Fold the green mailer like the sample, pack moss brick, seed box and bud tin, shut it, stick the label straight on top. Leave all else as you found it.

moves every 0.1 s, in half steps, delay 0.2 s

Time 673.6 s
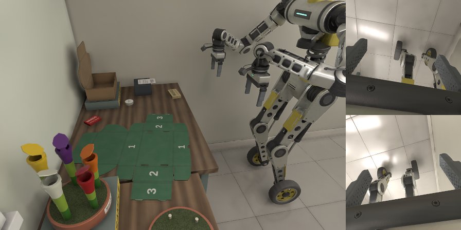C533 R564616550500600500488500599110e614588595 L590612458500600500488500599110e642569411

hold
B500500504
B500500515
B500500529
L501500498 B500500543
R499500497 B500500554
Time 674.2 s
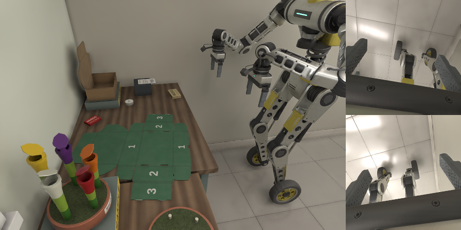C533 R563616547500600500485500599110e613588594 L592612456500600500485500599110e645569410

L501500498 B500500563
R501500498 B500500570
R501500498 B500500573
B500500572
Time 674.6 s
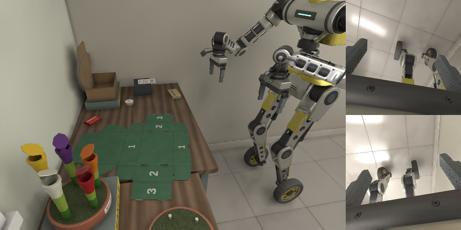C533 R561616527500600500468500595110e602588583 L605612442500600500468500595110e663568406

L502500501 B500500569
B500500563
L500500500 B500500554
B500500543
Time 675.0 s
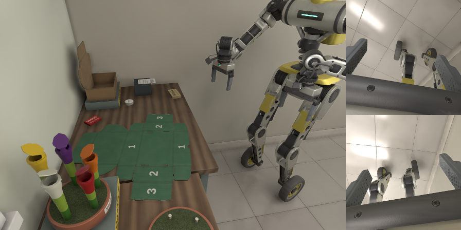C533 R563616501500600500449500586110e592588564 L624612428500600500449500586110e689568405

R499500502 B500500530
L497500501 B500500515
R498500504 B503500504
B510500499
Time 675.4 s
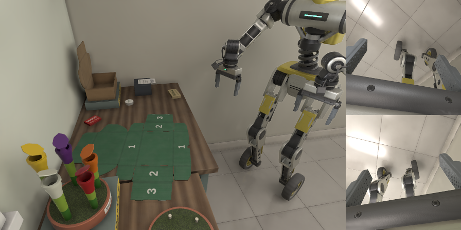C533 R567616488500600500439500579110e587588552 L636612422500600500439500579110e705568408

B520500499
B531500501
B540500502
B548500502
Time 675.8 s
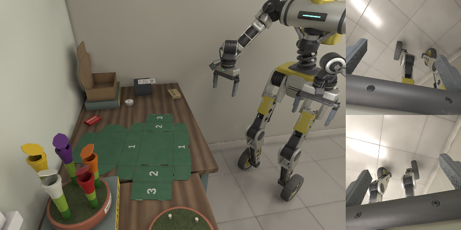C533 R562616485500600500439500579110e584588550 L631611419500600500439500579110e702569405

B554500501
B560500501
B564500502
B567500502
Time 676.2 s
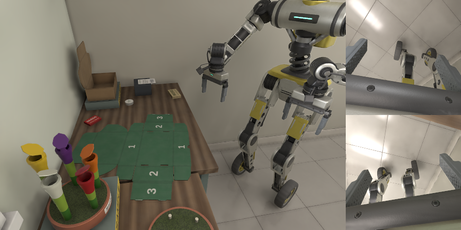C533 R545616471500600500439500579110e568588537 L615611405500600500439500579110e687569393

B568500502
B567500501
B565500501
B561500502
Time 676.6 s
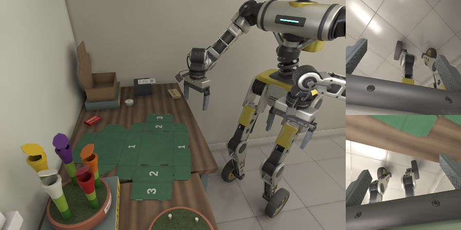C533 R522616452500600500438500579110e545588519 L592612387500600500438500579110e665569376

B556500502
B550500501
B542500501
B534501501
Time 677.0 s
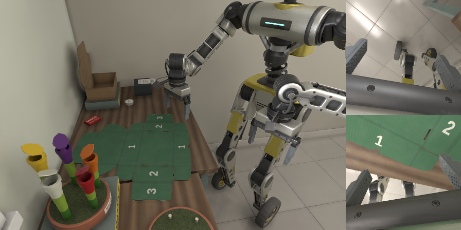C533 R502616436500600500438500578110e523588502 L572612370500600500438500578110e644569359

B524500501
B514500500
B505500499
B500500491
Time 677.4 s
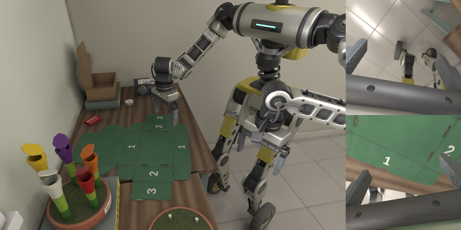C533 R491616427500600500438500578110e511588492 L562612362500600500438500578110e632569349

B499500479
R499500502 L497500501 B500500465
B501500454
R499500502 B501500444
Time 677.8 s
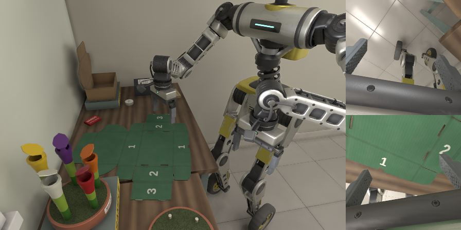C533 R490616432500600500441500581110e511588494 L557612364500600500441500581110e628569348

L499500502 B500500435
B500500429
B500500426
B500500425
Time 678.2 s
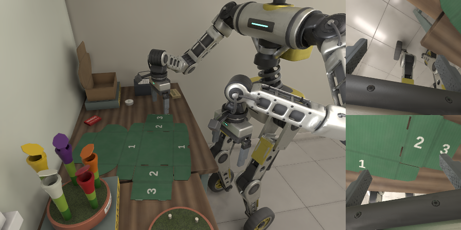C533 R486616452500600500456500590110e517588508 L540612374500600500456500590110e608569345

R502500501 B500500426
B500500431
B500500437
B500500446
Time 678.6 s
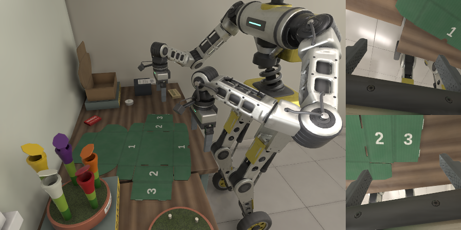C533 R486616479500600500477500597110e529588527 L521612390500600500478500597110e581569347

R498500499 B500500456
B500500468
R499500497 L501500498 B500500481
hold
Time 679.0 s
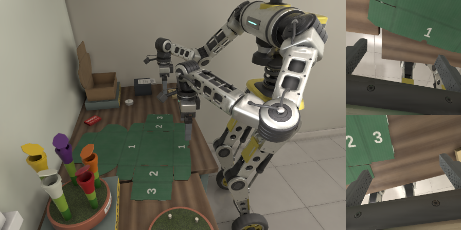C533 R489616497500600500493500600110e541588538 L510612404500600500493500600110e562569353

L501500498
L501500498
hold
hold
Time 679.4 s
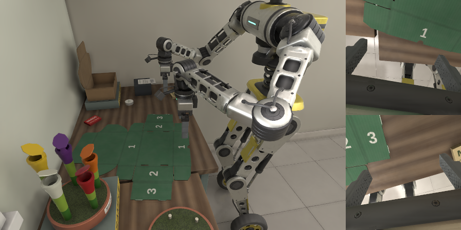C533 R490616499500600500495500600110e543588540 L509612405500600500495500600110e558569354

R512504490503488504460e499496511 L482510505504502500460
R526508479505476507500e499492520 L460524509509502500460
R536510471511464510500e498488526 L438536517511502501460
R545512462512456512500e492482525 L425542521513504502460
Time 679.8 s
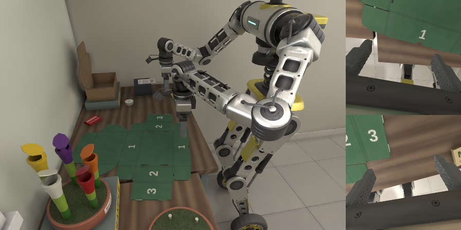C533 R492616497498600502489498599080e543587541 L507613406500600502496498600080e558569354

R549514459514452513500e487478522 L421548521515506501460
R550514458512452512500e482478514 L423554520515506501470
R550514458512452512500e487488500 L430562519514504503500
R550514458512452512500e495500488 L440566518513502502500
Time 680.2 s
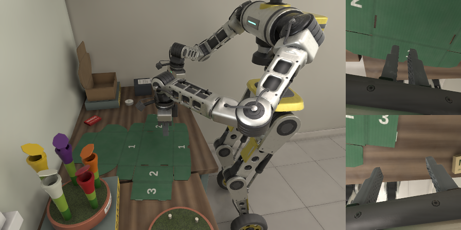C533 R501619489487599509458486590070e541584546 L491623410501599512499488599001e551572362

R549514455512452512500e496506480 L458558513508502502500
R548514457514452513500 L472542507505502503500
R549516455513452515500 L485522504
R551520456514452513500
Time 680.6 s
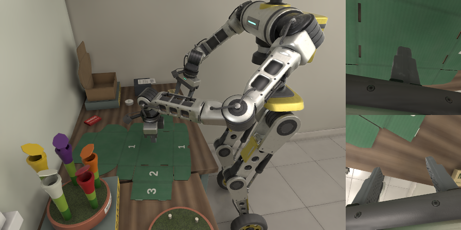C533 R512622480474596511431473567070e539583544 L480636414501598520501480598000e545576372

R551528456512452512500
R550534453512452512500
R550546453512452512500
R546552456512454512500
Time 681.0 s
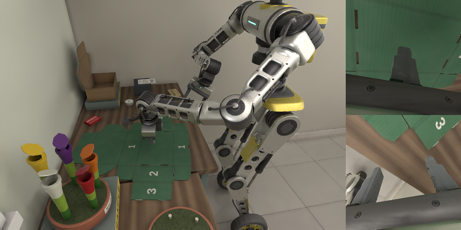C533 R523627470460591508415460535070e539585538 L479637414500598521501479598000e544576374

R539546466511462510500
R528532474507474508500
R516516486503486504500
R504506495
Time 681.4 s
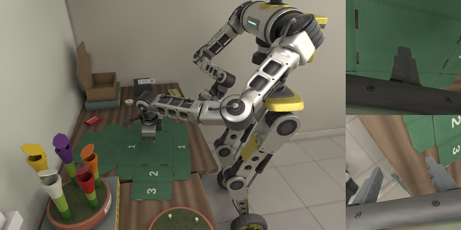C533 R532637461451587502413451504070e539588530 L479637414500598521501479598000e544576374

hold
hold
L500522500
L499542502
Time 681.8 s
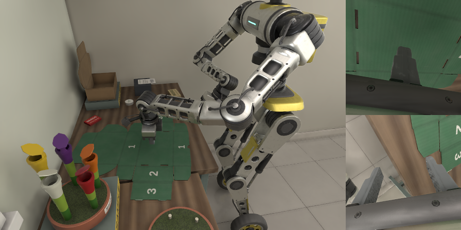C533 R533639460450587500413450501070e540588529 L479637414500598521501479598000e544576374

L500548504
L500544504
L501538503
L501528503
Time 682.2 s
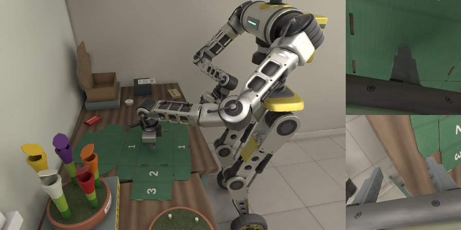C533 R533638460450587500413450501070e540588529 L478645414500598521501479598000e544578377

L511516514
L523508525
L534508535
L538510536
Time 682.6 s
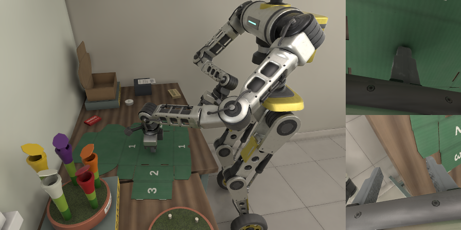C533 R533638460450587500413450501070e540588529 L479649416499598521501479598000e545580379

L537510538
L537510538
L537510538
L539510539
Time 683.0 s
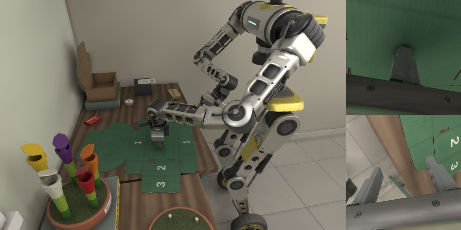C533 R533638460450587500413450501070e540588529 L486649423499598520501480598000e548582378

L539508539
L539508539
L537510538
L538510536
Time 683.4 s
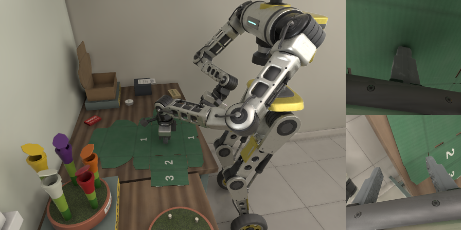C533 R533638460450587500413450501070e540588529 L493649430499598520501480598000e551585378

L538508536
L533508532
L523510522
hold
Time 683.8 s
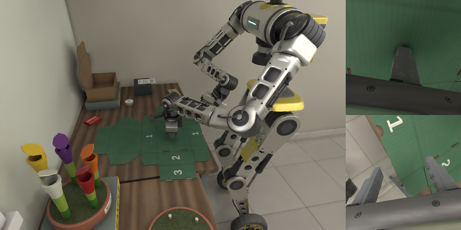C533 R533638460450587500413450501070e540588529 L499649437499598520501480598000e553587379

hold
hold
R493524510500494500500
R484548519500488500500e495490529
R480556523500484500500
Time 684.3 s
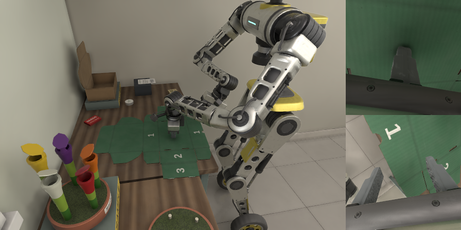C533 R533638460450587500413450501070e540588529 L500650439499598521501480598000e554588379

R481548520500486500500
R479530512500492500500
R473506500
R478484496498500499500
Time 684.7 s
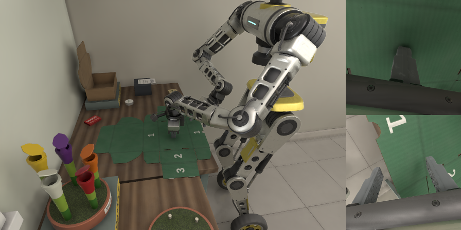C533 R529649464450586496414450492070e539586535 L500650439499598521501479598000e554588379

R487472498496500498500
R488464501495500497500
R482458500493500496500
R475454497490500493500 L506508501
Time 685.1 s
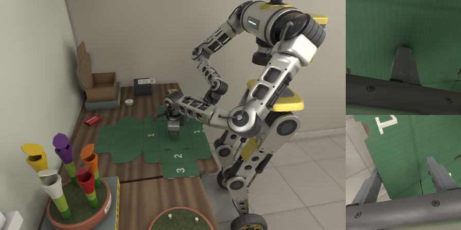C533 R526647464451587494414450492071e538584537 L500650439499598521501479598000e554588379

R464454496487500489500
R450458493486500484500
R437466492484498479500e475456528
R431480491484496474500
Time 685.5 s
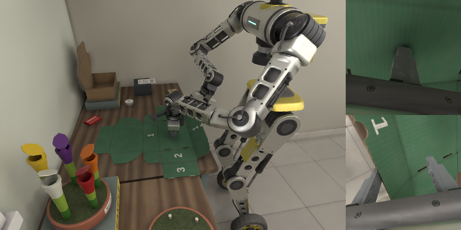C533 R522639464456589488411456494071e535580542 L500649439499598521501479598000e554588379

R428496492485496471500
R430512493488496470500
R433524492493496472500
R445532493497496479500
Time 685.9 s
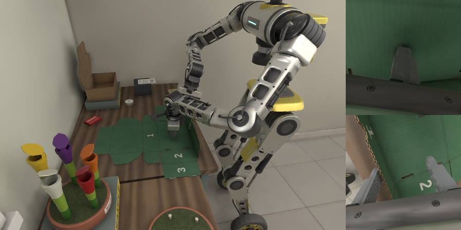C533 R509635463475594477404474495071e530571546 L500649439499598521501479598000e554588379

R464532496499496484500
R505518498500496487500
R544506501502496487500
R568510502503496490500
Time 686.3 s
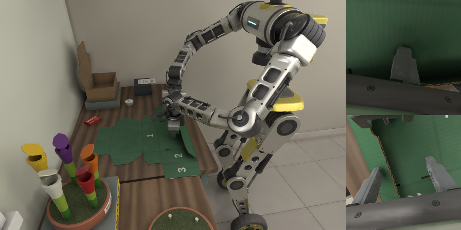C533 R498640461494596473401491492071e527570541 L500650439499598521501479598000e554588379

R572516502502498492500
R565520503
R550520502
R529514501
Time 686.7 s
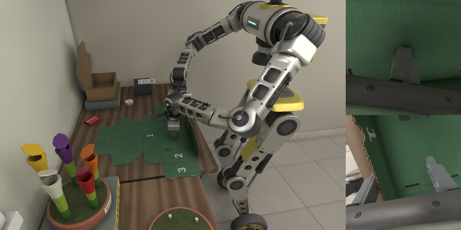C533 R510642462502597474401500490070e529572543 L500650439499598521501479598000e554588379

R509504500
hold
hold
R500500500500500500460
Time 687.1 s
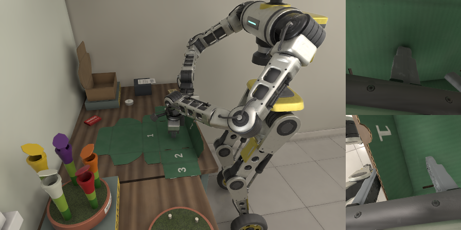C533 R517644462502597474401500490070e532574544 L500650439499598521501479598000e554588379

R500500500500500500460
R500500500500500500460
R497502501500500500470
hold
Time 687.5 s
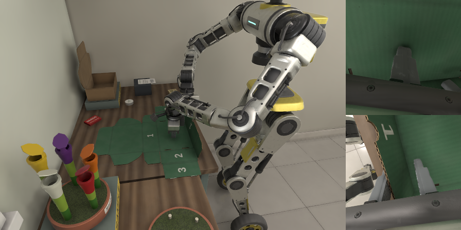C533 R517644462502597474401500490030e532574545 L500650439499598521501479598000e554588379

hold
hold
hold
L504482497e494490490
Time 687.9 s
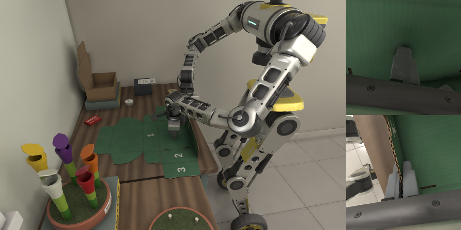C533 R517644462502596474401499489003e532574544 L501650439499598521501479598000e554588379

L505454494
L518432477494496499500
L535428457487492498500
L549440437483488498500
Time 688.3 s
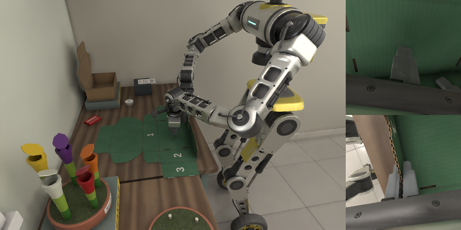C533 R517644462502597474401499489003e532574545 L502643438500598520501480598000e553586377

L561456425481486497500
L573466424479486497500
L579474430481488497500
L586498446487492498500
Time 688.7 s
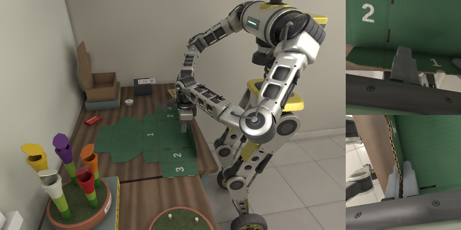C533 R517644462502597474401499490003e532574545 L513631424499600508492492599000e558582366

L585524463
L546556474
L499574475
L465554476
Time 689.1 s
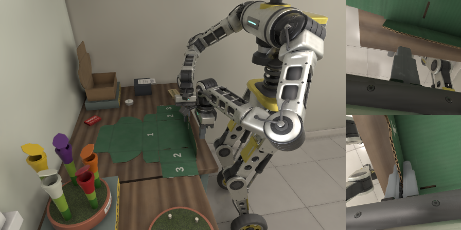C533 R517644462502597474401499490003e532574545 L530633414500600500487500599000e570578355

L450522480
L436504495
L427500513
L431500540e441516547
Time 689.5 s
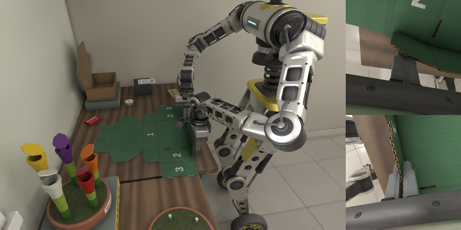C533 R517644462502597474400500490003e532574545 L522642409500600500487500599000e571579355

Re495494497 L449500564e443518557
L479498579
L506498579
L525500563
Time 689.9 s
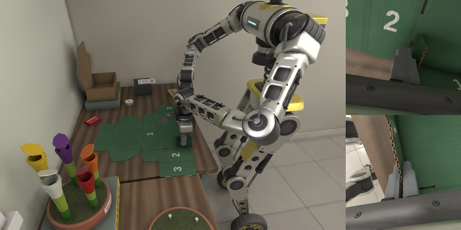C533 R517644462502597474400500491003e531574545 L510642419500600500487500599000e560582365

L531500542
L530502526
L522500511
L498488495
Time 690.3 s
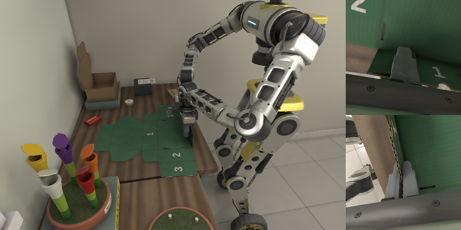C533 R517644462502597474400499490003e531573545 L515642431500600500487500599000e557587373

L477472475
L458452453
L455444438502500501500
L447466427511500501500
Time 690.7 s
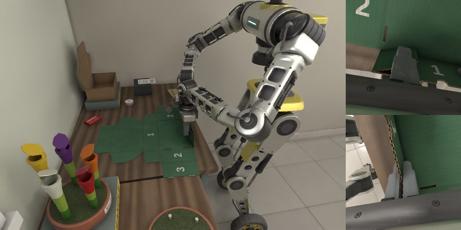C533 R517644462503597474401500489003e531573545 L513638429500600500487500599000e557586372

L439498425521500502500
R499498502494500499500 L432516425527500504500
R498494504486500497500 L434522425527500504500
R498492504482500496500 L434522425527500504500
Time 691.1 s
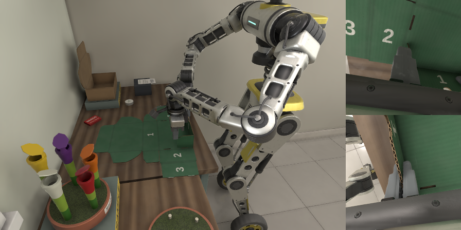C533 R517644462502596474401500490003e531573545 L500633413499599511487489599000e557579364

R499494502484500497500 L435524428529500505500
R500498500487500498500 L443536439526500506500
R500502500 L457550457522500504500
L476554481516500503500
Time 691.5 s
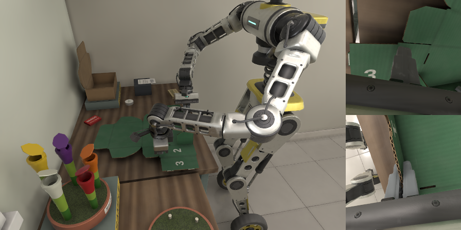C533 R517642463504594466401500489003e533573549 L486638398496595532488468594000e558577361

L491548500508500502500
L497530521502500501500
L495508533
R501508498500500500500 L495486538497500501500
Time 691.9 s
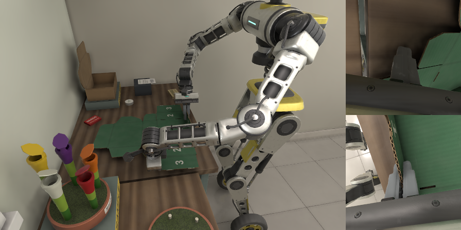C533 R517642463504594465401500490003e533573549 L481648394495591542488458590000e554579367

R502512496509500500500 L495470533494500499500
R501512494511500501500 L495458538487500498500
R502508492510500503500 L495456551481500497500
R501504494 L492468567473500496500e464488524
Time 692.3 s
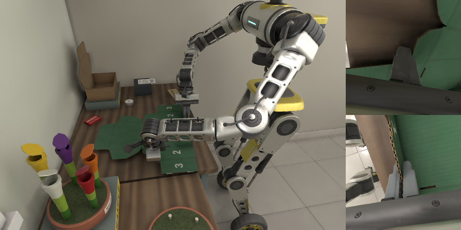C533 R517644463503596471400500490003e532573548 L480644402494592539488461591000e553580368

R500502496500498500500 L490484575468500493500
L489510577465500494500
L489532568467500495500
L492542547473500496500
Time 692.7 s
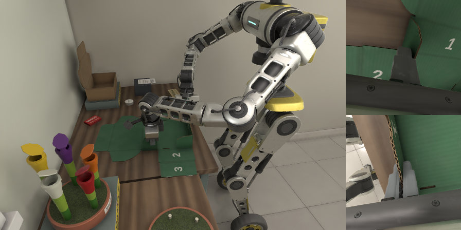C533 R517644462502596474400500491003e531574545 L479639416498598519487481597000e546578373

L495542529481500497500
L497534514491500500500
L499520506497500501500
L500490496
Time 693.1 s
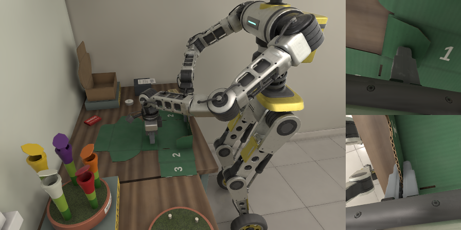C533 R517644462502596474400500491003e531574545 L477647426500600500487500599000e539579389

L506462487
L526440479
L551432474
L568440466503500499500e541492420
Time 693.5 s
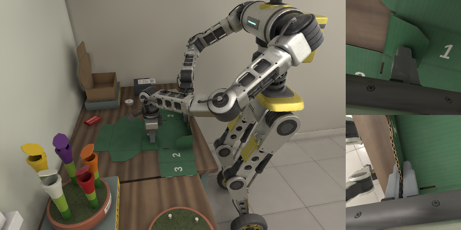C533 R517644462502596474400500490003e531574545 L478643424499600500487500599000e539578388

L573452456504500500500
R502502501498500504500 L562474437510500503500
R504500502493500510500 L548496419518500504500
R503498504489500513500 L538508409522500506500
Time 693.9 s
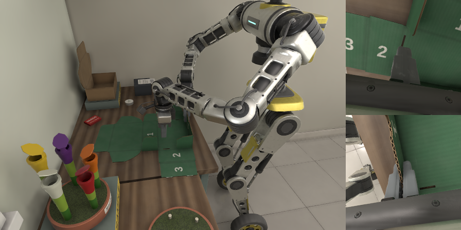C533 R517644462502596474400499490003e531574545 L492631416498600502487498599000e547577371

R503498504488500512500 L532510407521498508500
R503498504487502514500 L530512408521498508500
R503498504487502514500 L530512408521500508500
R503500504486500511500 L529516409521500508500
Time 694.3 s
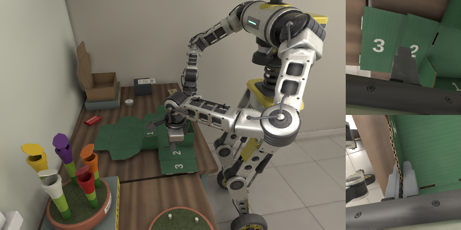C533 R517643462492594468401489491003e534574548 L500632396493598517487482597000e565573354

R503500504487500509500 L527522417521498508500
L517544446520498505500
L506562478516500503500
R500506500 L501564498513500502500
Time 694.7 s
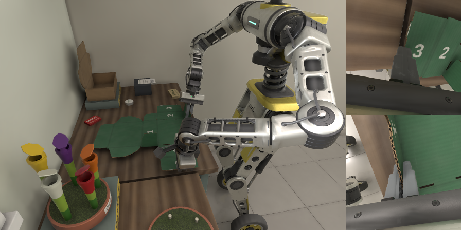C533 R518642463483591463403479492003e537575553 L506637378487594532487466593000e579565344

L499550506508500502500
L499528515
L497510521
L497500514500500500500
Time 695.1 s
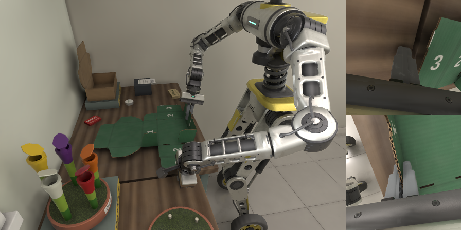C533 R518642463483591463402479492003e537576553 L506649377486590541488458590000e580571347

hold
hold
hold
L499500511
L497496519
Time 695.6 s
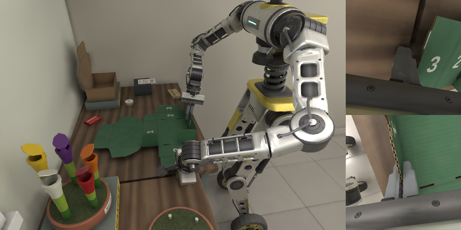C533 R518642463483591463402479492003e537576553 L506649380486590541488458590000e580572348

L497478516
R500506500 L498458508
R501510498500500500500 L497444510
R499514497509500500500 L497440519
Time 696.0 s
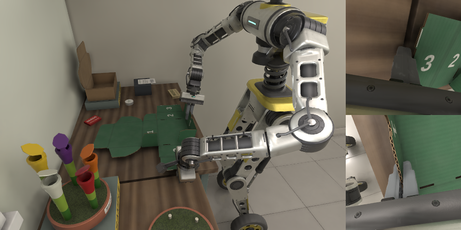C533 R518642463483591463402479492003e537576553 L505647382486590541488458590000e579572347

R500514496512500499500 L499442524
R500512496511500501500 L505446531e498474486
R501506498508500502500 L516452541
R500504500 L527460549
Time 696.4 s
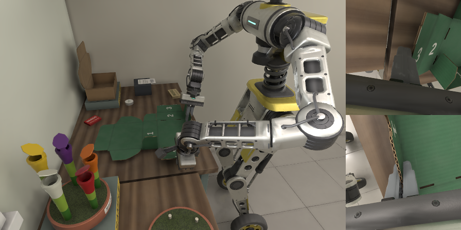C533 R518644462483593468403479491003e536576550 L505635386486590540488458590000e580567344

L540468555
L545474553
L551482547
L557486539
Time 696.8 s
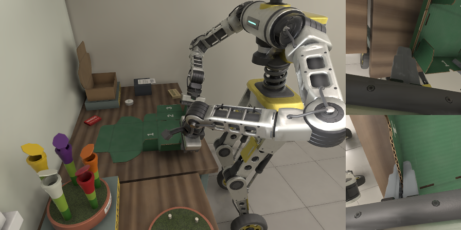C533 R518644462483594471403479490003e536577548 L511625396485590540488458590000e582562341

L563492526498502499500
L562500519495506497500
R497504501504502493500 L541506535487522496500
R496504500503502484500 L510508556478538494500
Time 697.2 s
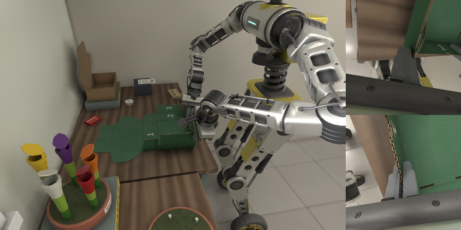C533 R518644462483594471403479490003e536577548 L523622404485591540489459590000e587557339

R494502499505500480500 L490506566475548492500
R494502499505500480500 L484504565475548492500
R496502500505502480500 L485504553478538494500
R497502501506502483500 L490502535484526497500
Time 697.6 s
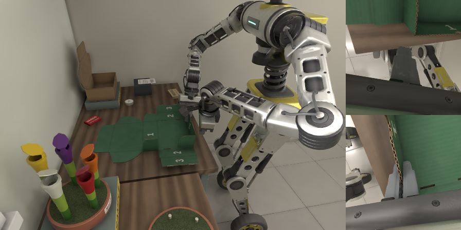C533 R518644462491596472401488490003e534576547 L528624414498596529510472595000e578569346

R497502501504500491500 L496502518492514498500
R499502502504500497500
hold
hold
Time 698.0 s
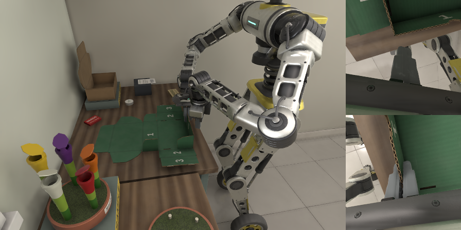C533 R517644462502596473401500490003e532575545 L525624423505599516530483594000e565576356

L496502507503514504534
L494504517503530508500
L489508526503544512500
L486510533506556516500
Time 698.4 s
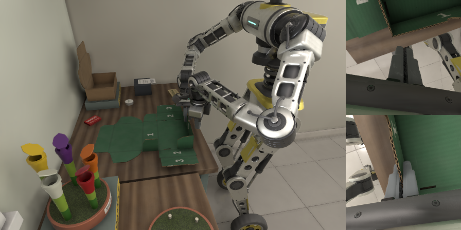C533 R517644462502596473401500490003e532575545 L525625424505598517537482591018e565576356

L486510538506562519500
L486510538506564519500
L486510538505564518500
L486510538505564518500
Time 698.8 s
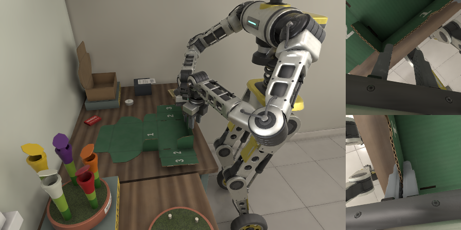C533 R517644462502596473401500490003e532575545 L522627431500598520573486567034e561577359

L487512536506562519500
L488518534506558516500
L492542525503542512500
L496564513501522507500
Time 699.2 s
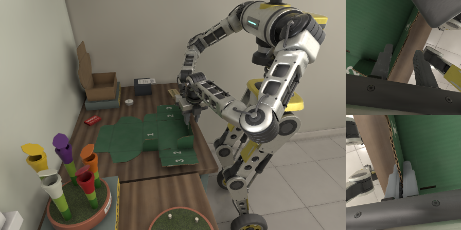C533 R517644462502596473401500490003e532575545 L520629439498597524596496526034e557578363

L500568504501508503500
L500556500
L501534498
hold
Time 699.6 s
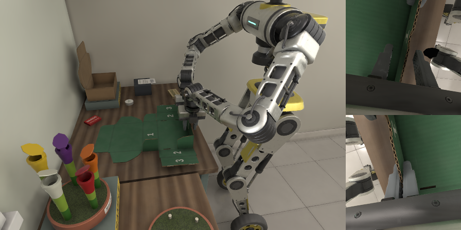C533 R517644462502596473401500490003e532575545 L519642442497597525599500511034e557581366

hold
hold
L500500500500500500466
hold
hold
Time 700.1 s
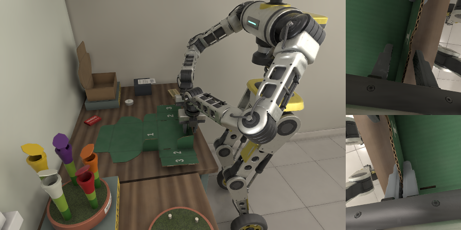C533 R517644462502596473401500490003e532575545 L519644442497597526599500511034e558582367

hold
hold
hold
R500502500503500499520
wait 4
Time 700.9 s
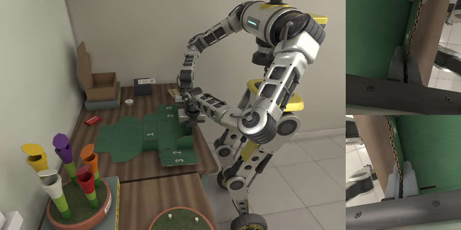C533 R517644462503596473401500490003e532575545 L519645442497597526599500511003e558582367

hold
hold
hold
R499492502
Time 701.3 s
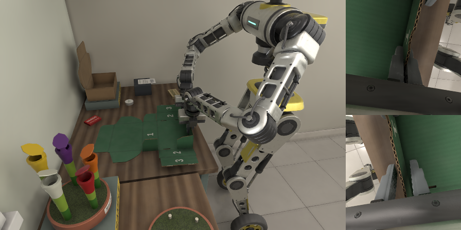C533 R517644462503597474401500490023e532575545 L519645442497597526599500511003e558582367

R496476507
R497456516504500502500e487472514
R499442524510500503500
R502444523513500502500
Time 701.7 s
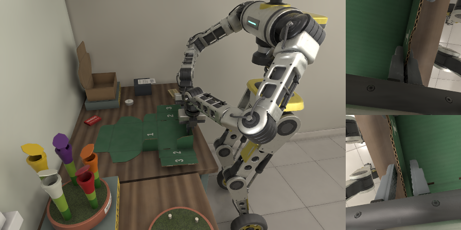C533 R517641463503597474401500490023e532574545 L519644442497597526599500511003e558582367

R502456519511500501500
R501472512
R499490506503500499500
hold
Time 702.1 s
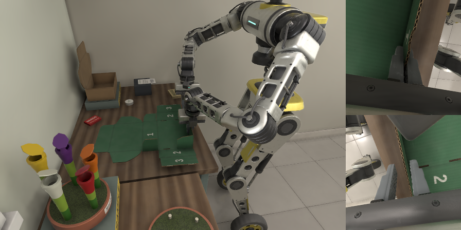C533 R517630468501598482401499490023e528567548 L519644442497597525599500511003e558582367

hold
R501500498
R505500512504500500478
R516500537511500501500
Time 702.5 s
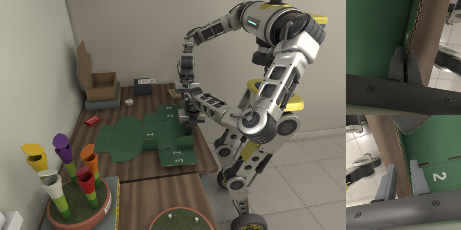C533 R517629468502598483401500490023e528566548 L519644442497597525599500511003e558582367

R524506565517500502500
R531516586523500502500
R519538579521500502500
R495564551513500502500
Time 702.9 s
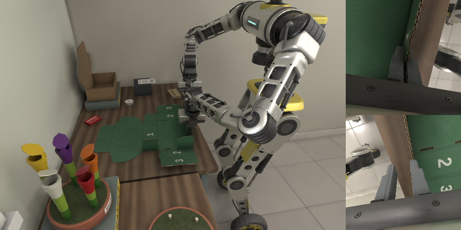C533 R521630478501600492401500490020e529565552 L519645442497597525599500511003e558582367

R469564527
R453536515
R442510501
R434500481
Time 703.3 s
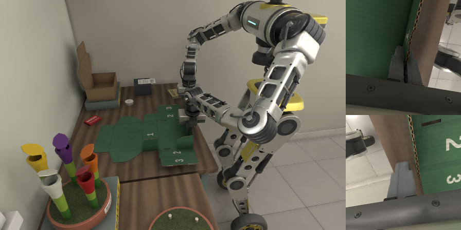C533 R518642488500600500401500490000e533567556 L519644442497597525599500511003e558582367

R436498458
R452498434e467500431
R478498422
R504498419
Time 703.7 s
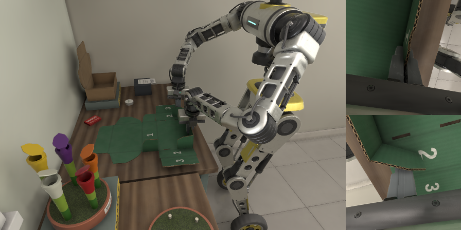C533 R505642483500600500401500490000e529567550 L519644442497597525599500512003e558582367

R527500431
R537500451
R536502473
R529500485
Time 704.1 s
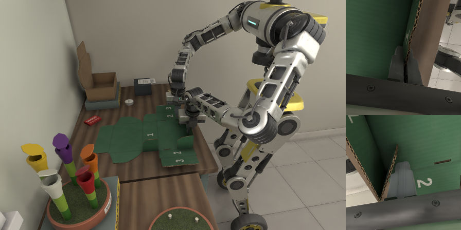C533 R507642467500600500401500490000e525569535 L519645442497597525599500511003e558582367

R510492498
R482480514
R458460531
R448442543498500499500
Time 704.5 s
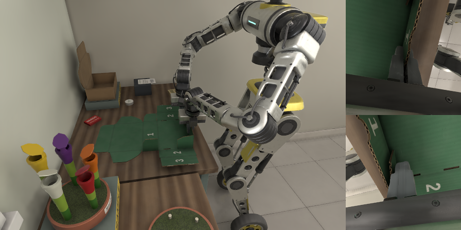C533 R511641465500600500401500490000e525570533 L519645442497597526599500510003e558582367

R439452552492500498500
R426486555483500498500
R419512556475500497500 L500496500504500500500
R417522555473500496500 L499492497511500501500
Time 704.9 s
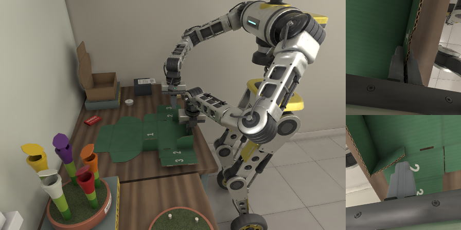C533 R499631474500600496401500490000e524564541 L519644442497597526599500511003e558582367

R416522554472500498500 L500488496515500501500
R418522553472500498500 L502488496517500502500
R424530550474500498500 L501490498513500500500
R440544537476498499500
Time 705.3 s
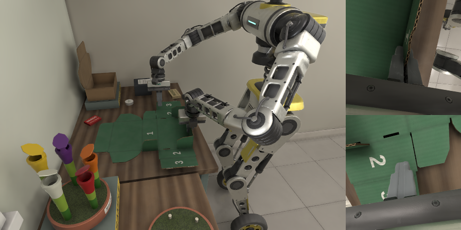C533 R481636487503597475401501490000e528564550 L519643441496594533599500510003e560581364

R461552521480498499500 L501500498502500501500
R484552506487500500500
R499540488 L500500500
R503520470
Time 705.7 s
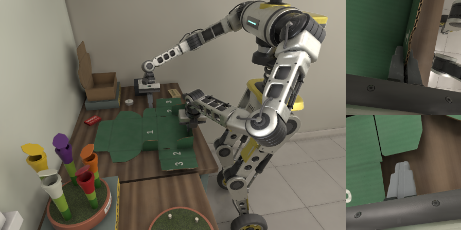C533 R469645494505591459401500489000e528569545 L519642441496593537599500510003e562580362

R504496464 L499502502498500499500
R505476467503500499500e490486502 L501508503490500497500
R503462466509500500500e486476502 L500514504486500497500
R504454455517500502500e480472490 L499512506486500497500
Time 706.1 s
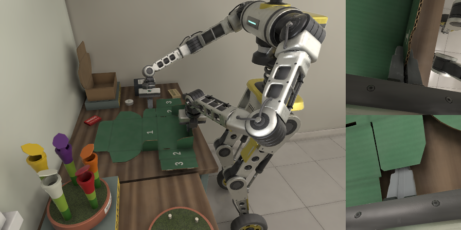C533 R470648488504591459401500489000e528572540 L519642441496594535599500511003e561580362

R508460439523500502500e476472468 L499508506489502499500
R510474429530500503500e472474439
R511496423534500503500
R509520427536500504500
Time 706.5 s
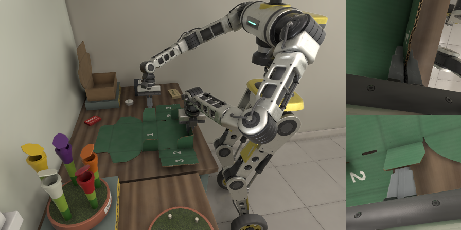C533 R471639477503596472401500490000e524566538 L519644442497597525599500511003e558582367

R507538441530500503500 L500500500
R504544460523500502500
R504540478514498503500
R503530490
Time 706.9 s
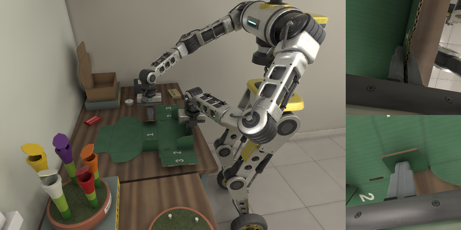C533 R473644463501600495401500490000e521564516 L519644442497597525599500511003e558582367

R500508500502500501500
R498480508
R496450518
R495426529
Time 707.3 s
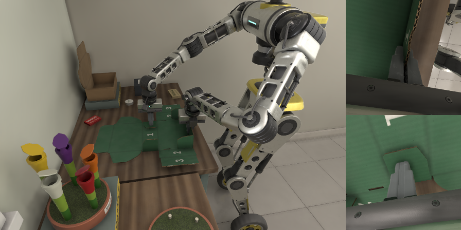C533 R473648461500600500401500489000e523566506 L519644442497597525599500511003e558582367

R496426531
R498442528e484468550
R499466520
hold
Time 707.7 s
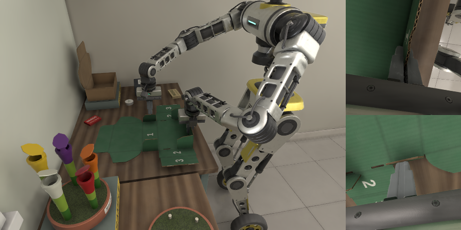C533 R472633467499600500401499489000e519561518 L519644442497597526599500511003e558582367

R499498502
hold
hold
hold
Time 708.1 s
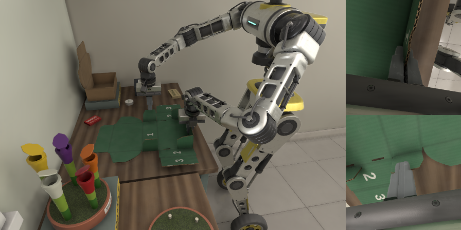C533 R472630469500600500401500489000e518558522 L519644442497597526599500511003e558582367

hold
R492500512500500500540
R485500522500500500540
R487500518500500500540
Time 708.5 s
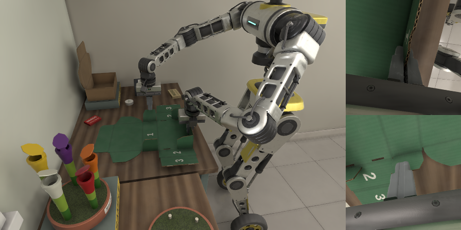C533 R472630469500600500401500489003e518558522 L519644442497597526599500511003e558582367

R495500506500500500538
R500500500
hold
hold
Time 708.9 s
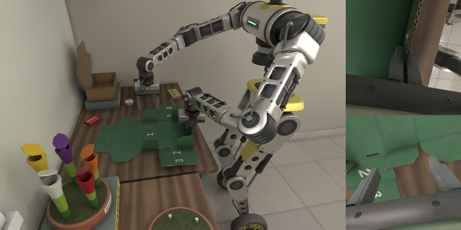C533 R470631472500600500401500489078e518558523 L519644442497597526599500510003e558582367

hold
R500520500 L500506500
R502540501 L500512500
R502548501
R502542501
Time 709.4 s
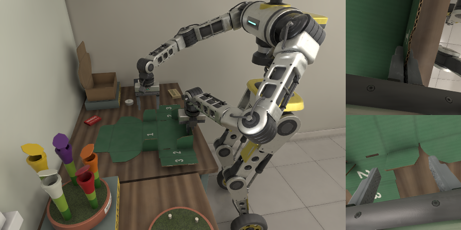C533 R470633472500600500401500489078e518558523 L519645442497597526599500510003e558582367

R506526501 L500512500
R512510503 L500514500501498498500
R514500507
R517496506 L500514500500496500500
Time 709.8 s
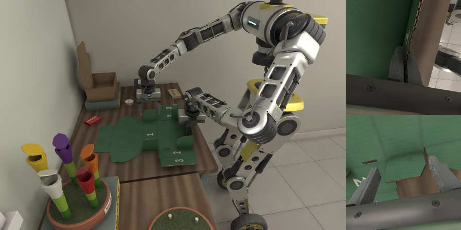C533 R471640472500600500401500489078e520562520 L519645442497597526599500510003e558582367

R520494505
R522494504
R522492504
R521492503 L498514499500494500500
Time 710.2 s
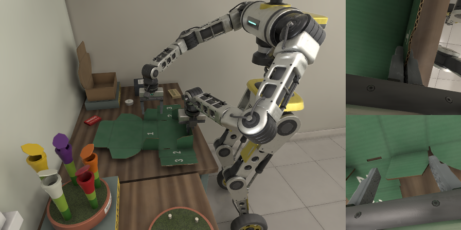C533 R474639474499600500401499490079e520562525 L519645442497597526599500510003e558582367

R523488502
R525486503
R530486503
R535488501e499490520
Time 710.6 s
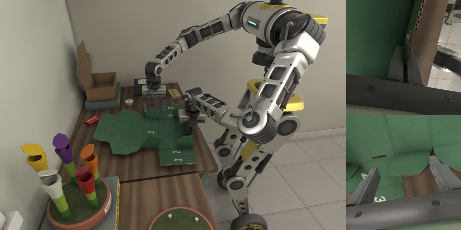C533 R477636474498600500401498489080e520561529 L519645442498597526600500510003e558582367

R539490501 L495512497499496502500
R544494501 L495510497
R549498504 L495506497
R554504504 L495504497500496500500
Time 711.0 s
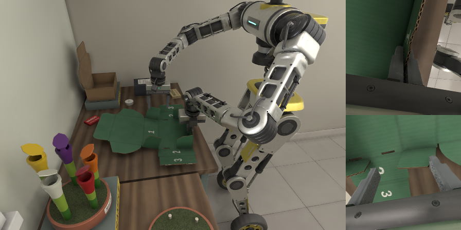C533 R483631474497600500401497490080e520559534 L519645442498597526600500510003e558582367

R555512505 L495502497
R555518505 L495502497499496502500
R553528506
R545536504
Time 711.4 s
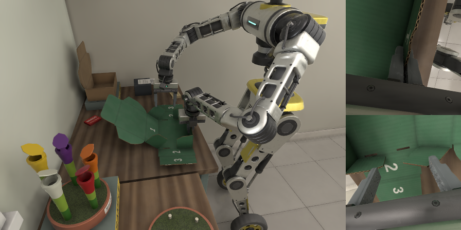C533 R492629475496600500401496490079e521559539 L519645442498597526600499509003e558582367

R531540504
R515542505
hold
R501538507501498489500
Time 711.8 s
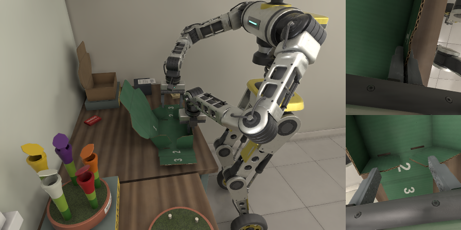C533 R499631475496600500401495490077e522560542 L519645442497597526600500509003e558582367

hold
hold
R500528504503496484477
R502520505504494478500
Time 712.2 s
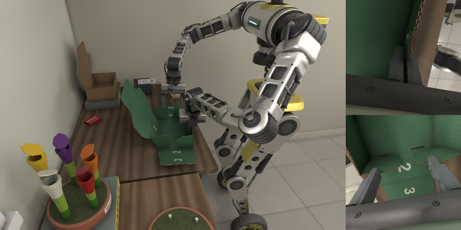C533 R499631475495600499401495490076e523561542 L519645442497597526600500509003e558582367

R510518503502496474500
R516512503502498479500
R518514504502500483500
R516518503
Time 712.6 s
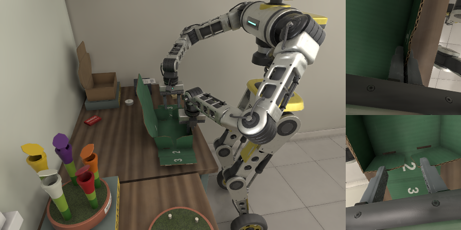C533 R500632475505600501401505487053e522561540 L519645442497597526600500510003e558583367

R516518503501500494500
R514518503
R508516502
R508516502
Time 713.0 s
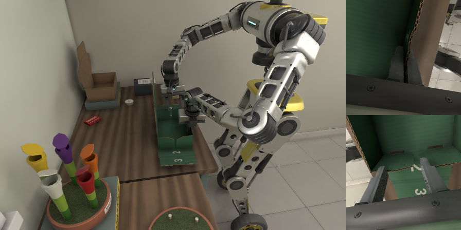C533 R503634475510599501401511487053e523562540 L519645442497597526599500510003e558582367

hold
hold
L500502500500498500520
hold
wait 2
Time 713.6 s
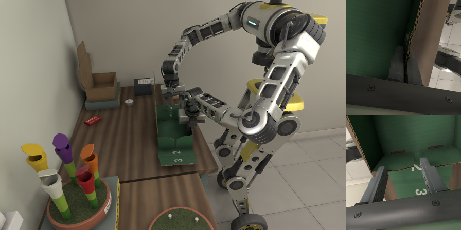C533 R503634475511599501401511487053e523562540 L519645442497597526599501510007e558582367

L500488500
L500468496498502499500
L499450479496504498500
L503442453494502499500
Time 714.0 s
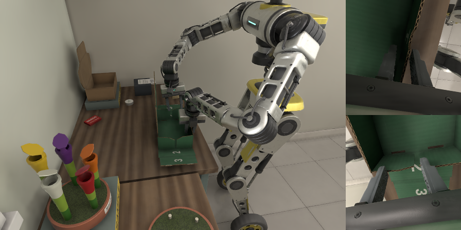C533 R503634475511599501402511487053e523562540 L519644442497597526599500511023e558582366

L506448443494500499500
L505460453494500499500
L502476472
L499490488
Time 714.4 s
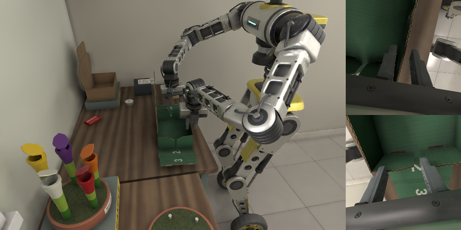C533 R503634475511599501402511487053e523562540 L519632433497597522600501510023e558576360

hold
hold
hold
hold
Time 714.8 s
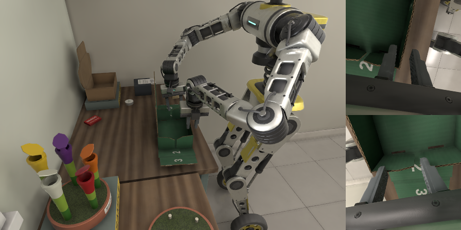C533 R503634475511599501402511487053e523563540 L520629430498598521600500509023e559574357

L498502490501490498478
L496502480503476495500
L493502468504462491500
L491502460504450491500
L490502453505440489500
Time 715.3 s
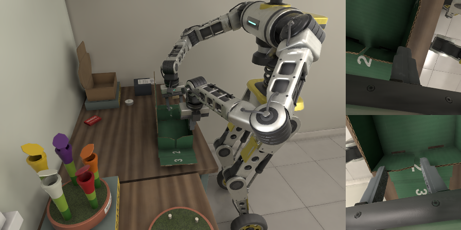C533 R503634475511599501402511487053e523563540 L519629427498598522598497521000e560573356

L489502450506436487500e528482474
L487502449506436487500
L487502449505436489500
L488504447505436489500
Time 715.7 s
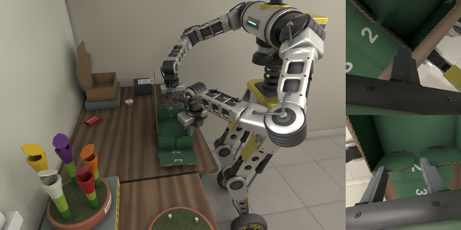C533 R503634475511599501402511487053e523563540 L517630417496597524578488561000e566571351

L488504447506436487500
L487502449506436487500
L487502449506438487500
L487504445506438487500
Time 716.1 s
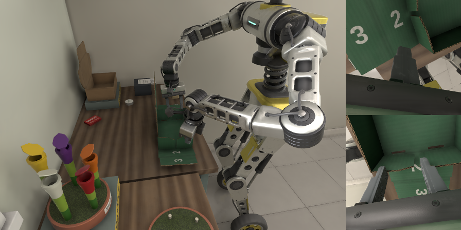C533 R503634475511599501402512487053e523563540 L514630405492596526539479590000e573567346

L487506440507444490500
L484510428510462494500
L480516417512482497500
L484530428515494501500
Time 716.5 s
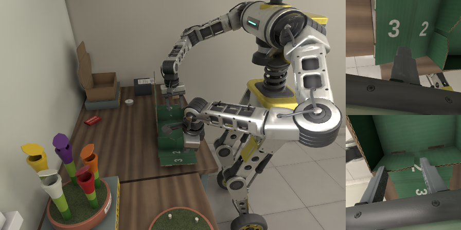C533 R503634475512599501402512487053e523563540 L511631393489596527497473596000e577564343

L489544450517498502500
L492548476515500501500
L496544500511502501500
L498526523506500501500
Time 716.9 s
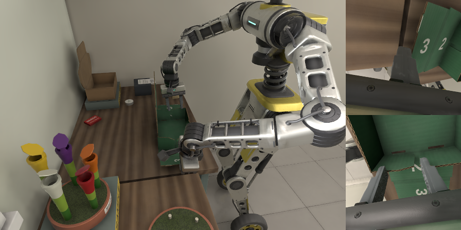C533 R503634475512599501402512487053e523563540 L508638379488592537491462592000e580563342

L497506538502500501500
L497484534
L498466523497500501500
L498454528496500500500
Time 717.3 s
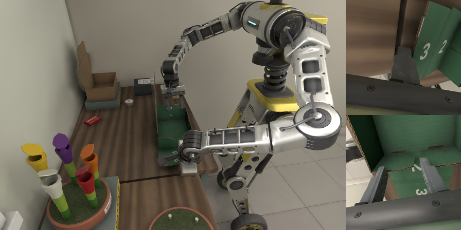C533 R503634475512599501402512487053e523563540 L507642384487590541492458590000e579567344

L496446531492500498500
L494446539490500497500
L494450544487500498500
L495458542489500499500
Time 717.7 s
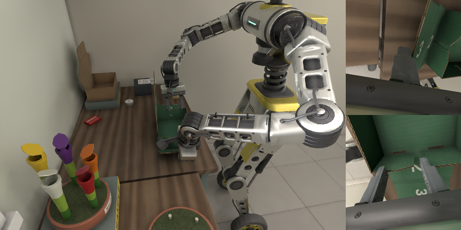C533 R503634475511599501402511487053e523563540 L507632390487592537492462592000e579564343

L496470531492500498500
L497484516
hold
hold
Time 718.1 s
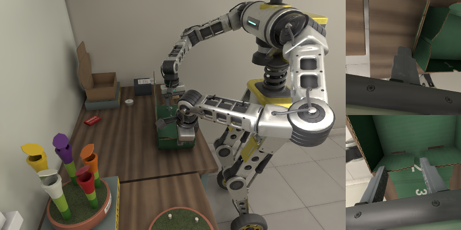C533 R503634475511599501402511487053e523563540 L506624398488595530491469595000e574564344

hold
L498496504487500498540
L497490510477500498540
L496484531472502498540e453512524
L493484550474500498530
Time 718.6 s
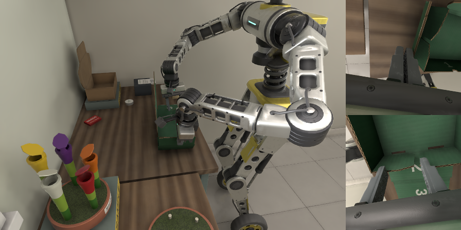C533 R503634475511599501402511487053e523563540 L506623398489596527491472596018e573565345

R505516503 L490488557479500506500
L488494556487498514500
L484506555491498522500
L480518555495498529500
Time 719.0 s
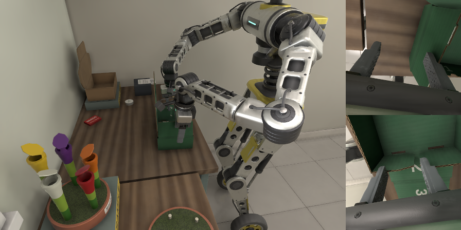C533 R503634475512599501402512487053e523563540 L505620407488599509492490599070e562569352

L481532553498498532500
L481544548498498532500
L484556537496498531500
L485564522495498529500
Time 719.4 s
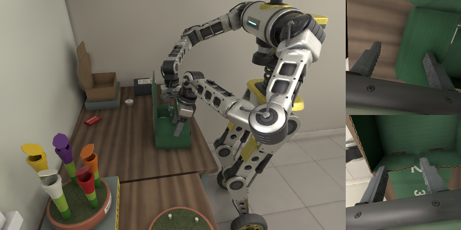C533 R503634475512599501402512487053e523563540 L501623418468595503491494599069e560575358

L488564503491500527500
L490560488488500525500
L494550479489500517500
L499538475494500508500e514500494
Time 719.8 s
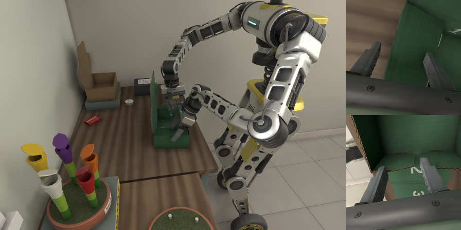C533 R503634475512599501402512487053e523563540 L498636424449586499491496600070e564583363

L499522479
L500510491
hold
hold
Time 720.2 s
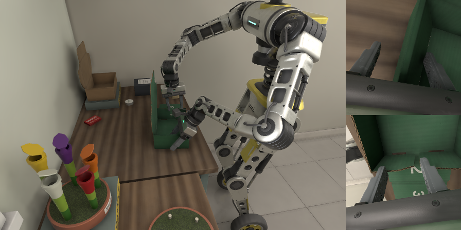C533 R503634475512599501402512487053e523562540 L498643420441581495491500600070e567584363

L499502497498500499460
L499502497498500499460
L499502497498500499460
L498498495498498499470
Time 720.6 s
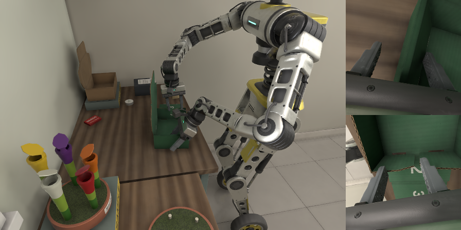C533 R503634475512599501402512487053e523562540 L498644420441581495492500600053e568584363

L497498492
hold
hold
L498504495495498497500
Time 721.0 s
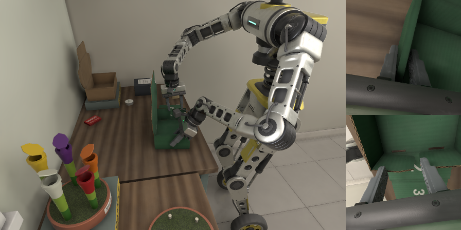C533 R503634475512599501402512487053e523562540 L498643420440580497492498600018e568584362

L498504495497498496500
L497504496504498497500
L496504498508496497500
L497502501510498498500
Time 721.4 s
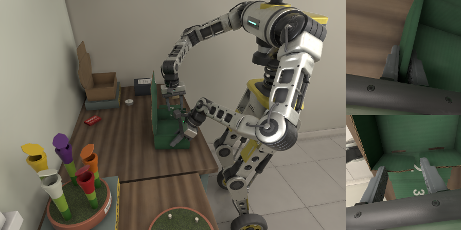C533 R503634475512599501402512487053e523562540 L498643419440580499493496600014e569584361

hold
L497500501496498498500
L497500501490498497490
L497500501487498498500
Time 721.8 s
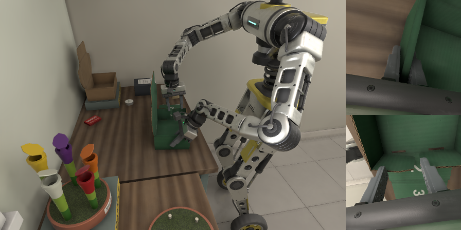C533 R503634475512599501402512487053e523562540 L498644419440580501492492599011e570583360

L497500501490498497500
L497502501493496496504
hold
L499502502497494496504
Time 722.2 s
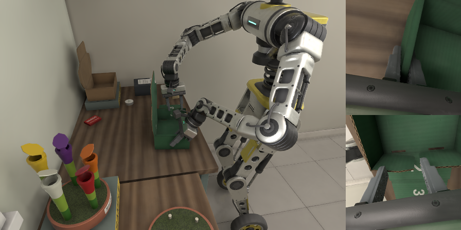C533 R503634475512599501402512487053e523562540 L498643419440580497494499600009e569584361

hold
hold
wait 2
L498514504499496497508
L498524504
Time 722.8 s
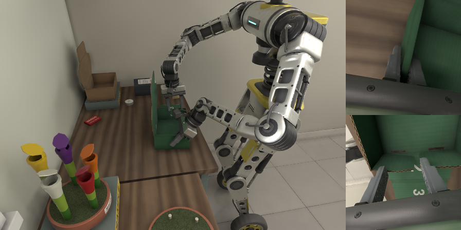C533 R503634475512599501402512487053e523562540 L498643419440580496493499600009e568584362

L498530504497496496508
L498538504
L501540503498496499508
L501540503
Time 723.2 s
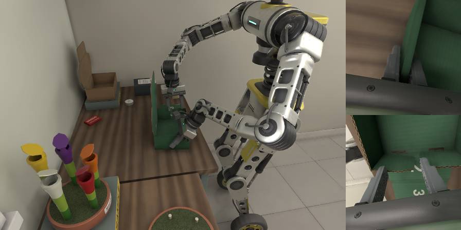C533 R503634475511599501402511487053e523562540 L497646419441581496493499600012e568585362

L499540502
hold
hold
hold
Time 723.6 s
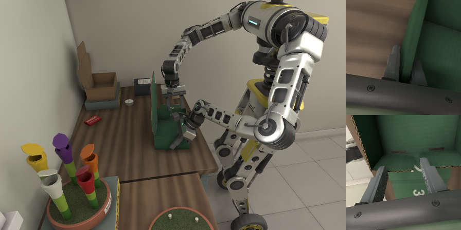C533 R503634475511599501401511487053e523562540 L498647419443582496492499600011e568585363

hold
hold
L497520501497498505514
L497504501e498504504
L497490501e497500501
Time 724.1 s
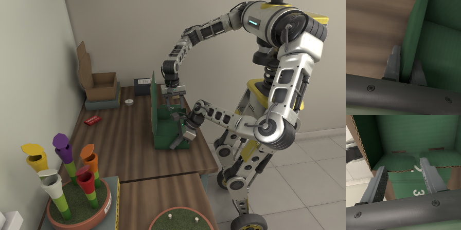C533 R503634475511599501401511487053e523563540 L498647419443582497492499600011e568585363

L496480503
L496482500
R503516504502500501500
hold
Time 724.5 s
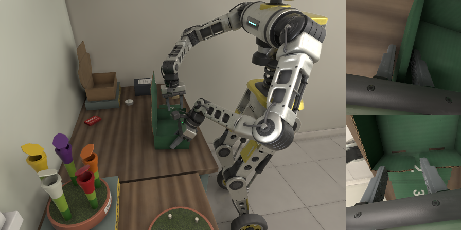C533 R503634475512599501402512487053e523563540 L498645420443582496492499600025e567584362

hold
L500500500500500500483
hold
L499502502500500500500
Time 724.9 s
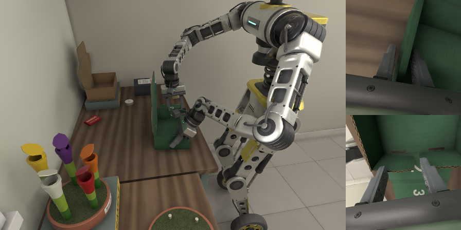C533 R503634475512599501402512487053e523563540 L498644419441581495491500600025e567584362

L499502502498498499496
hold
R504516502 L499502502498496499504
L497504501500496500500
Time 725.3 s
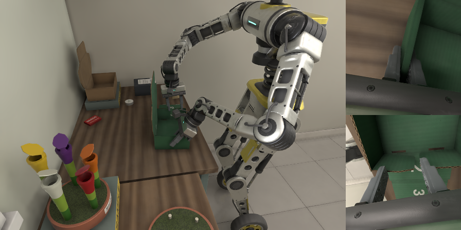C533 R503634475512599502402512487053e523563540 L498643419441581496493499600010e568584362

L497504501504496500500
L499502502510496503500
L499502502513496502500
L499502502513496502500
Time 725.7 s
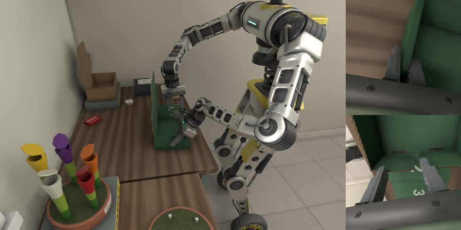C533 R503634475512599501402512487053e523563540 L498644419441581498493497600010e568584361

L497502501506498501500
L497502501496500500500
L497502501491500500500
L497502501489500499500
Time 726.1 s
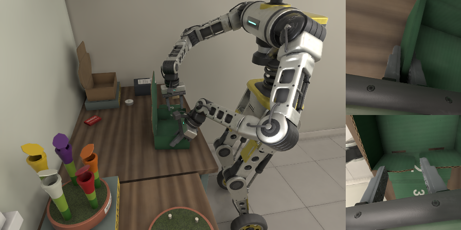C533 R503634475512599501402512487053e523563540 L498643419441581500491494599010e569584361

L498502499492498498500
hold
hold
L497512501496496498507
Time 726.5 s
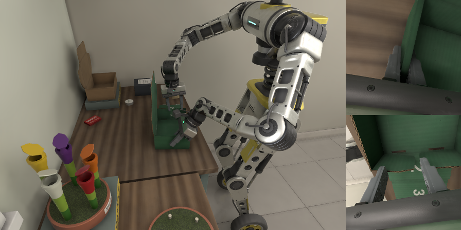C533 R503634475512599502402512487053e523563540 L498643419441580497493499600010e568584362

L497522501
L499532502
L500542500499496497507
L500548500497496496507
L500542500496496498500
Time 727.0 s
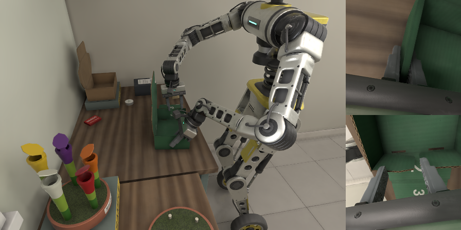C533 R503634475511599501402511487053e523562539 L498645419440580497493499600011e568584362

L500540500
R504516502
hold
hold
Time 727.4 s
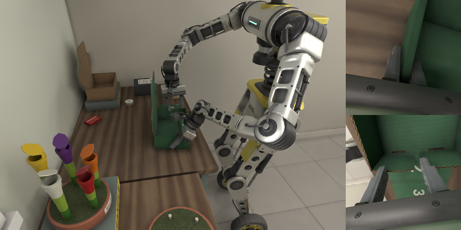C533 R503634475511599501401511487053e523563539 L498647419443582497493498600010e568585363

hold
L498540499
L498544499
hold
L498544499
hold
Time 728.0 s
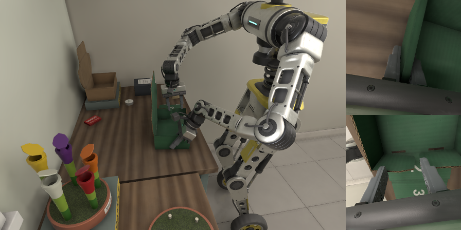C533 R503634475511599501401511487053e523563540 L498647419443582497493499600010e568585363

hold
R504498502 L497530501496496505492
R504482502e495484506 L497518501e500508509
R500468500 L497506501496496505504e499504506
R497466501 L497496501
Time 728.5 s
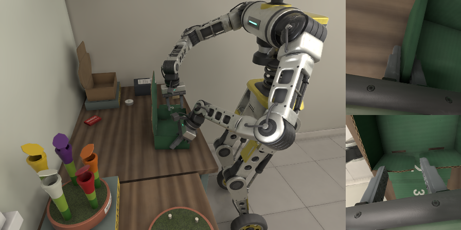C533 R504634475512599502402512487053e523563540 L498647419443582497493499600010e568585363

R498478499 L496494498
hold
hold
hold
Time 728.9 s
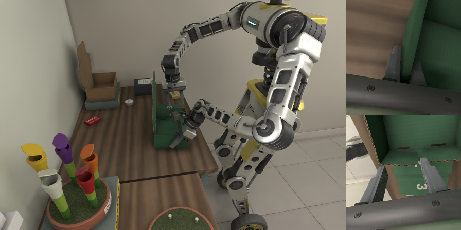C533 R504628476511599502402511487053e522559541 L498646420442581496492499600010e568585363

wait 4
R500504500 L499504497
hold
hold
hold
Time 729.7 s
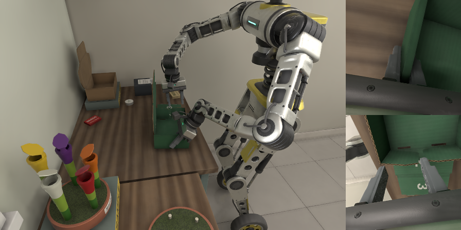C533 R504628475511599502402512487053e522559541 L498646419442581496492499600010e568585363

R498502513498514499460
R497504525495530497460
R494508539493542496464
R491510545494550495500
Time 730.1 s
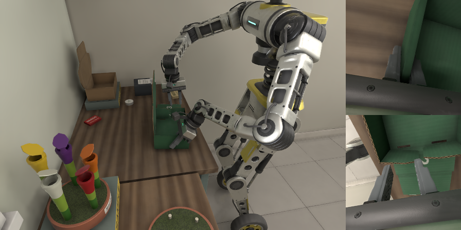C533 R503628477512599500401512494021e522559542 L498646419442581496492499600010e568585363

R491508549494554495500
R491508549491556496500
R491508549491556496500
R490510548492556494500
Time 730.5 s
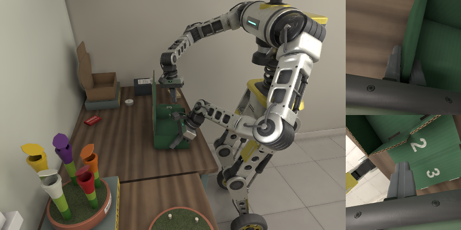C533 R502630487513599490406516530000e528561553 L498646419442581496492499600010e568585363

R490510548492554494500
R489508550493554496500e535492546
R489508550493556496500e536490544
R490508548491556496500e536492540 L500502500499498502500
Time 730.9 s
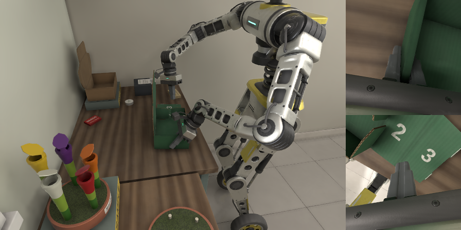C533 R500632498510597478427522565000e536561564 L498646419442581496492499600010e568585363

R490508548491554496500 L500502500505498503500
R489508550491554496500 L499500497513500502500
R486510551492554494500 L499500497516500503500
R487516549492552494500 L499500497514500503500
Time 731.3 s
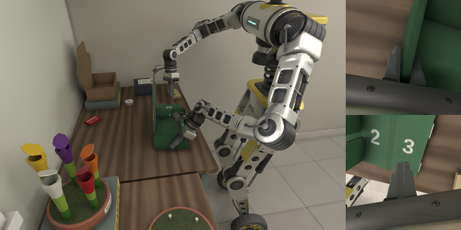C533 R498633508502595470460529587000e544559573 L498646419442581498491497600010e568585362

R492540534488540497500 L500500500510500503500
R495562520487526498500
R497566505487512498500
R500554496491504500500
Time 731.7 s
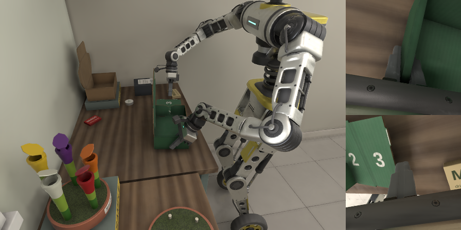C533 R496640517494593463492537593000e551559578 L497646419441580505492488599009e571583360

R501530485496500500500
R501510476
R501502476
R502496479
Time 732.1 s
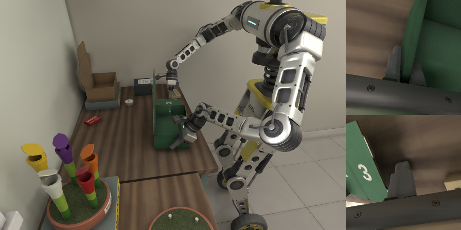C533 R495649515493590458496542591000e552565576 L498646419441580505492488599009e571583359

R501476485
R502454492 L500502500500500500500
R501442489 L499502502494500499500
R500440482502500501500e493474510 L499502502487500500500
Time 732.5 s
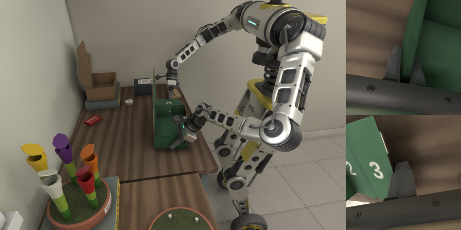C533 R496646511493590458496542591000e550565575 L498646419441581505492488599009e571583360

R500442473504500500500e485476504 L500502504484500501500
R501444465507500499500 L499502502484500501500
R504450455512500499500
R503454448515500501500
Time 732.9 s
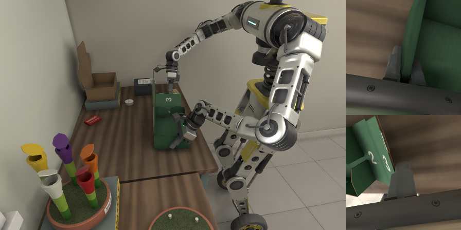C533 R496633507493592460496539592000e549560577 L498646419442581498491497600009e569585362

R502464450515500501500
R503474457513500502500
R502488474
hold
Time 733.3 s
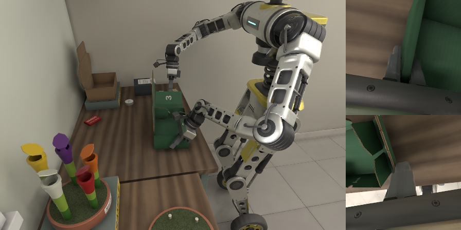C533 R496624497492595470496529595000e542559572 L498646419442581495491499600009e568585363

R500502500501500498500
hold
L500500500499500502500
hold
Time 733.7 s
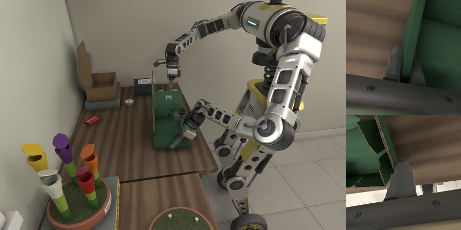C533 R497623495493596472496527596000e540559570 L498646419442581495491500600009e568585363

hold
R496496498511498501540 L499504502
R492492494521496502540 L499508502
R493488472523496502540
R499488453522500504536 L500508500
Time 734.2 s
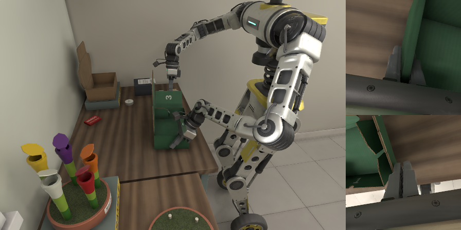C533 R496622495493597477494522597018e539559569 L498646419442581495491500600009e568585363

R499490444516502512500
R496498445508502520500
R493508445501502525500e484512461
R492520443499502529500e488518461
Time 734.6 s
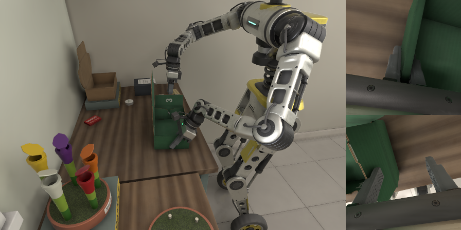C533 R495620485486599491493508599069e530560558 L498646419443582495491500600009e568585363

R489534446498502532500
R489546454498502532500
R489556468498502530500
R489560481500502527500
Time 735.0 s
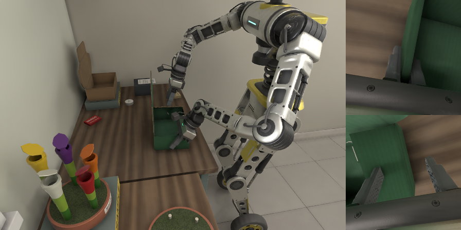C533 R494625474465593492493506600069e527564549 L498646419443582494490500600009e568585363

R487560498505500527500
R488556510507500526500
R490546520506500519500e512518497
R495536524
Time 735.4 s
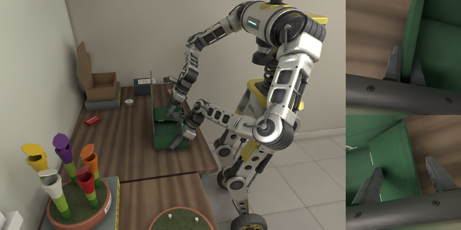C533 R491638471446584494493503600070e530573544 L498646419443582494490500600009e568585363

R497522521
R498510508502502501500
hold
hold
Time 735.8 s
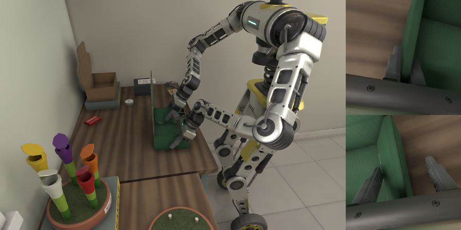C533 R490644474441581495493501600070e533575544 L498646419443582495491500600009e568585363

R499502502501500498460
R499500502501500498460
R499500502500500500460
R496500503502500501470
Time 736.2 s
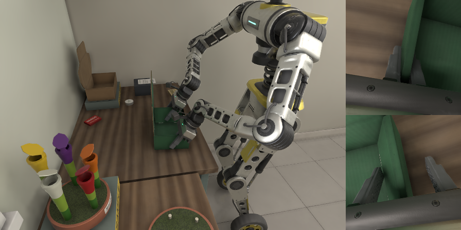C533 R491644474442581496493500600052e533576544 L498646419443582495491500600009e568585363

hold
R496502509
hold
hold
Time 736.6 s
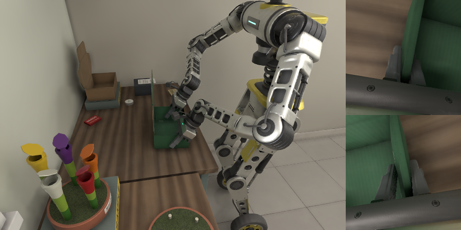C533 R491644474442581494492502600021e533576545 L497646420442582496492499600009e568585363

R497502505504502500500
R498502504500502500500
R499502502496502500500
R500502500491502500500
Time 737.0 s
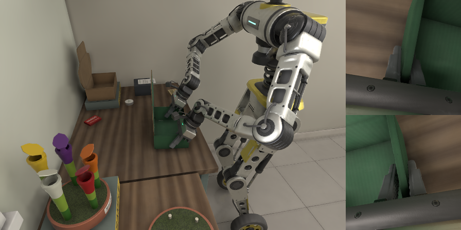C533 R490643474442581493493503600015e533575545 L498646420443582496491499600009e568585363

R499500497491500500500
R499500497498500499500
R499500497504500500495
R499500497509500500500
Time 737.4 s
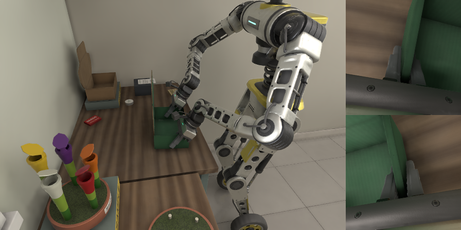C533 R490644475441581491493507600011e534576547 L498646420442582495491500600009e568585364

R501500498511500501500
R501500498507500499504
hold
hold
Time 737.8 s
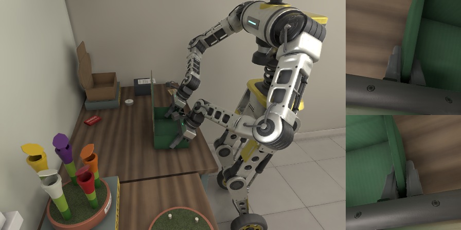C533 R490644475441581495493501600010e533576545 L498646420443582495491499600009e568585363

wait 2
R500512500503502499508 L499506497498500504521
R500522500
R500528500500502500508e501506489
R502538501
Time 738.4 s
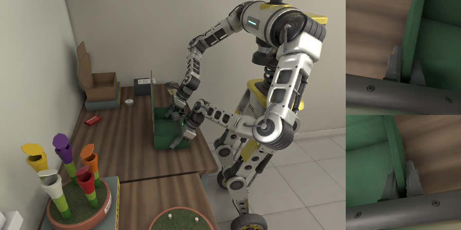C533 R490644475441581495493500600010e533576544 L498646419443582495491500600009e568585363

R502540501
R504544502503502499500
R503544504
R501540503
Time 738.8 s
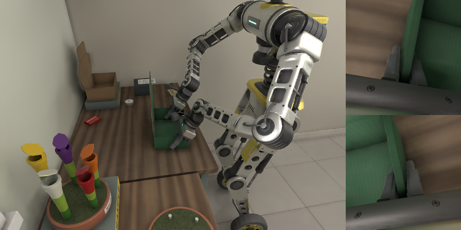C533 R490646474441581495493501600011e533576544 L498647419444583495491500600026e567585364

hold
hold
hold
hold
R499542502
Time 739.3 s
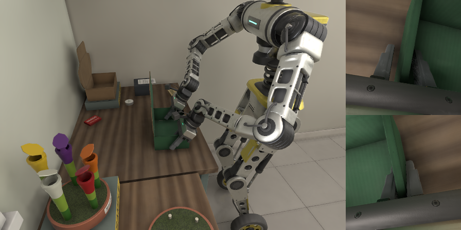C533 R490647474443582495493501600010e533576543 L497646419442581495491500600030e568585364

R499546502 L501510498499500502500
hold
R499546502
L501510498
hold
R499544502501502507490
R499536502
R499526502
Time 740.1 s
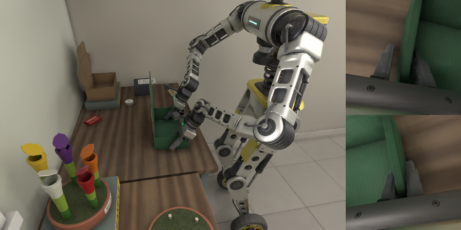C533 R490647474444582495493501600010e533576543 L497646419442581495491500600030e568585364

R499516502
R499510502
R499508502
hold
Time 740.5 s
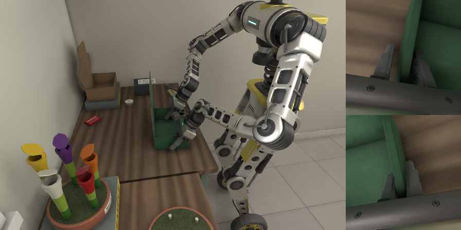C533 R490647474444582495493501600010e533576544 L497646419442581495491500600030e568585363

hold
R499518502503502504509
R499528502505502504500
R498538504505502507500
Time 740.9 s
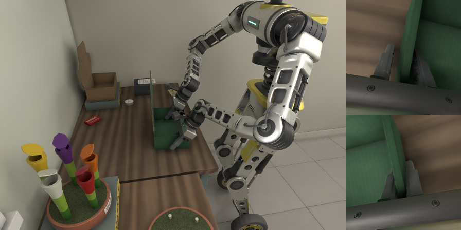C533 R490647474443582495493501600010e533577544 L498646419442581495491500600030e568585363

R500544504507502508500
R499546506
R499546506505502507500
hold
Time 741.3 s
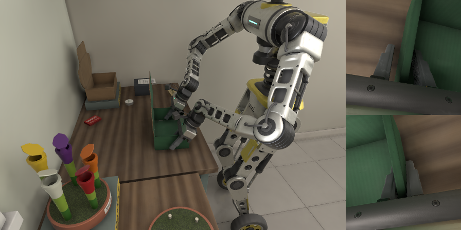C533 R490647474444583496492500600011e533577543 L497646419442581495491500600030e568585364

hold
R499548506507504508510
R499550506507504508506
hold
R497548505506504510500
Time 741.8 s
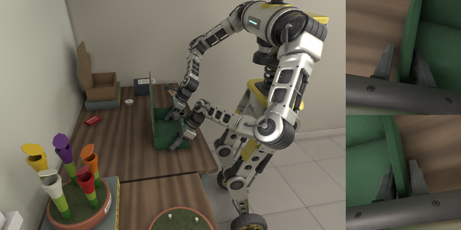C533 R491647475444583497492499600021e533577543 L497646419442581495491500600030e568585364

Re507520481
hold
hold
hold
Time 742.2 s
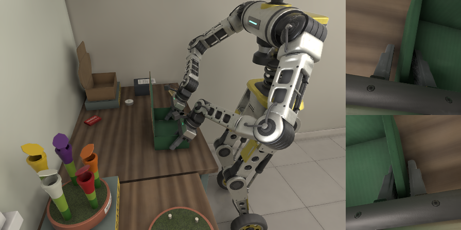C533 R491647475445584497492498600016e532576542 L497646419442581495491500600030e568585364

R496548505505504513510
R496546505503504512500
R496532503501504512500 L501502498
R496516503499504511500 L501496498
R496500503498504513500 L499494497
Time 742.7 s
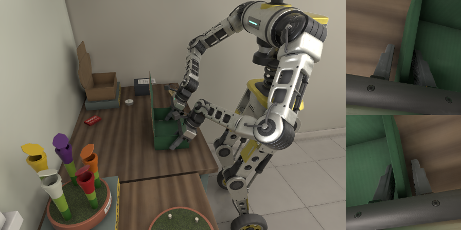C533 R491647475445584497492498600026e532576543 L497646419442581495491500600030e568586363

R497488501498504513500
R497490501
hold
hold
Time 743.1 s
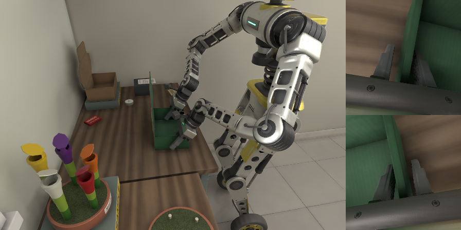C533 R491646474444582496493500600026e533576544 L498645419442581495491500600030e568585363

hold
R500484500500498496518 L491490500500500496514
R504464500502494487500e483470512 L486472502501500489500e474484498
R518442504503496475500e476456517 L504446502502498477500e468472489
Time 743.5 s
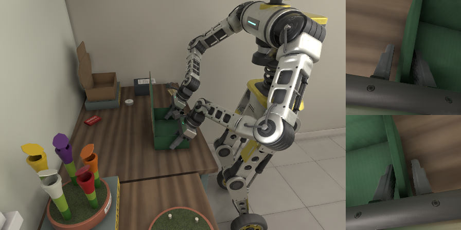C533 R490645475441581496493500600026e533577544 L497645419441581495491500600030e568585363

R533430514502502463500e479454521 L531428495504500464500
R536432535499516462500e491458536 L543424472505500458500
R531448564496530462500 L542434445504500455500
R519472589493546472500 L534454417504500460500
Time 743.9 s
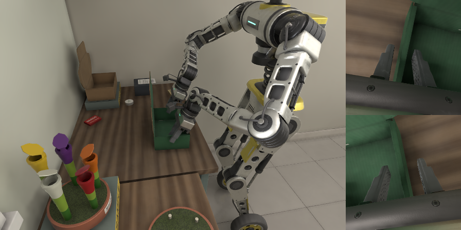C533 R494633476456590496492500600044e529569548 L499634419455589496491500600030e562580361

R509492605492556480500 L525472394503500466500
R505502612492560485500 L520480385503500470500
R504502611493562488500e548478570 L520482392502500472500
R504502611493562488500e547472563 L515486414502500479500
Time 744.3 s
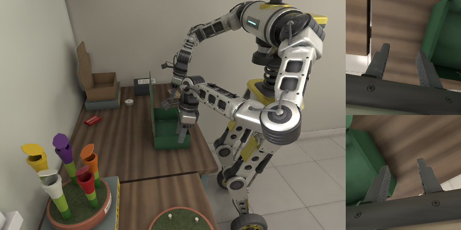C533 R499626493476597501523504597044e534563561 L506623402483599498491500600044e565568350

R505502609491560487500 L509492440501500485500
R505502609492560485500 L506496470
R503502608493560488500
R505508605493558488500
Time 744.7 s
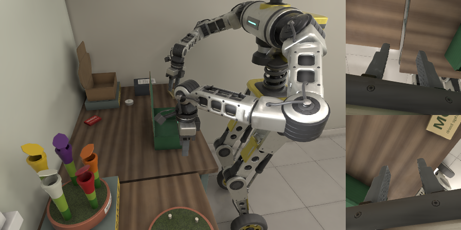C533 R500626517487599504564506576044e546558575 L509620383499600500491500600044e570560344

R504518596493554488500
R502542568495538491500
R500562540498522495500
R501564516
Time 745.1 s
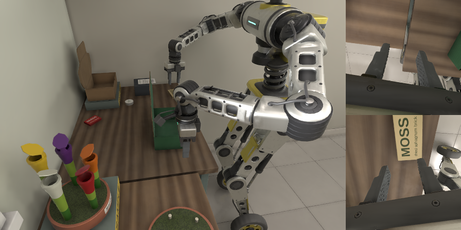C533 R501628540498600501591502541044e556553584 L510620382500600500491500600044e570559343

R500550504500502500500
R501528498
hold
R500502500
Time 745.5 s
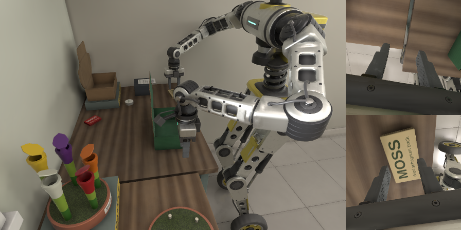C533 R502640545501600500595499532044e556557582 L510620382500600500491500600044e570559343

hold
R500500500500500500540
R500500500500500500540
R500500500500500500533
hold
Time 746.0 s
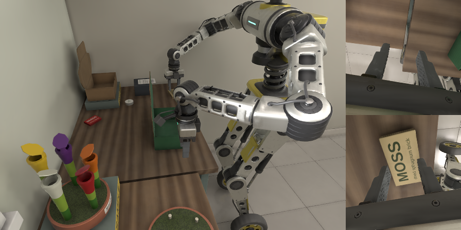C533 R502641545500600500595500532053e556558582 L510620382500600500491500600044e570559343

hold
R501506498
R501512498
R503522499e494504495
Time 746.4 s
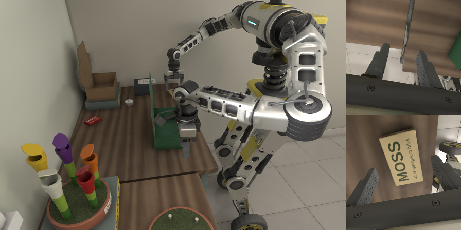C533 R502641545500600500595500532086e556557582 L510620382500600500491500600044e570559343

R500528500
R498532499
R500532500
R502520501
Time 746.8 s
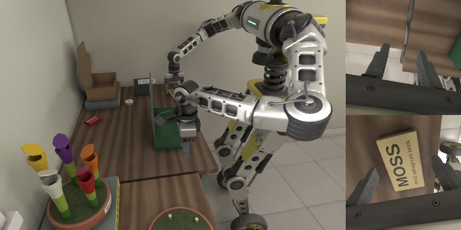C533 R502646545500600500595500532086e555559581 L510620382500600500491500600044e570559343

hold
R500500500
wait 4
R498498499
hold
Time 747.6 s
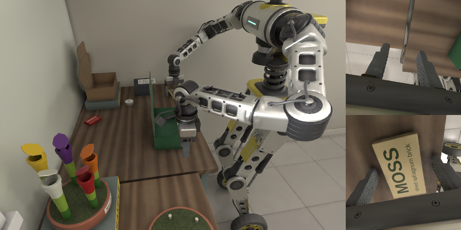C533 R502650545500600500595500532086e555561580 L510620382500600500491500600044e570559343

hold
hold
R500500500500498500469
hold
hold
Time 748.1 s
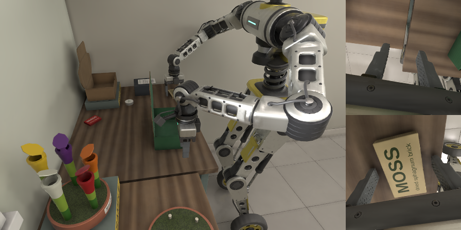C533 R502650545500600500595500532086e555561580 L510620382500600500491500600044e570559343

R500500500500500500497
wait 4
R500474500
R500446500
R499424502
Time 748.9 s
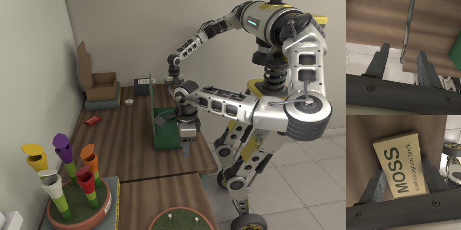C533 R502650545500600500595500533056e555561580 L510620382500600500491500600044e570559343

R502418496
R498420472500490500500
R496434445500476500500
R493462414500460500500e457506474
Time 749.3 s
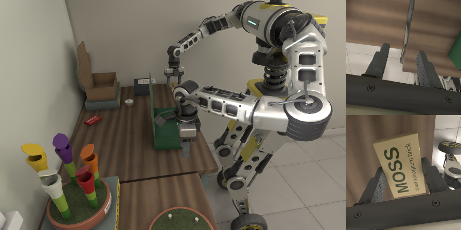C533 R502635545500600500595500533056e557555584 L510620382500600500491500600044e570559343

R491488391500450500500
R492498380500446500500
R493500378500444500500
R491500378500444500500
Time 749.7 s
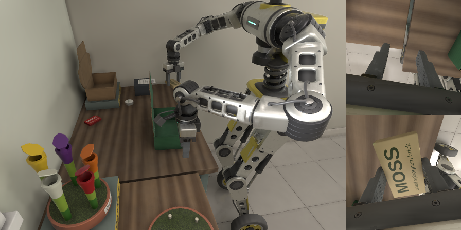C533 R500626528500600500582500557056e549556579 L510620382500600500491500600044e570560343

R491500378500446500500
R493500378500446500500e438512412
R492500380500446500500
R490500379500446500500
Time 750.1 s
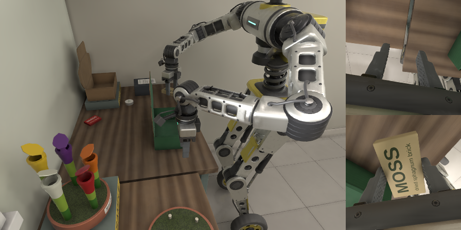C533 R498626501500600500552500585056e535562562 L510620382500600500491500600044e570560343

R492502380500446500500
R493510387498448499500
R493522401497454501500
R495550437499472502500
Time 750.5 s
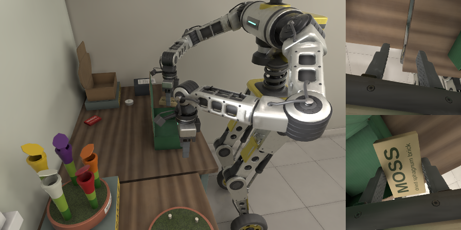C533 R496626475500600501513499599056e524564541 L510620382500600500491500600044e570560343

R499576475499490502500e509524464
R499582497
R501574503
R502554501500500500500
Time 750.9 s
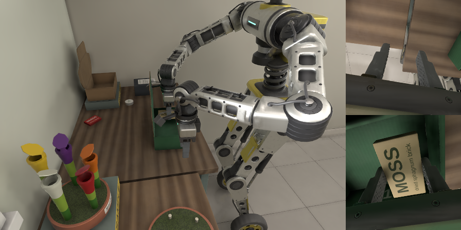C533 R495636460500600500491500600056e522568525 L510620382500600500491500600044e570560343

R500532500
R500514500
hold
hold
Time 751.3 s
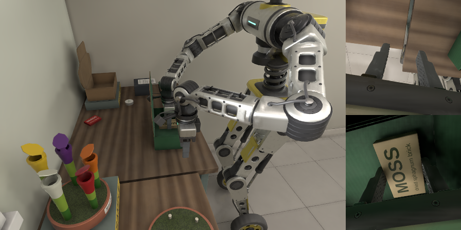C533 R495649460500600500491500600056e525572522 L510620382500600500491500600044e570559343

R499502502500500500508
hold
R500500500
hold
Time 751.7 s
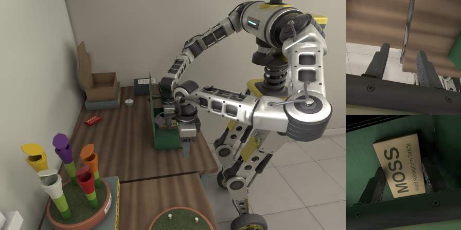C533 R495649461500600500491500600064e525573522 L510620382500600500491500600044e570560343

R500488500
R500466500
R500438500
R500416500
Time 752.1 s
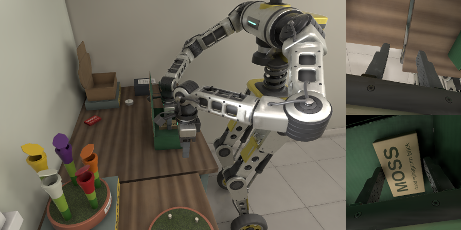C533 R495647461500600500491500600064e525572523 L510620382500600500491500600044e570560343

R498406513499498502500e480456532
R498408530499492502500
R501430561498486504500
R504460593494478508500
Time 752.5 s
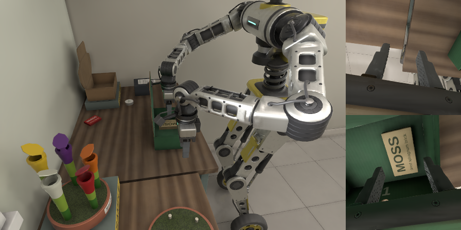C533 R495629463499600500489500599064e522566528 L510620382500600500491500600044e570559343

R498480613493472510500
R493488619493470510500
R479488608493470510500e545470600
R455488592494468513500e537468574
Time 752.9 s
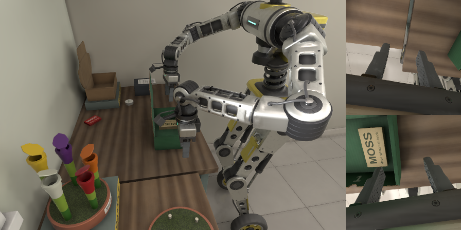C533 R495621483493600495472503596064e525560549 L510620382500600500491500600044e570559343

R425492563494470513500
R397496532493472510500
R381498506496476509500
R378498489496478509500
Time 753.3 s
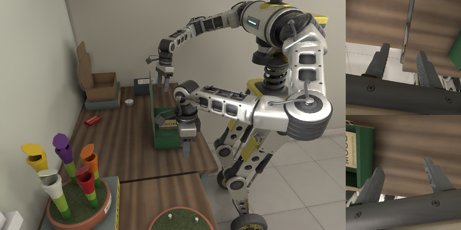C533 R483619500486598487451505587064e533554565 L510620382500600500491500600044e570559343

R382500478496478509500
R387500471496480507500
R400500467496484507500
R424500469498486508500
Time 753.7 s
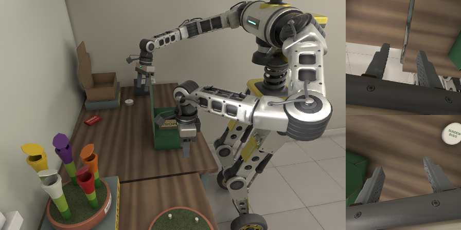C533 R457618498483597481437505577064e525555553 L510620382500600500491500600044e570559343

R449500477499490506500
R477500489
hold
hold
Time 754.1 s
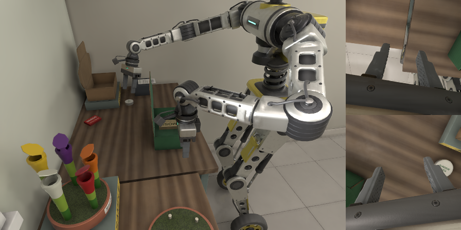C533 R442618493482596477430503571064e518554535 L510620382500600500491500600044e570559343

hold
R501502498
R504502500 B502500500
R509500500 B504500500
R513500500 B507500500
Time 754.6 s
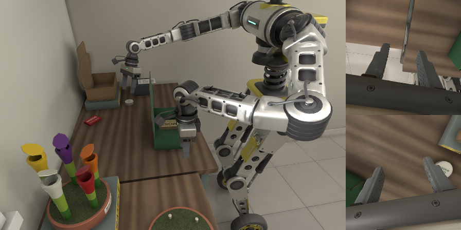C533 R442618493481596478430503571064e518554534 L510620382500600500491500600044e570559343

R520502501 B510500500
R523502502e505496531 B512500500
R523500502e506498529 B513500500
R526498502e508502529 B514500500
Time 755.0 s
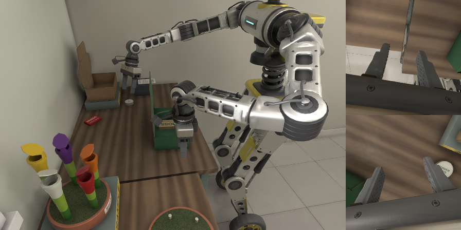C533 R442618493481596478430503571064e516555538 L507620382500600500491500600044e567559343

R530500502e510502529 B514500500
R530502502 B515500500
R529500501 B515500500
R526500502 B514500500
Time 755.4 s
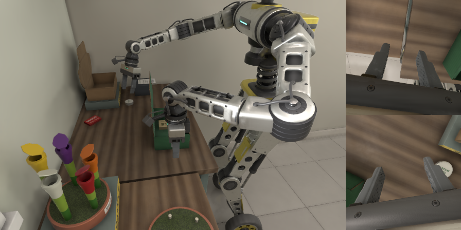C533 R442618493481596478430503571064e512554544 L501620382500600500491500600044e561559343

R526500502 B513500500
R524500501 L500500500 B512500500
R520500501 B510500500
R515500501 B508500500
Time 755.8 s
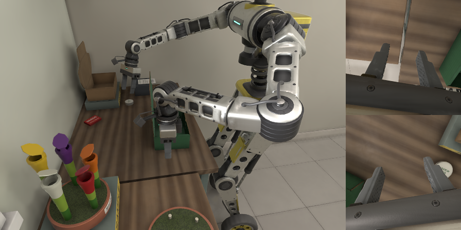C533 R442618493481596478430503571064e509555549 L495620381500600500491500600044e555559343

R513500502 B506500500
R506500501
R504500502
R505498504 B500500502
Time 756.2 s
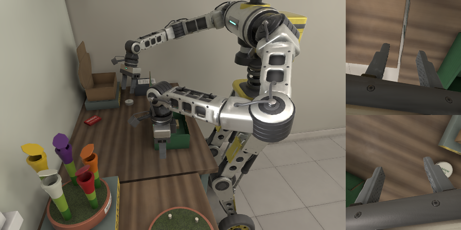C533 R442618493481596478430503571064e506555552 L491620381500600500491500600044e551559342

R504500506 L504498497500498500500 B500500505
R499500506500502500500 L505500494 B500500508
R500500509 L507500490500498500500 B500500511
R502498514500502500500 L508500493500498500500 B500500513
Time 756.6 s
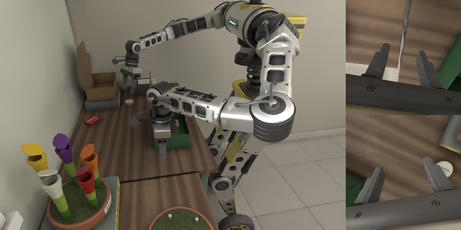C533 R442618493481596478430503571064e506555552 L491620380500600500490500599044e552559342

R502500519500504500500 L507500495500498500500 B499500515
R502500523500506500500 L507500495500498500500 B499500517
R504500529500506500500 L508500493500498500500 B499500520
R505500531500506500500 L505502494500498500500 B499500521
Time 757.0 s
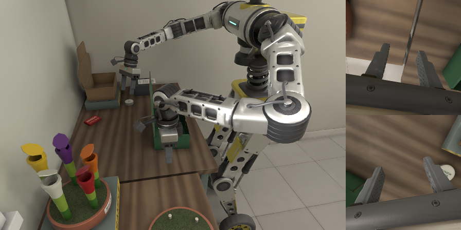C533 R441618490482596477428503570064e504555551 L496620375500600500485500599044e559558340

R505500536500508500500 L504500495500498500500 B499500522
R506500538500508500500 L504500497 B499500522
R505502540500508500500 L504500497 B499500523
R506502543500508500500e514490531 B499500523
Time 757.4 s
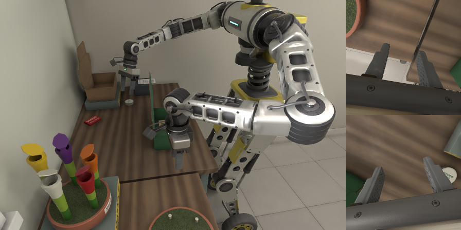C533 R441618488482596477428503569064e502555551 L504620369500600500477500597044e569557338

R506500543500508500500 B499500523
R506498543500508500500 B499500522
R506500543501510498500 B500500521
R506500543501510498500 L497500501 B500500519
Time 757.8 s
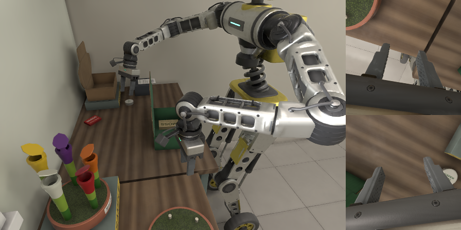C533 R441618487482596477427503568064e499553552 L512620363500600500470500595044e578557337

R505500540500508500500 L495500502 B499500518
R506500538500506500500 L494500504 B499500516
R506500534500506500500 L496500505500502500500 B499500513
R503502530500506500500 L493500505 B500500511
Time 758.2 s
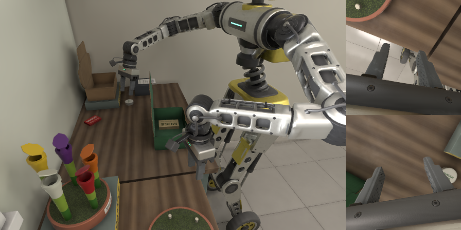C533 R441618488482596477428503569064e498552554 L517620359500600500464500593044e586557337

R505500527500506500500 L491500505500502500500 B500500509
R503500521 L491500505500502500500 B500500506
R503500517500504500500 L493500505500502500500
R503500517 L492500507500502500500 B500500501
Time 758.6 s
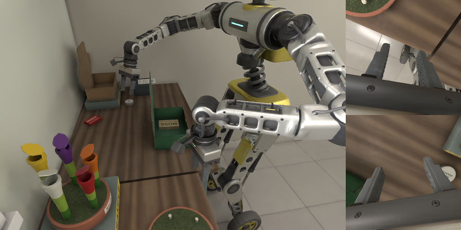C533 R441618490482596477428503570064e498551555 L520620358500600500462500593044e589558338

R502500514500502500500 L493500505500502500500 B500500501
R502500510500502500500 B500500503
R501500507 L501500498 B499500505
R501500507500502500500 L504500497 B499500506
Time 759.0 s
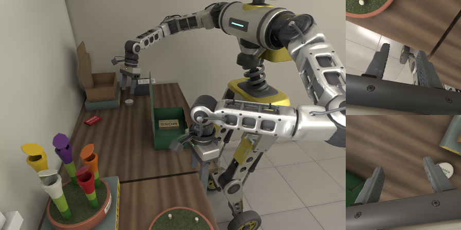C533 R442618492481596478429503571064e499550557 L519620359500600500463500593044e588559338

R501500507 L506500496 B500500508
R502500510500502500500 L505500498500498500500 B500500509
R501500512500502500500 L504502497 B500500510
R503500517500504500500 L504500497 B499500511
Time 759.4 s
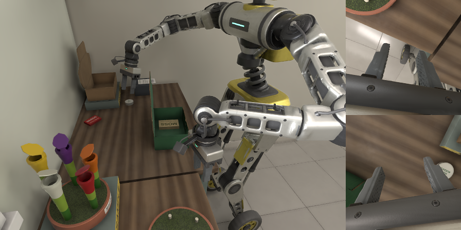C533 R442618492481596478429503571064e498550557 L522620357500600500462500592044e591559338

R503500521500504500500 L505500498 B499500513
R503500521500504500500 L505500498500498500500 B499500514
R502500523500506500500 L504500497 B500500515
R503500526500506500500 L504500497 B500500515
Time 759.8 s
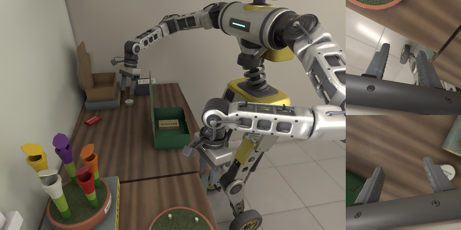C533 R442618490482596477428503570064e497549556 L526620355500600500458500591044e596558338

R504500529500506500500 B499500516
R505500531500506500500 L503500499 B499500517
R505500531500506500500 L503500499 B499500517
R505500531500506500500 B499500517
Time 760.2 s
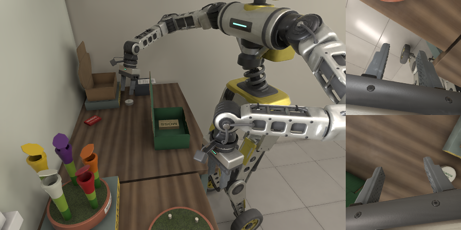C533 R441618489482596477428503570064e496548556 L532620352500600500453500588044e603558339

R504500533500506500500 B499500517
R504500533500506500500 L503500499500498500500 B500500518
R504500533500506500500 B500500518
R504500533500508500500 B499500517
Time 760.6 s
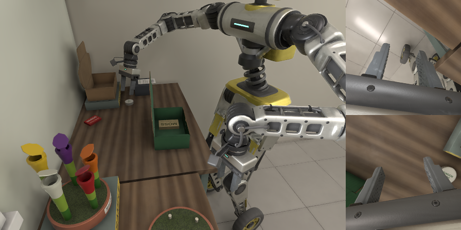C533 R441618489482596477428503569064e495546556 L539620349500600500448500585044e611558340

R505500536500508500500 B499500517
R506500534500506500500 L499498502 B499500517
R505500531501506498500 L497500501 B499500516
R505500531501506498500 L497500501500502500500 B500500515
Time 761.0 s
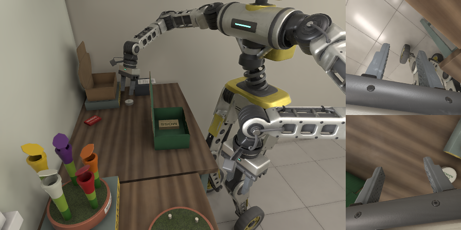C533 R441618489482596477428503569064e493544556 L546620347500600500443500582044e618558342

R504500533500506500500 L497500501 B500500514
R503502530500506500500 L496500500 B499500513
R504500529500506500500 L496500500 B499500512
R506500525500506500500 L497500501 B500500511
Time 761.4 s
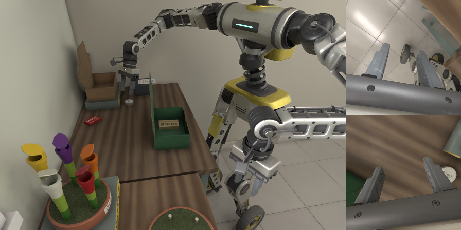C533 R441618489482596477428503569064e493542555 L551620345500600500440500580044e623558343

R504500524 L497500501 B500500510
R503500521500504500500 L495500502500502500500 B500500508
R504500520500504500500 L495500502 B499500507
R503502517500504500500 L495500502 B499500506
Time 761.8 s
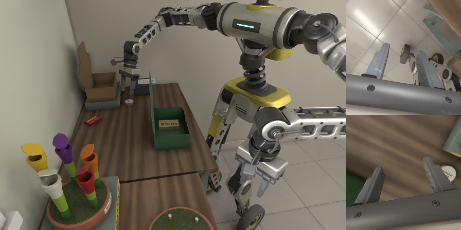C533 R441618490482596477428503569064e492539555 L555620344500600500437500578044e627558345

R502500514 L495500502 B500500504
R501500512500502500500 L495500502500502500500 B500500502
R500500509500502500500 L493502501
R503500508 L495500502500502500500
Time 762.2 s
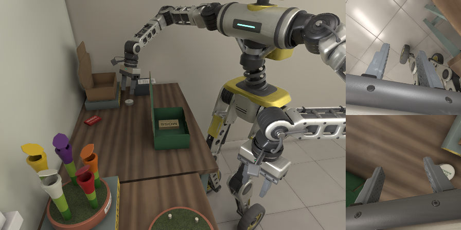C533 R442618491482596477429503570064e493538556 L556620344500600500436500577044e628559346

R502500505500502500500
L498500499
hold
hold
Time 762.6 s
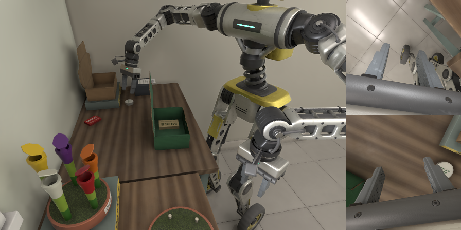C533 R442618493481596478430503571064e494537557 L555620345500600500437500578044e627560346

hold
R500500500
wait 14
R480502490499498502515
R460502478498494504500
R438504467496492503500
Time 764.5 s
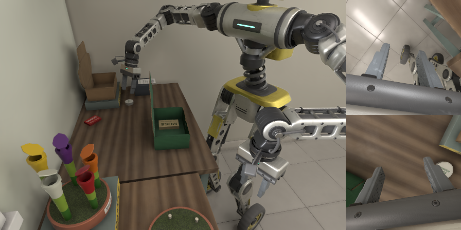C533 R442618493481596478430503571065e494537557 L555620344500600500437500578044e627560346

R425504463496490505500
R422504460496488505500
R422504460496488507500
R420504459496490507500
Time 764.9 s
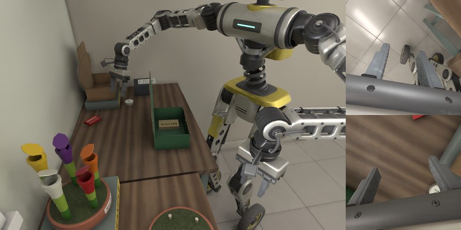C533 R428619486480594474425503566079e488543550 L555620344500600500437500578044e627560346

R420506459496490507500
R420506459495490506500
R423506462497490505500
R437502469497492505500
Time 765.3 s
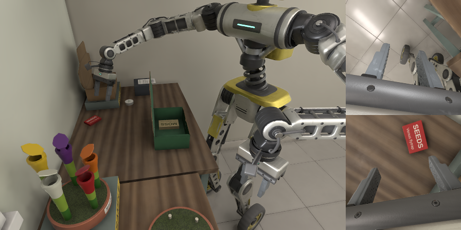C533 R410620477479593469419501559079e480550536 L555620344500600500437500578044e627560346

R455502478498494504500
R476502490
hold
R499500502499500502500
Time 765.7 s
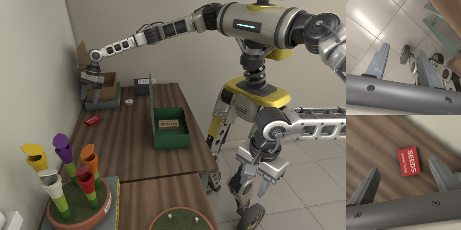C533 R398621471479592466416501554079e475554518 L555620344500600500437500578044e627560346

hold
hold
hold
R500508500e497502501 L500510500e500510500
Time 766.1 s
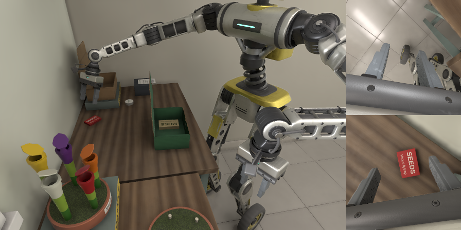C533 R398621471478591466416500554079e475554517 L555620344500600500437500578044e627560346

R500524500e497518501 L500524500e500524500
R500540500e500536500 L500540500e500538500
R500550500e500546496 L500550500e499544502
R500550500e501546494 L500550500e499544502
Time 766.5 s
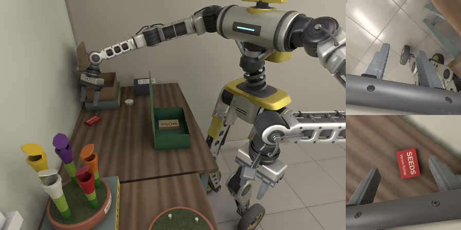C533 R398625471478591466416500554079e474556517 L555624344500600500437500578044e627562346

R500542500e501540498 L500542500e500540500
R500538500e499538502 L500536500e500538500
R498538499e500540500 L500538500e500540500
R500536500e499538502 L500536500e500540500
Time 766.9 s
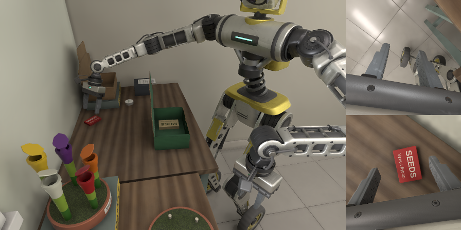C533 R398635471478591466416500554079e475565516 L555634345500600500437500578044e627571346

R500522500e499530506 L500522500e501532498
L500506500
R500500500
hold
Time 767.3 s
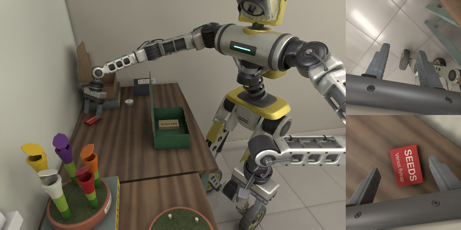C533 R398641471478591466416500554079e475573517 L555640344500600500437500578044e627580346

hold
hold
R499516506 L500502500
R499530511502500501500
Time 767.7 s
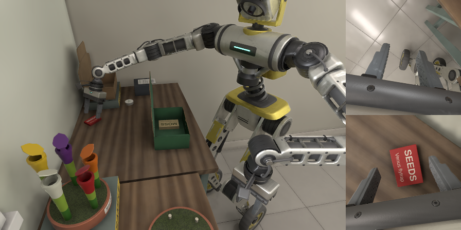C533 R398641471478591466416500554079e474574517 L555640344500600500437500578044e627580346

R501538507
R501534503
R500520500
hold
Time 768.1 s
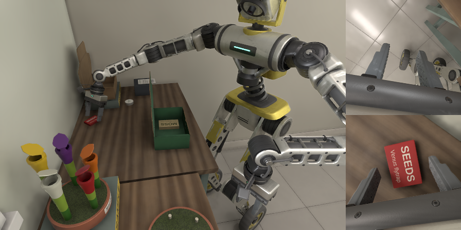C533 R398647472478591466416500554079e475576515 L555640344500600500437500578044e627580346

hold
R499500502
R499500502500502500469
hold
R500502500500500500500
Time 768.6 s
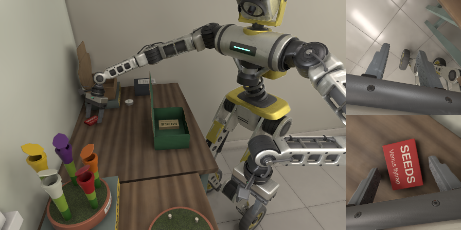C533 R398649472478591466416500554079e475577514 L555640344500600500437500578044e627580346

hold
hold
hold
R500498500 L500496500
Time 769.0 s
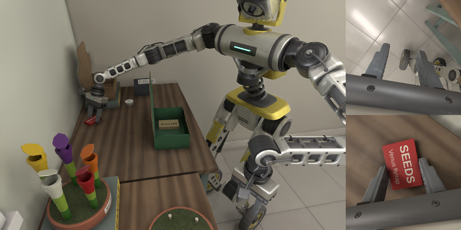C533 R398649472477591466416500555049e475577514 L555640344500600500437500578044e627580346

R500486500e500482500 L500484500e500482500
R500466500e499464497 L500466500e500464500
R500452500e500452500 L500454500e500454500
R502448501e500452504 L500448500e500452500
R500446500e499452506 L500448500e501452498
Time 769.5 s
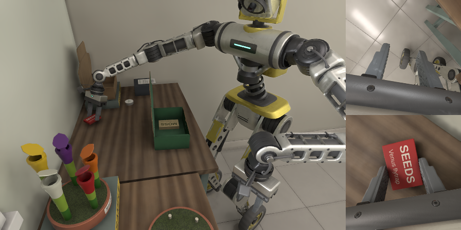C533 R398645472477591466416500555049e475573514 L555636344500600500437500578044e627576346

R501452498e499454502 L500452500e501456498
R501458498e500458500 L500458500e500458500
R500466500e500462496 L500466500e499460502
R500480500e500472491 L500480500e499470502
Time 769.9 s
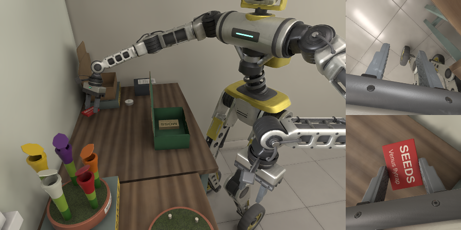C533 R398634472478591466416500555049e475563515 L555625344500600500437500578044e627566345

R500494500
hold
hold
hold
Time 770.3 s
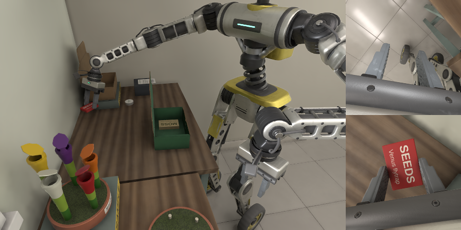C533 R398629472477591466416500555049e475557514 L555620344500600500437500578044e627560346

L500498500
R509498504500502500497
R524494514500504500500
R545490526500506500500
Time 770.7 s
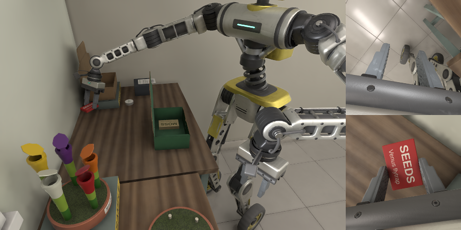C533 R398629472477591466416500555049e475557514 L555620344500600500437500578044e627560346

R566488534500510500500
R578486540500512500500
R588484543498512499500
R584486539498510499500
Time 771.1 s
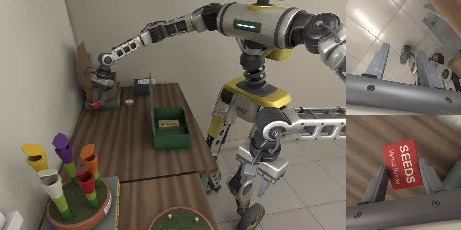C533 R409627478475592468420499560049e479554530 L555620344500600500437500578044e627560346

R564490529499508497500
R539494517
R516496508500502500500
hold
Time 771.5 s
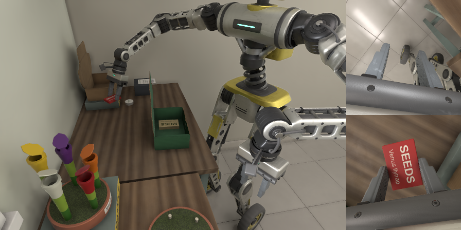C533 R425624486473591470425500566049e487546548 L555620344500600500437500578044e627560346

hold
hold
R499500497
R500500496 B500500499
R498500495500498500500 L497500501 B500500497
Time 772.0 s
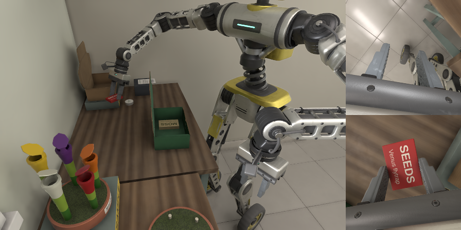C533 R426624486473591470425500566049e488545549 L555620344500600500437500578044e627560346

R498500495 L495500502500502500500 B500500494
R499500493 L493500501 B500500493
R498500490500498500500 L493500501 B499500491
R497500483 L493500501500502500500 B499500490
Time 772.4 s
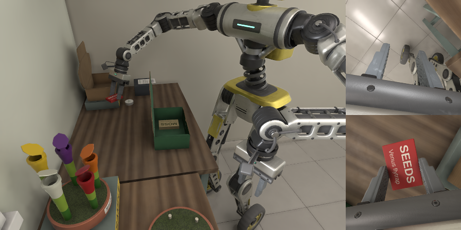C533 R426624487473591470425500567049e488545550 L553620345500600500439500579044e625560345

R496500480500496500500 L494500504 B499500488
R495500478500496500500 L495500502 B500500487
R494500475500496500500 L493500501 B500500485
R495500469500494500500 L493500501500502500500 B499500484
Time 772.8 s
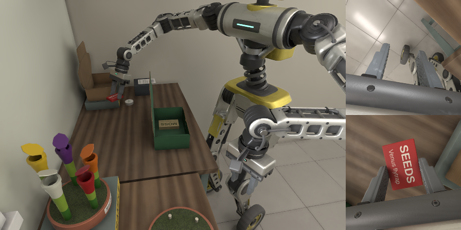C533 R426624489472591470426500567049e490547551 L548620347500600500442500582044e620561344

R494498466500494500500 L495500502 B499500482
R495498464500494500500 L496500503 B499500481
R494500462500494500500 L495500502 B499500480
R493500459500492500500e482506473 L495500502500502500500 B499500479
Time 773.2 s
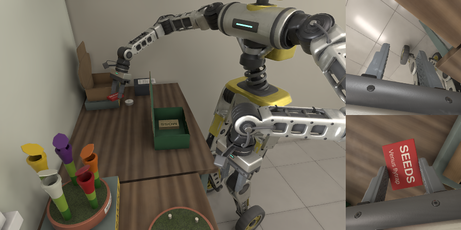C533 R426624491472591471427500568049e492549552 L541620350500600500447500585044e613561343

R492500456500492500500 L496500503 B499500478
R492500452500492500500 L496500503 B499500478
R492500452500492500500 B499500477
R492500449500492500500 B499500476
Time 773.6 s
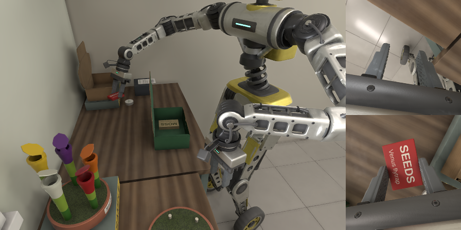C533 R427624492472592471427500569049e494551553 L533620354500600500454500589044e605562342

R492500449500492500500 L497500501 B499500476
R491500446500490500500 B499500476
R491500446500490500500 B499500476
R491500446499490502500 L500500500500502500500 B499500476
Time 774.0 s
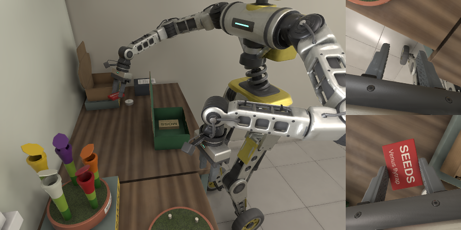C533 R427624493472592471428500569049e496554552 L525620359500600500460500592044e596562342

R491500446499492502500 B499500476
R491500446500492500500 B499500476
R491500446500490500500 B499500476
R491498446500490500500 B499500477
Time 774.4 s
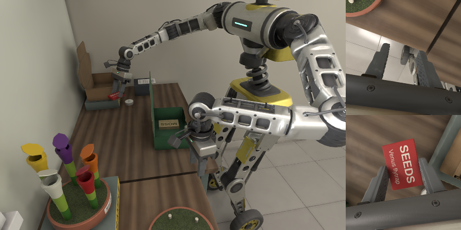C533 R427624493472591471428500570049e499556551 L517620364500600500468500595044e587562342

R491500446500492500500 L503500499 B499500478
R491500446500492500500 L504500497500498500500 B499500479
R492500449500490500500e482498460 B499500480
R492498452500492500500 L504500497 B499500481
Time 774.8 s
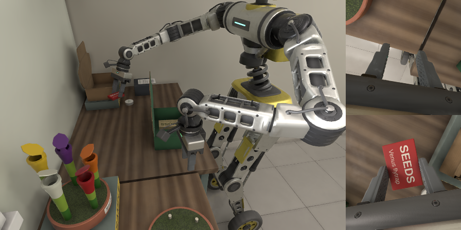C533 R427624493472591471428500569049e501558548 L511620369500600500475500597044e579562342

R493500454500492500500 L504500497 B499500482
R493500459500492500500 L504500497 B499500484
R492500461500494500500 L504500497500498500500 B499500485
R494500462500494500500 L504500495 B499500486
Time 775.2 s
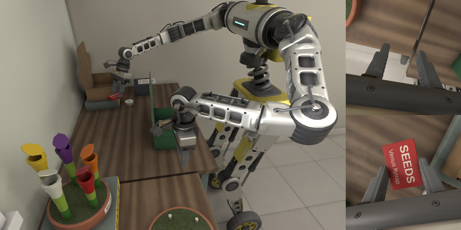C533 R427624492472591471427500569049e502558545 L507620373500600500479500598044e573562343

R495500464500494500500 L504500497 B500500488
R495500469500494500500 L504500497 B500500489
R495500473 L504500495500498500500 B500500491
R496500476500496500500 L504500495 B499500493
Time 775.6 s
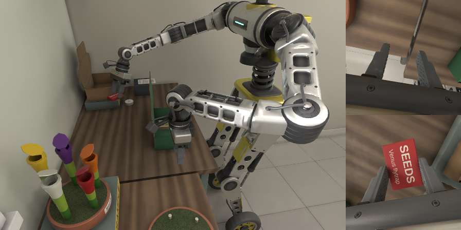C533 R426624491473592471427500568049e503559542 L504620376500600500482500598044e569561343

R497498479499496502500 L504500495500498500500 B499500495
R497500483 L505500494 B500500496
R498500486500498500500 L505498494500498500500
R498500490 L504500495
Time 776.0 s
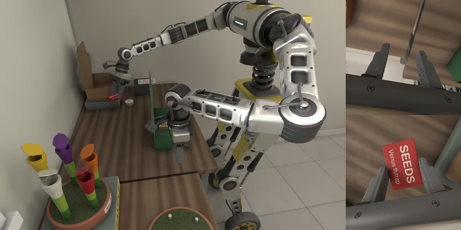C533 R426624489472591470426500568049e503559539 L504620376500600500483500599044e567561343

R499498493500498500500 L504500497500498500500
R499500493 L504500497
R499500497
hold
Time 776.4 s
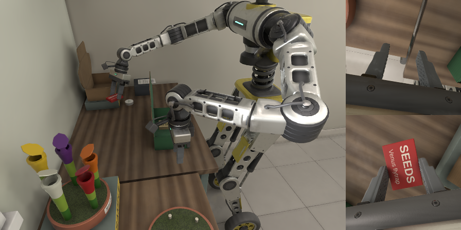C533 R426624487473591470425500567049e503559538 L504620376500600500482500598044e568560343

hold
R500500500
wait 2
R523496511500504500500
R551492523500506500500
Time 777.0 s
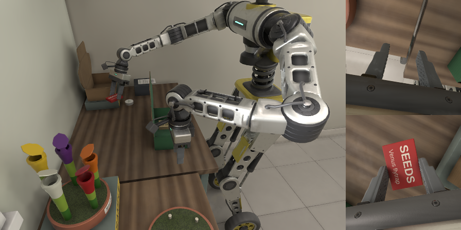C533 R426624487473591470425500567049e503559537 L504620375500600500482500598044e568560342

R578490536500510500500
R598488541500514500500
R609488542500516500500
R616490537499518497500
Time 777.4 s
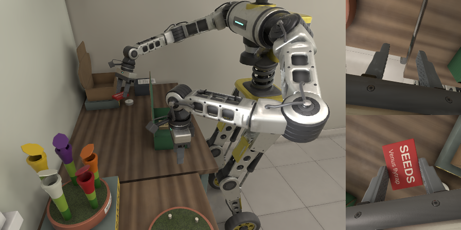C533 R436623491471591471429499570049e508559550 L504620376500600500482500598044e568560342

R619494529499520497500e555484574
R620496523500520500500
R622498515500520500500
R622502506499520497500
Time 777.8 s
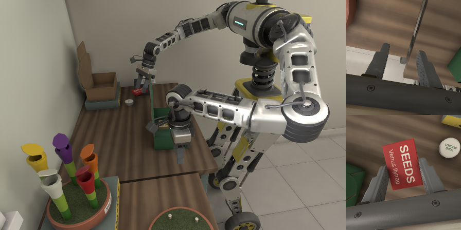C533 R460620499467591475439500579049e521556569 L504620376500600500482500598044e568560342

R613504484499522497500
R599504457501524498500
R570506425501524498500
R539508401500522500500e449570408
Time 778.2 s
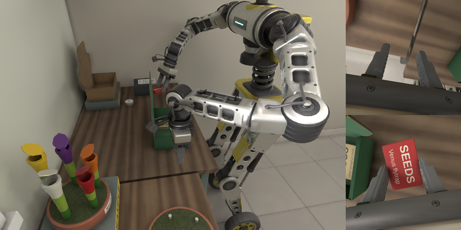C533 R486620500464591480452500588049e530557577 L504620376500600500482500598044e568560342

R520510387500520500500e443566385
R509510382500518500500e450560371
R505508380500518500500e461552365
R504508377498518499500e474540362
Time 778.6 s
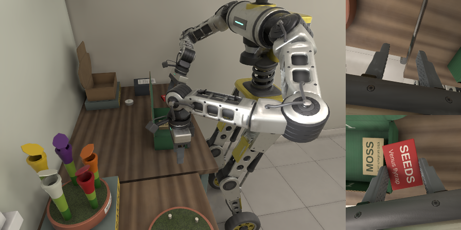C533 R496622480461591487467500594049e521571559 L504620375500600500482500598044e568560342

R504508377498516499500
R505508380500516500500
R506518387500516500500
R505532402498514499500
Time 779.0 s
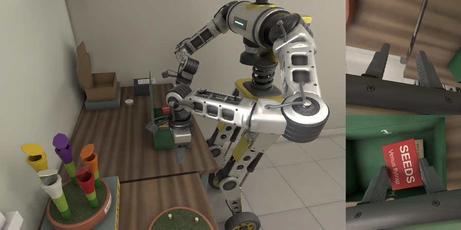C533 R497624454460591492480500598049e514580530 L504620375500600500482500598044e568560342

R504556437498508499500e520510436
R502576472e519514474
R499580493499500502500e521518494
R501572498e519518498
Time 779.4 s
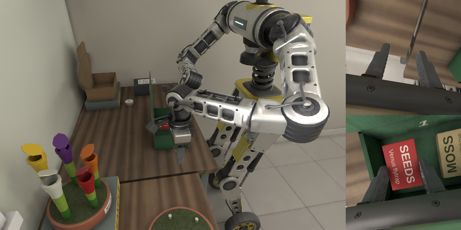C533 R497631434460592497491500600049e517583508 L504620375500600500482500598044e568560342

R500554500
R501536503
R500516500
R500506500
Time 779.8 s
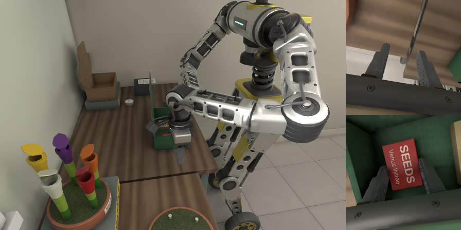C533 R497646432459591497491500600049e521587506 L504620376500600500482500598044e568560342

R500502500
hold
R500502500498500499508
hold
hold
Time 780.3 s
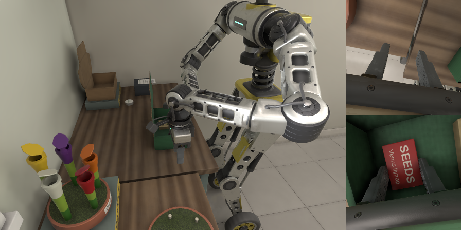C533 R497648433459591496491500600049e522587506 L504620376500600500482500598044e568560342

hold
R502498501
R502480501
R500458500
R498432499
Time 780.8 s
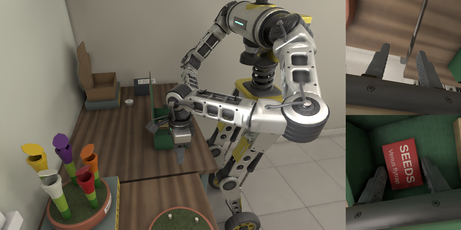C533 R498648433460591496491501600057e522587506 L504620375500600500482500598044e568560342

R497412501e474476503
R498408513e471472510
R498414528503498499500
R492446561502496496500
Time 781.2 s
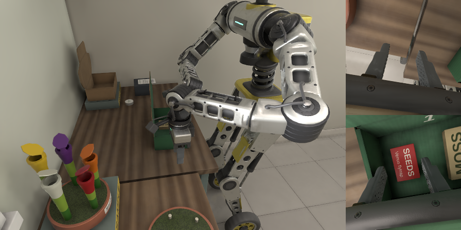C533 R497632433459591495491501600057e518584507 L504620375500600500482500598044e568560342

R489480595502494496500
R488498612502494496500
R488502612502494496500e501486616
R488502612503492495500e507476617
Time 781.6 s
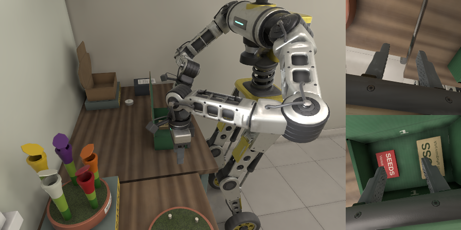C533 R496622448462592495487500599057e514581520 L504620376500600500482500598044e568560342

R488502612503492495500e516472617
R489502613502494496500e526466615
R488500612502494496500
R486500611503492495500
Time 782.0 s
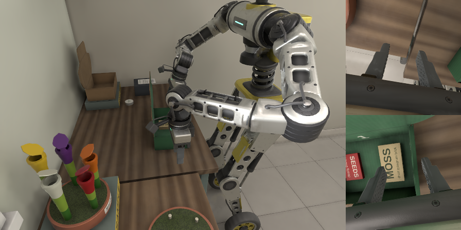C533 R494622473465593494482500598057e516577545 L504620376500600500482500598044e568560342

R483502612501492494500
R467502604501492494500
R444502591503492495500
R420504568503492495500
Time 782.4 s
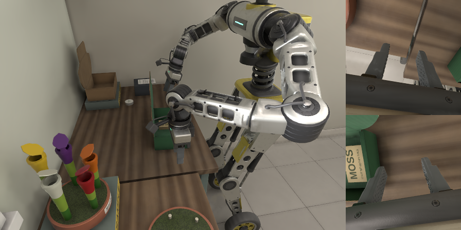C533 R491622497469595493476500597057e526566568 L504620376500600500482500598044e568560342

R402506546503490495500
R394506530503490495500
R391506522503490495500e457496465
R390506520503490495500
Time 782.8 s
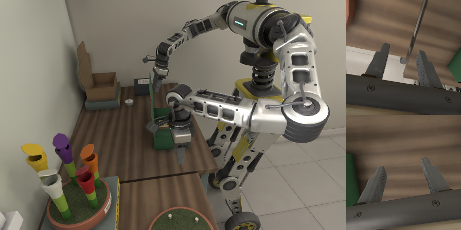C533 R472624511474596492469499595057e528559575 L504620375500600500482500598044e568560342

R391506518503490495500
R396512518503492495500
R404524518502492496500
R431546513501494498500
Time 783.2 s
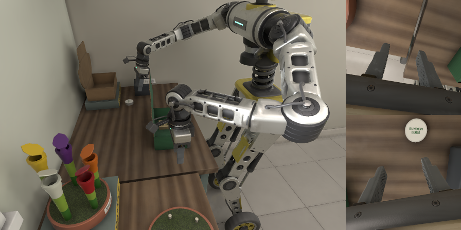C533 R449625515479597491462500593057e518559565 L504620376500600500482500598044e568560342

R461566508
R485568504
R497556501
R502532501
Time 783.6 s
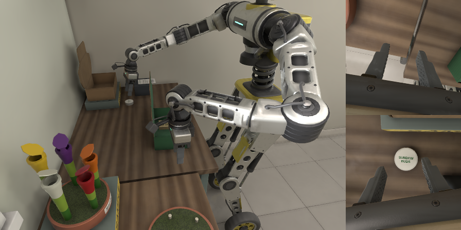C533 R436635518481598491459501591057e510563552 L504620375500600500482500598044e568560342

R503514499
R502502501
hold
R499502502501498498522
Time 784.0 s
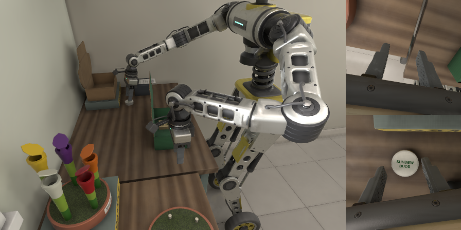C533 R436641517481598491459500591057e510566548 L504620375500600500482500598044e568560342

R499514502
R501528503500500500500
R501536503
R502536501
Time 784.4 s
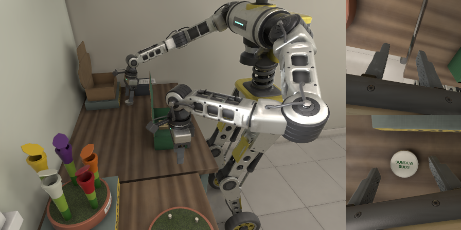C533 R436643518482598491459500591079e510566547 L504620375500600500482500598044e568560342

R500522500
R500508500
hold
hold
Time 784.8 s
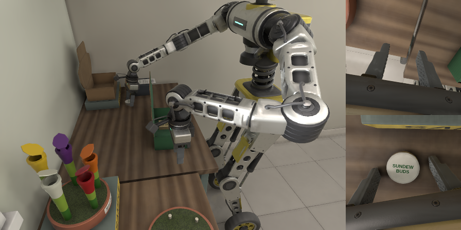C533 R436649518481598491459500591079e510569544 L504620375500600500482500598044e568560342

R500500500500500500468
hold
hold
R500500500500500500497
hold
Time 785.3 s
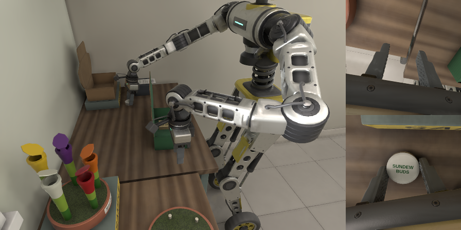C533 R436649518481598491459500591049e510569544 L504620375500600500482500598044e568560342

hold
R500474500
R500448500e498474530
R499426502
R504420497
R520420490500496500500
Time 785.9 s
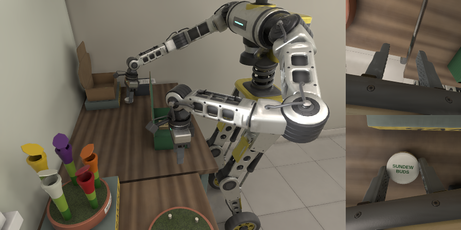C533 R436644518481598491459500591048e510567547 L504620375500600500482500598044e568560342

R545432482500490500500
R573458469500482500500
R598486459501478498500
R610502453499476497500e533498543
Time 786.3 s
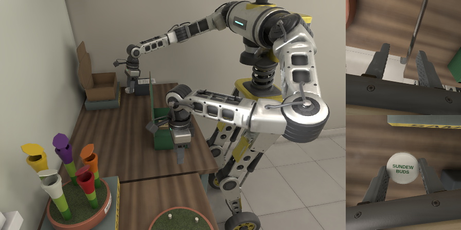C533 R441627516481598491456500590048e512560557 L504620375500600500482500598044e568560342

R612504452498474499500e529496536
R612502452498474499500
R610502452501474498500
R608502448501474498500
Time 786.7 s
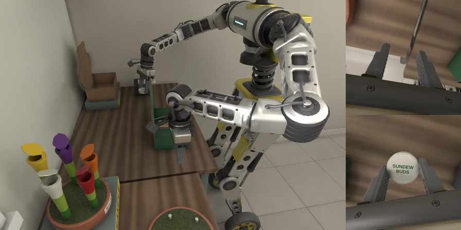C533 R463625506483598488441500580048e519560566 L504620375500600500482500598044e568560342

R602502441498472499500
R587500422498470499500
R567500404501466498500
R544500392501466498500
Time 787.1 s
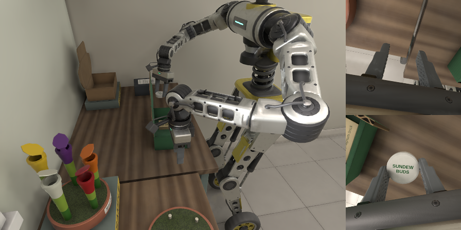C533 R486625495486598485426500567048e523562569 L504620375500600500482500598044e568560343

R525500385500466500500e451522409
R515500383500466500500
R512502384498466499500
R512512393498468499500
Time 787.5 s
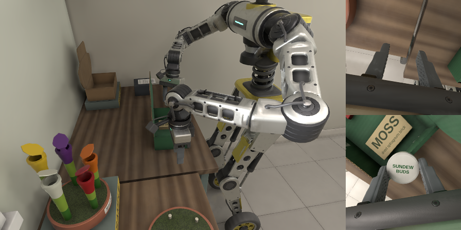C533 R496626472490598482411500547048e514568553 L504620376500600500482500598044e568560343

R510526407500472500500
R506554443500484500500
R502576479
R500580500
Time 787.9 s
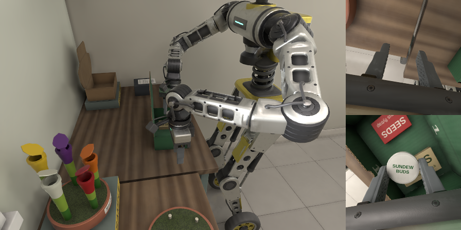C533 R499628449495598480403500524048e508571532 L504620376500600500482500598044e568560343

R500570504
R501552503
R500532500
R500514500
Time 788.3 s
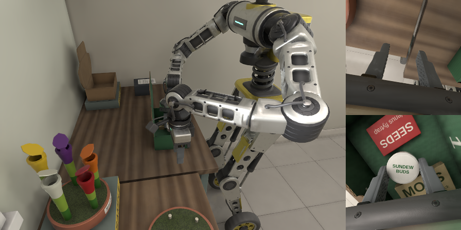C533 R499644446496598480402501522048e512578528 L504620376500600500482500598044e568560343

hold
hold
R499500502500500500507
hold
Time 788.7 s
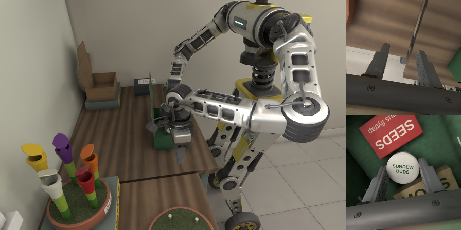C533 R499649446496598480402500522048e513579527 L504620376500600500482500598044e568560342

R500500500
hold
R501490498
R500472500
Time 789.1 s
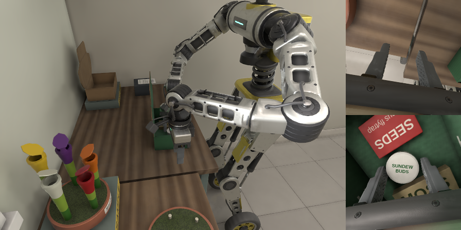C533 R499649447496598480402500522055e513579527 L504620375500600500482500598044e568560342

R498450499e483478507
R498430499e478470509
R500420504e480468514
R499418515498502499500e483468525
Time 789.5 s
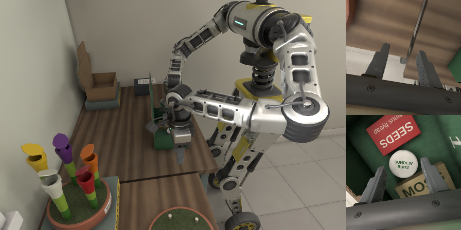C533 R499641446496598479402500522055e511577528 L504620376500600500482500598044e568560342

R497428521496502500500
R497446521496502500500
R498468513
R499486506
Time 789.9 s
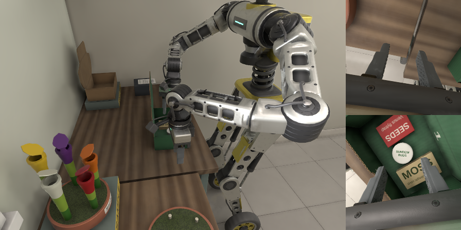C533 R498624450495597478403501523055e508570533 L504620375500600500482500598044e568560342

R499498502
hold
hold
R500504518512492499500
R498508541525484499500
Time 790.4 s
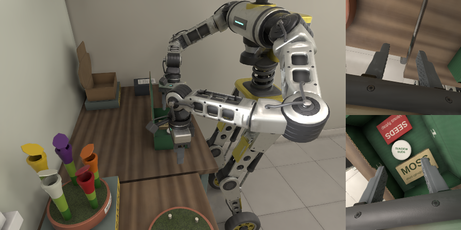C533 R498622451495597477403501524055e507569535 L504620375500600500482500598044e568560342

R495510564538474499500
R494512580548468497500
R494514581550468498500
R493518573546472498500
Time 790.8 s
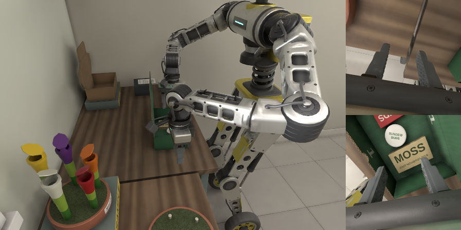C533 R498623459498600493401499512055e506566535 L504620376500600500482500598044e568560343

R496530545530482499500
R497536519513492500500
R501526507
hold
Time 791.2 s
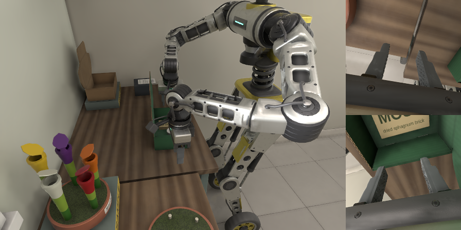C533 R497627473498597524400500492055e504563532 L504620376500600500482500598044e568560343

R500502500500500500500
hold
hold
R500506500
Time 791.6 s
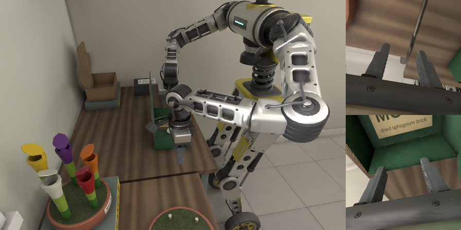C533 R497631475498597526400500491055e504564531 L504620376500600500482500598044e568560343

R500514500
R502518501
R502522501
R501530503
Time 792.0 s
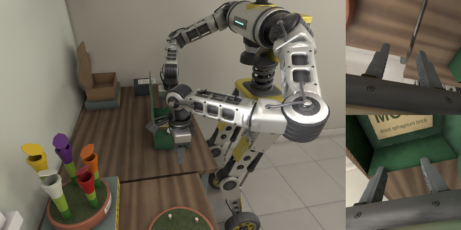C533 R497632475498597526400500491055e504565531 L504620376500600500482500598044e568560343

R501534503
R500536504
hold
hold
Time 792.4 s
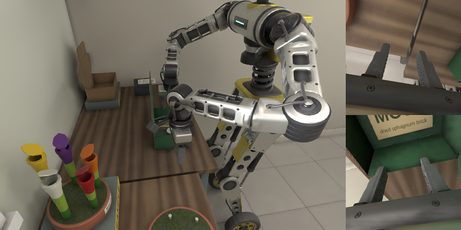C533 R497632474497596527400500491055e504565530 L505620376500600500482500598044e568560343

R501520503
R502502501496504500500
R508486502492516503500
R512474503489532508500e502492528
R510476503485548513500e505496531
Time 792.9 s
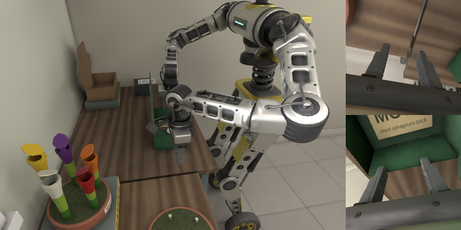C533 R497631474498597526400500494055e504565531 L504620375500600500482500598044e568560343

R504488500482556514500
R502498501481560515500
R500500500481560515500
R501502498481560515500
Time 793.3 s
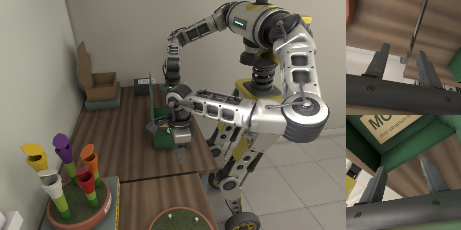C533 R499627475496599515405492530055e506565537 L504620375500600500482500598044e568560342

R500504500481560515500
R499504502482560514500
R498502499482560514500
R498502499481562515500
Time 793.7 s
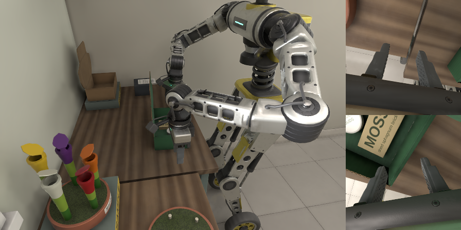C533 R499628475489599505429489570055e510569543 L504620375500600500482500598044e568560342

R497504501481560515500
R499502502482554514500e520516514
R499502502486546511500
R497502501489534508500
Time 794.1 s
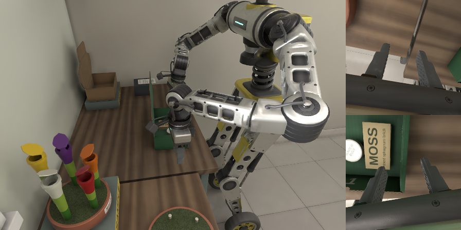C533 R498628475479598498468495595055e516574547 L504620375500600500482500598044e568560342

R500500500493522505500
R500500500498512504500
hold
hold
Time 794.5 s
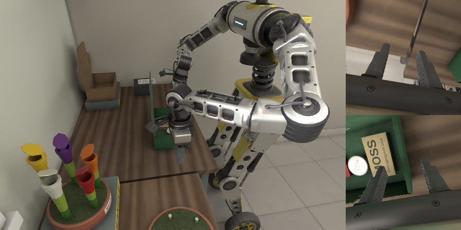C533 R498628475473596497490500600055e519577549 L504620376500600500482500598044e568560342

hold
R491514500498498513467
R479530498497500525500
R474538498496500531500
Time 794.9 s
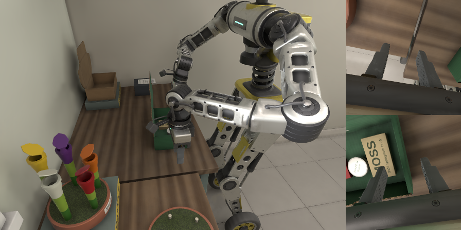C533 R498629475471596497491500600054e519577548 L504620376500600500482500598044e568560342

R473540496498500532500
R477540498498500528500
R481540497497498521500
R483538498497498514500
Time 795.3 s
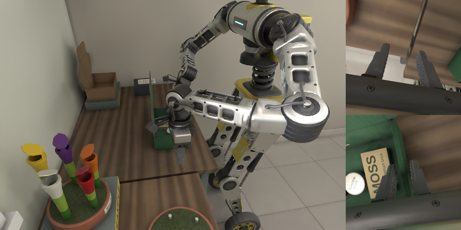C533 R492637475451587496491500600022e522581549 L504620376500600500482500598044e568560342

R487534500499500511500e504508493
R491520500
hold
hold
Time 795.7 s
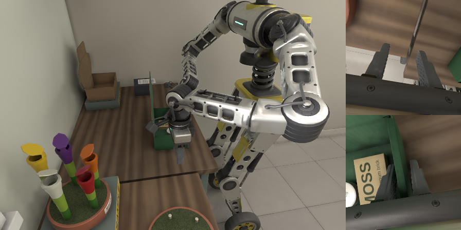C533 R489645474442581495491500600022e525584548 L504620376500600500482500598044e568560342

hold
R500500500504500502485
R500502500508500502500
hold
R501502503
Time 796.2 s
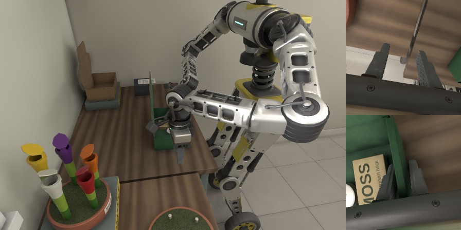C533 R489645474441581495491499600009e524584547 L504620376500600500482500598044e568560342

R501502503503500499497
hold
hold
R499508502
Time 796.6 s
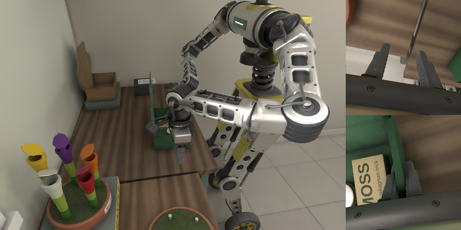C533 R489645474441581496490498600009e524584547 L504620375500600500482500598044e568560342

R499516502
R499524502503500499500
R499532502
R501538503
R501542503503500499504
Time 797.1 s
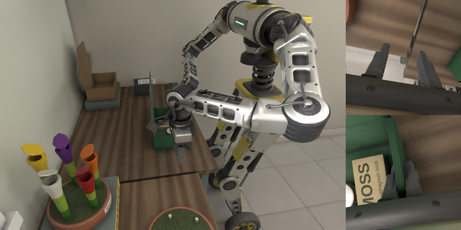C533 R489645474441581496491499600009e525584547 L505620376500600500482500598044e568560343

R501542503
hold
hold
hold
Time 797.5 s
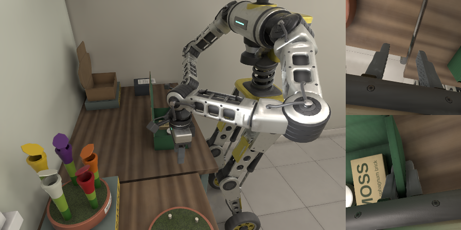C533 R489646474442581496491499600009e525585546 L505620376500600500482500598044e568560343

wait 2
R499542502502500501508
R499544502
R499544502
hold
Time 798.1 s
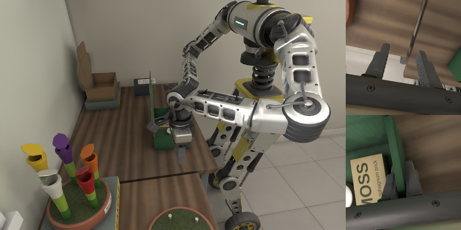C533 R489646474442581496491499600009e525585546 L505620376500600500482500598044e568560343

hold
R496524503499498506513
R496510503
R494496504500502509500
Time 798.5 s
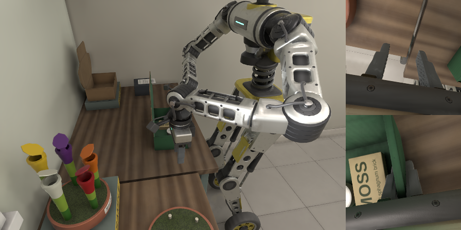C533 R489647474444583496491499600009e525585546 L505620376500600500482500598044e568560342

R495484502
R496486500498500508500e496492503
hold
hold
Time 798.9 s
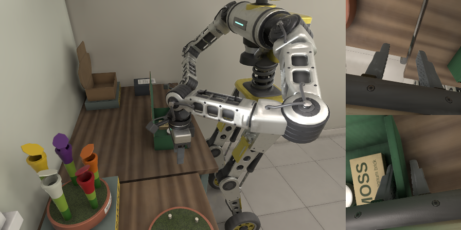C533 R489645474443582495491500600022e525585547 L504620375500600500482500598044e568560342

hold
R509482500500500496500 L517494497500502500500
R518462500501500489500 L536484495500504500500
R526446502502500479500 L547478494500506500500
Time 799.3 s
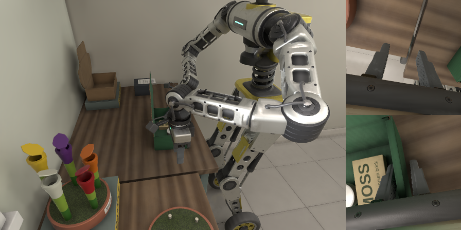C533 R489645474442581495491500600022e524584548 L504620375500600500482500598044e568560342

R532438502503500470500 L549476495500508500500
R530434506504502464500 L551476496500508500500
R526434511505502462500e472470502 L552476494501506498500
R516444512503500470500e476470504 L546480493501506498500
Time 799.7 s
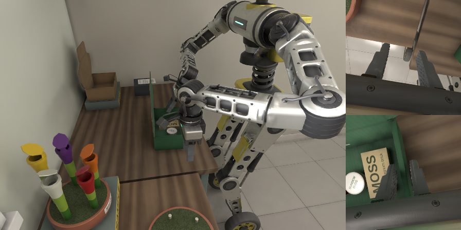C533 R494634475454589495491500600022e522580549 L513615374500600499486501599044e576553339

R507458512502500479500 L536484495
R501478507 L521490499502502501500
R499494502
hold
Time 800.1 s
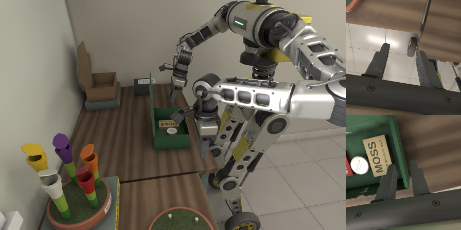C533 R498622477475597498491500600022e517575550 L523611373500600500491500600044e584544336

hold
hold
hold
R500502500
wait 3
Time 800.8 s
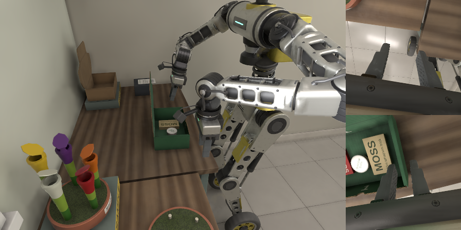C533 R498621477476597498491500600022e517574550 L524610373500600500491500600044e585543336

B500500495
B500500482
R499502502 L499498502 B500500465
B500500450
L497500501 B500500440
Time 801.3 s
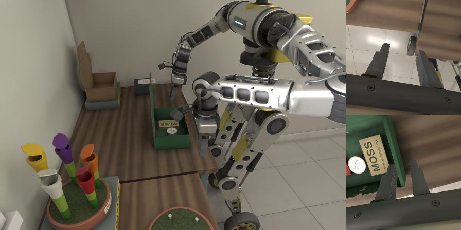C533 R498621481476597499495500600022e519574552 L521610375500600500494500600044e582543336

R502500501 B500500438
B500500444
B500500456
B500500472
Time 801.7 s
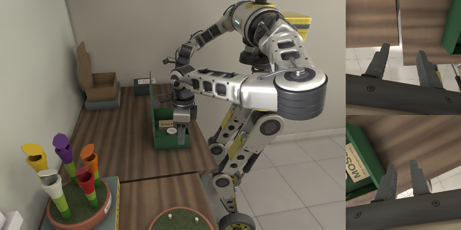C533 R502621497476597503513500599022e535574563 L505610389500600500512500599044e560543339

B498500489
R499500497 L503500499 B488500499
B472500502
B460500501
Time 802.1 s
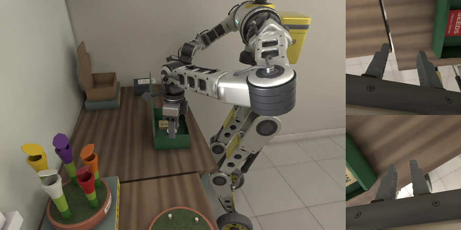C533 R505621503476597504520500598022e544574568 L501610395500600500519500598044e548543343

B458500500
B467500500
B483500500
B497500507
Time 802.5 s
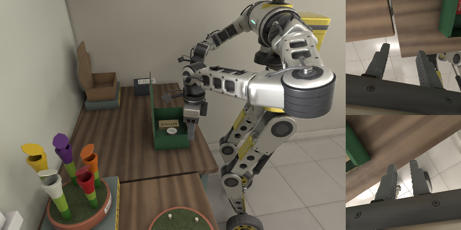C533 R522621500476597505519500598022e558574565 L518610393500600500519500598044e563543340

L496502500 B502500523
B502500541
R501498498 L504500497 B501500555
B500500562
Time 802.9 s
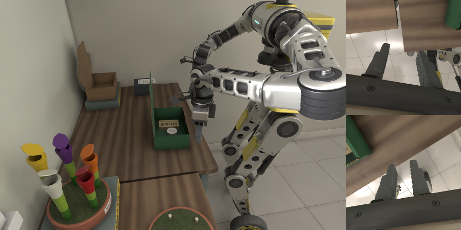C533 R522621496476597503515500599022e560574563 L523610389500600500514500599044e571543338

R498500499 B500500561
B500500554
B499500542
B499500525
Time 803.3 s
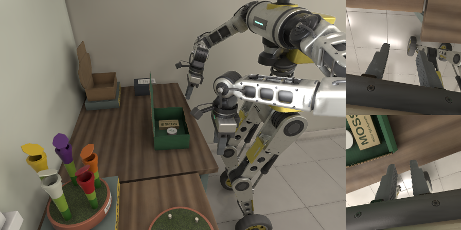C533 R517621480476597499497500600022e542574553 L538610374500600500496500600044e594543334

hold
R501500503 L497500501
hold
hold
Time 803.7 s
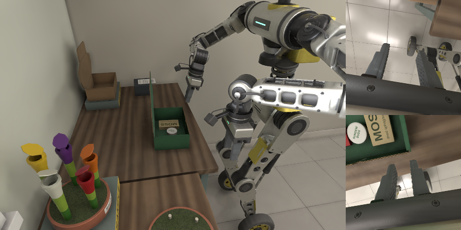C533 R517621474476597498491500600022e535574547 L544610370500600500490500600044e605543333

hold
R490496506497490501528 L483496516502512501500
R480492513494476504500 L464492533503526504500
R468488520491460505500 L442488550503542504500
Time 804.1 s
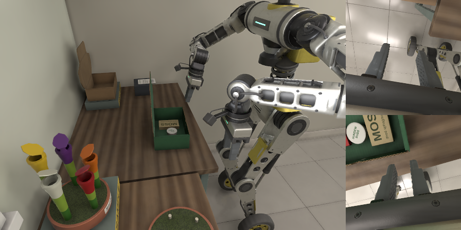C533 R517621474476597497490500599022e536574547 L543610370500600500491500600044e604543333

R459484525487448505500 L428484561505552504500
R452480530483442507500 L422482569505556507500
R453480533483438507500 L421482570505558507500
R453480533485436508500 L421482570505558507500
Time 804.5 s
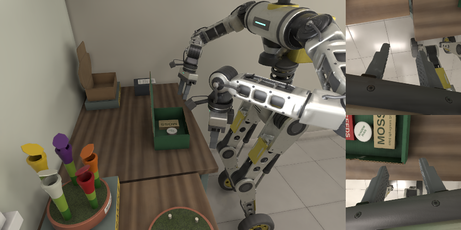C533 R509618479476595481459507591050e538568558 L530607382497600505524496597044e592554337

R451480532485436508500 L421484570505558507500
R447478530482436509500 L420484568505558507500
R443478526481436511500 L419482565505560507500
R438480517480436514500 L415480552505562507500
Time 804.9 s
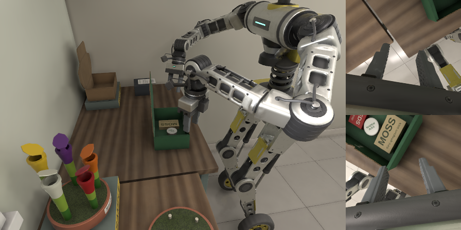C533 R499614486484590460422513561050e543559569 L513604398496599510563495577044e573562346

R432480507479438516500 L409480536507564508500
R427484500481442515500 L408482515507564508500
R429486494481448515500 L413484500507560508500
R445490493484462514500 L432488493505546507500
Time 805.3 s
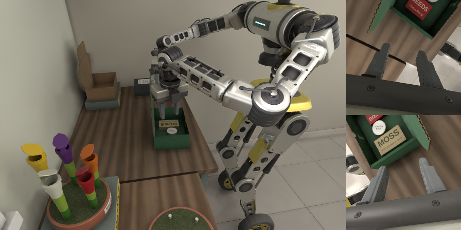C533 R485609490498582443402510518050e542557569 L494599408498599517592495540044e556561359

R463494498490476511500 L454492493503532504500
R482496500496488505500 L478496496501516503500
R494498499499496502500
hold
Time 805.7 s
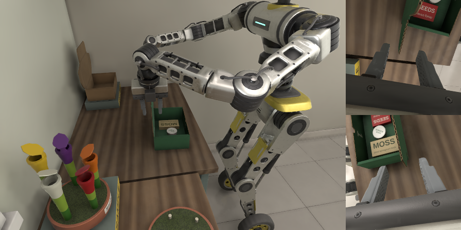C533 R474607489507576435400502492050e534560559 L481597407501598521600497509044e546556367

hold
R502514492500502500480 L501516503500498500486
R503528481 L501534507
R504536473500502500500e495510487 L499544511500498500500
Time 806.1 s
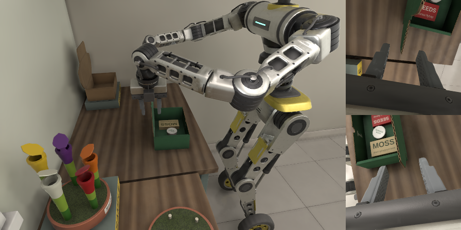C533 R474607488507576435400502491050e533560558 L481597407500598521600498509043e546556367

R503534470 L499544511499496502500
R502532472501502503500 L500542509
R503528479 L501534507500498500500
R503516488500502500500 L500520504
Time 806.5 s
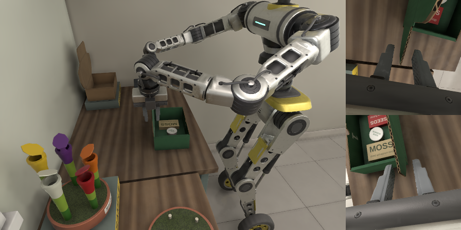C533 R474614482506576435400502492030e533562555 L481606409499598520599499511030e547560369

hold
R500500500
hold
L500500500
hold
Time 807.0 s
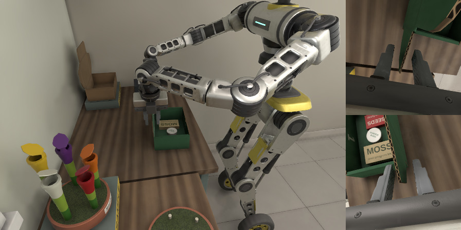C533 R475617480505576435400501494030e533564554 L481610410499598520599499512030e547562370

R500498500
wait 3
R500500500500500500470 L500500500500500500470
hold
hold
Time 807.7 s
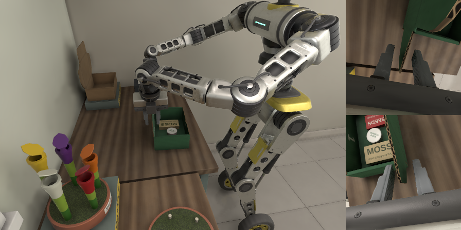C533 R475617480505576435400501494028e532564554 L481610410499598520599499512030e547562370

hold
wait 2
R502500501500508500500 L502500501500494500500
R504500500500516500500 L504500500500484500500
R509500500502530501500 L510500503500470500500
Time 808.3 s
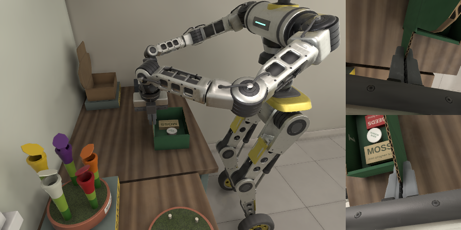C533 R475617480505576435400501494002e532564554 L481610410499598520599499512002e547562370

R514500498502544501500 L516500503500456500500e519508480
R519500498502554501500 L519500507500446500500e521510479
R520502496503558499500 L518500509500442500500
R519502494502560501500e524504523 L517500511499440502500
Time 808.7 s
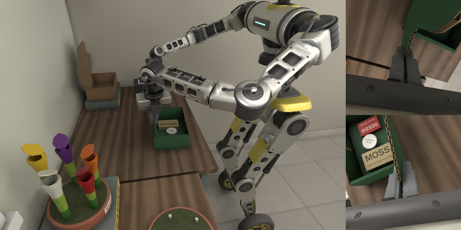C533 R477617480491576436401501515002e537564560 L483610410494598520595499532002e550563367

R518502491502558501500e525526508 L518500513499440502500
R516502490502558501500e522542491 L515500514501440503500
R512502488500560500500e516548477 L512500517502440501500
R512504486500560500500 L511502519501440503500
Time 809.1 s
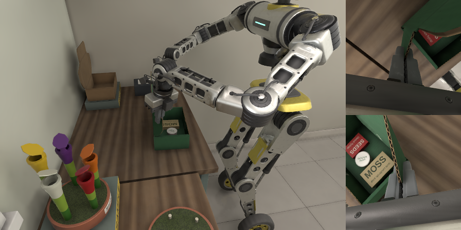C533 R481617479464576446417500556002e544565566 L487610412485598515572500570002e554566364

R510504485499560502500 L512502521501440503500
R510504485499560502500 L510502520502442505500
R508504484499558502500 L508502520502446505500
R507506486497552505500 L508504520503450508500
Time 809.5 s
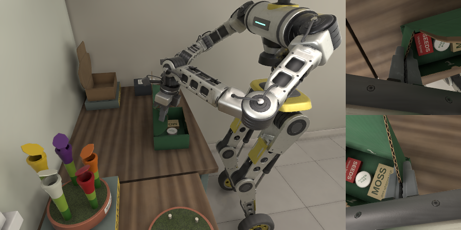C533 R484617476442574467449499586002e547576559 L490610416478597507534501594002e555570366

R508508488497544510500 L509506518503456512500
R512512493496532518500e517532461 L515510514501468521500
R515514496494522526500e525526481 L520514510501478530500
R516518499495512533500e534524494 L523520507499488535500
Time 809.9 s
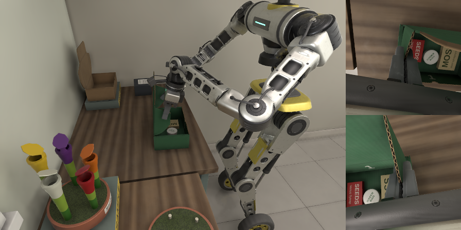C533 R486618473429570490486500599002e549587546 L492611420471596498497501600002e556575370

R515520501496506536500e537520502 L525524503497496538500
R515522501497502538500e536518504 L526526502496500540500
R514524503499500539500e533516501 L524528501496500540500
R513522502499500533500 L519526503498500537500
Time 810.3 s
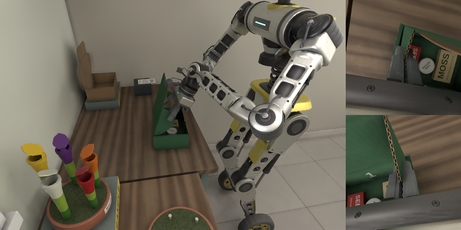C533 R489621472413550496496502600002e555593544 L496614422448585494486499599002e565581367

R508518502498502526500 L514522503498500528500
R504514500499502520500 L511518501498500521500
R504510502500500513500 L506514501499502515500
R502506501 L504508502
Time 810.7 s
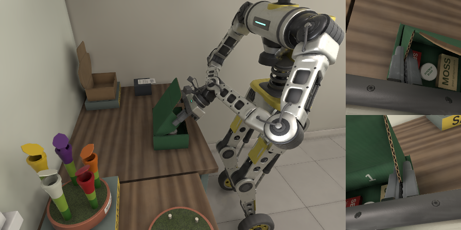C533 R492625472403524494495504600002e562596544 L501620422427568492487497599002e576585364

R500502500500502500500 L502504501501500503500
hold
hold
L502500501500500500540
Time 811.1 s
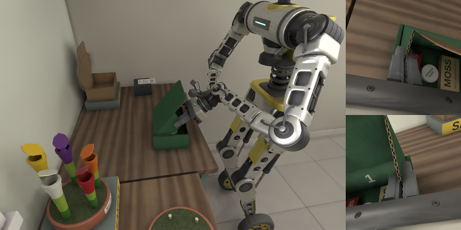C533 R492626472402517494495504600002e563597543 L502621422422562492487497599002e579587363

L508496502500500500540
L525480503500500500540
L538466499499504497522e507488481
L540456486491518491500e505466458
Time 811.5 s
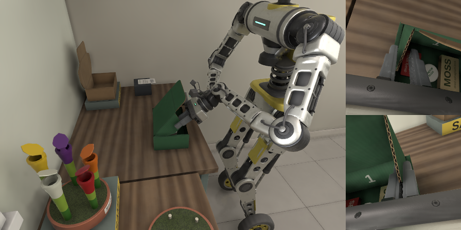C533 R492626472402517494495504600002e563597543 L503621422422562492487497599035e580587363

L532454471481534484500e503442439
L516456454474550476500e499414424
L501460447469560472500e497398425
L485456457467566468500
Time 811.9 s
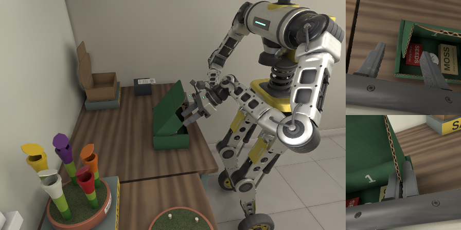C533 R492626472402518494495504600002e563596543 L511612419426567498500504600057e581580355

L472450475467566468500
L458442495467566468500
L452438517467566468500
L456446545468564469500
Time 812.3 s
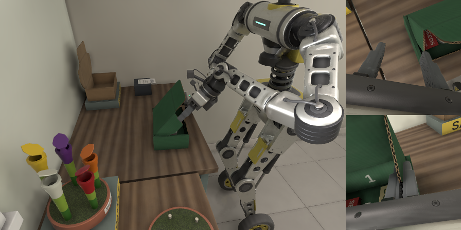C533 R492626472402518494495504600002e563597543 L508603411444582510548522585057e577560344

L467460568471560473500
L478476590474552476500
L487488600475546479500
L492496603478542481500
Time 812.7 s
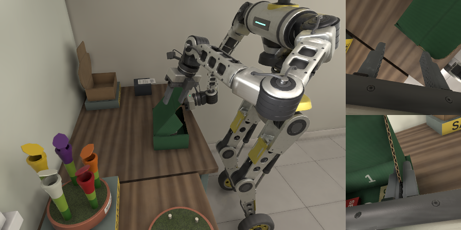C533 R492626472402518495495504600002e563597543 L499591419469595510585523547057e555552355

L496502594482538482500
L512518562487524489500
L527534527495510497500
L530542506500502500500
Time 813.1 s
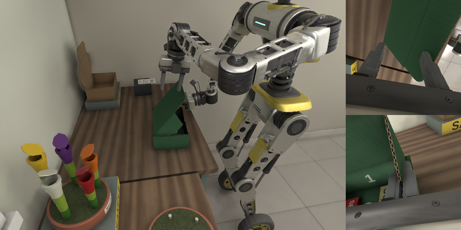C533 R492626472402518494495504600002e563597543 L497590441486599501598514514057e538548377

L523546502
L513556502
L501564498
L484566497e506520501
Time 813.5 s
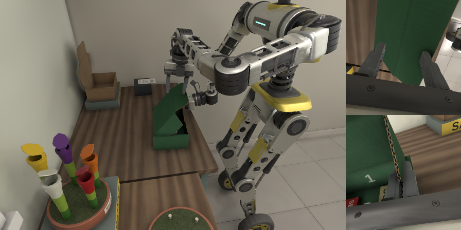C533 R492626472402517495495504600002e563597543 L503597444488599499599512509057e538552379

L471562495
L469550496
L469546496
L480526499
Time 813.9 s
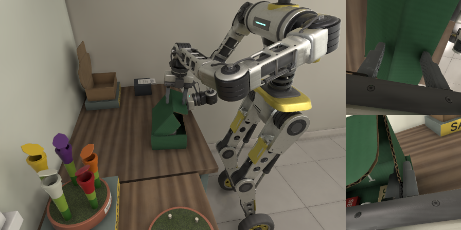C533 R492626473401516496496502600002e562597542 L501609444489599499599511508058e539556380

L494512499
hold
hold
R504500497499496497518 L495504497500504500491
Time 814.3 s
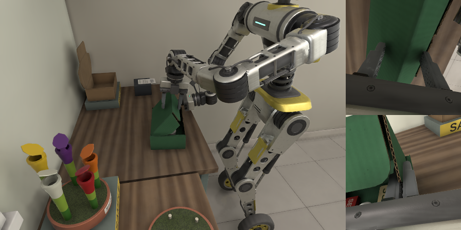C533 R492626473401517496497502600002e563597542 L498614444488599499599512508057e540558382

R506500496 L492502498500508500500
R522496500 L494502499500506500500
R543494503498500499500 L498502499500502500497
R558490504
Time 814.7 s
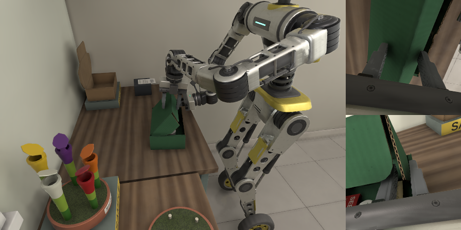C533 R493626472402518495495503600020e563597543 L497614444488599499599512505049e539558382

R562488510e523500518 L500502500500500500490
R554484535 L500502500501500498490
R538484559 L500504500500500500508
R519492543
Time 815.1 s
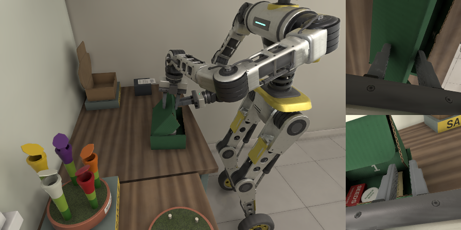C533 R505623474402518495495503600020e568597546 L496614444488599499599512504040e539557382

hold
R498498499502500501500 L499502497502498501497
hold
R498500499 L499502497500500500500
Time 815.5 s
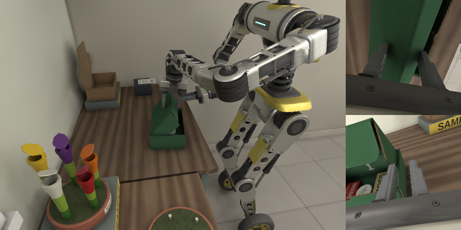C533 R509622481402518495495503600020e571594554 L497614444488599499599512504049e539557382

L500502500500500500508
R500500500 L500500500500500500490
L500500500500500500510
L502502501500500500507
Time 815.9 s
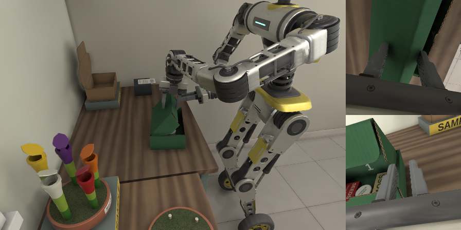C533 R509622481402518495495502600020e571594554 L497614444487599499599513504048e539558382

L500502500
L500502500501500498497
R497500505503500499500 L500504500500500500500
R485500562526492502500 L509520500498498517500
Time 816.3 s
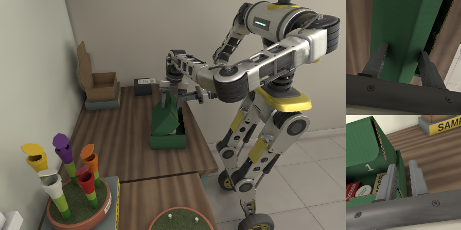C533 R509622481402518495495503600020e571594554 L497614444487599499599513504049e539557382

R469498636555484505500 L521540499499498538500
R461498652566480506500e488388616 L522546500499500544500
R460502623564480505500e487402581 L518542500498500537500
R461504599560482505500e493420555 L512536499499500533500
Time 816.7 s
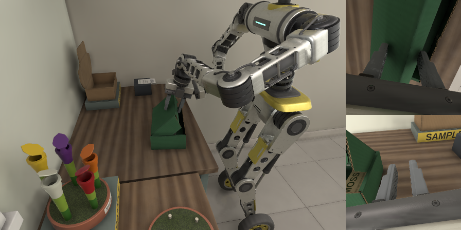C533 R505621500402518492488476596020e570585566 L500618444469595499595531505048e542560378

R461506594560484505500e497430543 L510534498498500530500
R461506594558484504500 L512532499
R462506595558484504500 L512528499500500496500
R462506595558482504500 L511522501502500479500
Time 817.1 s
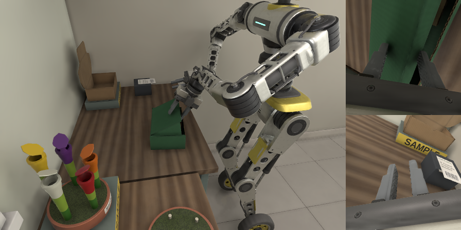C533 R497622522403520487477435573020e568566580 L502625444447585498585553504049e546566376

R462506595558482504500 L509516500502500470500
R462506595560484505500 L506510501502500468500
R461506594560484505500 L504506500502500472500
R457512584552484503500 L502504501501500480500
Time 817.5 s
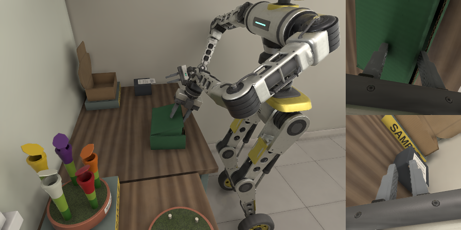C533 R489624543404524484472410535020e570554585 L504629444460592498592540504049e547567376

R453520568543488503500
R454526540528492502500 L500504500
R459530511
R472522498
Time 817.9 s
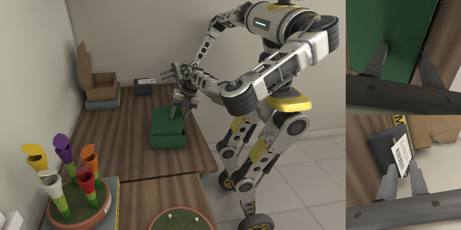C533 R480627560405527483473404497020e569551586 L505629444470595499595530504049e545566378

hold
R498502499
hold
hold
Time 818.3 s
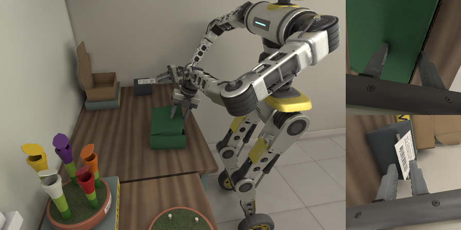C533 R475630560405527483473404495020e566557583 L505629444470595499595530504049e545566378

hold
R501500498500500500504 L513514500502500487536
L524524501502498479500
L520528501501498480500
R497500501 L509528500500500487500
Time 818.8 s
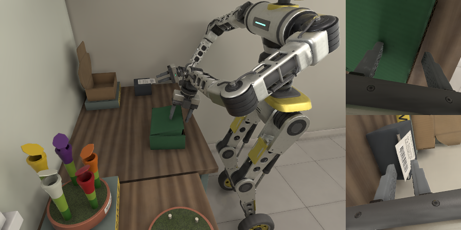C533 R475630560405527483473404495024e566557583 L507630444475597499597525505079e545566378

R488504501500502500500 L504524500502500492500
R478506500 L503514499
R475506501 L504488500
R476506499 L503462495500500496500
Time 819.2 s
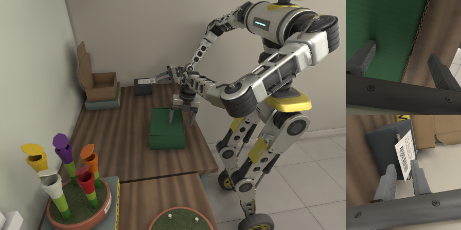C533 R473631560405527483473404495024e566557583 L508635444482598500598518505085e546568379

R482506496 L484442474504500495500
R484504497 L468442447509502491500e503458453
R490502497 L457456428512502488500
L451470418515500487500
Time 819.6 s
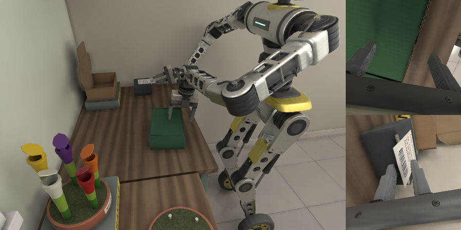C533 R469632560405527483473404495024e564560581 L507626440485599502599515505085e545565376

L450478415515500487500
L451480418515502487500
L459484433512502490500
L472488453508500493500
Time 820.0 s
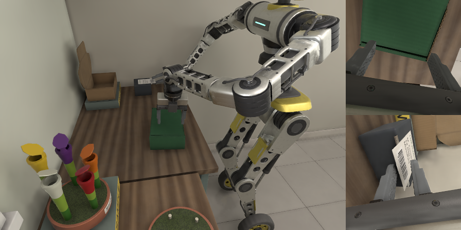C533 R468632559405527483473404495024e563561580 L496620423495599513600504505085e549559365

L485494475504500497500
L495498491
hold
hold
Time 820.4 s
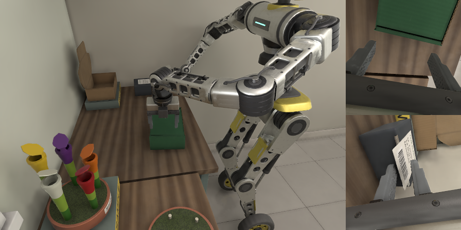C533 R468632559405527484473404495024e563561580 L491618414500598518600499505085e550557363

R500500500500500500476 L500502500500500500460
L500502500500500500460
L500500500500500500460
L500500500500500500460
L499500502500500500460
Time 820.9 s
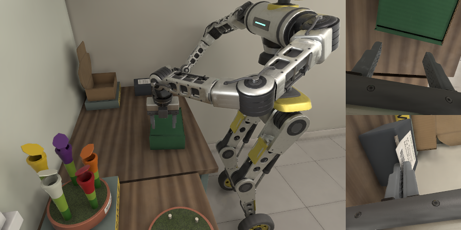C533 R468631559405526484474404495000e563561581 L491618414500598518600500505052e550557363

L499500502500500500486
hold
hold
hold
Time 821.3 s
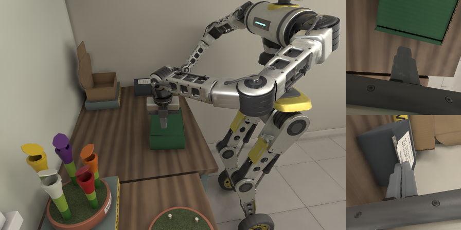C533 R468631559405526483474403495000e563561581 L491617414499598518600500505000e550557363

hold
R502488501
R504466500
R502446501
R495436497
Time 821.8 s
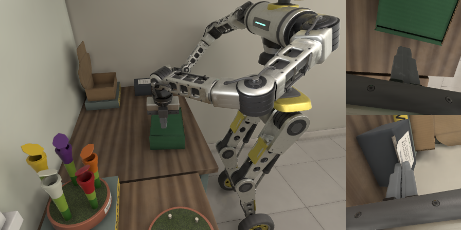C533 R468631559405527483474404495000e564560581 L491618414500598518600500505000e550557363

R484432483498502499500
R481434466
R496454440500502500500e496484503
R516480417e488498497
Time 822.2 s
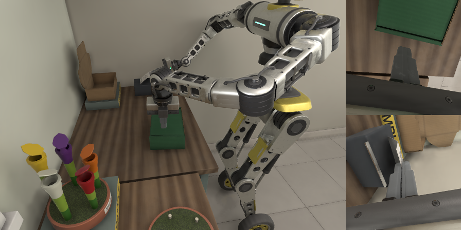C533 R467618558405528484473404496000e566551585 L491617414500598518600500505000e550557363

R528496407500502500500
R530500406500504500500
R532502407501504498500
R532502407
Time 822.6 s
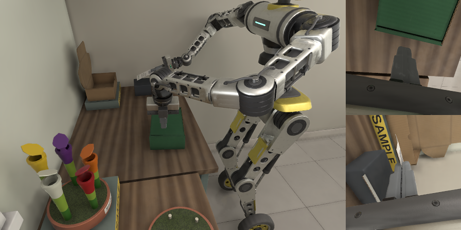C533 R468611542405528486473404496000e565550585 L491618414500598518600500505000e550557363

R530502406500502500500
R531502404500504500500
R530502406
R532502407500502500500e469550454
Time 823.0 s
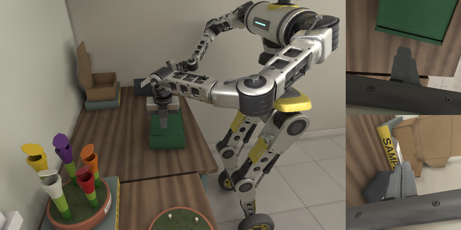C533 R475612522405529488472404497000e560558580 L491617414500598518600500505000e550557363

R532502407500504500500
R530500406
R531502404499502497500
R530502406499504497500
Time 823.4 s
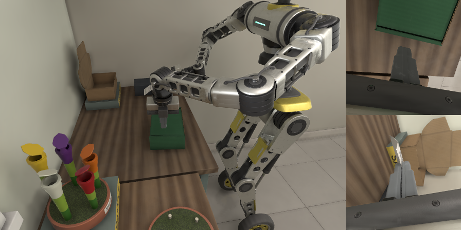C533 R482612501405529491471404497000e554570570 L491617414499598518600500505000e550556363

R532502407e477552420
R532500407500502500500e480546414
R530500406500504500500e488544410
R530502406e496542404
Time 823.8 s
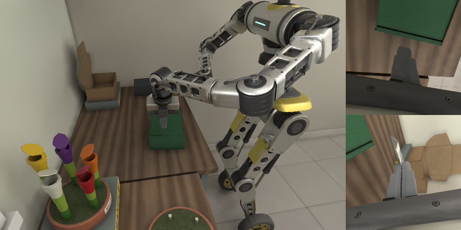C533 R489612480405530493470405498000e549582555 L491618414500598518600500505000e550557363

R532502407501502498500e498536403
R531502410501502498500e502528405
R526500424500502500500e506518420
R520500445500502500500e507512441
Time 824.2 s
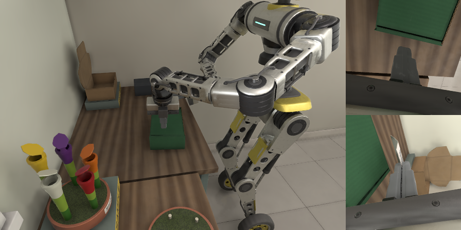C533 R495613460405531495469405499000e547591534 L491618414500598518600500505000e550557363

R510500469
hold
L500500500
hold
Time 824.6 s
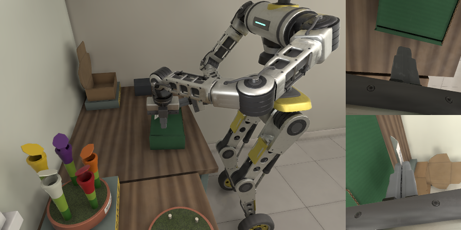C533 R499613447405531497469405499000e548594521 L491618414500598518600500505000e550557363

R499504502
R499520502
R500536500 L498500504
R503540499 L496504522496500500500
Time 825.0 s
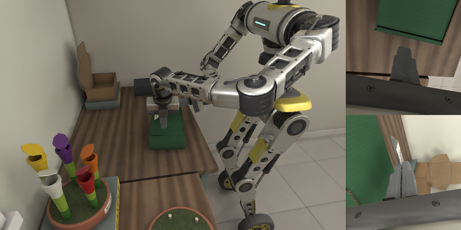C533 R499613447405531497469405499000e548594521 L491618414500598518600500505000e550557363

R504538500 L489508546491500500500
R508534502 L482512574487500498500
R511530501 L478512590485502499500
R509526500 L477512598484502501500
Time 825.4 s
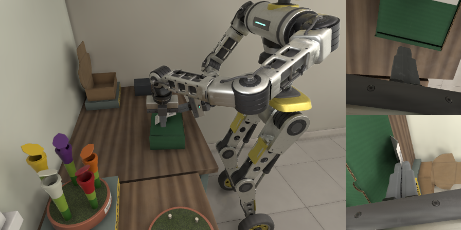C533 R500621447405531497469405499000e551596521 L490618419499599515600500505000e547557367

R509522500 L478516594486500502500e459494602
R504512500 L483528576488500501500
L487540554491500500500
L493546528
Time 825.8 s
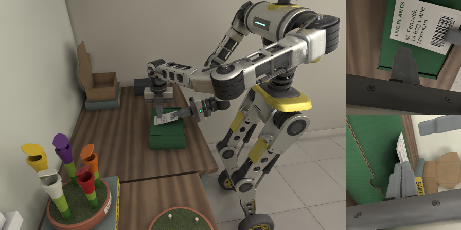C533 R502627447405531497469405499000e553597520 L485622439500600504600500504000e537557388

R500500500 L497544510
L500534500
L500522500
L500514500
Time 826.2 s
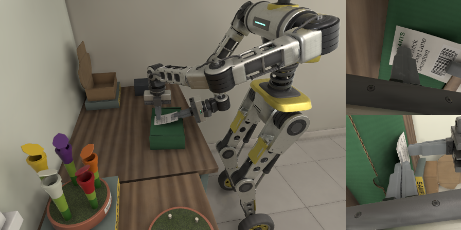C533 R502627447405531497469405499000e553597520 L484631447500600500600500504000e536560400

hold
hold
R502500501500500500513
hold
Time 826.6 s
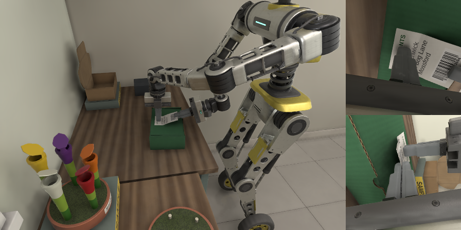C533 R502627447405531497469405499000e553597520 L484632447500600500600500504000e536561401

hold
hold
R507498499
R518494500
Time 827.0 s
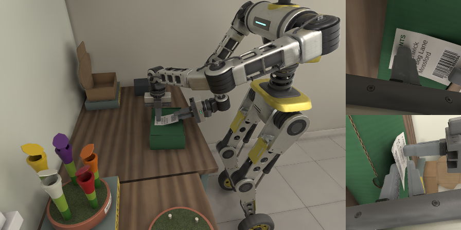C533 R502627447405531497470405499013e553597520 L484632447500600500600500504000e536561401

R530490503
R536486509e505502509
R528478529
R509466563
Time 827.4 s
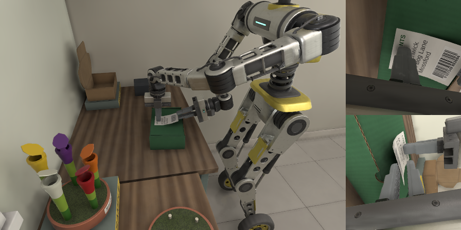C533 R506626448405531497469405499013e554598521 L484632447500600500600500504000e536561401

R499458589
R494452599
R493458588e493466588 L503502499
R493468568 L509486500
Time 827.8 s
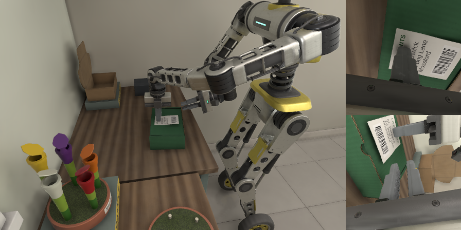C533 R510619460405531496469405499013e554596533 L484632447500600500600500504000e536561401

R495480542 L530476502
R500490518 L559478502
L566498501
L548516501
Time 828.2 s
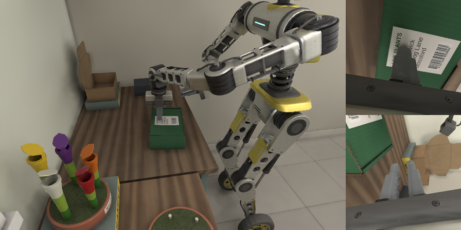C533 R509611475405531496469405499013e554590548 L486630447500600500600500504000e537561397

L526524502
L511526501
L503512499
L500488500
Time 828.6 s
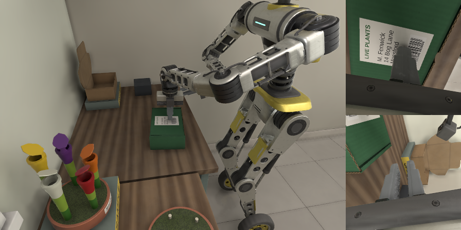C533 R509611475405531497469405499013e554589549 L497631447500600500600500504000e539563390

L500472500e492480494
L498462499
L500472500
L500488500
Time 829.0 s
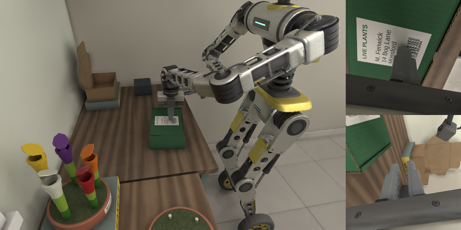C533 R509611475405531497469405499013e554589549 L497630447500600500600500504000e539562390

hold
hold
R500500500500500500540 L508492475503500499540
R500500500500500500540 L515482447506500501540
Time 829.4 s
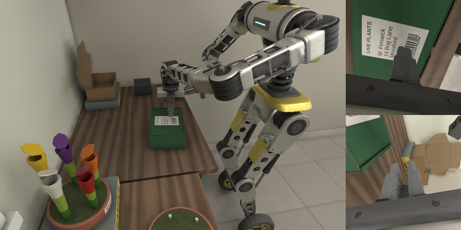C533 R509611475405531497469405499013e554589549 L497626447500600500600500504000e538560389

R500500500500500500540 L522472419509500500540
R500500500500500500517 L526466406511500501540
L529464400511500501537
L530464399512502499500
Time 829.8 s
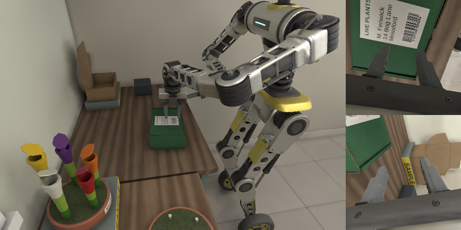C533 R509611475405531497469405499053e554589549 L500623437500600504600500504043e542559377

L528466398512502499500
L528466402509500500500
L523472420507500499500e557472443
L515480443507500499500
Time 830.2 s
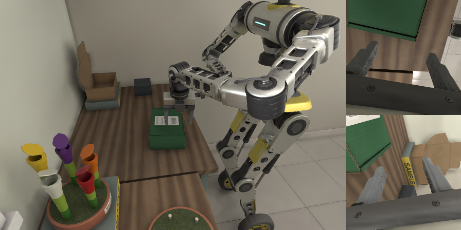C533 R509611475405531497469405499060e554589549 L506615415499599513600500504080e556555356

L508490470
L503498490
hold
hold
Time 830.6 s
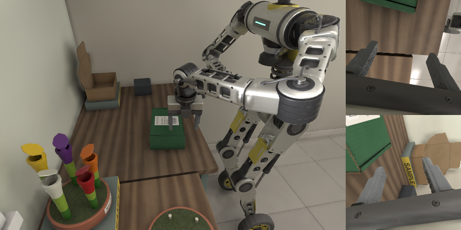C533 R509611475405531497469405499060e554589549 L509610402499598517600500504080e565551346

hold
hold
hold
hold
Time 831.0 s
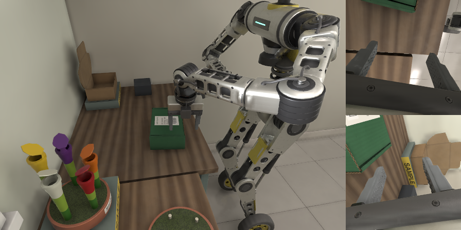C533 R509611475405531497469405499060e554589549 L509610402499598517600500504080e565551346

hold
hold
hold
hold
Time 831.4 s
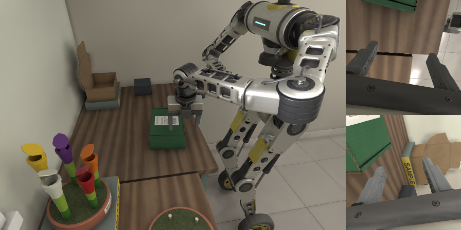C533 R509611475405531497469405499060e554589549 L509610402499599517600500504080e565551346

done
